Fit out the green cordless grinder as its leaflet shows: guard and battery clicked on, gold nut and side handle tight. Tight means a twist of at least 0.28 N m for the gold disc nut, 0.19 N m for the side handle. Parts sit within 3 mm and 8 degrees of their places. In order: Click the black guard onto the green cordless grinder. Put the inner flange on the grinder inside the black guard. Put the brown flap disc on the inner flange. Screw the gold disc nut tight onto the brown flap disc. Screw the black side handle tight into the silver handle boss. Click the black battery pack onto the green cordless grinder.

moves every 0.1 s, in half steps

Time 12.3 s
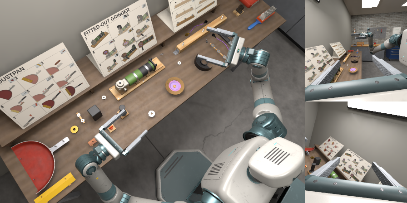C569 R571706399406507533529469591128e679773386 L497733310569507572572488432128e485793219

R501498497 L501498497
B505500500
B516501500
B528502500
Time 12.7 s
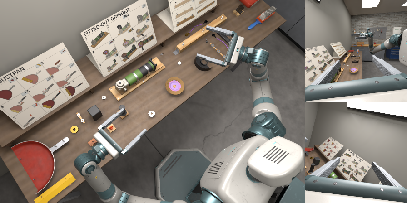C569 R569706401406506533529469591128e677773388 L495732311569507572572488432128e483793221

B535503500
B535503500
B526502500
B512501500
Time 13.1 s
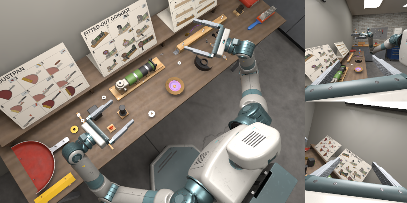C569 R556707411406507533529470591128e666773397 L482734321569507572572487432128e472793229

hold
hold
hold
hold
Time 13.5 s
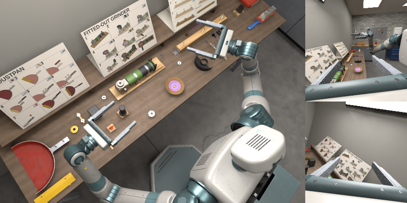C569 R559706409406507533529469591128e666773397 L484732319569507572572488432128e472793229

hold
hold
hold
hold
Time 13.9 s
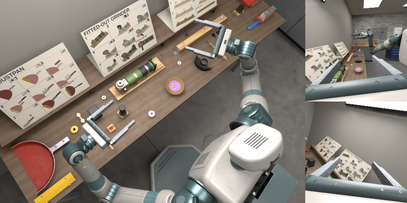C569 R558706410406507533529469591128e665773397 L484733320569507572572488432128e471793229

hold
hold
hold
hold
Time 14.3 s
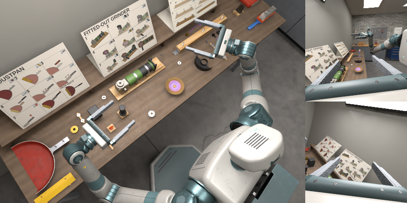C569 R558707410406507533529469591128e665773397 L484733320569507572572487432128e471793229

R509508501489498498500
R517518504474494495500
R528536513455490489500
R539548517440490483500
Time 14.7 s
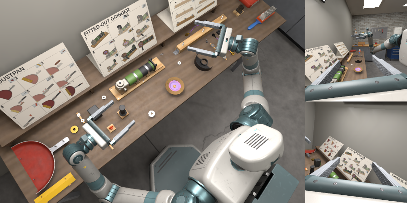C569 R560710411405515527525483595128e668773396 L484733320569507572572488432128e471793229

R547560521429490476500
R554566522423494472492
R558572523421498466500
R560574522421502462492
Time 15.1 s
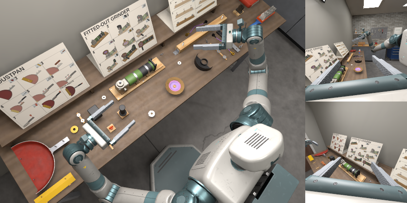C569 R568720415408536514521517596120e675767396 L484733320569507572572488432128e471793229

R561578524423508457500
R563582525425514452491
R564584527430520446500
R566586526435526442491
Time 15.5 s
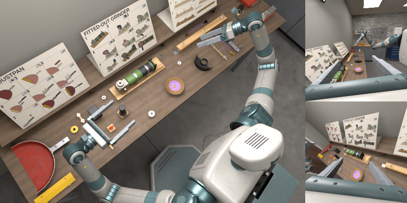C569 R577734420421562498535548580103e683755398 L484733320569507572572487432128e471793229

R568588527442532439500
R568588527449536436490e534378510
R567588528458542437500e520386512
R567586528467544438491e494434517
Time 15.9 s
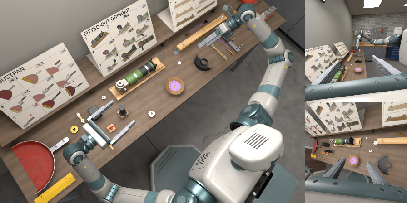C569 R587749425446583487566551555084e689736399 L484733320569507572572487432128e471793229

R567588530478548438500e474480521
R568592532485552435494e464504523
R566598532496558435500e462506523
R564600533507562435500e467508519
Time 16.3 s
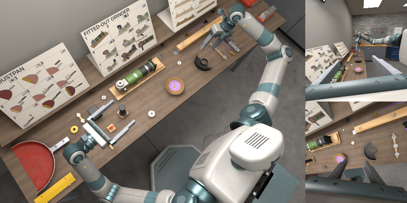C569 R598764431475596489593527527069e685732402 L484733320569507572572488432128e471793229

R562602532519562439500e470516516
R557602531528564444500e473518513
R553602531540564453500e478522509
R546602531549564460500e477532507
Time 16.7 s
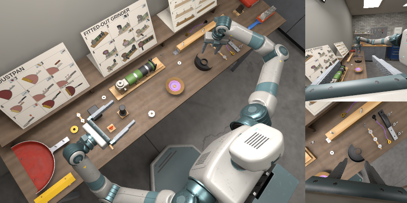C569 R609784437510599508599492487069e681734404 L484733320569507572572488432128e472793229

R539602528558560467500e478544504
R531600524563558475500
R523590521563550486500
R515576516558540495500
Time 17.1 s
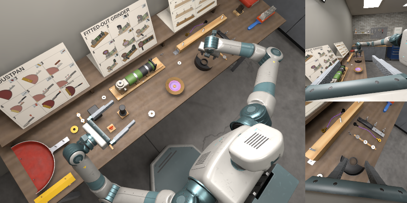C569 R613800442529589534588490453069e678742404 L484733320569507572572487432128e472793229

R510556509545528500500
R506538504532518500500
R503520501520510501500
hold
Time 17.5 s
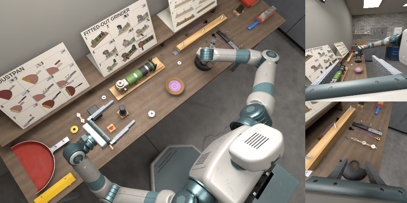C569 R614807443533582546582499443069e677747403 L484733320569507572572488432128e471793229

hold
hold
hold
hold
hold
R500496496
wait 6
R500500500500508500500
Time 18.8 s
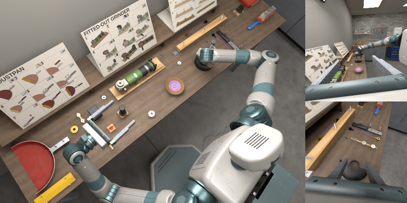C569 R614807443533582547582500443069e677748403 L484733320569507572572487432128e472793229

R499504503500518500500e476512509
R499512503500528500500e465510516
R500520500500532500500e462508517
R502528499500524500500e473504513
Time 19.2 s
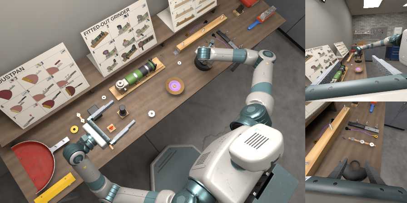C569 R614809444538582542574500433069e673749405 L484733320569507572572487432128e471793229

R501534497e479510506
R501538497e486514501
R501540497e491516499
R501534497
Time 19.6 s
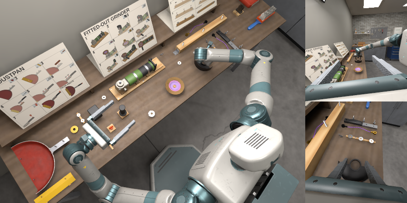C569 R614815444541582540570500429069e671750405 L484733320569507572572488432128e471793229

R501528497
R501518497
R501510497
hold
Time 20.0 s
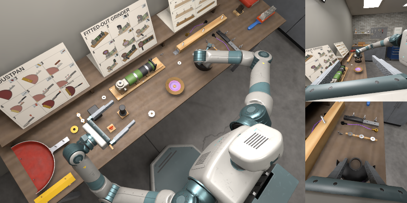C569 R614819444541582540570500429069e671752405 L484733320569507572572487432128e471793229

hold
hold
R499498498502500499460
R499498498502500499460
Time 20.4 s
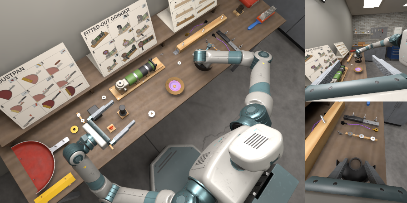C569 R614819444541582540570500429068e671752405 L484733320569507572572487432128e471793229

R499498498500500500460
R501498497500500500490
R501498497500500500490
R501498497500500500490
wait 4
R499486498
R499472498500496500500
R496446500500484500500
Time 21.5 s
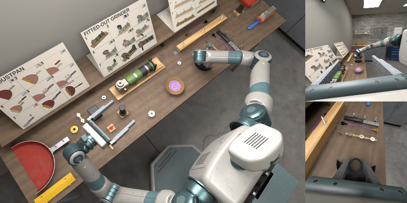C569 R614818444541582541571500429051e671752405 L484733320569507572572487432128e471793229

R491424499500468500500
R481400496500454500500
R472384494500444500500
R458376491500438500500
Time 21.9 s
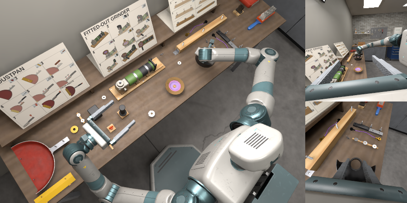C569 R612804444531582549585500447051e676743405 L484733320569507572572488432128e471793229

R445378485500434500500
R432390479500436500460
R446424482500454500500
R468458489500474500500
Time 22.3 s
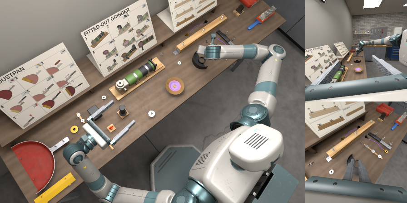C569 R603788442514582556597500476017e679736405 L484733320569507572572488432128e471793229

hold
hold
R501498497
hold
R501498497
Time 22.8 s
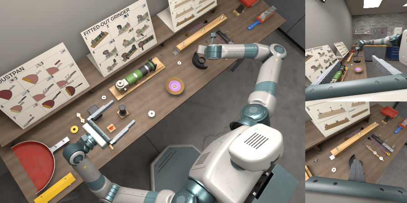C569 R601785441510582557599500483000e679735405 L484733320569507572572487432128e471793229

R504502500500508500500
R508508503500520500514
R514518508500538500500
R521530511500554500540
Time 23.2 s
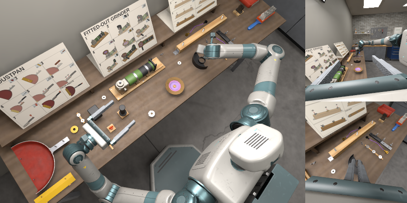C569 R602786442515582555597500474014e677738406 L484733320569507572572488432128e471793229

R527538513502568499527e438532522
R528544513502578499528e434506528
R528546511502582499500e437482531
R527548509502584499500e432476530
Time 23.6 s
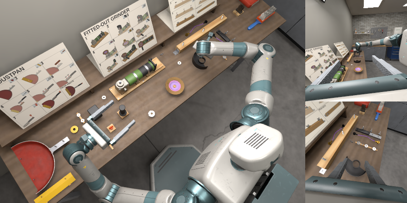C569 R606794444536582545578500438068e667740410 L484733320569507572572487432128e471793229

R526550505502584499500e437478526
R522552502502584499500e436490523
R516548498502576499500e444498517
R511542496500566500500e451508512
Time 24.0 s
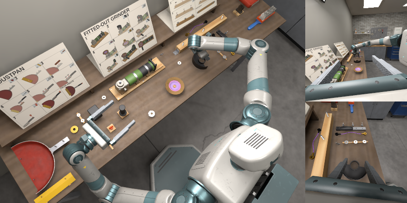C569 R610802445553581524541500409068e657738413 L484733320569507572572487432128e471793229

R506530493500548500500e464510507
R503520492501534502500e476508505
R502510493503520501500
hold
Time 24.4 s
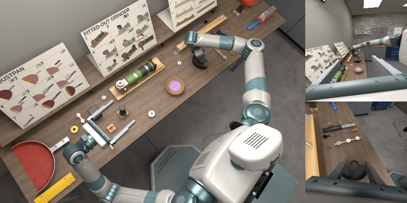C569 R610807445557582511520500402068e653739414 L484733320569507572572487432128e471793229

hold
R501498497500500500500
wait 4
R499498498
hold
hold
R503510503
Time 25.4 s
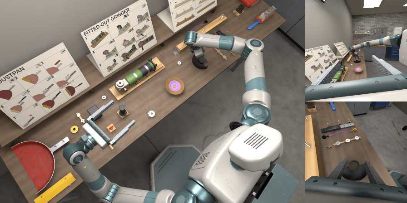C569 R610807445557582510517500402068e653739414 L484733320569507572572487432128e471793229

R505520507
R505532507
R501538504
R500542500
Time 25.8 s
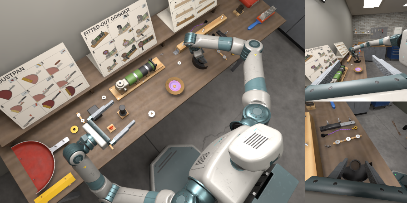C569 R611813446557581510517500401068e653740414 L484733320569507572572487432128e471793229

R501540497
R501534497
R501528497
R501518497
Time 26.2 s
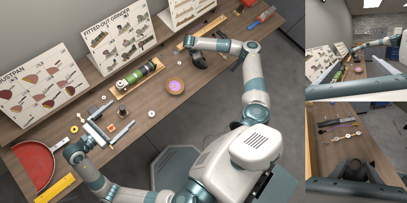C569 R611819446557581510517500402068e652743414 L484733320569507572572487432128e471793229

R499510498
R499504498
hold
hold
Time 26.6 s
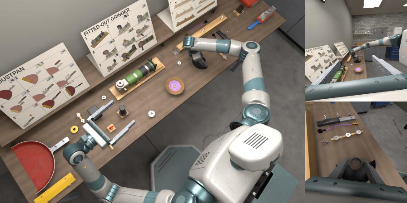C569 R611820446557582510517500402068e651744414 L484733320569507572572487432128e471793229

R501498497500500500460
R501498497500500500460
R501498497500500500460
R501498497500500500490
R501498497500500500490
R501498497500500500490
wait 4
R501488497
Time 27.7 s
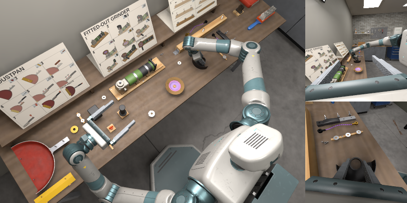C569 R611820446557582510517500402050e651744414 L484733320569507572572487432128e471793229

R501478497
R499462498
R499450498
R499448498
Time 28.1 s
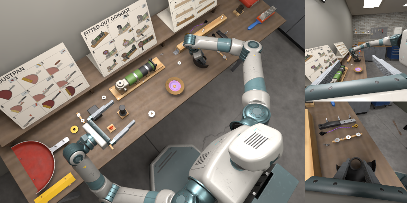C569 R611814446557582510518500402050e652742414 L484733320569507572572487432128e471793229

R501452497
R499464498
R499474498
R499484498
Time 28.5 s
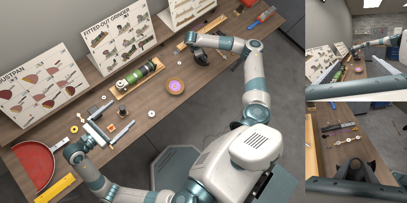C569 R611809446557582510517500402050e653740414 L484733320569507572572487432128e471793229

hold
hold
hold
R499480496500490500500
R495462498500480500500
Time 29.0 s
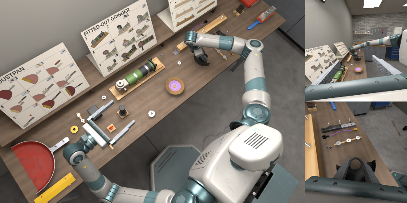C569 R611809446557581510518500402050e653739414 L484733320569507572572487432128e471793229

R481442495500464500500e508468503
R467428491498452501500e500460506
R447422484498442501500e495452508
R431424477500438500500e485454510
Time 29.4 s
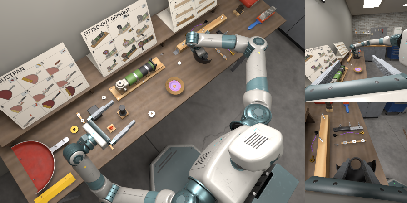C569 R606798445552582524542500409050e655734415 L484733320569507572572488432128e471793229

R416432472500434500500e475452512
R408438467500432500500e462450513
R401446466500432500500e456444513
R398452463500432500500e456438513
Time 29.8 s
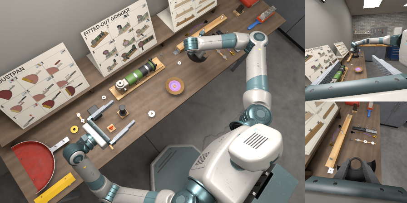C569 R594789442542582540569500428050e650725417 L484733320569507572572487432128e471793229

R397458461500432500500e459450510
R394462460498430501500e458466508
R393466458498430501500e459474505
R391470456498430501500
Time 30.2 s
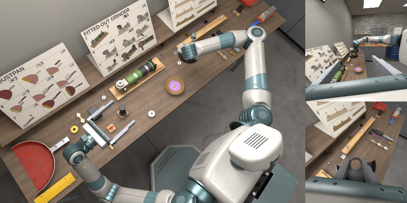C569 R577783435523582553592500460050e643718418 L484733320569507572572487432128e471793229

R390474455500432500500
R388474453501432502500
R388476453501432502500
R387478452501430502500
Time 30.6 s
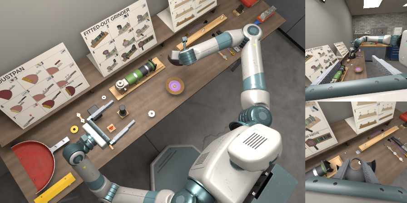C569 R557778427499582558600500502050e637716418 L484733320569507572572487432128e471793230

R389480451499430503500e466486500
R388484449498430501500e471498503
R390484448500430500500
R389488446501430502500
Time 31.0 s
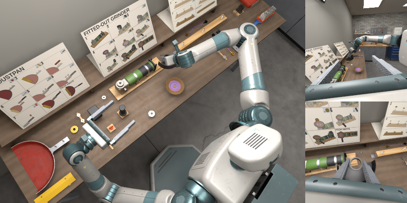C569 R538776419477582553591500541050e631715419 L484733320569507572572487432128e471793229

R388488445501430502500
R390490444499430503500e468498500
R390492444499430503500e463500499
R392494443499432503500e459500499
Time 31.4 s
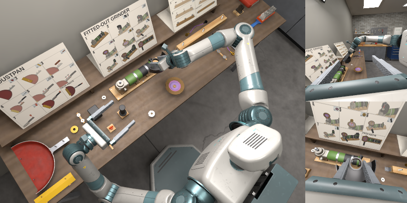C569 R520775410458582540569500573050e626715419 L484733320569507572572487432128e471793229

R392496443499432503500e452502497
R394498442501430502500e449500496
R394500442501430502500
R394502442499430503500
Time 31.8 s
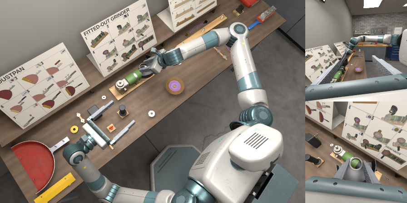C569 R505775402447582523540500592050e618715418 L484733320569507572572487432128e471793229

R396504442499430503500
R398508441499432503500
R400512442499432503500
R403518443501432502500e409522482
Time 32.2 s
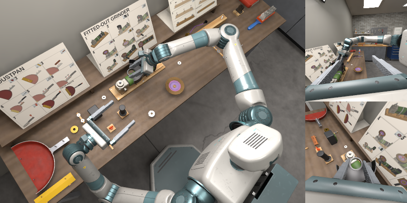C569 R488776392442581501502500600050e606717416 L484733320569507572572487432128e471793229

R411534447501432502500e407536476
R424546452501436502500e413546474
R450554466499454503500e431550477
R476552482501474502500
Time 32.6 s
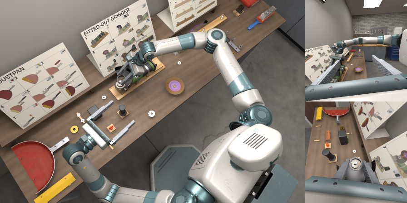C569 R472783383446581477462500592050e593723412 L483733320569507572572487432128e471793229

R493538494
R503524497
R504512499500500500500
hold
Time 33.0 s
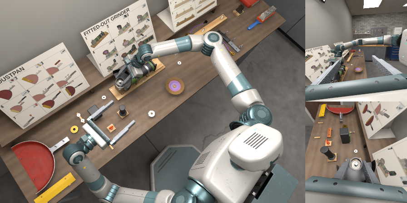C569 R471789382447581475458500591050e591726412 L484733320569507572572488432128e472793229

hold
hold
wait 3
R504496500
hold
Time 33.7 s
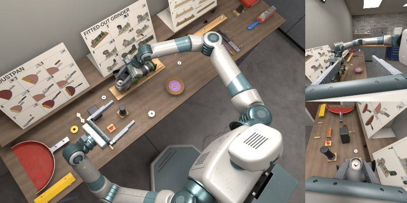C569 R471789382447581475458500591050e591727411 L483733320569507572572487432128e472793229

hold
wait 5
R502500499
R502502499
R503508501
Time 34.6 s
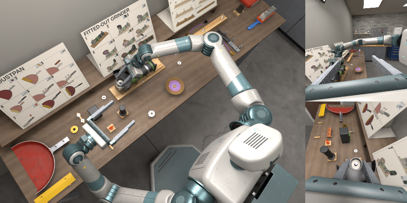C569 R471789382447581475458500591050e591727412 L483733320569507572572487432128e472793229

R503510501
R502512499
R502512499
R504512499
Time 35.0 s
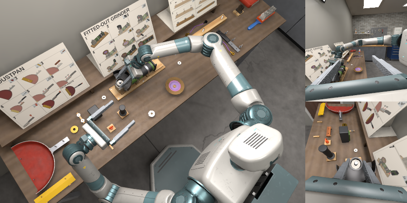C569 R471791382447581475458500591050e591728411 L483733320569507572572487432128e472793229

R504512499
R504512499
R502512499
R502512499
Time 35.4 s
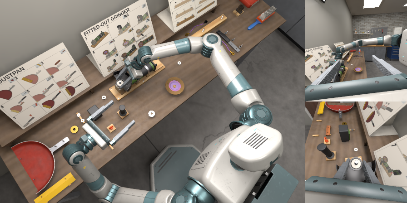C569 R472794382447581475458500591050e591729411 L483733320569507572572487432128e472793229

R502512499
R502512499
R504512499
R504514499
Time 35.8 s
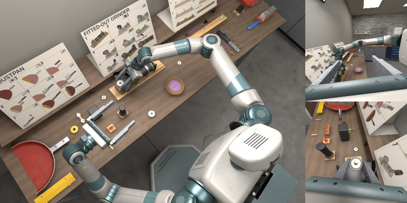C569 R471796382447581475458500591050e591730411 L483733320569507572572488432128e472793229

R504518499
R504524499
R504528499
R504532499
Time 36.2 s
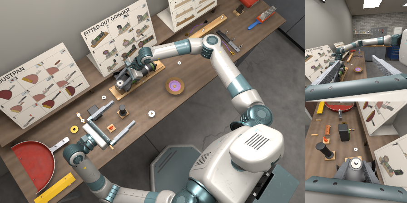C569 R471796382446580475458500591050e591731411 L484733320569507572572488432128e472793229

R504536499
R504540499
R506546500
R501500502501500497500
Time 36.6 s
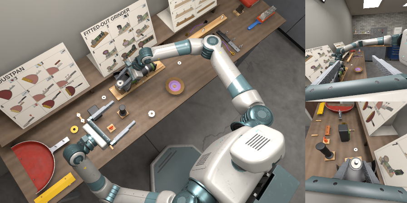C569 R471796382445580475458500591050e592732411 L484733319569507572572488432128e472793229

R503500501
hold
R502500499
hold
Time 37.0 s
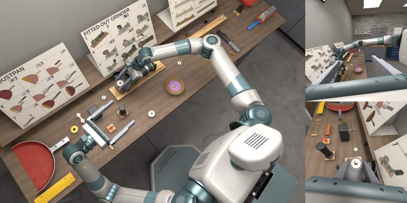C569 R471796382446580475458500591050e592732411 L483733320569507572572487432128e471793229

hold
R504496499500500496500
R504492499
hold
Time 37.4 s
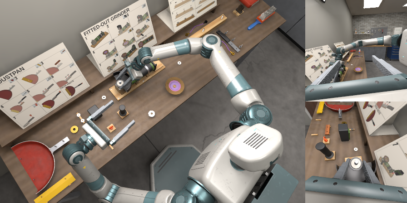C569 R471796382447581475458500591050e591731411 L483733320569507572572487432128e471793229

hold
hold
R504496499500500500500
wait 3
R504496499500500500516
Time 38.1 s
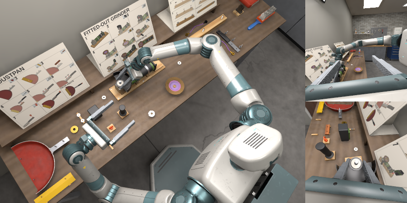C569 R471796382447581475458500591050e591731411 L483733320569507572572487432128e472793229

hold
hold
L502500499
R502496499
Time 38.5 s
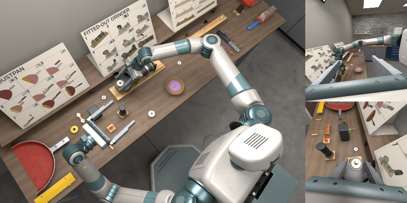C569 R471796382447581475458500591066e591731411 L483733320569507572572488432128e472793229

R502484499
R504468499
R504452499
R506442498
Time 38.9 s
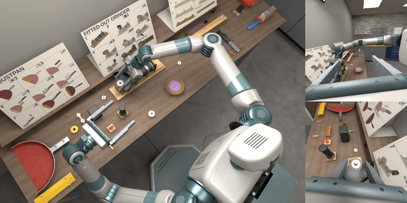C569 R472791382447581476458500591066e592729411 L483733320569507572572487432128e472793229

R508430493500502500500
R522430481499504498500
R548442458499508498500
R576462436501510497497
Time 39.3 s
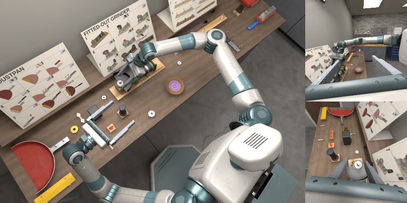C569 R474781380447581477460500592066e594723413 L483733320569507572572487432128e472793229

R592484421502512499500
R600500416499512498500e555484515
R600514414499512498500
R600524416499512498500
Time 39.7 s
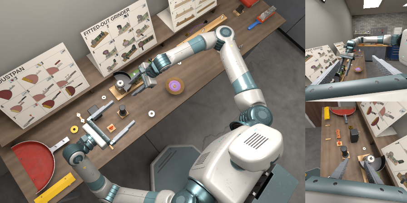C569 R492781366445582482468499595063e604719416 L484733320569507572572488432128e472793229

R599534417499512498500
R597542417499512498500
R594552421499512498497e523540504
R588562423499512498500
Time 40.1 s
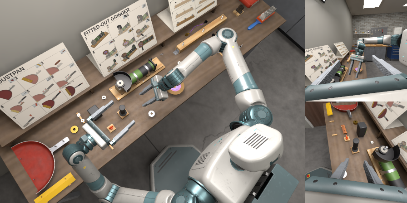C569 R507788353445582486475499597060e609724417 L483733320569507572572488432128e472793229

R582574430499512498500
R571584440499510496500
R554582456499510498500
R534572472499508498500e500564489
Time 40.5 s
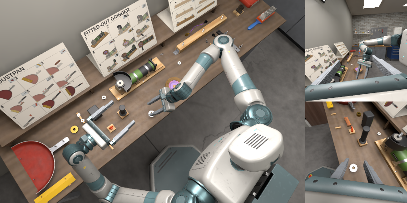C569 R517800345445583489480500598060e611736416 L483733320569507572572488432128e472793229

R519554484e499542492
R510536492500504500500
R505518496
hold
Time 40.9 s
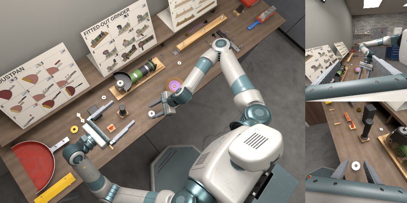C569 R520807343445583490483500599060e611742415 L483733320569507572572487432128e472793229

R502502499
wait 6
R499498498
hold
hold
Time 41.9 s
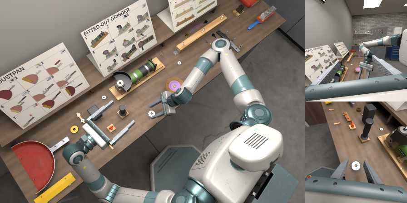C569 R520808343445583490483500599060e610742414 L483733320569507572572487432128e472793229

hold
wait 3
R503512501
R504526505
R504538505
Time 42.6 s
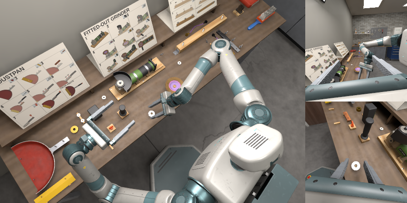C569 R520809343445583490483500599060e611744414 L483733320569507572572488432128e472793229

R503540503
R503534501
R502528499
R501518497
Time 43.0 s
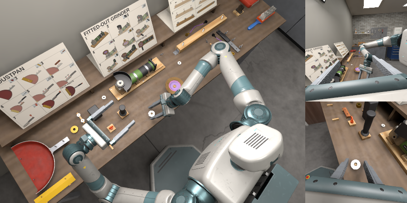C569 R520815344445583490483500599060e612748413 L483733320569507572572487432128e471793229

R501510497500498500500
R502504499
hold
hold
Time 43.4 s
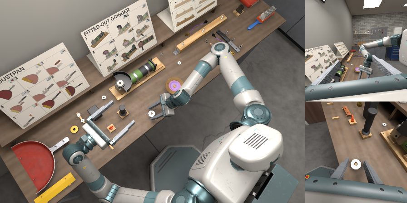C569 R520817344445583490482500598060e613749413 L483733320569507572572487432128e471793229

R502498499500500500460
R502498499500500500460
R502498499500500500460
R501498497500500500490
R501498497500500500490e494494500
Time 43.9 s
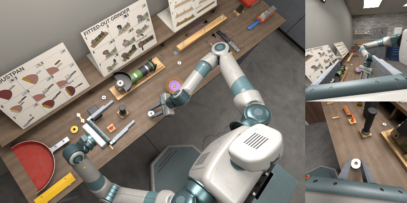C569 R520817344445583490482500598036e613749413 L483733320569507572572487432128e472793229

R501498497501500502490e493494498
Re496494500
R502498499
R502498499500500500500
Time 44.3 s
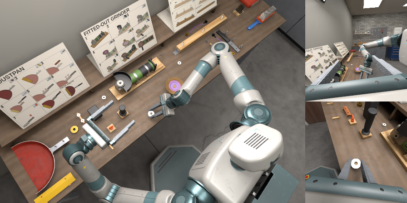C569 R520817344445583490482500598036e612748413 L483733320569507572572488432128e472793229

hold
hold
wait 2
R502486499
R502472499
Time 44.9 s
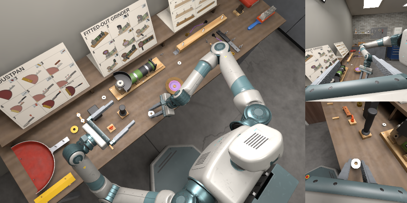C569 R520816344445583490482500598036e612748413 L483733320569507572572487432128e472793229

R497448503500506500500
R490428508500512500500
R474408521500518500500e471446507
R458396536502522499500e463428510
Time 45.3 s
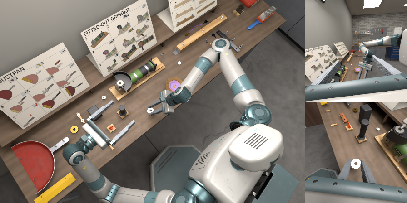C569 R517805346444583494489500599036e610742414 L483733320569507572572488432128e472793229

R442394548500524500500e459426505
R429400560500526500500e455428500
R419410568500526500500e456438498
R413420574501526502500e455442494
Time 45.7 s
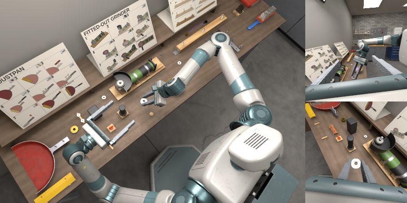C569 R505789356445583502503500600036e603731415 L483733320569507572572487432128e472793229

R408428579501526502500
R404438580501526502500
R401448583501528502500
R400460584503528501500e436476480
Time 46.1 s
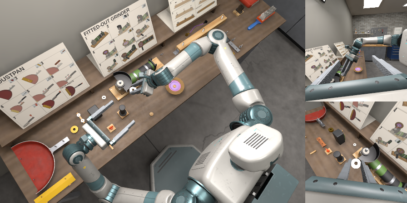C569 R489780369445583510518500598036e596723413 L483733320569507572572487432128e472793229

R400478586503526501500e438486479
R403494583503526501500e437496475
R425520566501522502500e448516477 Le501498502
R451538545501518502500e461524483
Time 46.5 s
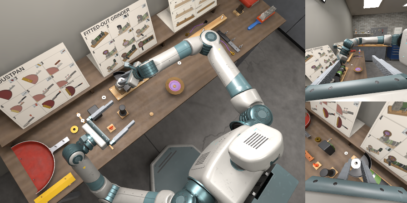C569 R474779381447583517531500595036e586722409 L483733320569507572572488432128e472792229

R477542524e479532489
R492530512e489524494
hold
hold
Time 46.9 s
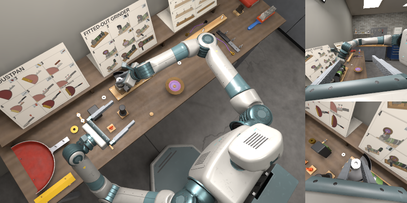C569 R471784383448583519535500594036e583725408 L483733320569507572572488432128e472793229

hold
hold
hold
R504498499
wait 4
R502502499
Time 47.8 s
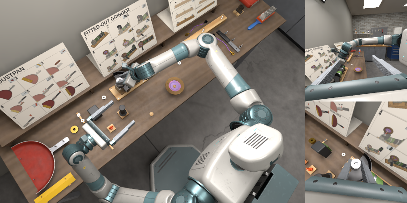C569 R472785383447583519534500594036e583726408 L483733320569507572572487432128e472793229

R503504501
R503508501
R503510501
R502512499
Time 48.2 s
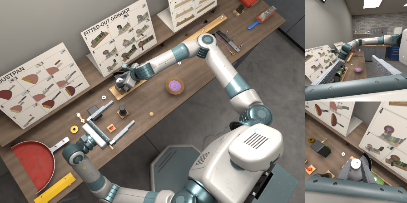C569 R472787383448583519534500594036e583726408 L483733320569507572572487432128e472793229

R502512499
R502512499
R504512499
R504514499
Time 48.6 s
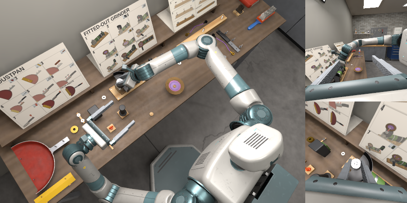C569 R471789383447583519534500594036e583728408 L483733320569507572572487432128e472793229

R504514499
R502512499
R502512499
R502510499
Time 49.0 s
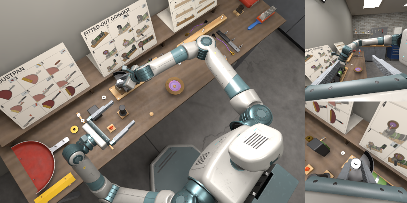C569 R472791383448583519534500594036e583730408 L483733320569507572572487432128e472793229

R502512499
R502512499
R504514499
R502498499500500500500
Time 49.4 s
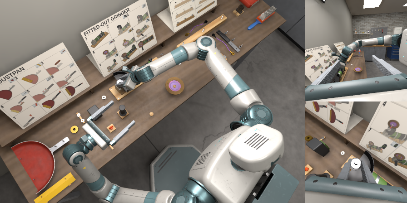C569 R471792383447582520534499594036e583731408 L484733320569507572572488432128e472793229

hold
hold
hold
hold
hold
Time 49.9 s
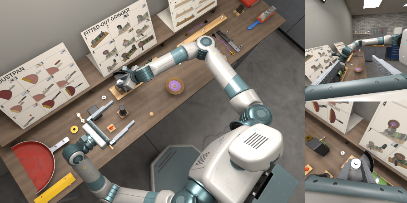C569 R471792383447583520534499594036e583730408 L483733320569507572572487432128e472793229

R504498499498500501518
hold
hold
hold
hold
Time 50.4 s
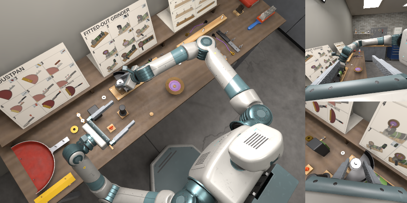C569 R472792383447583519534500594054e584731408 L483733320569507572572488432128e472793229

R502490499
R502480499
R502462499
R504448500
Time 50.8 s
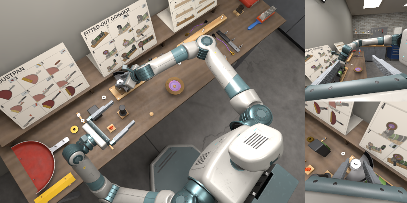C569 R471789383447583519534500594054e584729408 L483733320569507572572487432128e472793229

R514428509500506500500
R529410521500512500503
R549404537500518500500e532442517
R570408552500522500505
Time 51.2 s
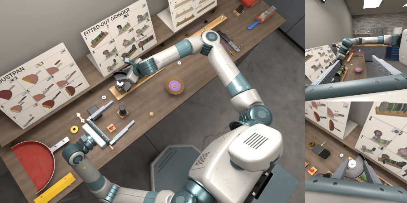C569 R475777386448583522539500592057e586722410 L483733320569507572572487432128e472793229

R585420564500524500500
R595432573500524500505
R600442575500524500500
R603450578500524500505e590476523
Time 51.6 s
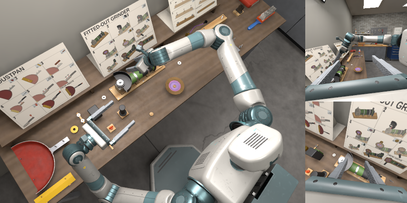C569 R491764399451582529553501585072e599715414 L483733320569507572572487432128e471793229

R608458578500524500500e591476518
R608464578500524500503e594478515
R610470580500526500500
R608474580500524500500
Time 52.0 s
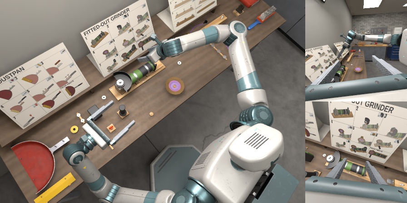C569 R508759413456582536564501577075e615712418 L483733320569507572572488432128e472793229

R609476582499524498500
R610482580499524498500
R610490580501524497500
R610498580502524499500e590506495
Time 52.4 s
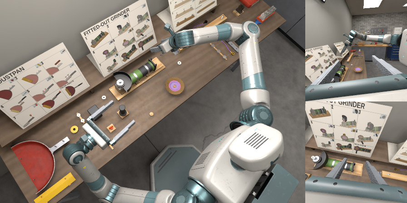C569 R525756427461582541574501568075e632712418 L484733320569507572572488432128e472793229

R594510566502522499500e577504494
R573520551500518500500
R544520530500512500500
hold
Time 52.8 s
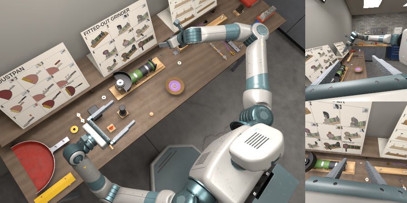C569 R537759435465582545580501561075e643713418 L484733320569507572572488432128e472793229

R508504503
hold
hold
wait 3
L501498497
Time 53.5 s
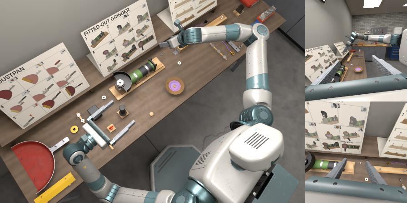C569 R537760435465582545580501560075e644713418 L484733320569507572572488432128e472793229

L506496498499502498500
L511492500500504494500
L516486502498506490500e499498509
L521480505498510484500e497496510
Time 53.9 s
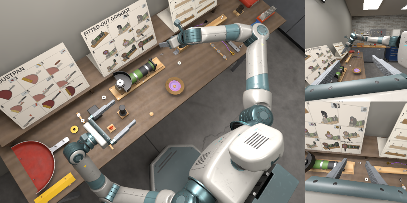C569 R537759435465582545580501560075e644713418 L485732321571505570570484430128e472793230

L527474504496512480500e496494512
L534470504495516476500e498496516
L538466504493518471500e499496520
L541460506491520467500e498494522
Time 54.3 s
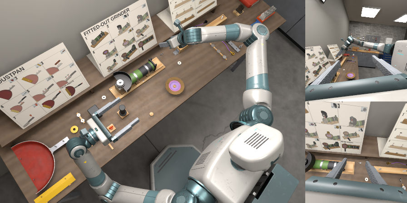C569 R537760435465582545580501560075e644713418 L490727322577497564561473425128e471792232

L543454507487524462500e499494524
L545448506486528458500e497492527
L546444508482532453500e498492529
L542440509478534449500e499492530
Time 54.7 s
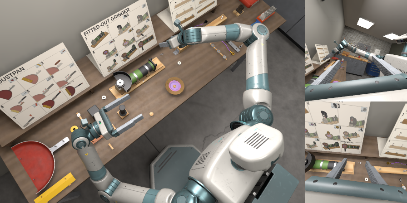C569 R537759435465582545580501560075e644713418 L498719324584482551539454420128e471791235

L540438510473536446500e500492532
L535434512469540443500e499490535
L531432518464544441500e499488537
L524432523459548439500e498488539
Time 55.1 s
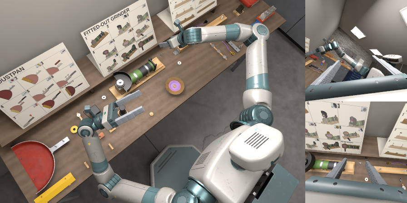C569 R537759435465582545580501560075e644713418 L503708326585462537502433426128e470789241

L519432531454550436500e499486541
L511434541449554434500e501486540
L505440552444556432500e501486542
L499448565437560432500e501484542
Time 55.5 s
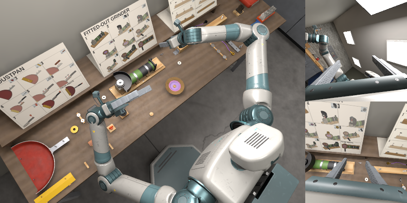C569 R537760436465582545580501560075e644713418 L505698334576440525455424454128e470786247

L495458581433562432500e501484542
L493468597428566431500e500480545
L492484612424568431500e502480544
L493502627419568430500e502478544
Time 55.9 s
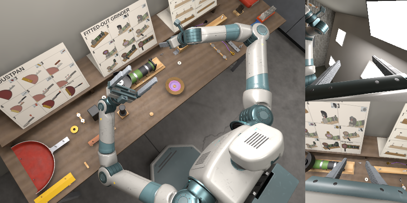C569 R537760436465582545580501560075e644713418 L504693350558423528419442508128e470783255

L499522642415570430500e502478544
L506544654410570430500e502476544
L514570662406570429500e502476544
L524596667402568429500e503474542
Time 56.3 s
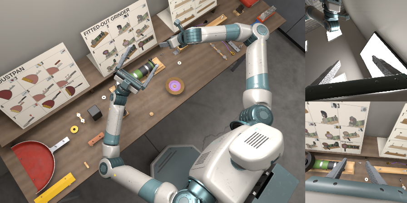C569 R537760436465582545580501560075e644713418 L504699372542421544417486554128e470780262

L534622665399566428500e503472542
L543646661397564428500e503470542
L552672651395560427500e504470543
L559692636393554428500e503468542
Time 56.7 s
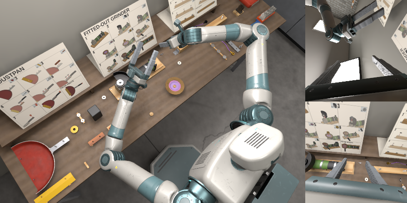C569 R537760436465582545580501560075e644713418 L511725403533441574456560567128e471775269

L559698612395546427500e504470537
L546678585404536430500e503474531
L529640558419526435500e503482525
L517604538433518438500e503488518
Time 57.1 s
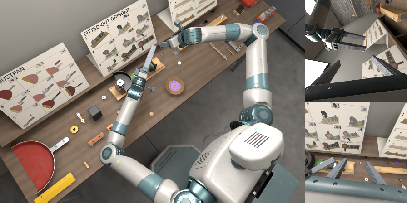C569 R537760436465582545580501560075e644713418 L517753417532471590500595531128e472772274

L516580526440516440500e504492516
L524572517440516440500e505492513
L533566509436520439500
L537554501434524446500e501484514
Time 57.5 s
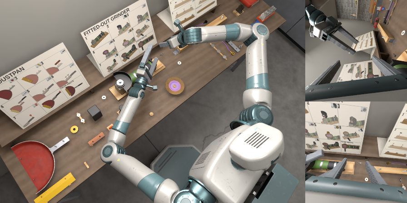C569 R537759436465582545580501560075e644713418 L521765421535491593536593496128e473771276

L534538493435526454500e497480514
L527528485439524464500e497480514
L523520476441522469500e496480512
L517518468442518471500e496482512
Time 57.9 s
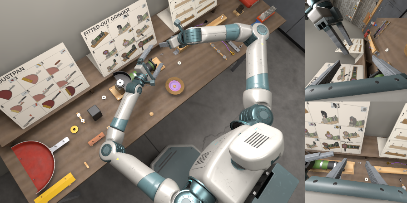C569 R537760436465582545580501560075e644713418 L525770420546510588551578464128e472767278

L515516462440516474500e498484511
L511514455441512476500e498484511
L507512452442510477500e501484513
L504510449443508481500e500484511
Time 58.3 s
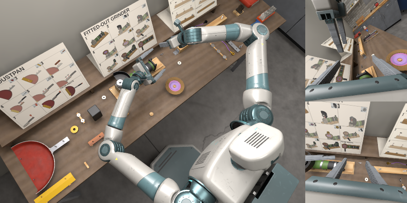C569 R537759436465582545580501560075e644713418 L527773413557532576558550435128e471764279

L501508446444508483500e501484513
L499506442447506484500e501486513
L497504441450504487500e500486511
L496502439451502489500e500486511
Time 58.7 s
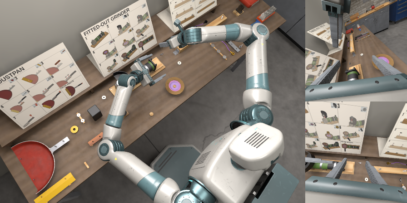C569 R537760436465582545580501560075e644713418 L527775404563547562559523423128e470762280

L497500441454502492500e501484513
L505496442455504496500e503480518
L533494446458508503500e509466533
L569494456466514511500e518454551
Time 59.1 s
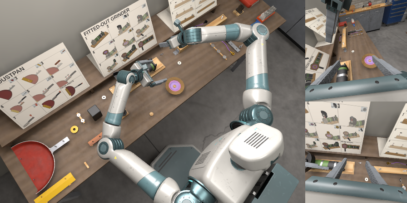C569 R537760435465582545580501560075e644713418 L528775396565558549558504419128e470759282

L593496468475518518500e526446561
L598498477483518522500e530446561
L591502480487518522500e531448557
L577504479491516521500e528454549
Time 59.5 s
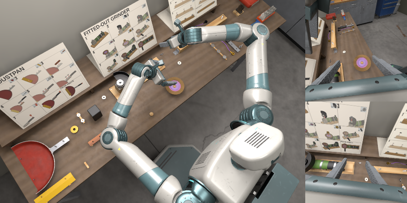C569 R537760436465582545580501560075e644713418 L543775392562570535550499414128e474751291

L565506479492514518500e525460542
L553506482494510517500e522466534
L543504483495508515500e520470529
L534504487496506512500e518478523
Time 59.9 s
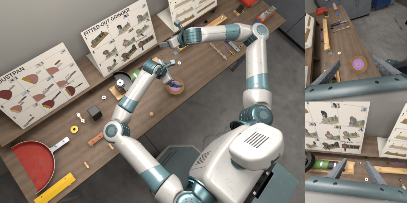C569 R537760436465582545580501560075e644713418 L553776390557577528544500410128e477744297

L524502489e513484516
L514500492500504504500
hold
hold
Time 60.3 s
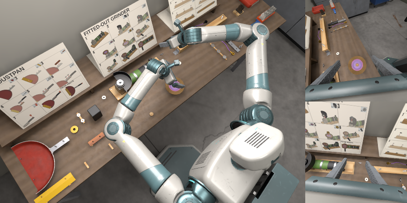C569 R537760436465582545580501560075e644713418 L556776389555580526542500409128e478742299

L500498496500500500500
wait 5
L500496494
hold
hold
hold
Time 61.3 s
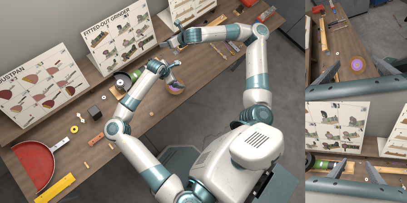C569 R537760436465582545580501560075e644713418 L556776388555580526542500409128e478742299

L501502497
L501516497
L499538498
L499566498
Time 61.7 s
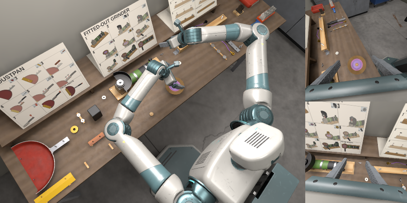C569 R537760436465582545580501560075e644713418 L556780388555580526542500409128e478744299

L498590501
L498608501
L498616501
L497608499500500500500
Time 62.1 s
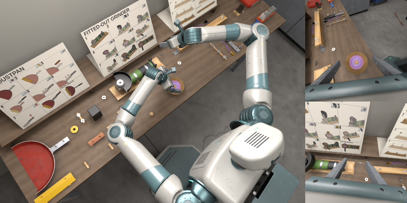C569 R537760436465582545580501560075e644713418 L555798389555579525542500409128e480753297

L499590498e516546492
L499562498
L499538498
L499518498
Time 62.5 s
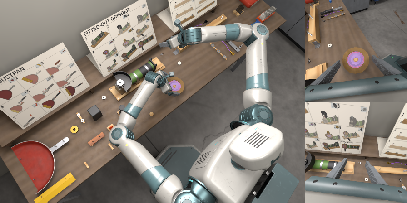C569 R537760436465582545580501560075e644713418 L555808389555579525542500409128e482760295

hold
hold
hold
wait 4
L495512498
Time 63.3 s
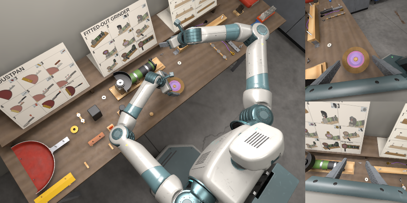C569 R537760436465582545580501560075e644713418 L555809389555580525542500409128e482760295

L490526497
L490538497
L494540496
L499536496
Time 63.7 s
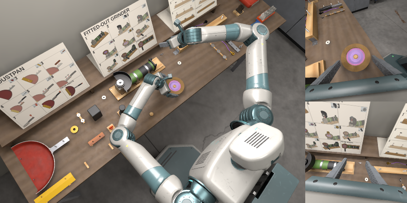C569 R537760436465582545580501560075e644713418 L554815389555580525542500409128e483763294

L501528497
L504514500
L509506501
L509500501
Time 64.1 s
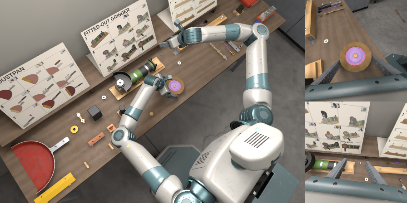C569 R537760436465582545580501560075e644713418 L555818390555579525542500409128e484765294

L509500501
hold
hold
hold
L501496497500500500460
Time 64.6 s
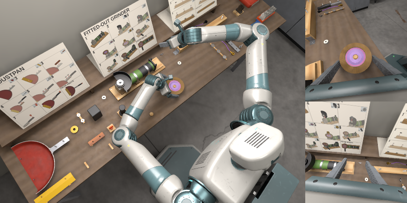C569 R537760436465582545580501560075e644713418 L555818390555580525542500409128e485765294

L501496497500500500460
L501496497500500500460
L499496498502500499490
L499498496502500499490
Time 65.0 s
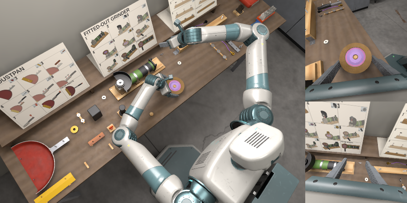C569 R537760436465582545580501560075e644713418 L556818390555579526542500409122e485765294

L499498496500500500490
hold
hold
hold
hold
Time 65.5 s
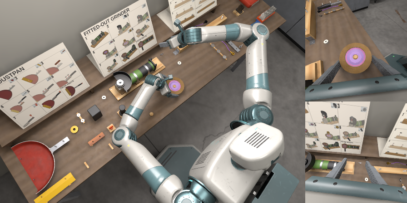C569 R537760436465582545580501560075e644713418 L555818390555580525542500409122e485765294

hold
L501486497
L499470496
L492446497502498499500
L481426495502496499500
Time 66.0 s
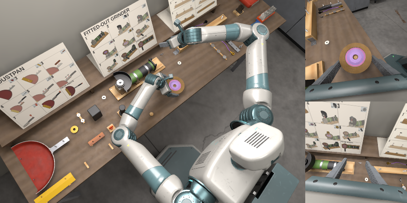C569 R537760436465582545580501560075e644713418 L555814390555580526543500409122e484764295

L455408494500492500500e460450492
L427402490500490500500e449442483
L405404487500490500500
L391414484500490500500
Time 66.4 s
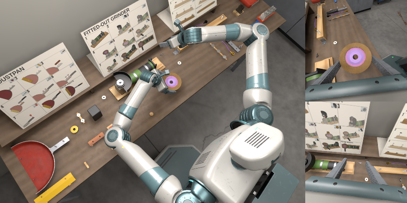C569 R537760436465582545580501560075e644713418 L545800389553580529547500412122e476755292

L382424484500490500500
L375432486500490500500
L372440485499490498500
L368448485500490500500
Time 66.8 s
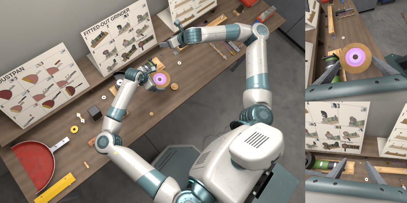C569 R537760436465582545580501560075e644713418 L525788387552580531552500415122e467749285

L365454484500490500500
L364460482500490500500
L361464483500488500500e467470464
L361472483500488500500e470470467
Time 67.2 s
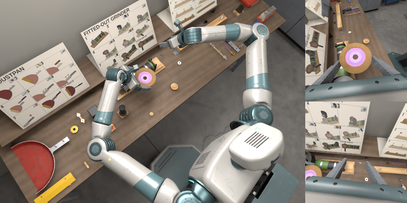C569 R537760436465582545580501560075e644713418 L503782384550579534557499418122e461744278

L359480484500488500500
L361490483500490500500
L369512484501490502500
L385530485501490502500
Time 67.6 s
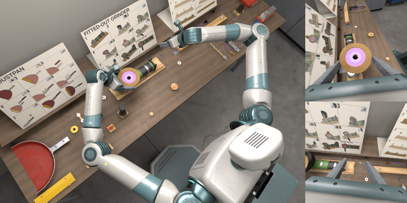C569 R537760436465582545580501560075e644713417 L480780382548579537562499421122e457741273

L420538488501492502500
L456536491
L485524495
L497514497
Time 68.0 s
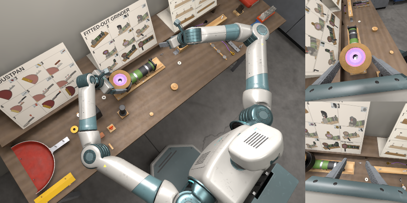C569 R537760436465582545580501560075e644713417 L471786380547579539564500423122e457743271

hold
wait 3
L501498497
hold
hold
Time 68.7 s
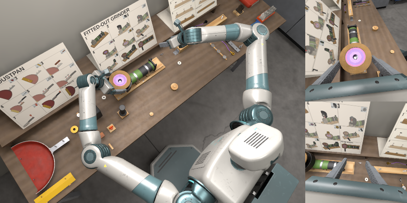C569 R537760436465582545580501560075e644713417 L470787380546580539564500423122e457743271

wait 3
L499498496502500499500
L496502495503500497500
L496506495504498494500
L497508497504498494500
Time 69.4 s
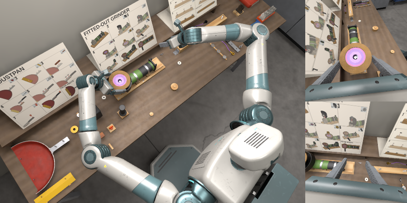C569 R537760436465582545580501560075e644713418 L470788380547579540564500423122e457744271

L499510496504500494500
L499510498506500493500
L501510497
L501512497505500496500
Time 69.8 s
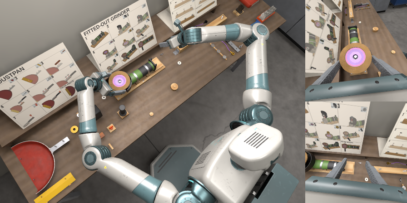C569 R537760436465582545580501560075e644713417 L470790380550576541565500424122e457747270

L501512497
L500512496
L500510496
L501512497
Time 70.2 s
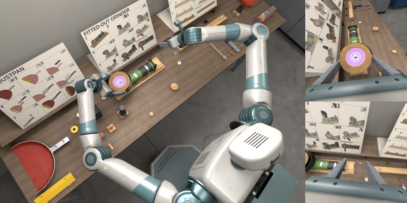C569 R537760436465582545580501560075e644713417 L470792380551575543564500424122e458749269

L501512497
L501512497
L500512496
L500498496
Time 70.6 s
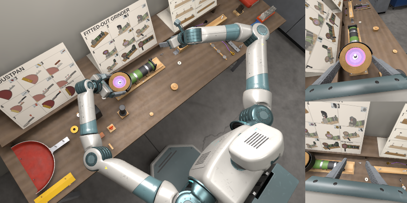C569 R537759435465582545580501560075e644713417 L470793381551574543564500424122e458750269

hold
hold
hold
hold
hold
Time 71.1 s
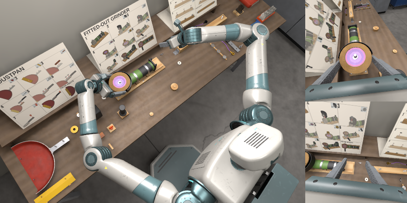C569 R537760436465582545580501560075e644713417 L470793380551575543564500424122e458750269

L504500499
L506502500
L507502502
L507502502
L507502502497500503500
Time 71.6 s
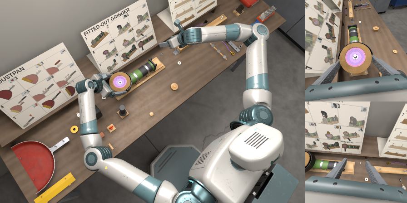C569 R537759435465582545580501560075e644713417 L470793381551575543564500424122e458750270

L504502500494500507500
L501502497493500509500
L498502494493500509500
hold
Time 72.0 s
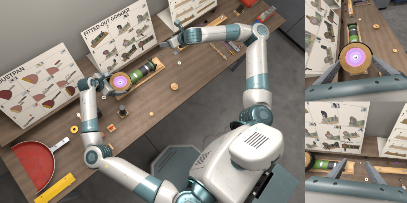C569 R537760435465582545580501560075e644713417 L470794381548578540565500424122e458748271

L498500494
hold
hold
L498500494498500501510
hold
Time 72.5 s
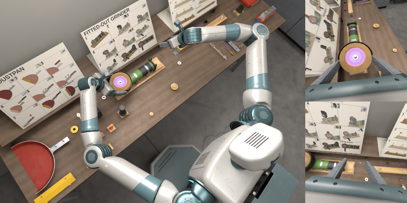C569 R537760436465582545580501560075e644713418 L470794381547579539564500424127e458747271

L499500496
hold
L498494494
L495490491
L491478488
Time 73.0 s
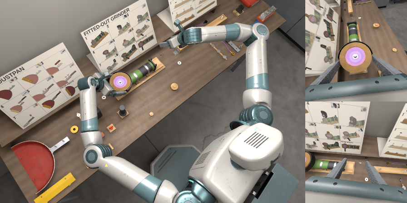C569 R537760436465582545580501560075e644713417 L470794380547580539564499424128e458747271

L491462488
L485452482499500503500
L474452471496500506500
L456460453492500512495
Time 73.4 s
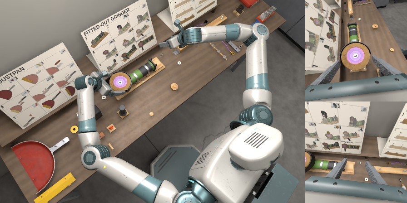C569 R537760436465582545580501560075e644713417 L467787378546580538565500424128e456744270

L434476429487500516500
L416490410486500518484e470464456
L408502401484500519500
L405510398483500522484
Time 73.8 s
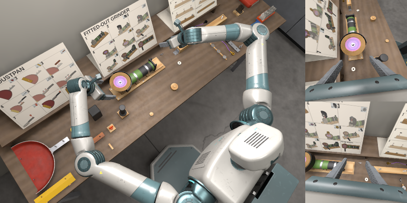C569 R537760436465582545580501560075e644713418 L455785366538587532565500424107e452738262

L403516398483500522500
L403522398481500522485
L405526398483502522500
L405530398481500522486e483484457
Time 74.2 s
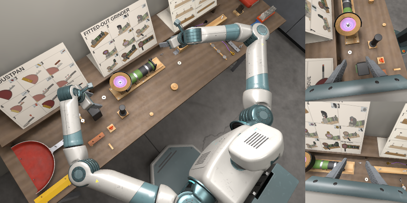C569 R537760436465582545580501560075e644713417 L440788349527594523565500424076e448735253

L405534399483500522500e485488456
L406538401483500522500e487490462
L409542402483500522500e489494466
L409550404481500522500
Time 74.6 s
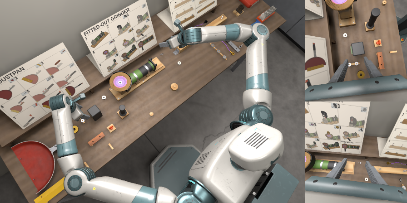C569 R537759435465582545580501560075e644713417 L426794335517598515565500424062e445734245

L412558405481500522500
L423564418482500520500
L440564433485500517500
L459556456488500513500
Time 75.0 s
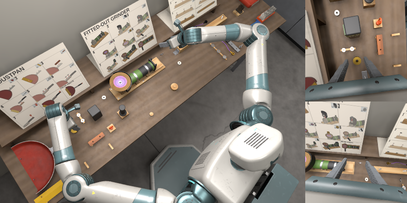C569 R537759435465582545580501560075e644713417 L411805319505600503565499424062e445736240

L477544473494500511500
L490530487497500508500
hold
L501504497499500503500
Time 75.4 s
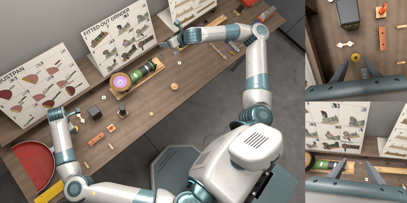C569 R537760435465582545580501560075e644713417 L408811316500600500565500424062e445738239

hold
L501498497
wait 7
L502498499
hold
hold
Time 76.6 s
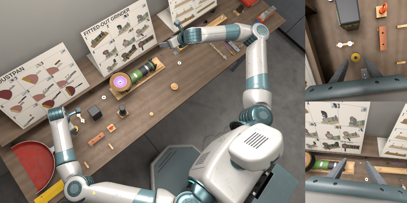C569 R537759435465582545580501560075e644713417 L408811316499600499565500424062e445738239

L503512503
L504526505501502497500
L506538504
L504540500
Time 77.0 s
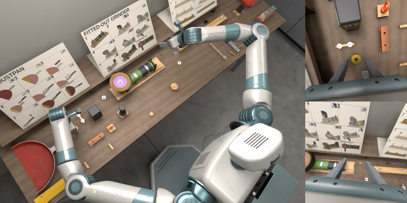C569 R537759435465582545580501560075e644713417 L409815317501600500564499423062e446740240

L502534499
L501526497
L501518497
L501512497
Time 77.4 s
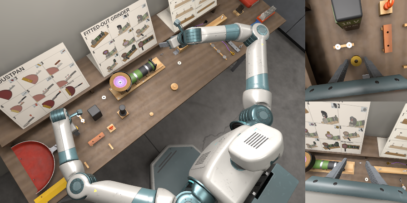C569 R537759435465582545580501560075e644713417 L409820317501600500564499423062e446743241

hold
hold
hold
L501498497500500500460
L501498497500500500460
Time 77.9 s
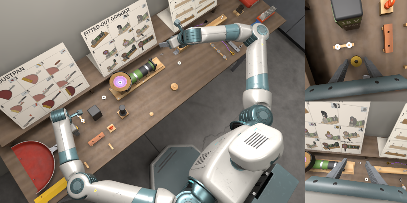C569 R537759435465582545580501560075e644713418 L409821317501600500564500423060e446743241

L502498499500500500460
L502498499500500500490
L502498499500500500490
L501498497500500500490
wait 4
L501486497
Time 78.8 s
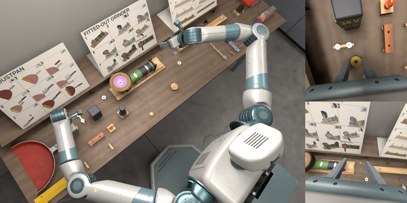C569 R537760435465582545580501560075e644713417 L409821317501600500564499423043e446743241

L504472499501502502500e496482501
L505448502501508502500
L510426505500516500500
L522402517500524500500
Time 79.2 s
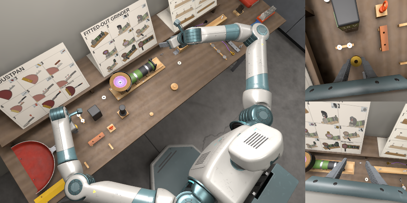C569 R537759435465582545580501560075e644713417 L409814318500600500561500421043e445739240

L535390529499530498500
L550386547500534500500
L563394557500536500500
L571406567500536500500e509452561
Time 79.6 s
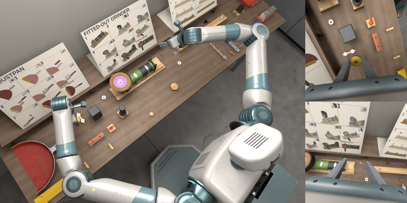C569 R537759435465582545580501560075e644713417 L417795326500600500543500410043e445732244

L580416574499536498500
L585428581499536498500
L590436583500536500500
L592444587500536500500
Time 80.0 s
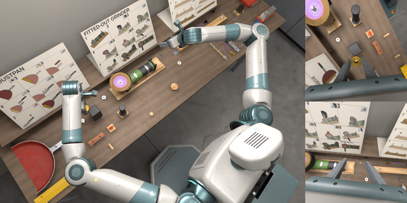C569 R537760436465582545580501560075e644713417 L431784339500600500524500403043e447725255

L594452588500536500500
L595460590500536500500e540472592
L596466592500536500500
L596474592500536500500
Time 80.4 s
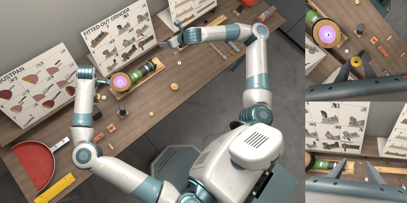C569 R537760436465582545580501560075e644713417 L444778353500600499507499400043e453721269

L598478593502536499500
L598488593503536501500
L598496593503536501500
L596510592501536502500
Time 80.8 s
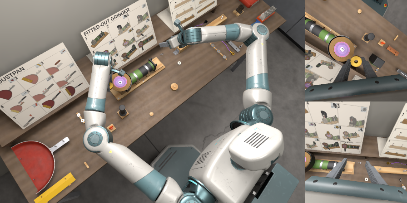C569 R537760436465582545580501560075e644713417 L459776369500600499486499401043e462719284

L592522587500534500500e580502596
L574538568500528500500
L550546545503522501500
L526540522503514501500
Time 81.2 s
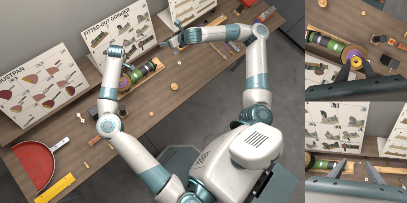C569 R537760436465582545580501560075e644714418 L472782382499600499468499405043e472721297

L509528507
hold
hold
hold
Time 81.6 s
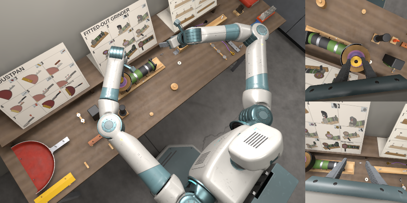C569 R537759435465582545580501560075e644714418 L473785383499600500466499406043e473723298

hold
hold
hold
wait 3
L500496494
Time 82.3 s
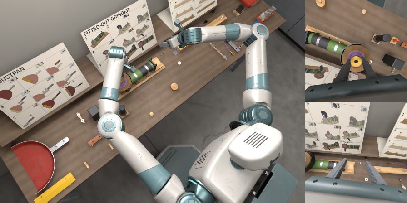C569 R537760436465582545580501560075e644714417 L473785383499600500466499406043e473723298

hold
hold
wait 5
L500500496
L500502496499502498500
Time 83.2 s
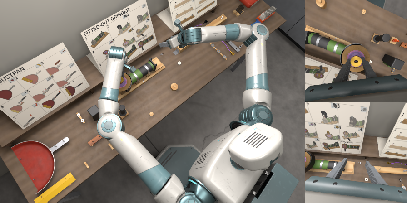C569 R537760436465582545580501560075e644714418 L473785383499600500466499406043e473723298

L500506496
L501508497
L501510497
L499510498
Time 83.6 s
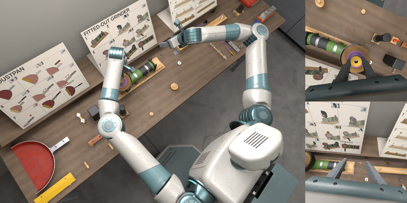C569 R537760436465582545580501560075e644714418 L473787383500600499465499406043e473724298

L500512496
L500512496
L500512496
L500510496
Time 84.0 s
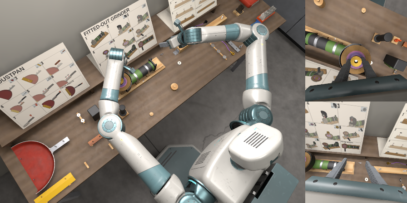C569 R537760436465582545580501560075e644714418 L473789383500600499465499406043e473725298

L500512496
L500516496
L500498496
hold
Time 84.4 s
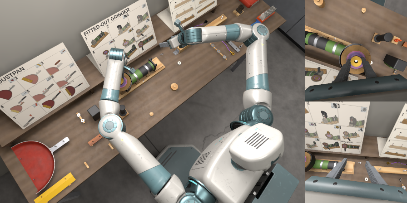C569 R537759435465582545580501560075e644714418 L473789383500600499465499406043e474725298

hold
hold
hold
hold
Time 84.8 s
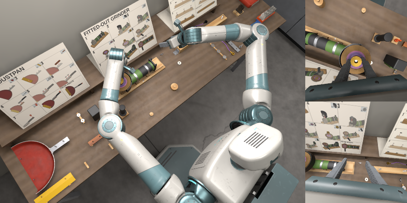C569 R537760436465582545580501560075e644714418 L473789383500600499465499406043e473725298

L500498496499542498500
L500498496499584498500
L500498496499616498500
L500498496502628499500e503498503
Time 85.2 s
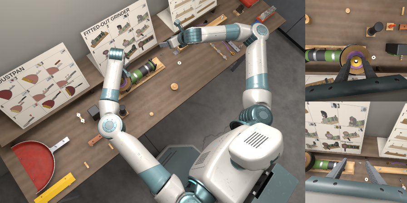C569 R537760436465582545580501560075e644714418 L473789383500600499428499430043e474725298

L500498496502632499500
L500498496501634497500
L500498496501634497500e504492505
L500498496501634497500
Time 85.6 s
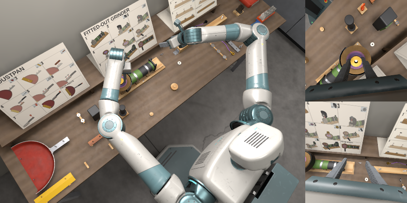C569 R537760436465582545580501560075e644713418 L473789383500600499400500498043e474724298

L500498496501634497500
L500498496501634497500
L500498496501634497500
L500498496499634498500e508496510
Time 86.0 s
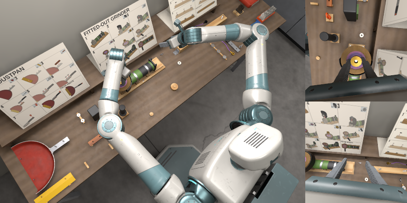C569 R537760436465582545580501560075e644714418 L473789383500600500426500567043e473724298

L500498496499634498500
L502498495499634498500
L502498495499632498500
L502498495499634498500
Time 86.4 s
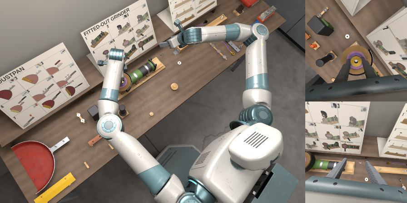C569 R537760436465582545580501560075e644714418 L473789383500600500483500599043e473723297

L502498495499634498500e510496513
L502498495497634499500
L502498495499634498500
L502498495500634500500
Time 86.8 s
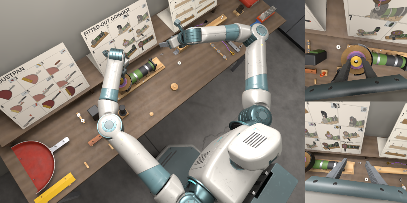C569 R537760436465582545580501560075e644714417 L473789383500600500555500583043e473723297

L502498495500634500500e510496509
L502498495500626500500
L500498496500592500500
hold
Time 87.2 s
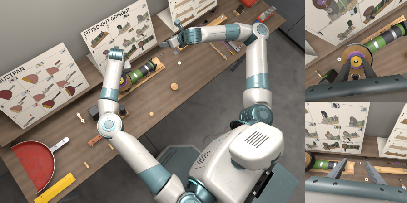C569 R537760436465582545580501560075e644713418 L473789383500600500597500525043e473722298

hold
hold
hold
hold
L500498496500500500511
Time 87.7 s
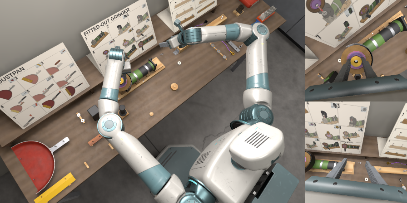C569 R537760436465582545580501560075e644713418 L473789383500600500598500520043e473722298

hold
hold
L500498496
L500498496500478500500
L500498496500436500500
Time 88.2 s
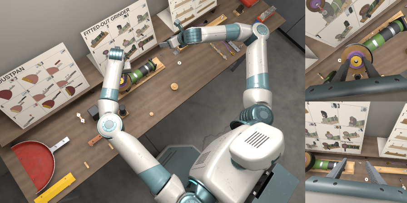C569 R537760436465582545580501560075e644713418 L473789383500600499598500521054e473722298

L500498496500396500500
L501498497500374500500
L501498497498364501500e511504506
L501498497498362501500
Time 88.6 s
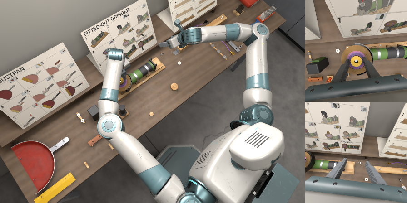C569 R537760436465582545580501560075e644713418 L473789383501600499565500576054e473724298

L500498496498362501500
L500498496499362503500e507500508
L500498496499362503500
L500498496499360503500
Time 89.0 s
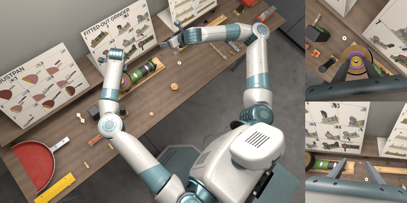C569 R537760436465582545580501560075e644713418 L473789383501600499503501600054e474724298

L500498496500360500500
L500498496500362500500
L500498496501362502500e505502507
L501498497499362503500
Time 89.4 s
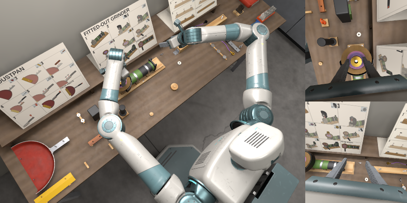C569 R537760436465582545580501560075e644713418 L473789383501600499431501572054e473725298

L501498497499360503500
L501498497500360500500
L500498496500362500500
L500498496500362500500e507502506
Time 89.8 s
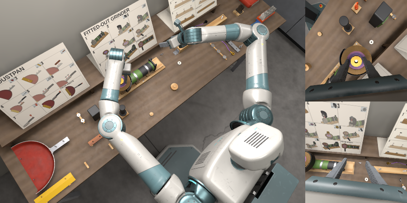C569 R537760436465582545580501560075e644713418 L473789383500600499400500492054e474726298

L500498496500362500500
L500498496500360500500
L500498496500360500500
L500498496498362501500
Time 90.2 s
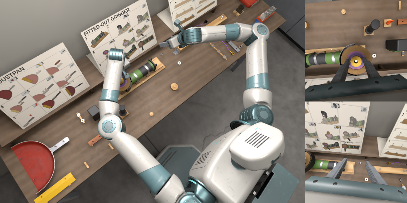C569 R537759436465582545580501560075e644713418 L473789383501600499435500424054e474726298

L500498496498362501500
L501498497499362503500e509502507
L501498497501362502500
L501496497501362502500
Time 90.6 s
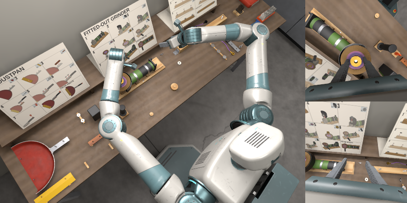C569 R537760436465582545580501560075e644713418 L473789383500600499507499400054e474727298

L500498496500360500500
L500498496500360500500
L500498496500384500500
L501498497500426500500e507500506
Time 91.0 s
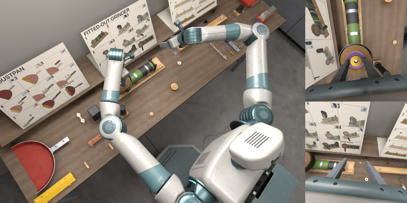C569 R537760436465582545580501560075e644713418 L473789383501600499574499433054e474730298

L501498497500488500460
L501498497500554500460
L500498496500602500460
L500498496502628499490
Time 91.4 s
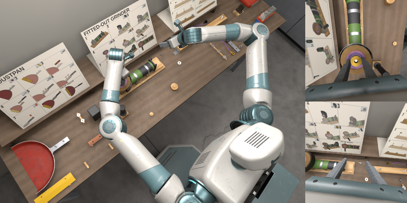C569 R537760436465582545580501560075e644713418 L473789383501600499571499430043e474729298

L500498496502636499490e501488504
L502498495502638499490
L502498495502638499500
L502498495502638499500
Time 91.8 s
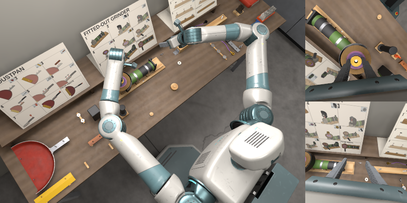C569 R537760436465582545580501560075e644713418 L473789383500600499494499400043e474727298

L502498495502640499500
L502498495501640497500
L502498495501624497500e504492505
L502498495501596497500
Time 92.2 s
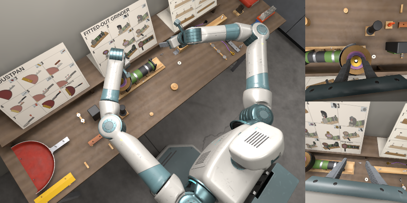C569 R537760436465582545580501560075e644713418 L473789383500600499426499433043e474727298

L502498495501570497500
L502498495501554497500
L502498495501548497500
L502498495501546497500
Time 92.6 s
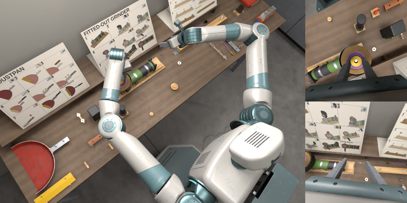C569 R537760436465582545580501560075e644713418 L473789383500600499407499464043e474726298

L502498495501546497500
L502498495501546497500
L502498495501546497500
L502498495499546498500
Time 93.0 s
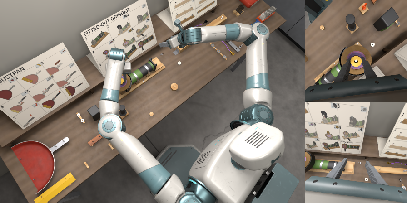C569 R537760436465582545580501560075e644713418 L473789383499600499401499489043e474726298

L502498495499546498500
L502498495499546498500
L502498495499560498500
L500498494499588498500e505492507
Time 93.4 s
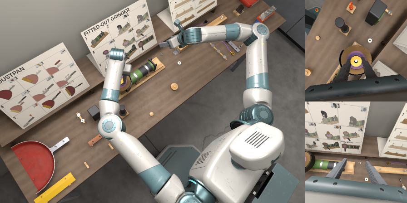C569 R537760436465582545580501560075e644713418 L473789383499600499401499512043e474726298

L500498494499614496500
L500498494499630496500
L500498496499636496500
L500498496499638496500e508494505
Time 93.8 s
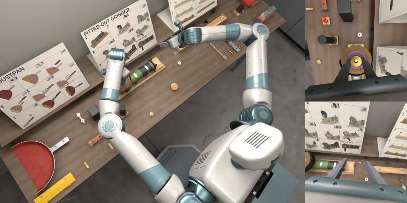C569 R537760436465582545580501560075e644713418 L473789383499600499434500575043e473725298

L500498496499640498500
L500498496499640498500
L500498496499640498500
L500498496499638498500
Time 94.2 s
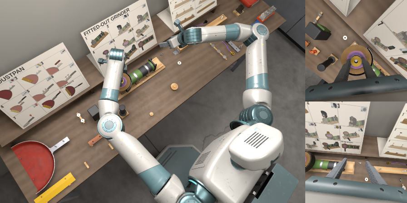C569 R537760436465582545580501560075e644714418 L473789383500600500507500600043e473724298

L500498496499638498500e509496507
L500498496499638498500
L500498496500640500500
L500498496500640500500
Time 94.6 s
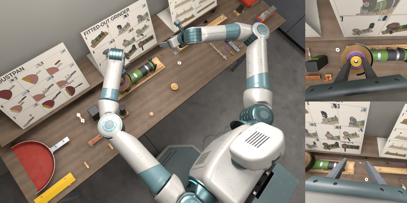C569 R537759436465582545580501560075e644713418 L473789383501600499568500573043e473723298

L500498496502616499500
L500498496502574499500e503496507
hold
hold
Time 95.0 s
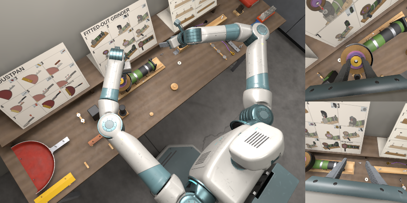C569 R537760436465582545580501560075e644713418 L473790383500600499598500521043e473723298

hold
hold
L500498496500500500511
hold
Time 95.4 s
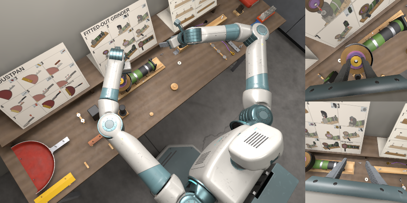C569 R537760436465582545580501560075e644714418 L473790383500600499598500520043e473723298

hold
hold
L501498497500494500500
L501498497500456500500
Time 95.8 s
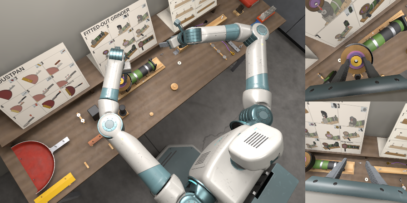C569 R537760436465582545580501560075e644714418 L473790383500600499598500521053e473723298

L501498497500414500500
L500498496500382500500
L500498496500368500500e505500507
L500498496501364502500
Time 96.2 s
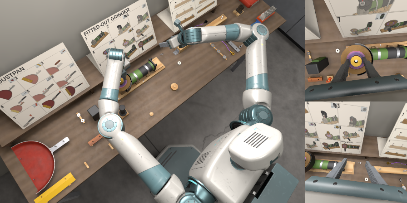C569 R537760436465582545580501560075e644714418 L473790383501600499565500576053e473723298

L500498496501362502500
L501496497499362503500
L500498496498362501500
L501498497500362500500
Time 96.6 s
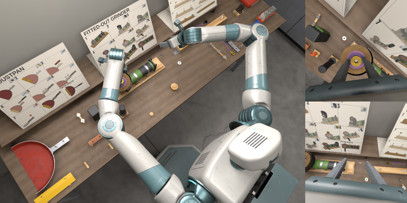C569 R537759436465582545580501560075e644714417 L473790383501600499493501600053e473724298

L500498496500360500500e506504504
L500498496501360502500
L500498496498362501500
L500498496498362501500
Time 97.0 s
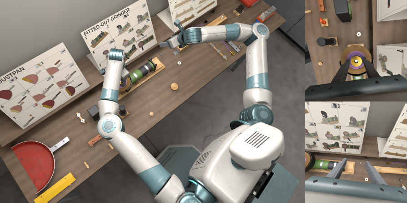C569 R537759436465582545580501560075e644713418 L473790383501600500431501572053e473724298

L500498496498362501500e508500510
L500498496498360501500
L500498496499362503500
L500498496500362500500
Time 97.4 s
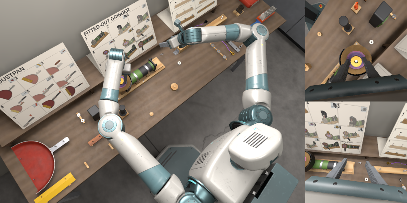C569 R537760436465582545580501560075e644714417 L473790383500600499400500493053e473725298

L500498496500362500500
L500498496500360500500
L500498496498366501500e511502511
L500498496498390501500
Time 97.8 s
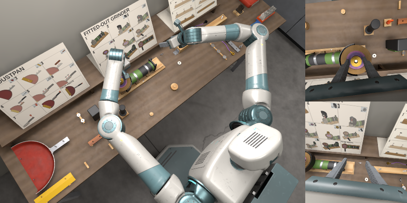C569 R537759436465582545580501560075e644714417 L473790383501600499433500425053e473726298

L500498496498418501500
L500498496500440500500
L500498496500450500500
L500498496500454500500
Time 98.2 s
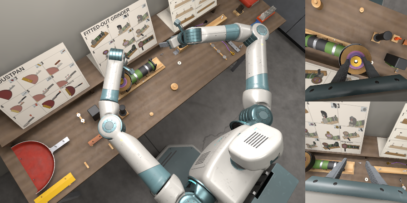C569 R537760436465582545580501560075e644714418 L473790383501600499464499407053e474726298

L500498496500450500500
L500498496501426502500
L501498497501398502500e506504504
L501498497499376503500
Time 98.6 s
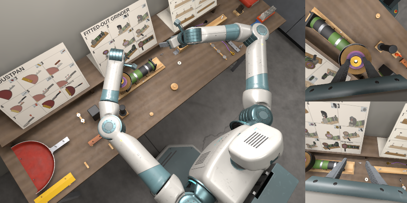C569 R537759436465582545580501560075e644714417 L473790383500600499508499400053e473727298

L501498497498366501500
L501498497500362500500e507502508
L500498496500368500500
L500496496501404502500
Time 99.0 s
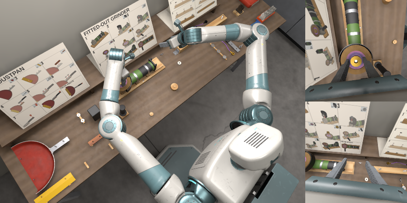C569 R537760436465582545580501560075e644714418 L473790383501600499574499433053e474727298

L500496496500454500490
L500496496500522500490
L500496496500580500460
L500498496502618499490
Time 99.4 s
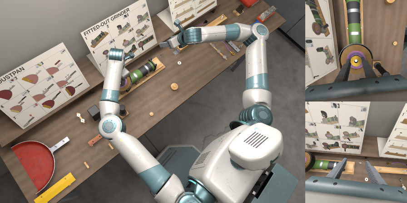C569 R537760436465582545580501560075e644714418 L472789383500600499565499424042e474728298

L503498497502632499490
L502498495501636497490e504492505
L502498495500638500500
L502498495500640500500
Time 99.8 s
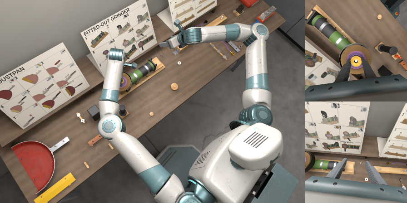C569 R537760436465582545580501560075e644714418 L473789383500600499494499400041e474727298

L500498496502640499490
L500498496499640498490e508494505
L500498496499634498490
L500498496501610497500
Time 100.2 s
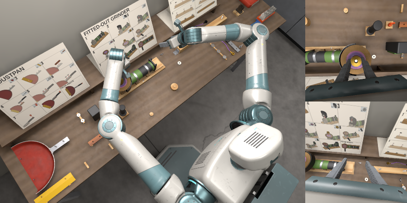C569 R537760436465582545580501560075e644714418 L473790383500600499432499427040e474726298

L500498496499582498500
L500498496499560498500
L500496496499550498500
L502496495499546498500
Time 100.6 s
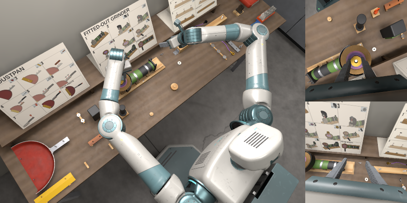C569 R537760436465582545580501560075e644714418 L473790383500600499407499464040e474726298

L502496495499546498500
L502496495499546498500e507494508
L500496496499546498500
L500496496499546498500
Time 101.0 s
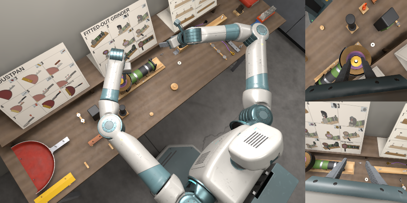C569 R537760436465582545580501560075e644714417 L473790383499600499401499486040e473725298

L500496496499546498500
L500496496499546498500
L500496496499550498500
L500496496499574498500
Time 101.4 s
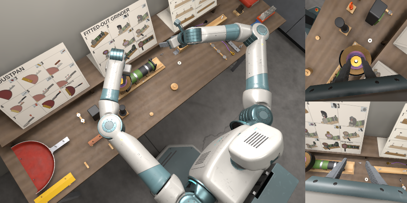C569 R537760436465582545580501560075e644714417 L473790383499600499401499517040e473725298

L500498496499604496500e509496507
L500498496499624496500
L500498496499634496500
L500498496499638496500
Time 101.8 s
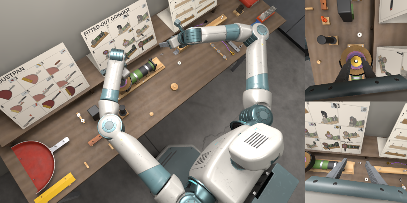C569 R537759435465582545580501560075e644714417 L473790383499600500427500568040e473724298

L500498496499638496500e509496507
L500496496499638498500
L500496496499638498500
L500496496499640498500
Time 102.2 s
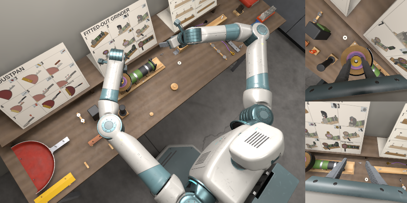C569 R537760436465582545580501560075e644713418 L473790383500600500506500600040e473724297

L500496496499640498500e509498507
L500496496499640498500
L500496496499640498500
L500496496499638498500e509494507
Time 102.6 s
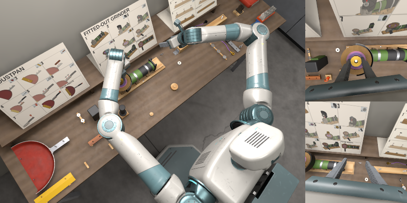C569 R537760436465582545580501560075e644713418 L473790383500600500568500573040e473724298

L500496496499632498500
L500496496500596500500
hold
hold
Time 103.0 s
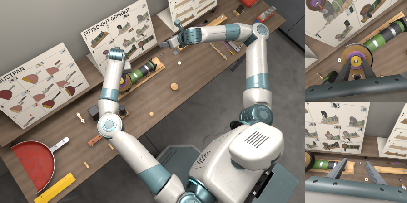C569 R537760436465582545580501560075e644713418 L473790383500600499598500521040e473723298

hold
hold
hold
L500496496500500500514
hold
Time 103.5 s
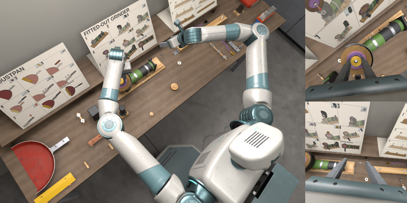C569 R537760436465582545580501560075e644713418 L473790383500600499598500520046e473723298

hold
hold
L501498497500478500500
L501498497500436500500
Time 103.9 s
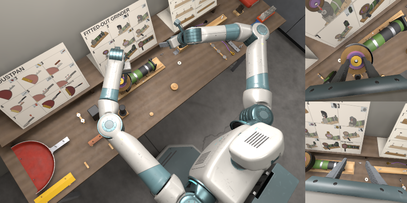C569 R537760436465582545580501560075e644713418 L473790383500600499597500522054e473723298

L500498496500396500500e507504506
L500498496500374500500
L500498496500364500500
L502498495500362500500e505502507
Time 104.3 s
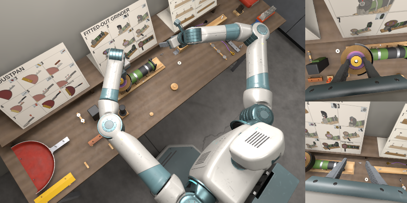C569 R537759436465582545580501560075e644713418 L473790383500600499572500569054e473724298

L500498496498362501500
L500498496498362501500
L501498497498362501500
L501498497499360503500e508500505
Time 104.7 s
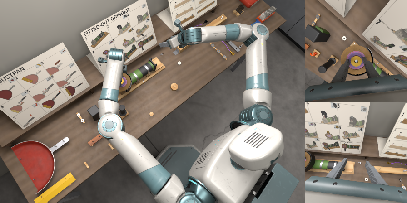C569 R537760436465582545580501560075e644714418 L473790383501600499493501600054e473724298

L500498496499360503500
L500498496499362503500
L500498496500362500500
L500498496500362500500
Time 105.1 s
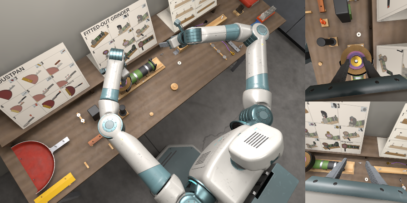C569 R537760436465582545580501560075e644714418 L473790383500600499424501565053e474724298

L500498496500362500500e505506502
L500498496498362501500
L500498496498360501500
L501498497498360501500e509502507
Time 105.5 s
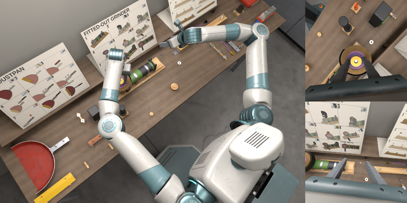C569 R537759436465582545580501560075e644713418 L473790383501600499400501493053e474725298

L501498497501360502500
L500498496501362502500
L500498496500362500500
L500498496500362500500
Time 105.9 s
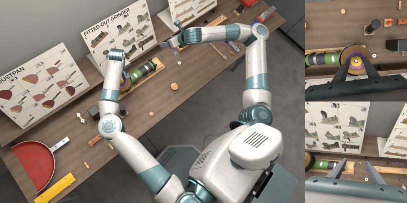C569 R537760436465582545580501560075e644714418 L473790383500600500435500424053e473726298

L500498496498376501500e511500511
L500498496498404501500
L500498496500430500500
L500498496500446500500
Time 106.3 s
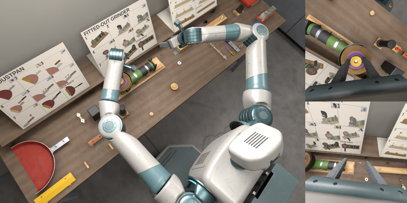C569 R537760436465582545580501560075e644714418 L473790383500600499489499401053e474726298

L499498496500452500500
L500498496500454500500
L501498497500440500500
L501498497500412500500
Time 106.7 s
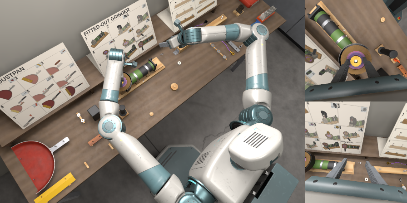C569 R537760436465582545580501560075e644714418 L473790383501600499518499402053e474727298

L501498497500386500500
L500498496501370502500e505502507
L500498496499388503500
L500496496500426500500
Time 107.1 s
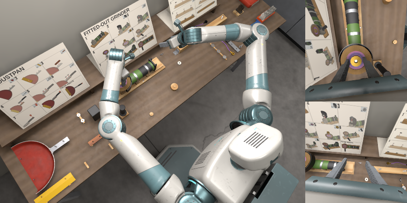C569 R537759436465582545580501560075e644714418 L473790383500600499574499433053e474728298

L501494497500488500490
L501494497500554500490
L500496496500604500460
L500498496502630499460
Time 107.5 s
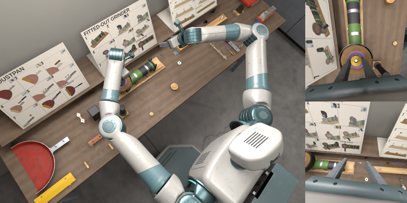C569 R537760436465582545580501560075e644714418 L473789383500600499565499424042e474727298

L500498496501638497490e505492507
L500498496501640497490
L500498496502642499490
L500498496502642499500
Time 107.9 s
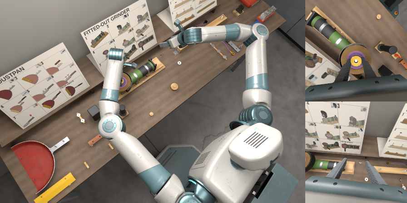C569 R537760436465582545580501560075e644714418 L473789383501600499502499400042e474726298

L500498496502642499500
L500498496502642499500e504494505
L500498496501642497500
L500498496501640497500
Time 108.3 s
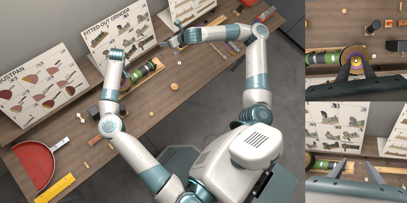C569 R537759436465582545580501560075e644713418 L473789383500600499423500437042e473726298

L500498496499624498500
L500498496500596500500
L500498496500572500500
L500498496502556499500e502492506
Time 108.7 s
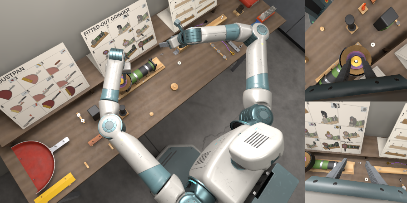C569 R537760436465582545580501560075e644713418 L473789383501600499400501492040e474726298

L501498497502550499500
L501498497502548499500
L501498497502562499500
L501498497502590499500
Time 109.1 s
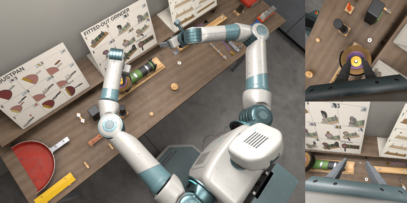C569 R537760436465582545580501560075e644714417 L473789383500600499402501522040e474724298

L501498497502618499500
L501498497501634497500
L501498497501622497500e505496502
L503498497501592497500
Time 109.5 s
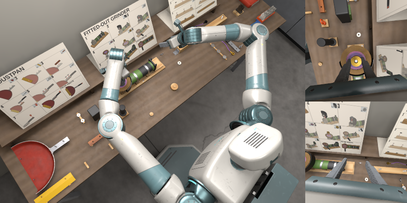C569 R537759436465582545580501560075e644714417 L472790383500600499438501578040e474724298

L503498497501564497500
L502496495501546497500
L502496495501540497500
L502496495501538497500
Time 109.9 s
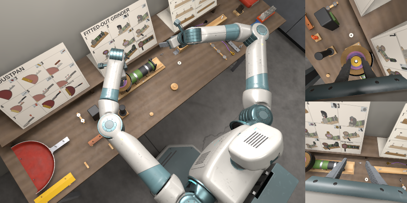C569 R537760436465582545580501560075e644714418 L472790383500600499466501594040e473724298

L502496495501538497500
L502496495499538498500
L502496495499538498500
L502496495499538498500
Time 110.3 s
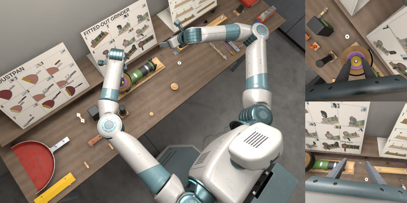C569 R537760436465582545580501560075e644714418 L472790383500600499487501599040e473724298

L502496495499538498500
L502496495499540498500
L502496495499536498500
L502496495499528498500
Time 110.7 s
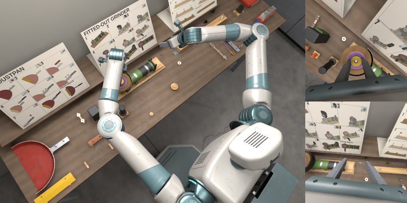C569 R537760436465582545580501560075e644714418 L472790383500600499507501600040e473724298

L500498496500498500500
hold
hold
hold
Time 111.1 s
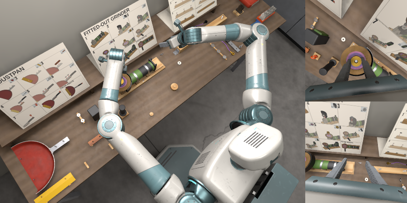C569 R537760436465582545580501560075e644714418 L472790383500600499509501600040e473724298

hold
L500498496500510500500
L500498496500522500500
L500498496500524500500
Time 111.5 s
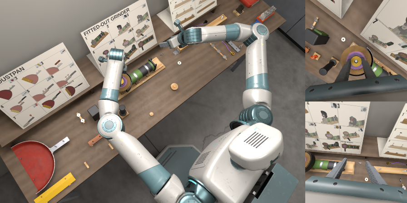C569 R537760436465582545580501560075e644714418 L472790383500600499511501599040e473724298

hold
hold
hold
hold
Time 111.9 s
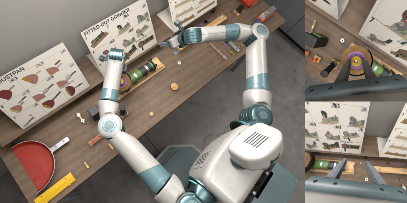C569 R537760436465582545580501560075e644714418 L472790383500600499516501599040e473724298

L500498496500506500514
hold
hold
hold
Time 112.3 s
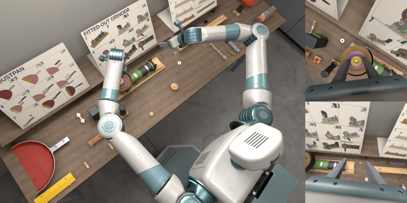C569 R537759435465582545580501560075e644714418 L472790383500600499518501598053e473724298

L501496497
L501488497
L500476496
L500458489500502496500
L498440477501500491505
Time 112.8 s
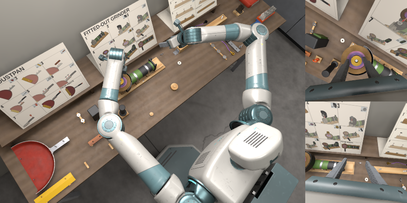C569 R537760436465582545580501560075e644714418 L472787383500600499518501598054e473723298

L493442449499498486500
L486452420498496477506e445490440
L481468396496496474500
L480482381495494470506
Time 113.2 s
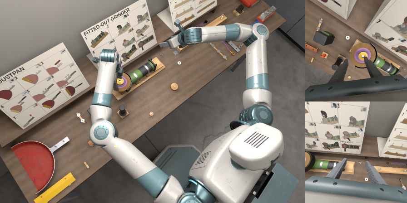C569 R537760436465582545580501560075e644714418 L471779373510599499517499599064e465721288

L484502375494494468500
L489520378494494468500
L495546388494496468500
L501566403494496468500
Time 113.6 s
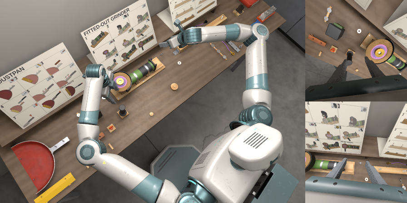C569 R537759435465582545580501560075e644714417 L469781354527596497514499599070e454728271

L507572429494496472500e482560447
L511566455496496478500
L512548476496498484500
L508532488498498490500
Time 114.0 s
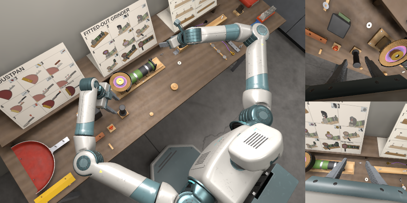C569 R537760435465582545580501560075e644714417 L470792345540592496512500599070e452736263

L506516493
hold
hold
hold
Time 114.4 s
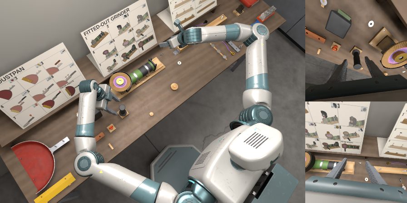C569 R537760436465582545580501560075e644714417 L471795344542591495511500599070e452738263

hold
hold
hold
L502500499
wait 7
L507510495500498500500
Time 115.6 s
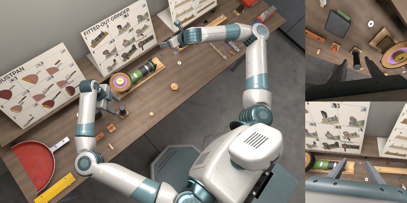C569 R537760436465582545580501560075e644714417 L471795345542591495511500599070e452738263

L515522494500496500500
L523538493
L528546494500496500500
L526546494
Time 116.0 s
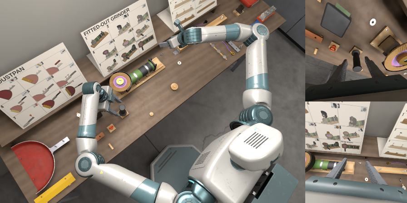C569 R537760436465582545580501560075e644714417 L474800344542591496509500600070e452742262

L524544495
L519538495
L519536495
L516530496
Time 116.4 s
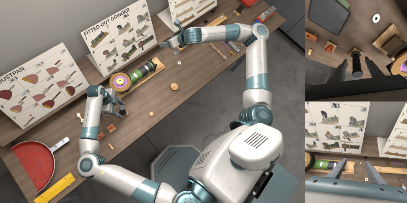C569 R537760436465582545580501560075e644714417 L477807344542591496509500600070e453746261

L511524496
L507516497
L505510496
hold
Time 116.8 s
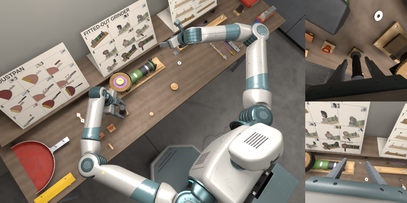C569 R537760436465582545580501560075e644714417 L479811344542591496509500600070e454748261

L503502497
hold
L501498497500500500460
L501498497500500500460
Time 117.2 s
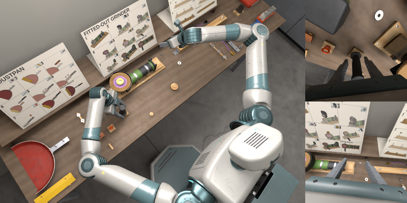C569 R537760436465582545580501560075e644714417 L479811344542591496509500600049e454749261

L499498498500500500460
L501498497500500500470
hold
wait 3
L499486496
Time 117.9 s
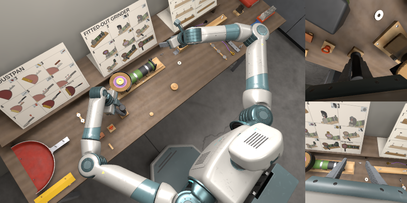C569 R537760436465582545580501560075e644714417 L479811344542591496509500600028e454749261

L499474496
L499460498501504508500e494468507
L502458499504510520500
L508466503507518536500
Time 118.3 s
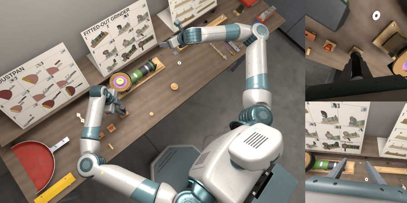C569 R537760436465582545580501560075e644714417 L479807344540592496510500600028e453745261

L514482509510524548500
L518494514512528553500
L519502516514530557500
L518506519518530557500
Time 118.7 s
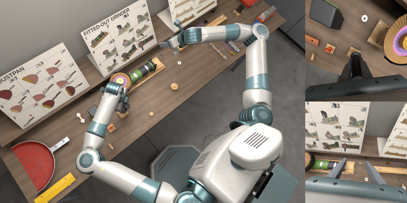C569 R537760436465582545580501560075e644714417 L481805346510599498525500597028e453739265

L518508519520530557500
L517508521524530555500
L518506523525530554500
L520506524527530554500
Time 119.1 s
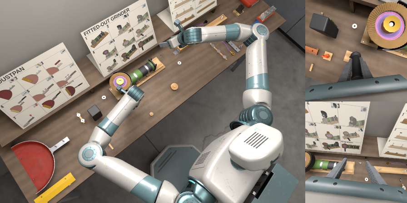C569 R537760436465582545580501560075e644714418 L484807350478597510541500591028e455737270

L521504526529530553500
L522504528533530552500
L522502530535530551500
L521502533538530548500
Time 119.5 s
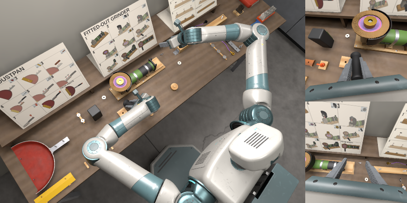C569 R537760436465582545580501560075e644714418 L487808355454583531556500583028e458738275

L522500534540530547500
L521500537541530544500
L519498538543530544500
L512496536538526537500
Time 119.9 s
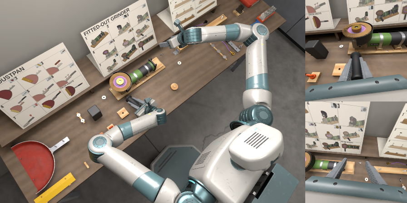C569 R537760436465582545580501560075e644714418 L490808361442560556569500572028e461743279

L503494531533522530500
L496494523522514519500e506508504
L493496516
hold
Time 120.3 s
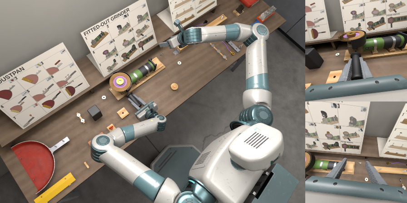C569 R537760436465582545580501560075e644714418 L490808366441543568576499565028e463746280

L497496503
hold
hold
hold
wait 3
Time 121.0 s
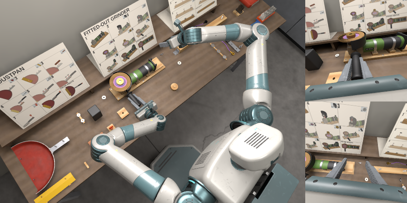C569 R537760436465582545580501560075e644714418 L489808367442542569576499565028e463745280

L499498498
L498500501
L497502503498500501500
L495502504
L494500507
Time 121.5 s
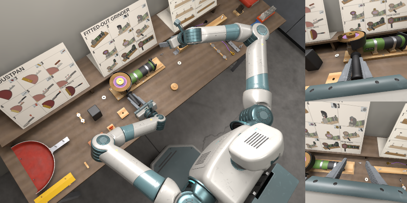C569 R537760436465582545580501560075e644714418 L489808368441543569576500565028e463745280

L492498507
L492496507
L492496507
L492496507
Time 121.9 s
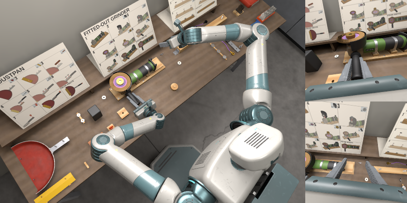C569 R537760436465582545580501560075e644714418 L487808369441543569576500565028e463745280

L490498508
L490498508
L490498508
L490498508
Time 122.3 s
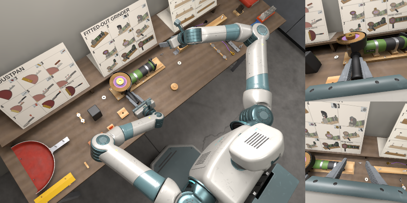C569 R537759435465582545580501560075e644713418 L486808370441543569576500565029e463744280

L487498511
L499498498
hold
hold
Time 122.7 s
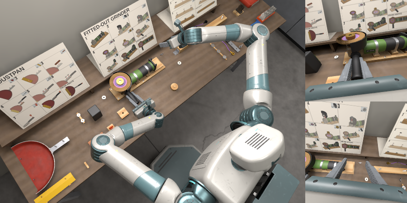C569 R537760435465582545580501560075e644714417 L486808370441543569576500565029e463744280

hold
hold
hold
L497498499501500502518
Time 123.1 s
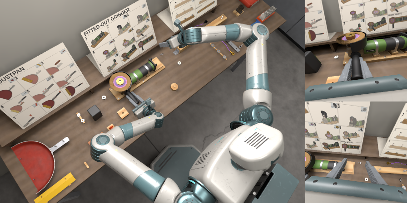C569 R537760436465582545580501560075e644714418 L486808370441543569576500565028e463744280

hold
hold
L501498497502500499500
L502498495
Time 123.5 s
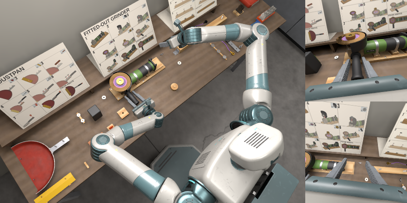C569 R537760436465582545580501560075e644714418 L486808371441542569576501565046e463744280

L508498488505500502500
L517498478507500506500
L527498466510500509500
L535496457513500510500
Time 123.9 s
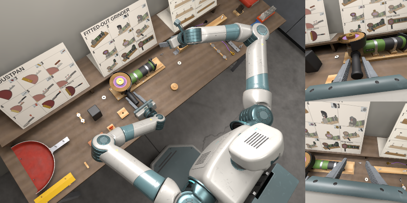C569 R537760436465582545580501560075e644713418 L488808368440539570576500565046e463747280

L537496451515500511500
L539494451515500511500
L534496455515500511500e515548494
L529496463517498504500e512558480
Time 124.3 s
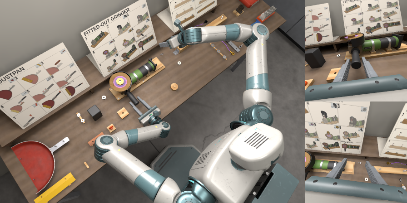C569 R537759436465582545580501560075e644713418 L495808361438529573577500564046e466753280

L518498476533490474500
L509498486555478442500
L503498492571470417500
L500498496579468405500e510598421
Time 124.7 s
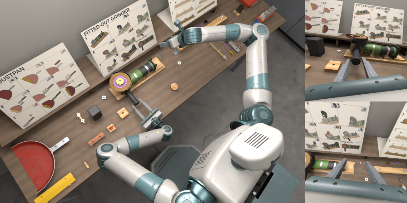C569 R537760436465582545580501560075e644713418 L497808358438526574566466567047e467766272

L499496496582468402500
L499496496582466402500e522590425
L499498496582466402500
L499498496582466402500e538584432
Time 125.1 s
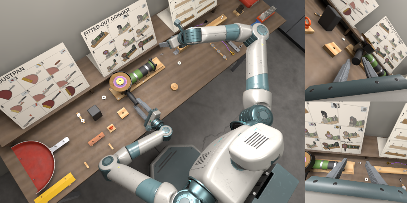C569 R537760436465582545580501560075e644714418 L497808358438526574526418551047e471782259

L499498496582466402500
L499498498582466402500e549578438
L499498498582466402500
L499498496582466402500e559572443
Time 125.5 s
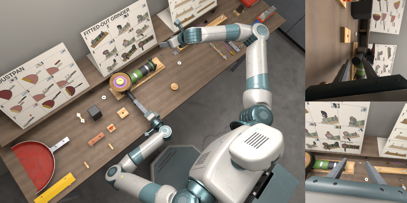C569 R537760436465582545580501560075e644714418 L497808358438526574462408500047e479795249

L499498496582466402500
L500498496582466402500e569566450
L500498496582466402500
L501498497584466401500e578560457
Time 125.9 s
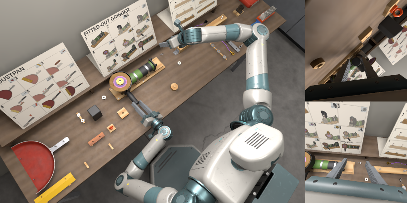C569 R537760436465582545580501560075e644714418 L497808358438526574428444459047e490807241

L501498497584466401500
L499498496582466402500e586552462
L499498496582466402500
L499498496577468406500e592544471
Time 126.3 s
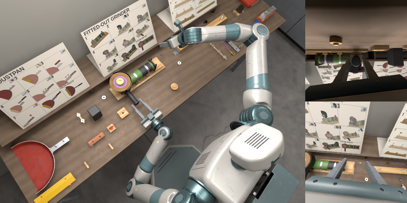C569 R537760436465582545580501560075e644713418 L497808358438526574427513433047e505816235

L500500496558478433500
L499498496528490468486
L499498496488506518500
L499498498452520559500e434472519
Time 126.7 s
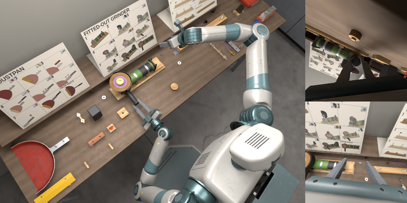C569 R537760436465582545580501560075e644714418 L497808358438525574444553436035e513819232

L499498498429528588496
L499498498421534599500e398446535
L499498498418536603500
L501498497416538603500e397434540
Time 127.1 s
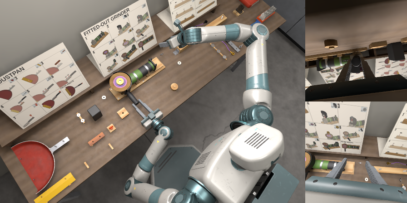C569 R537760436465582545580501560075e644714418 L497808358437525573424499435035e499812237

L501498497416538603500
L501498497416536603500e409426548
L499498498415536602500
L499498498415536602500e425420555
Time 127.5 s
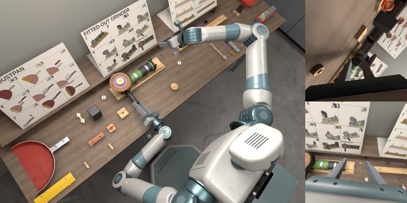C569 R537759435465582545580501560075e644714418 L497808358437524574435431467035e485802244

L499498498415536602500
L502498499415536602500e436414561
L502500499413536602500
L502500499413536602500e448408572
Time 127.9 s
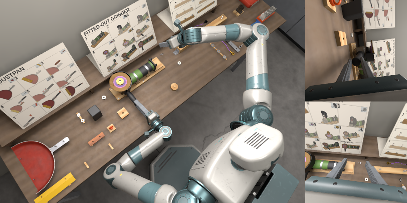C569 R537759435465582545580501560075e644713418 L497807358437524574491403524035e474789254

L503500501415536602500
L503502501415536602500e465404576
L503502501415536602500
L503502501416536603500e480398581
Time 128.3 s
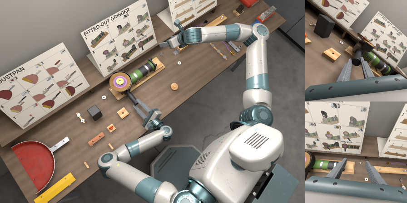C569 R537759435465582545580501560075e644714418 L497807358437525574547437562035e468774266

L504502499416536603500
L504504499416538603500e496394585
L501504497415538602500e502406572
L501502497415538602500e504432550
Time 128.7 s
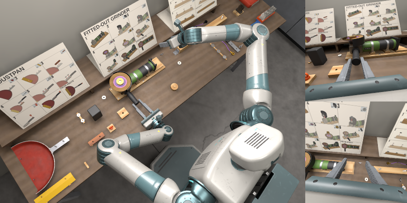C569 R537760436465582545580501560075e644714418 L497807358437524574575497566035e467758279

L499502498415536602500e505460528
L499502498415536602500e500480511
L500502496415534602500e498494501
L500502496415534602500e500490506
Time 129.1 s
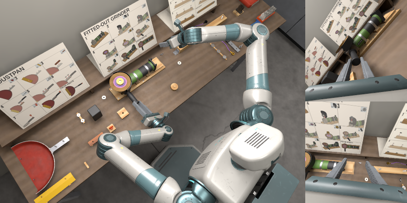C569 R537760436465582545580501560075e644713418 L497807358438524574563572530035e468753283

L500500496415534602500e510462531
L500500496417532596500
L501500497439524569500
L501500497465514537500
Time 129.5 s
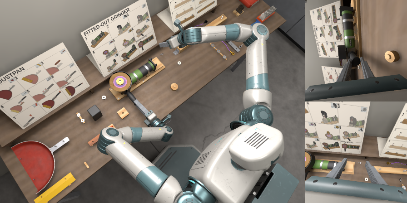C569 R537760436465582545580501560075e644713418 L497807358437524574517597483035e470746289

hold
hold
hold
hold
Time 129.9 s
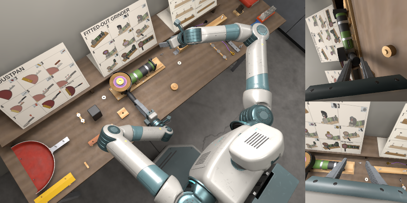C569 R537760435465582545580501560075e644713418 L497807358438524574510597477034e471744291

L501500497497500499512
hold
hold
hold
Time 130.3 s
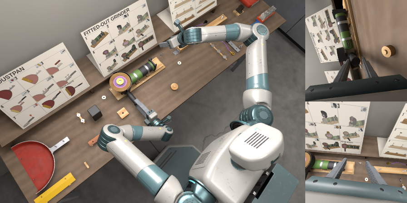C569 R537760436465582545580501560075e644713418 L497808358438525574511596476046e471744291

L501498497514494482500
L501498497541484450500e475576435
L501500497566474421500
L496498495580466402500
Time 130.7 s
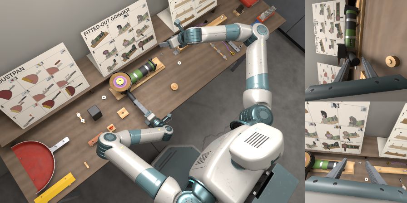C569 R537760436465582545580501560075e644714418 L497808358438526574539592500046e468753283

L496496495588464395500
L499496496591464392500
L499498498591464392500
L499498498591462392500
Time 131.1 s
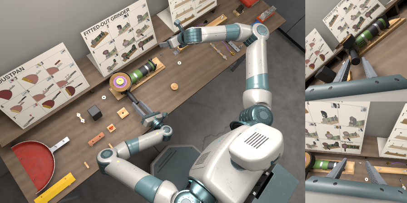C569 R537759436465582545580501560075e644714418 L497808358438526574576542549046e467771268

L499498496591462392500
L499498496591462392500e540596420
L498498494591464392500
L499496496591464392500
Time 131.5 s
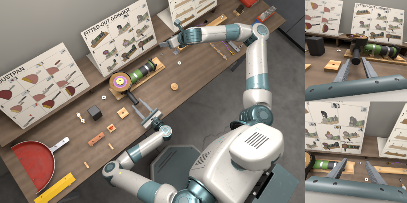C569 R537759436465582545580501560075e644713418 L497808358438526574565464567046e474788255

L499498496591464392500e558584435
L499498496589462392500
L499498496589462392500
L499498498589462392500e580572447
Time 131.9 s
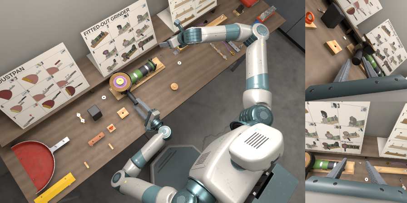C569 R537760436465582545580501560075e644714418 L497808358438526574519414547046e484802244

L500498496591462392500
L500498496591462392500e590564455
L500498496591462392500
L499498496591464392500
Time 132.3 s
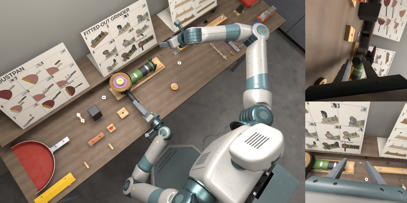C569 R537760435465582545580501560075e644714418 L497808358438526574451414488046e499813237

L499498498590464390500e607552467
L499498496588464391500
L500498496588462391500e619542480
L500498496589462392500
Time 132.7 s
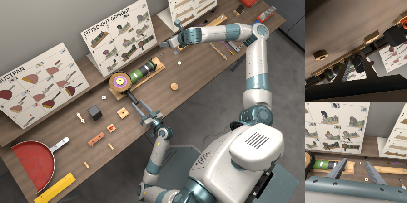C569 R537760436465582545580501560075e644714418 L497808358438526574422474444046e518821232

L500498496589462392500
L499498496591462392500e642524494
L499500496577468406500
L499500496552478439500
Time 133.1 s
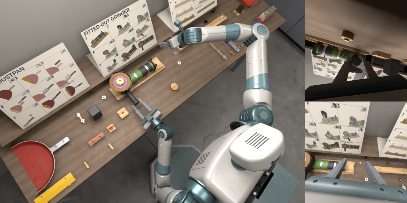C569 R537760436465582545580501560075e644714418 L497808358438525574440546434046e540826231

L497498497512494487486
L497498499470512538500e444494500
L499498498439526575500
L499498498422534597500e364480503
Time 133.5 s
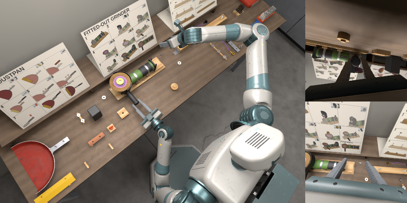C569 R537759436465582545580501560075e644713418 L497808358437526574433532433035e538825231

L499498498415538606500
L499498498412538609495e358464514
L499498498412538609500
L499498498412538609500e368450525
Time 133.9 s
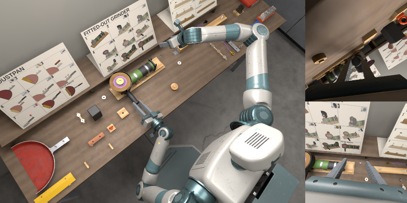C569 R537760436465582545580501560075e644714418 L497808358437525573427448455035e516821233

L499498498411538608500
L499498498411538608500e383440537
L499498498411538608500
L502500499411538608500e397430544
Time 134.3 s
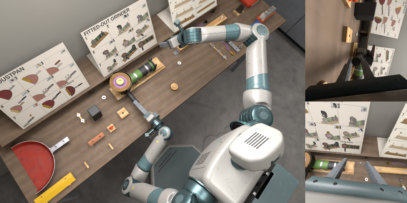C569 R537760436465582545580501560075e644714418 L497808358437524574471404506035e498812237

L502500499410538606500
L502500499410538606500
L502500499410538606500e419422557
L503502501411538608500
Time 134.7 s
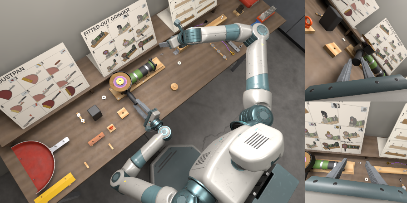C569 R537760435465582545580501560075e644713418 L496807358437525574532422554034e483800245

L503502501411538608500e431414565
L504502499412538609500
L504502499412538609500
L504504499411540608500e450402571
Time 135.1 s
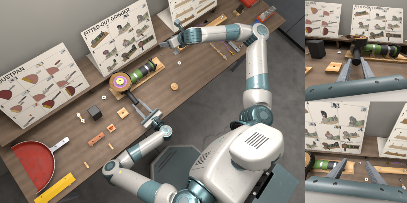C569 R537760436465582545580501560075e644714418 L497807358436524573573489567035e473787256

L501504497411540608500
L501504497408540606500
L499502498408538606500
L499502498408536606500e486390587
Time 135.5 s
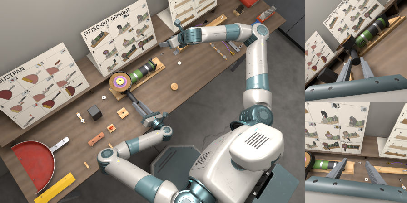C569 R537760436465582545580501560075e644714418 L497807358437524574569562538035e468771268

L499502498411536608500
L499502498411536608500
L499502498409536608500
L499500498408536606500
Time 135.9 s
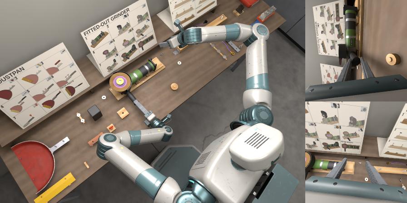C569 R537760436465582545580501560075e644714418 L497807358437523574527596493034e468754283

L499500498421530591500
L499500498448520559500
hold
hold
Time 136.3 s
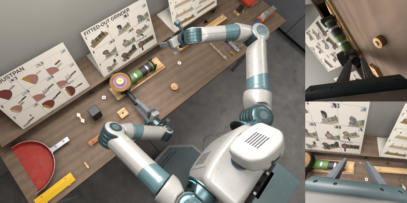C569 R537760436465582545580501560075e644714418 L497807358438525574485589457034e472741293

hold
hold
L499498498500500500500
L499498498500500500507
hold
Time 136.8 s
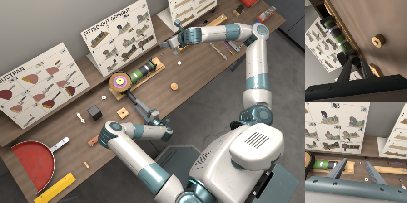C569 R537760436465582545580501560075e644713418 L497807358438525574484589457034e472740293

hold
L499498498502500499512
hold
L503498497503500497500
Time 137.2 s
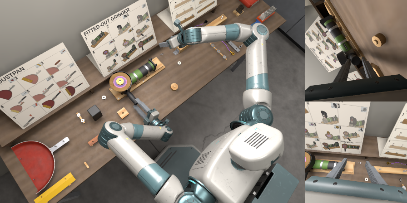C569 R537760436465582545580501560075e644713418 L496807358438525574484589457046e472740293

L506500498520492473500
L506502498546480441500
L504502499569472413500
L499500498583466399500
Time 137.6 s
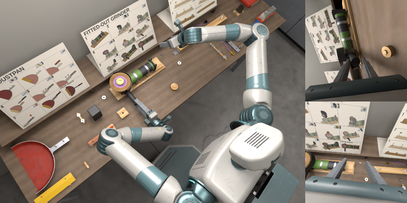C569 R537760436465582545580501560075e644713418 L497808358438526574518597481046e469748287

L499498498588464395500
L499498498588464395500
L499498498588464395500
L499496496588464395500
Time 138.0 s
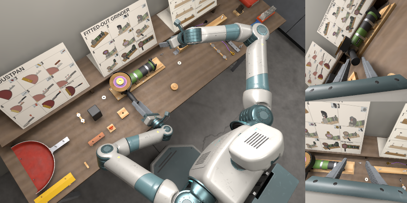C569 R537759436465582545580501560075e644713418 L497808358437526574563572528046e467766273

L499496496590466394500
L499498496590466394500e526596417
L499498496588464395500
L499498496588464395500
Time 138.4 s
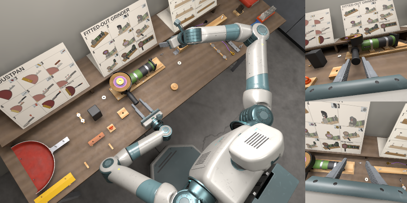C569 R537759435465582545580501560075e644713418 L497808358438526574575494565046e471782259

L499498496588464395500e549588432
L500498496588464395500
L499496496588464395500
L499498496588464395500e567576442
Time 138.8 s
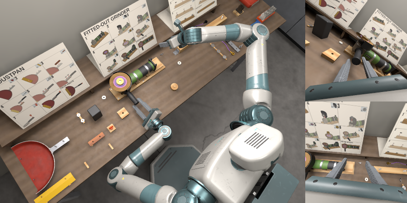C569 R537760436465582545580501560075e644714418 L497808358438526574544433560046e480797248

L499498496587464393500
L500498496589464392500e579568450
L500498496589462392500
L501498497587462393500e591564458
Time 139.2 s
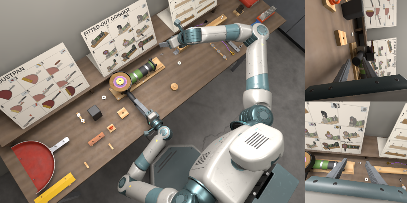C569 R537760436465582545580501560075e644714418 L497808358438526574475404512046e493808239

L499498498588464395500
L499498496588464395500e600554465
L500498496588464395500
L500498496587464393500e614546473
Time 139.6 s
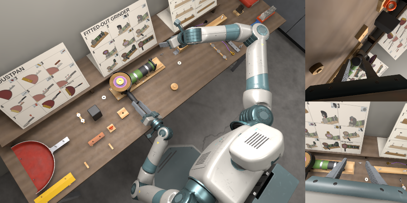C569 R537760436465582545580501560075e644714418 L497808358438525574429441461046e509818234

L500498496587464393500
L499498496587464393500e627534485
L499498496587462393500
L499498496585464394500e637520498
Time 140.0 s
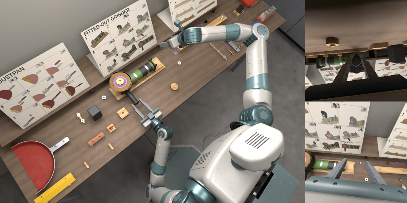C569 R537760436465582545580501560075e644714418 L497808359438526574427515434046e530824231

L499500496567470418500
L499498496541482452486
L499500496500500504500e489500500
L499498498460516552500e421492501
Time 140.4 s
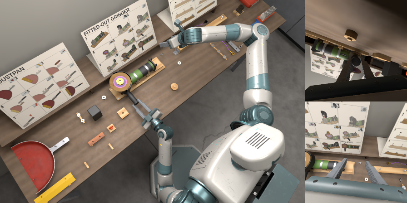C569 R537760436465582545580501560075e644714418 L497808358438525574439543434035e543826231

L499498498433528586500
L499498498417534601496
L499498498413538607500e359468512
L499498498411540608500
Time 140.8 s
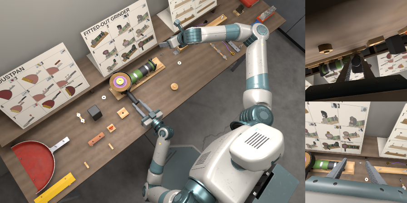C569 R537760436465582545580501560075e644713418 L497808358437525573423474442035e525823232

L499498498411540608500e360452522
L499498498411540608500
L499498498411538608500
L499498498411538608500e389438539
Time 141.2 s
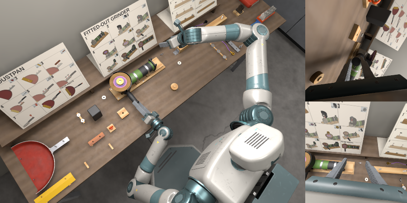C569 R537760436465582545580501560075e644714418 L497808358437525574445419481035e504815235

L501498497411538608500
L502500499411538608500e398428548
L502500499411538608500
L502500499411538608500
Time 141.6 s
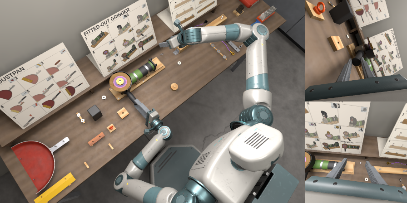C569 R537760435465582545580501560075e644714418 L496807358437525574503406534035e488805242

L503500501411538608500e424420557
L503502501411538608500
L503502501412538609500e435412566
L502502499412538609500
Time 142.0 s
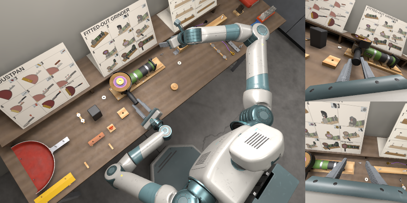C569 R537760436465582545580501560075e644713418 L496807358437525573558452566035e477792252

L502504499411540608500
L502504499411540608500e453400572
L501504497410540606500
L501502497411538608500
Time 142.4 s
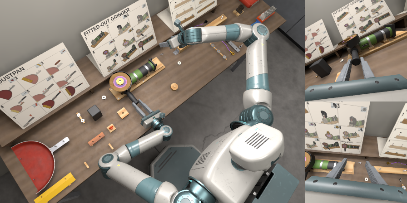C569 R537760436465582545580501560075e644714418 L497807359437524574577529556035e469777263

L501502497408538606500
L501502497409536608500e492388589
L499502498409536608500
L499500498411536608500
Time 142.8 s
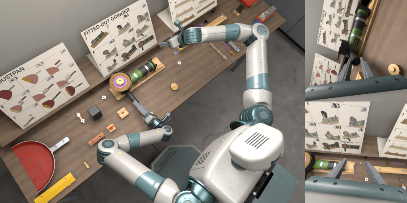C569 R537759436465582545580501560075e644713418 L497807358437524574540591505035e467760277

L499500498410536606500
L499502498410536606500
L499500498429528583500
L499500498457516551500
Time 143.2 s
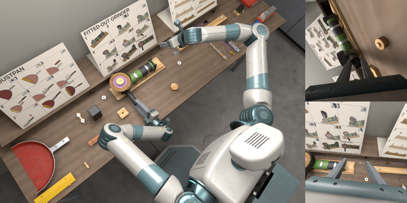C569 R537760436465582545580501560075e644713418 L496807358438525574486590458034e471742292

hold
L502502499494502507500
hold
hold
L499498498
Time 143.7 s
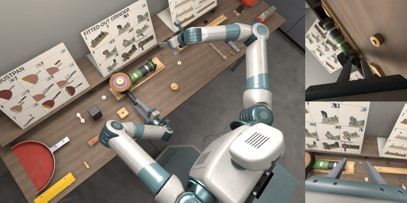C569 R537759435465582545580501560075e644713418 L496807358437525574480587454034e473740294

hold
hold
hold
L499498498502500499512
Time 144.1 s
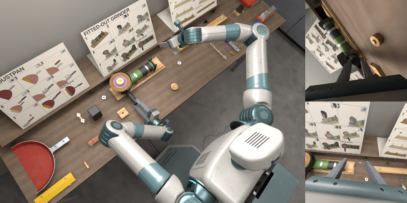C569 R537760436465582545580501560075e644713418 L496807358438525574480586454034e473739294

hold
hold
hold
L504498499504498494500
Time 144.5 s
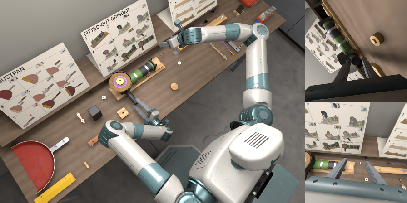C569 R537760436465582545580501560075e644713418 L496807358438524574480587455046e472739294

L504500499527488464500
L504502499555478432500
L501502497575470406500
L499500496584466397500
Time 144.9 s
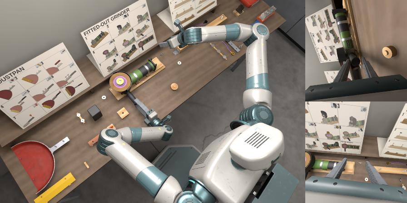C569 R537760436465582545580501560075e644713418 L497808359438526574519597482046e469748287

L499498496587464393500
L499498496589464392500
L501498497590464394500
L499496496590464394500
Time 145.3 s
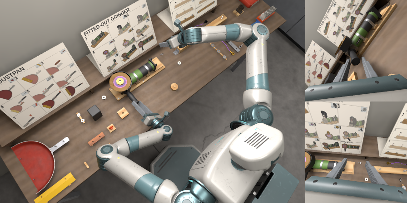C569 R537759436465582545580501560075e644713418 L497808359438526574564571529046e467766272

L499496496590464394500
L499496496590464394500e526596419
L499498496590464394500
L499498498588464395500
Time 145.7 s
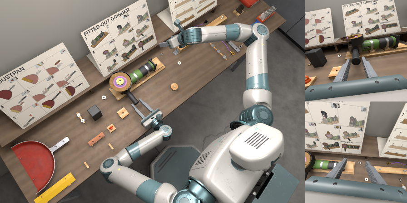C569 R537759435465582545580501560075e644713418 L497808359438526574575492566046e471783259

L499498498588464395500e551586431
L500498496590464394500
L500498496590464394500e562580438
L500498496589464392500
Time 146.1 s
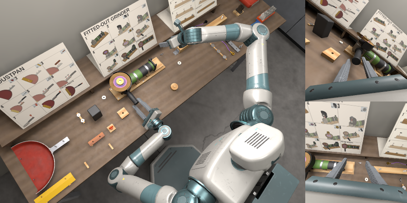C569 R537760436465582545580501560075e644713418 L497808359438526574535425556046e480797248

L499498496589464392500
L499498496587464393500e579568450
L499498496588464395500
L501498497587464393500e590560461
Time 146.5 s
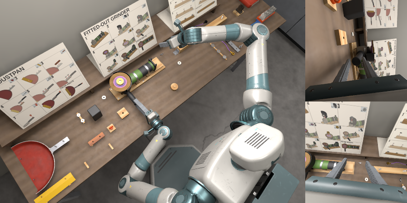C569 R537759436465582545580501560075e644713418 L497808359438526574473404511046e493809239

L500498496589462392500
L499498496589462392500e603554467
L499498496589462392500
L499498496587464393500
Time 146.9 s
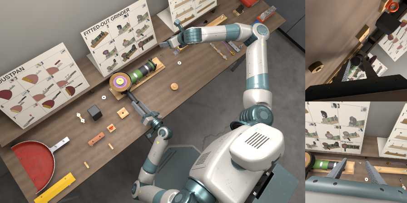C569 R537760436465582545580501560075e644713418 L497808359438526574431437464046e510818234

L500498496587464393500e623540480
L500498496587464393500
L500498496587462393500e635526493
L499500496583464399500
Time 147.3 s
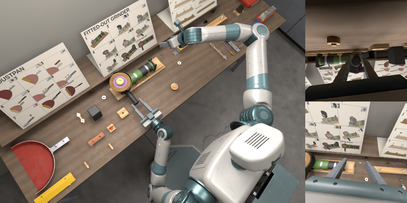C569 R537760436465582545580501560075e644713418 L497808359438526574425509435046e531824231

L499498496562474427500
L497500497529488465486
L497498497486506518500e468498502
L499498498450520564500
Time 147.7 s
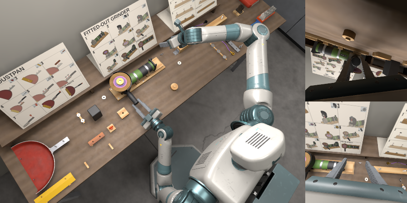C569 R537760436465582545580501560075e644713418 L497808359438526574436538433035e542825231

L499498498427530593500e373482504
L499498498416536605496
L499498498413538607500e355464513
L499498498411538608500
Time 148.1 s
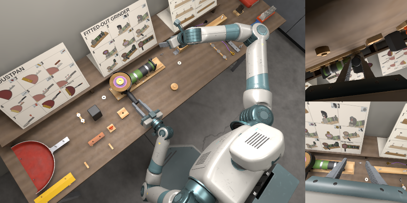C569 R537760436465582545580501560075e644713418 L496808359437525573423466446035e522822232

L499498498411538608500e368452523
L499498498411538608500
L499500498411538608500e382440533
L499500498411538608500
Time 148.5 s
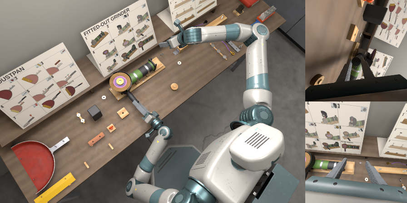C569 R537760436465582545580501560075e644713418 L496808359437524574456410492035e503814236

L501500497411538608500
L502500499410538606500e403430548
L502500499410538606500
L502500499410538606500
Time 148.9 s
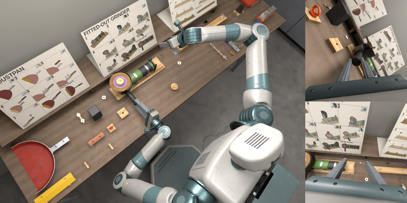C569 R537760435465582545580501560075e644713418 L496807358437525574509408538035e487804243

L502502499411538608500e424418559
L502502499412538609500
L502502499412538609500
L502502499412538609500e444408567
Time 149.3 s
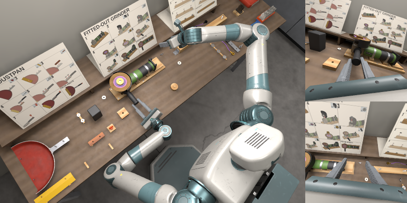C569 R537760436465582545580501560075e644713418 L496807359437525574567468568035e476791252

L502502499411538608500
L501502497411538608500
L501502497411538608500e464396578
L499502498411538608500
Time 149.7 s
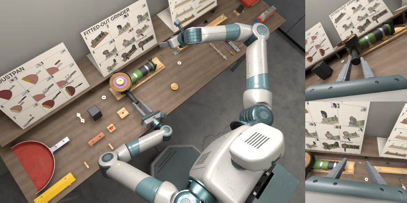C569 R537760436465582545580501560075e644713418 L497807359437524574575545549035e469776264

L499502498410538606500
L499502498408536606500
L499500498408536606500
L499500498411536608500
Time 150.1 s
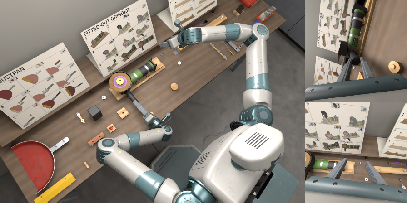C569 R537760435465582545580501560075e644713418 L496807358437524574542590506035e467758278

L500500500411536608500
L500500500415534602500
L500500500436524574500
hold
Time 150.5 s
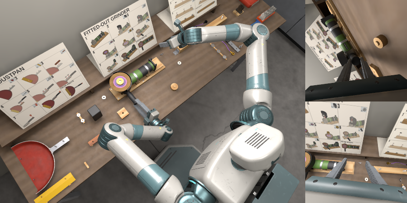C569 R537759435465582545580501560075e644713418 L496807358437524574483588456034e471742292

L502502499
hold
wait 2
L499498498500500500500
hold
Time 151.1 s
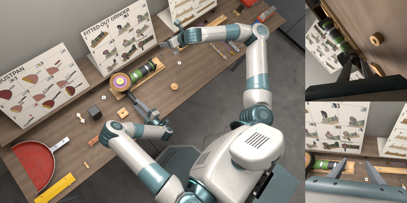C569 R537759435465582545580501560075e644713418 L496807358437525574479586453034e473740294

hold
hold
L499498498501500497512
hold
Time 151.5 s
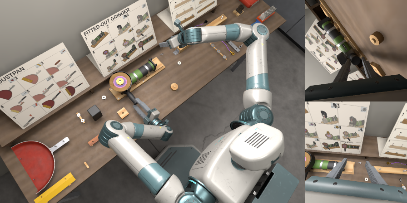C569 R537760436465582545580501560075e644713418 L496807358437525574478585453046e472739294

hold
L504498499502500499500
L506500498512496487500
L506502500536486456500
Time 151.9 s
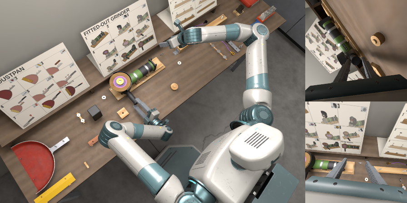C569 R537760436465582545580501560075e644713418 L496807358437525574482588456046e472740294

L504502499559476426500
L501502497575470406500
L499500498583468399500
L499498498586466396500
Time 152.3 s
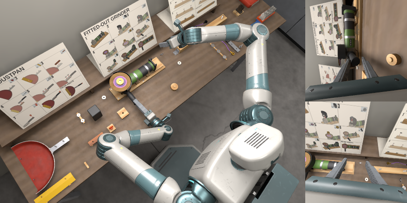C569 R537760435465582545580501560075e644713418 L497808359438526574528596490046e468753283

L499496498586466396500
L499496496587466398500
L499498496587466398500
L499498496587466398500
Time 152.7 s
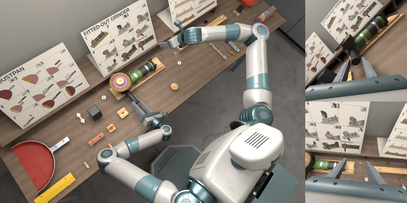C569 R537760436465582545580501560075e644713418 L497808359438526574572557540046e467771268

L499498496587466398500e528594423
L499498496585466398500
L499498496585466398500
L500498496584464397500
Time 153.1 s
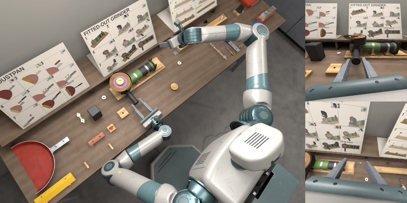C569 R537760436465582545580501560075e644713418 L496808359438526574570476567046e473786256

L500498496586464396500e555582438
L500498496586464396500
L499498496587464398500
L499498498587464398500e570570447
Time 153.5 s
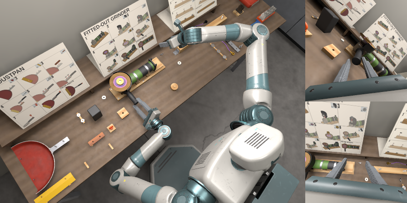C569 R537760436465582545580501560075e644713418 L496808359438526574524417550046e483800246

L499498496587464398500
L499498498587466398500
L500498496584466397500e587562458
L500498496584466397500
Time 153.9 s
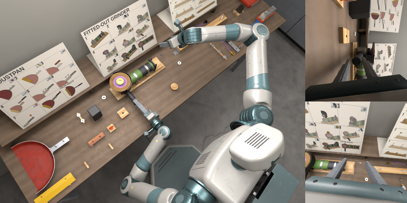C569 R537760436465582545580501560075e644713418 L496808359438526574464407503046e496811238

L500498496584464397500e597554467
L500498496586464396500
L499498496586464396500
L499498496586464396500e616542479
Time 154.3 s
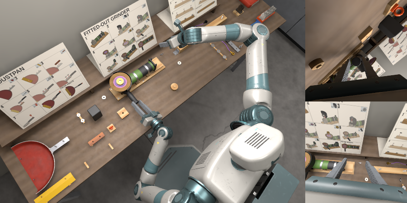C569 R537760436465582545580501560075e644713418 L496808359438526574425452454046e513819233

L499498496584464397500
L499498496584464397500
L499498496574468409500e616520496
L499498496552478439500
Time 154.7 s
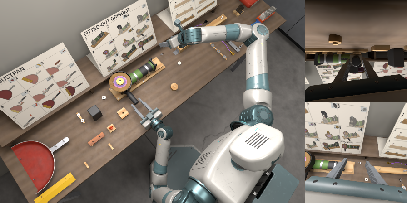C569 R537759436465582545580501560075e644713418 L496808359438526574429521433046e534825231

L499498498517492483486
L499500498476510533500
L499498498445524568500e406484506
L499498498428532590500
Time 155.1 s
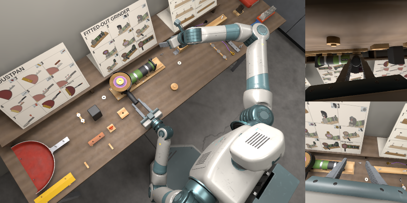C569 R537760436465582545580501560075e644713418 L496808359437525574424501435035e533824231

L499498498421534599496e366468513
L499498498418536603500
L499498498416536603500
L499498498415536602500e382448528
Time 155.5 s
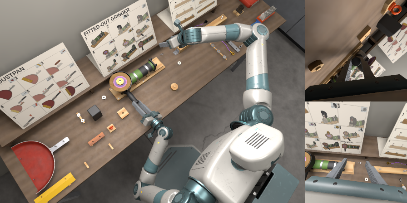C569 R537760436465582545580501560075e644714418 L496808359437524574434433466035e512819233

L499498498417536601500
L499498498417536601500e394440537
L501500497417536601500
L502500499415534602500e407434547
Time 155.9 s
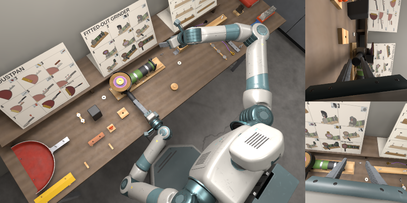C569 R537760435465582545580501560075e644713418 L496807359437524574481403515035e496810238

L502500499414534600500
L502500499414534600500
L502500499415536602500e425424555
L503502501417536601500
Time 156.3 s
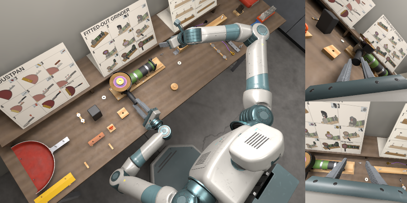C569 R537760435465582545580501560075e644713418 L496807359437525574538428558035e483799246

L502502499417536601500
L502502499417536601500e442416561
L500502500418536603500
L500500500416536603500
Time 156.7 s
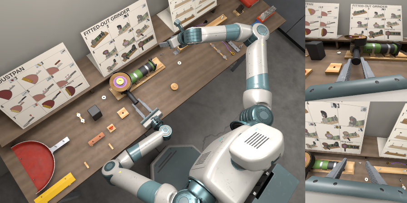C569 R537760436465582545580501560075e644714418 L496808359437525574575492566036e473787256

L500500500416536603507e459402572
L499500498414536604506
L499500498414536604500
L500498500413534602500
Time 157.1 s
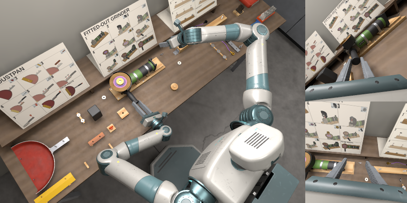C569 R537760436465582545580501560075e644713418 L496808359438524574569562538035e467771267

L500498500425530589500
L500498500448520561500
hold
L500498500490504513500
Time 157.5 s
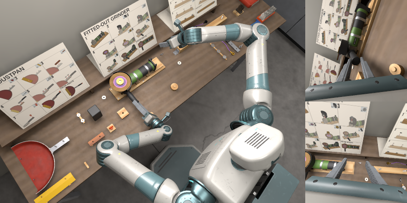C569 R537760436465582545580501560075e644713418 L496808359437525574548587511035e466760276

hold
hold
L500500500500500500490
hold
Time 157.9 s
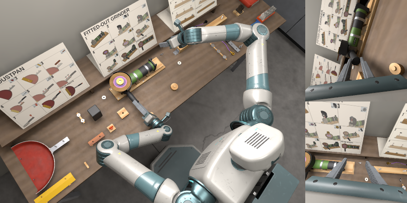C569 R537759435465582545580501560075e644713418 L496808359438525574546588509034e466760276

L500500500498500501500
L500500500490504513500
L500500500477510528500
L502500499465516542500
L500500500459518548500
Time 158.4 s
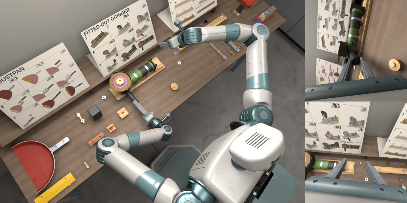C569 R537759435465582545580501560075e644713418 L496808359437524574539592503034e467757279

L503500501456518552500
L503500503456518552500
L506500504466514539500
hold
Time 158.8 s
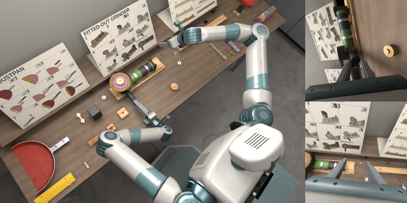C569 R537759435465582545580501560075e644713418 L495807358436524573509597477034e469749286

hold
L506502504
hold
L506502504496504501500
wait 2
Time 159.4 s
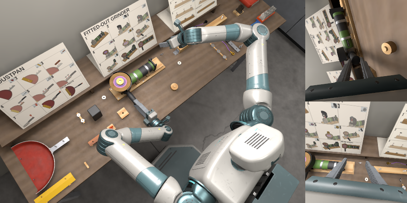C569 R537759435465582545580501560075e644713418 L495807358436524573505596473034e469748287

L499498498500500500500
hold
hold
hold
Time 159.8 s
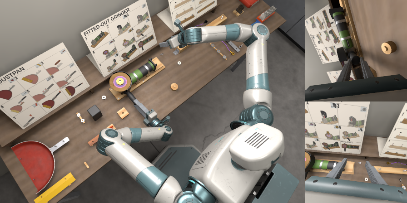C569 R537760436465582545580501560075e644713418 L495807358436524573505596473034e469748287

L501498497
hold
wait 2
L499498496500500500518
hold
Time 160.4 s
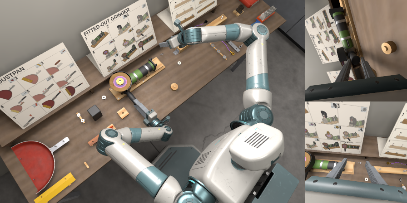C569 R537760436465582545580501560075e644713418 L495807358436524573505596473039e469748287

hold
L501498497
R499498496 L503498497
R487498484 L510498494500502500500
R469500469 L519496488497504499500
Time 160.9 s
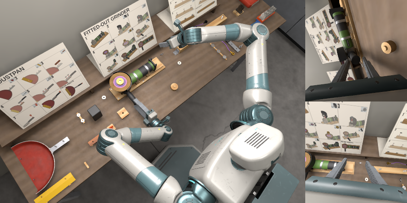C569 R537760435465582545580501560075e644713418 L496807358437524574505596473052e469748287

R445502446500498500500 L529490476
R425506428 L530482462499500496500
R408508413503498501500e388500505 L512464442504490483500
R399510404503498501500e376500501 L483444427510482470500
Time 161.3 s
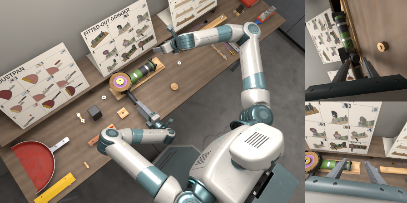C569 R528760427465582545580501561075e631713419 L500806354438526574506596471052e469748287

R394510399503496501500e364498493 L447434418515474460500
R393512396e364498486 L422436414515470456500
R394512397 L402448420517468455500
R392514398503498501500 L390458427519466454500
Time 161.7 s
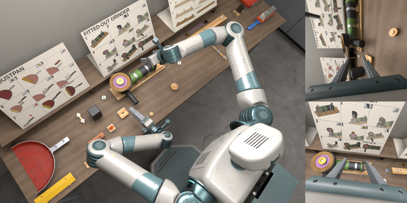C569 R509763409464582545579500562075e609713417 L489795340434536566534593483052e457745271

R393514400 L381468437519464456500
R394516397501496502500 L375474443519462456500
R394516399501496502500 L375474443520462458500
R394516399e371510443 L376472441521462460500
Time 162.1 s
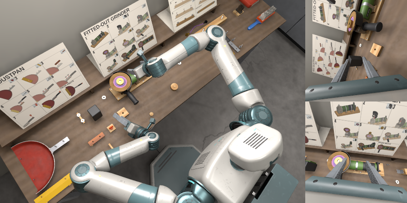C569 R492766393463581545578500563075e587715410 L469791330432547556558582502052e447740247

R394518399503496501500e375508437 L381468432520462462500
R394520399 L387466424520462462500
R395524401 L394464415520460462500
R397526400501498502500 L401462410520460462500
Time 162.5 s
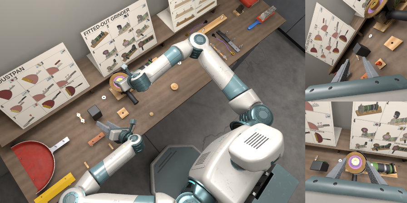C569 R474769376463581545577500564075e566716398 L450786317432556547571566525052e443733222

R398526402501496504500 L404460408520458464500
R398528402 L406462408520456464500
R399532404501496504500 L401468412521454466500
R399538404e408524394 L394472419521452466500
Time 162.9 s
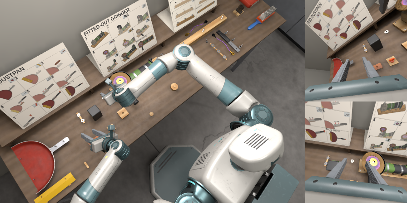C569 R457774360462580545576500565075e549720383 L434780302434565538574546549052e445727200

R402544407501496502500e415528391 L388476426521452466500
R405552410501496502500e422532388 L386480428521450466500
R420556426e438538400 L385482431522450468500
R439558442501496504500e454536419 L385484431521448471500
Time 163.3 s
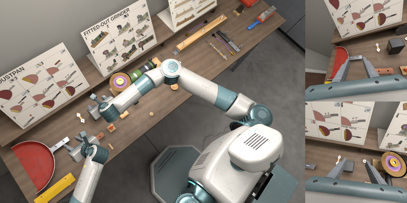C569 R441783345461580545575499566075e537724365 L415777290438573528563525573052e448723187

R463550465 L385486431521448471500
R482540481 L388492432519448471500
R493522494 L405502443517454476500
L429512455514462482500
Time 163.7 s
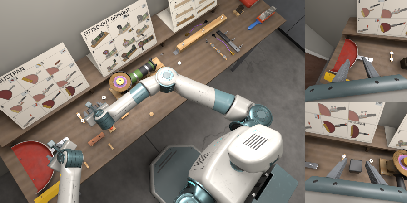C569 R436790340460580545574500567075e533728359 L399776280443580521545509589052e450722182

R502502499 L457512472509476490500
hold
hold
L502498499500498500500
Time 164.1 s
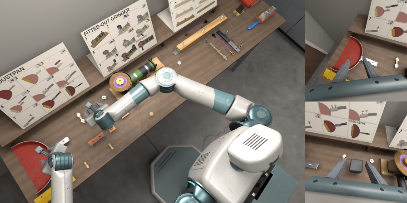C569 R436791340459579545574500567075e533729359 L391778275446582517532501595052e450723181

hold
hold
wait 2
L504496500
R505496502 L506496504
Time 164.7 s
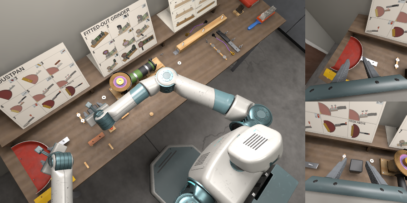C569 R436791340459579545574500567075e533729359 L391779275446582517532502595052e450723182

hold
hold
R504498500
hold
hold
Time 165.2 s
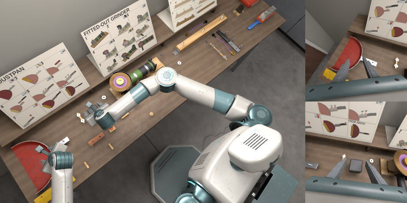C569 R436791341459579545574500567075e534729359 L391778276446582517532502595052e450723182

hold
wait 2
R505512502500502500500
R507528502
R507540502
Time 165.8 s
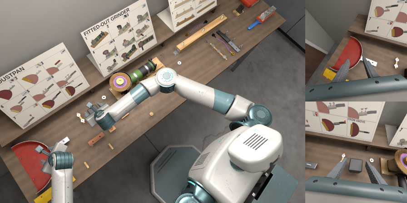C569 R436793341460580545575500567075e534730359 L391778275446582517532502595052e450723182

R505542502
R505536502
R504530500
R504520499
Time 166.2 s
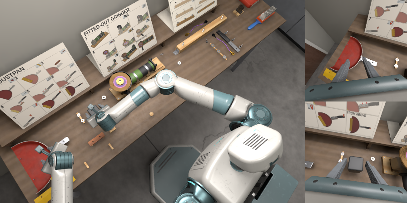C569 R437800341460580545575500566075e534734358 L391778276446582517532502595052e450723182

R502512499
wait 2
R504498500
R504498500500500500460
R504498500500500500460
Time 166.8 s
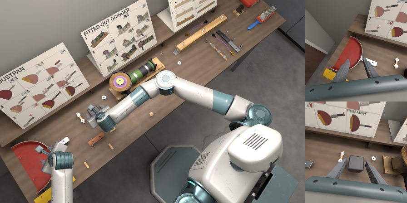C569 R437801341460580545575500566075e534735358 L391778275446582517532502595052e450723182

R504498500500500500460
hold
hold
R502496499
R502496499500500500460
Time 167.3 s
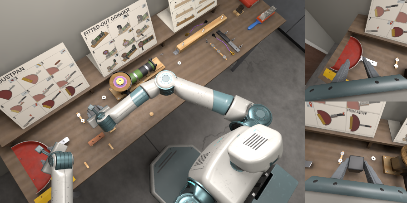C569 R437801341460580545575500566058e534735358 L391778275446582517532502595052e450723182

R502496499500500500490
R502496499500500500490
R503496501501500502490
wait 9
R503484501
R503468501500498500500
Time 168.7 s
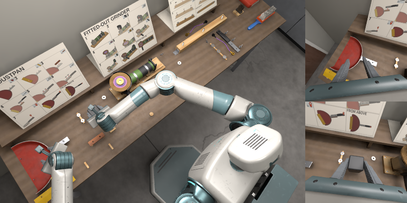C569 R437801341460580545575500566058e534735358 L391778275446582517532502595052e450723182

R504440500500490500500
R507414502500482500500
R520388512501472502500
R531374524501466502500
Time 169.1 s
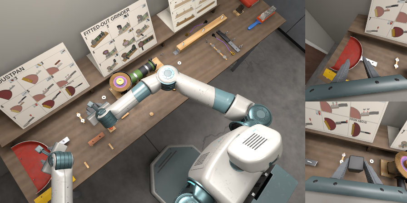C569 R437790342456580542569500572058e536728364 L391779275446582517532501595052e450723182

R546372540501460502500
R557378553500460500500
R570392565500460500500
R580406574500460500500
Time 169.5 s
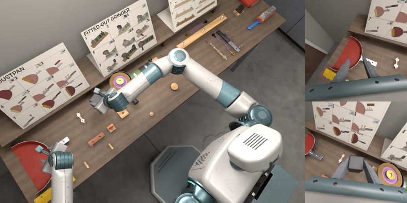C569 R445771349448580531551500586058e548717381 L391778276446582517532502595052e450723182

R589422581501458502500
R593432586501458502500e631468606
R599446590501460502500
R600454592502460499500
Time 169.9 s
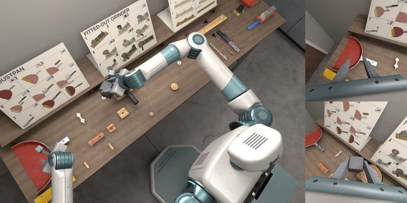C569 R459760363442579518530500595058e568712399 L391778276446582517532502595052e450723182

R603464593500460500500
R603470595500458500500
R606478596501458502500
R609484597501460502500e645512547
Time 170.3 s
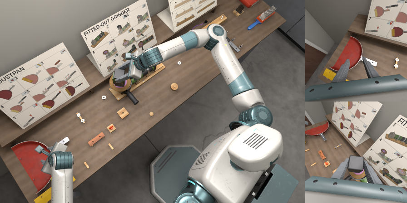C569 R475756379440580504507500600058e592712412 L391778276446582517532501595052e450723182

R608490595501460502500e639514536
R606494596501460502500
R606500596501460502500
R609504597501460502500
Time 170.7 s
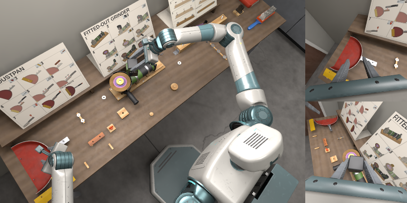C569 R489755392440580492487500599058e615715418 L392778276446582517532502595052e450723182

R609508597500460500500
R608514595500460500500
R607520594500460500500
R604526592501460502500
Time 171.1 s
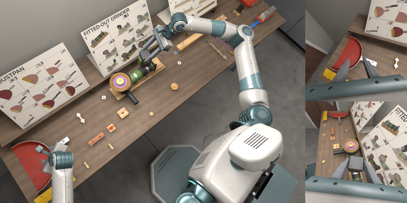C569 R508758411444580477462500592058e630720419 L392778276446582517532502595052e450723182

R604536591501460502500
R600544586501460502500e527524498
R583552571500464500500e512522498
R562554549500470500500e499522498
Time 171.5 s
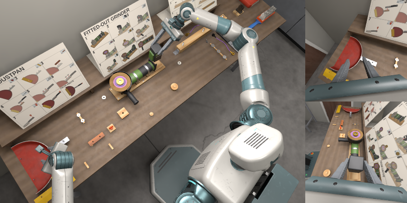C569 R522764424450580466444500583058e637724418 L392778276446582517532502595052e450723182

R536546527e491522499
R517534511e489518500 L501498497
Re494506500
Le498500505
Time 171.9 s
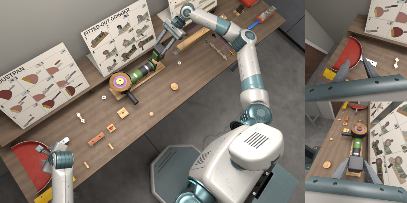C569 R528772429454580461436500577058e636727418 L392778276446582517532502595052e450723182

hold
hold
hold
hold
hold
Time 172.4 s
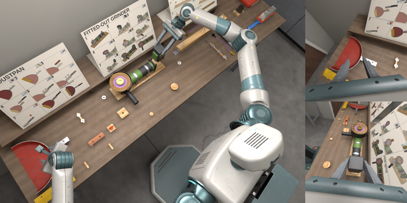C569 R528773429454580462436500577058e637726418 L392778276446582517532502595052e450722182

hold
R503496497
R502496495499498503500
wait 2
R501494497500500500500
hold
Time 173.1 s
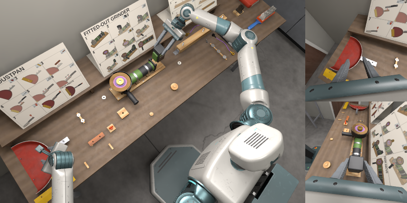C569 R528773429453579461435500576058e637726418 L392778276446582517532502595052e450722182

hold
hold
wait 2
R502500499
R500504500
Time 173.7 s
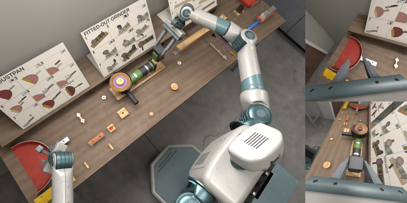C569 R528773429454580461435500576058e636726418 L392778276446582517532502595052e450722182

R500510500
R501514497
R501520497
R503526497
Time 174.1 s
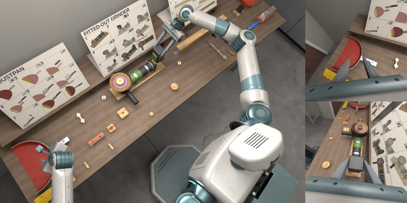C569 R528776429454580461435500576058e636728418 L392778276446582517532502595052e450722182

R502536499
R502544499
R501556497
R503560497
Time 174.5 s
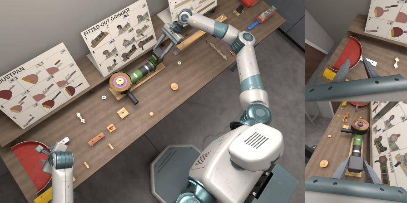C569 R528782429453579461436499577058e636731418 L392778276446582517532502595052e450722182

R503554497
R503542497
R503526497
hold
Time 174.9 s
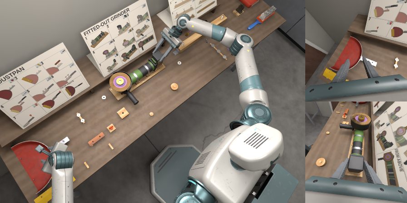C569 R528791429453579461436500577058e636735417 L392778276446582517532502595052e450722182

hold
hold
hold
R503496497498500501500
R503500497
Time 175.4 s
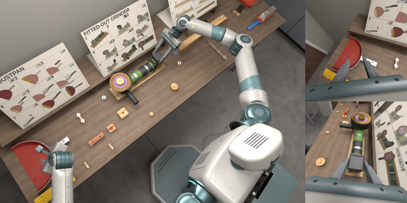C569 R528792429453579461436499577058e636735417 L392778276446582517532502595052e450722182

R503504497
R503508497
R500508496
R500510496
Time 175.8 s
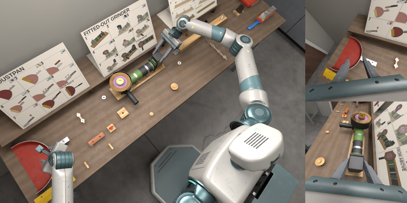C569 R528793429453579461436499577058e636736417 L392778276446582517532502595052e450722182

R500516496
R500520496
R503524497
R503528497
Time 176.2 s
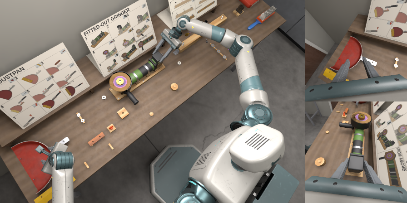C569 R528794429453579461436499577058e636736417 L392778275446582517532502595052e450722182

R502532495
R502536495
R503498501500500500500
R502498499499500498500
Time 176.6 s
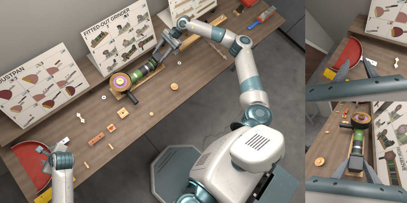C569 R528794429452579461436499577058e635736417 L392778275446582517532501595052e450722182

hold
hold
hold
hold
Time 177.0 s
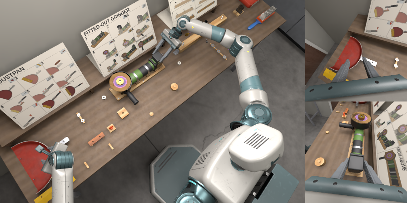C569 R528794429452579461436499577058e636736417 L392778276446582517532502595052e450722182

R502494495
R502490495
R502488495
hold
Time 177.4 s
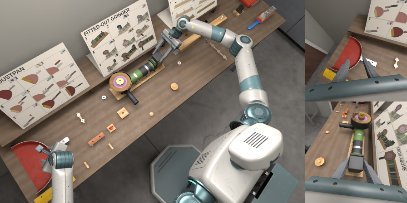C569 R528794429452579461436499577058e637736417 L392778276446582517532502595052e450722182

hold
R503494497500500500500
hold
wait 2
R502496495500500500516
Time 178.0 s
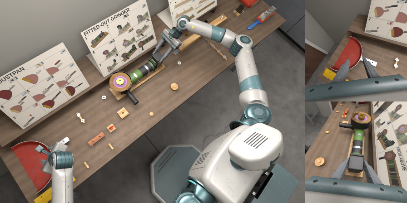C569 R528794429452579461436499577058e637736417 L392778276446582517532502595052e450722182

hold
hold
R502500499
hold
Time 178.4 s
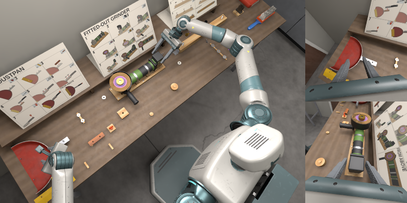C569 R528793429452579461436499577074e637736417 L392778276446582517532502595052e450722182

R500490500
R502474499499500498500
R501456497
R503442497
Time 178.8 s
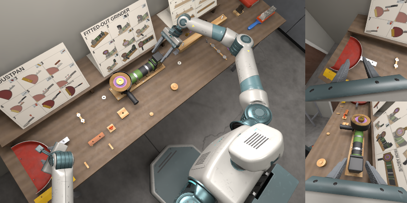C569 R528789429453579461436500577074e636735417 L392778276446582517532502595052e450722182

R513424484
R526408468
R540414453
R546430446
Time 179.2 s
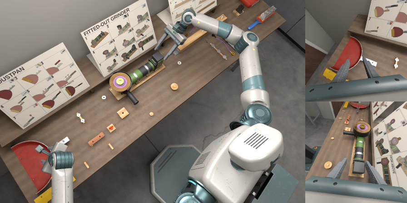C569 R532776424453579461436500577074e641730417 L392778276446582517532502595052e450722182

R539454451
R529470463
R517482478
hold
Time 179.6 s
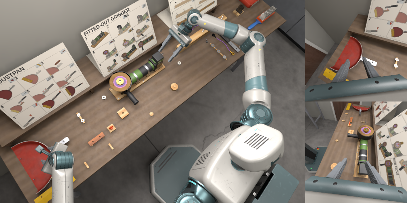C569 R536771418453579461436500577074e648727417 L392778276446582517532502595052e450722182

hold
hold
hold
hold
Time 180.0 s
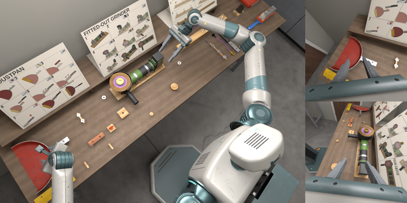C569 R536771418453579461436500577074e648727417 L392778276446582517532502595052e450722182

hold
hold
hold
hold
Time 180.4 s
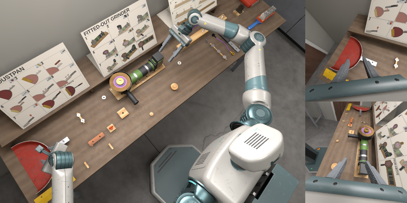C569 R536771418453579461436500577074e648727417 L392778276446582517532502595052e450722182

done
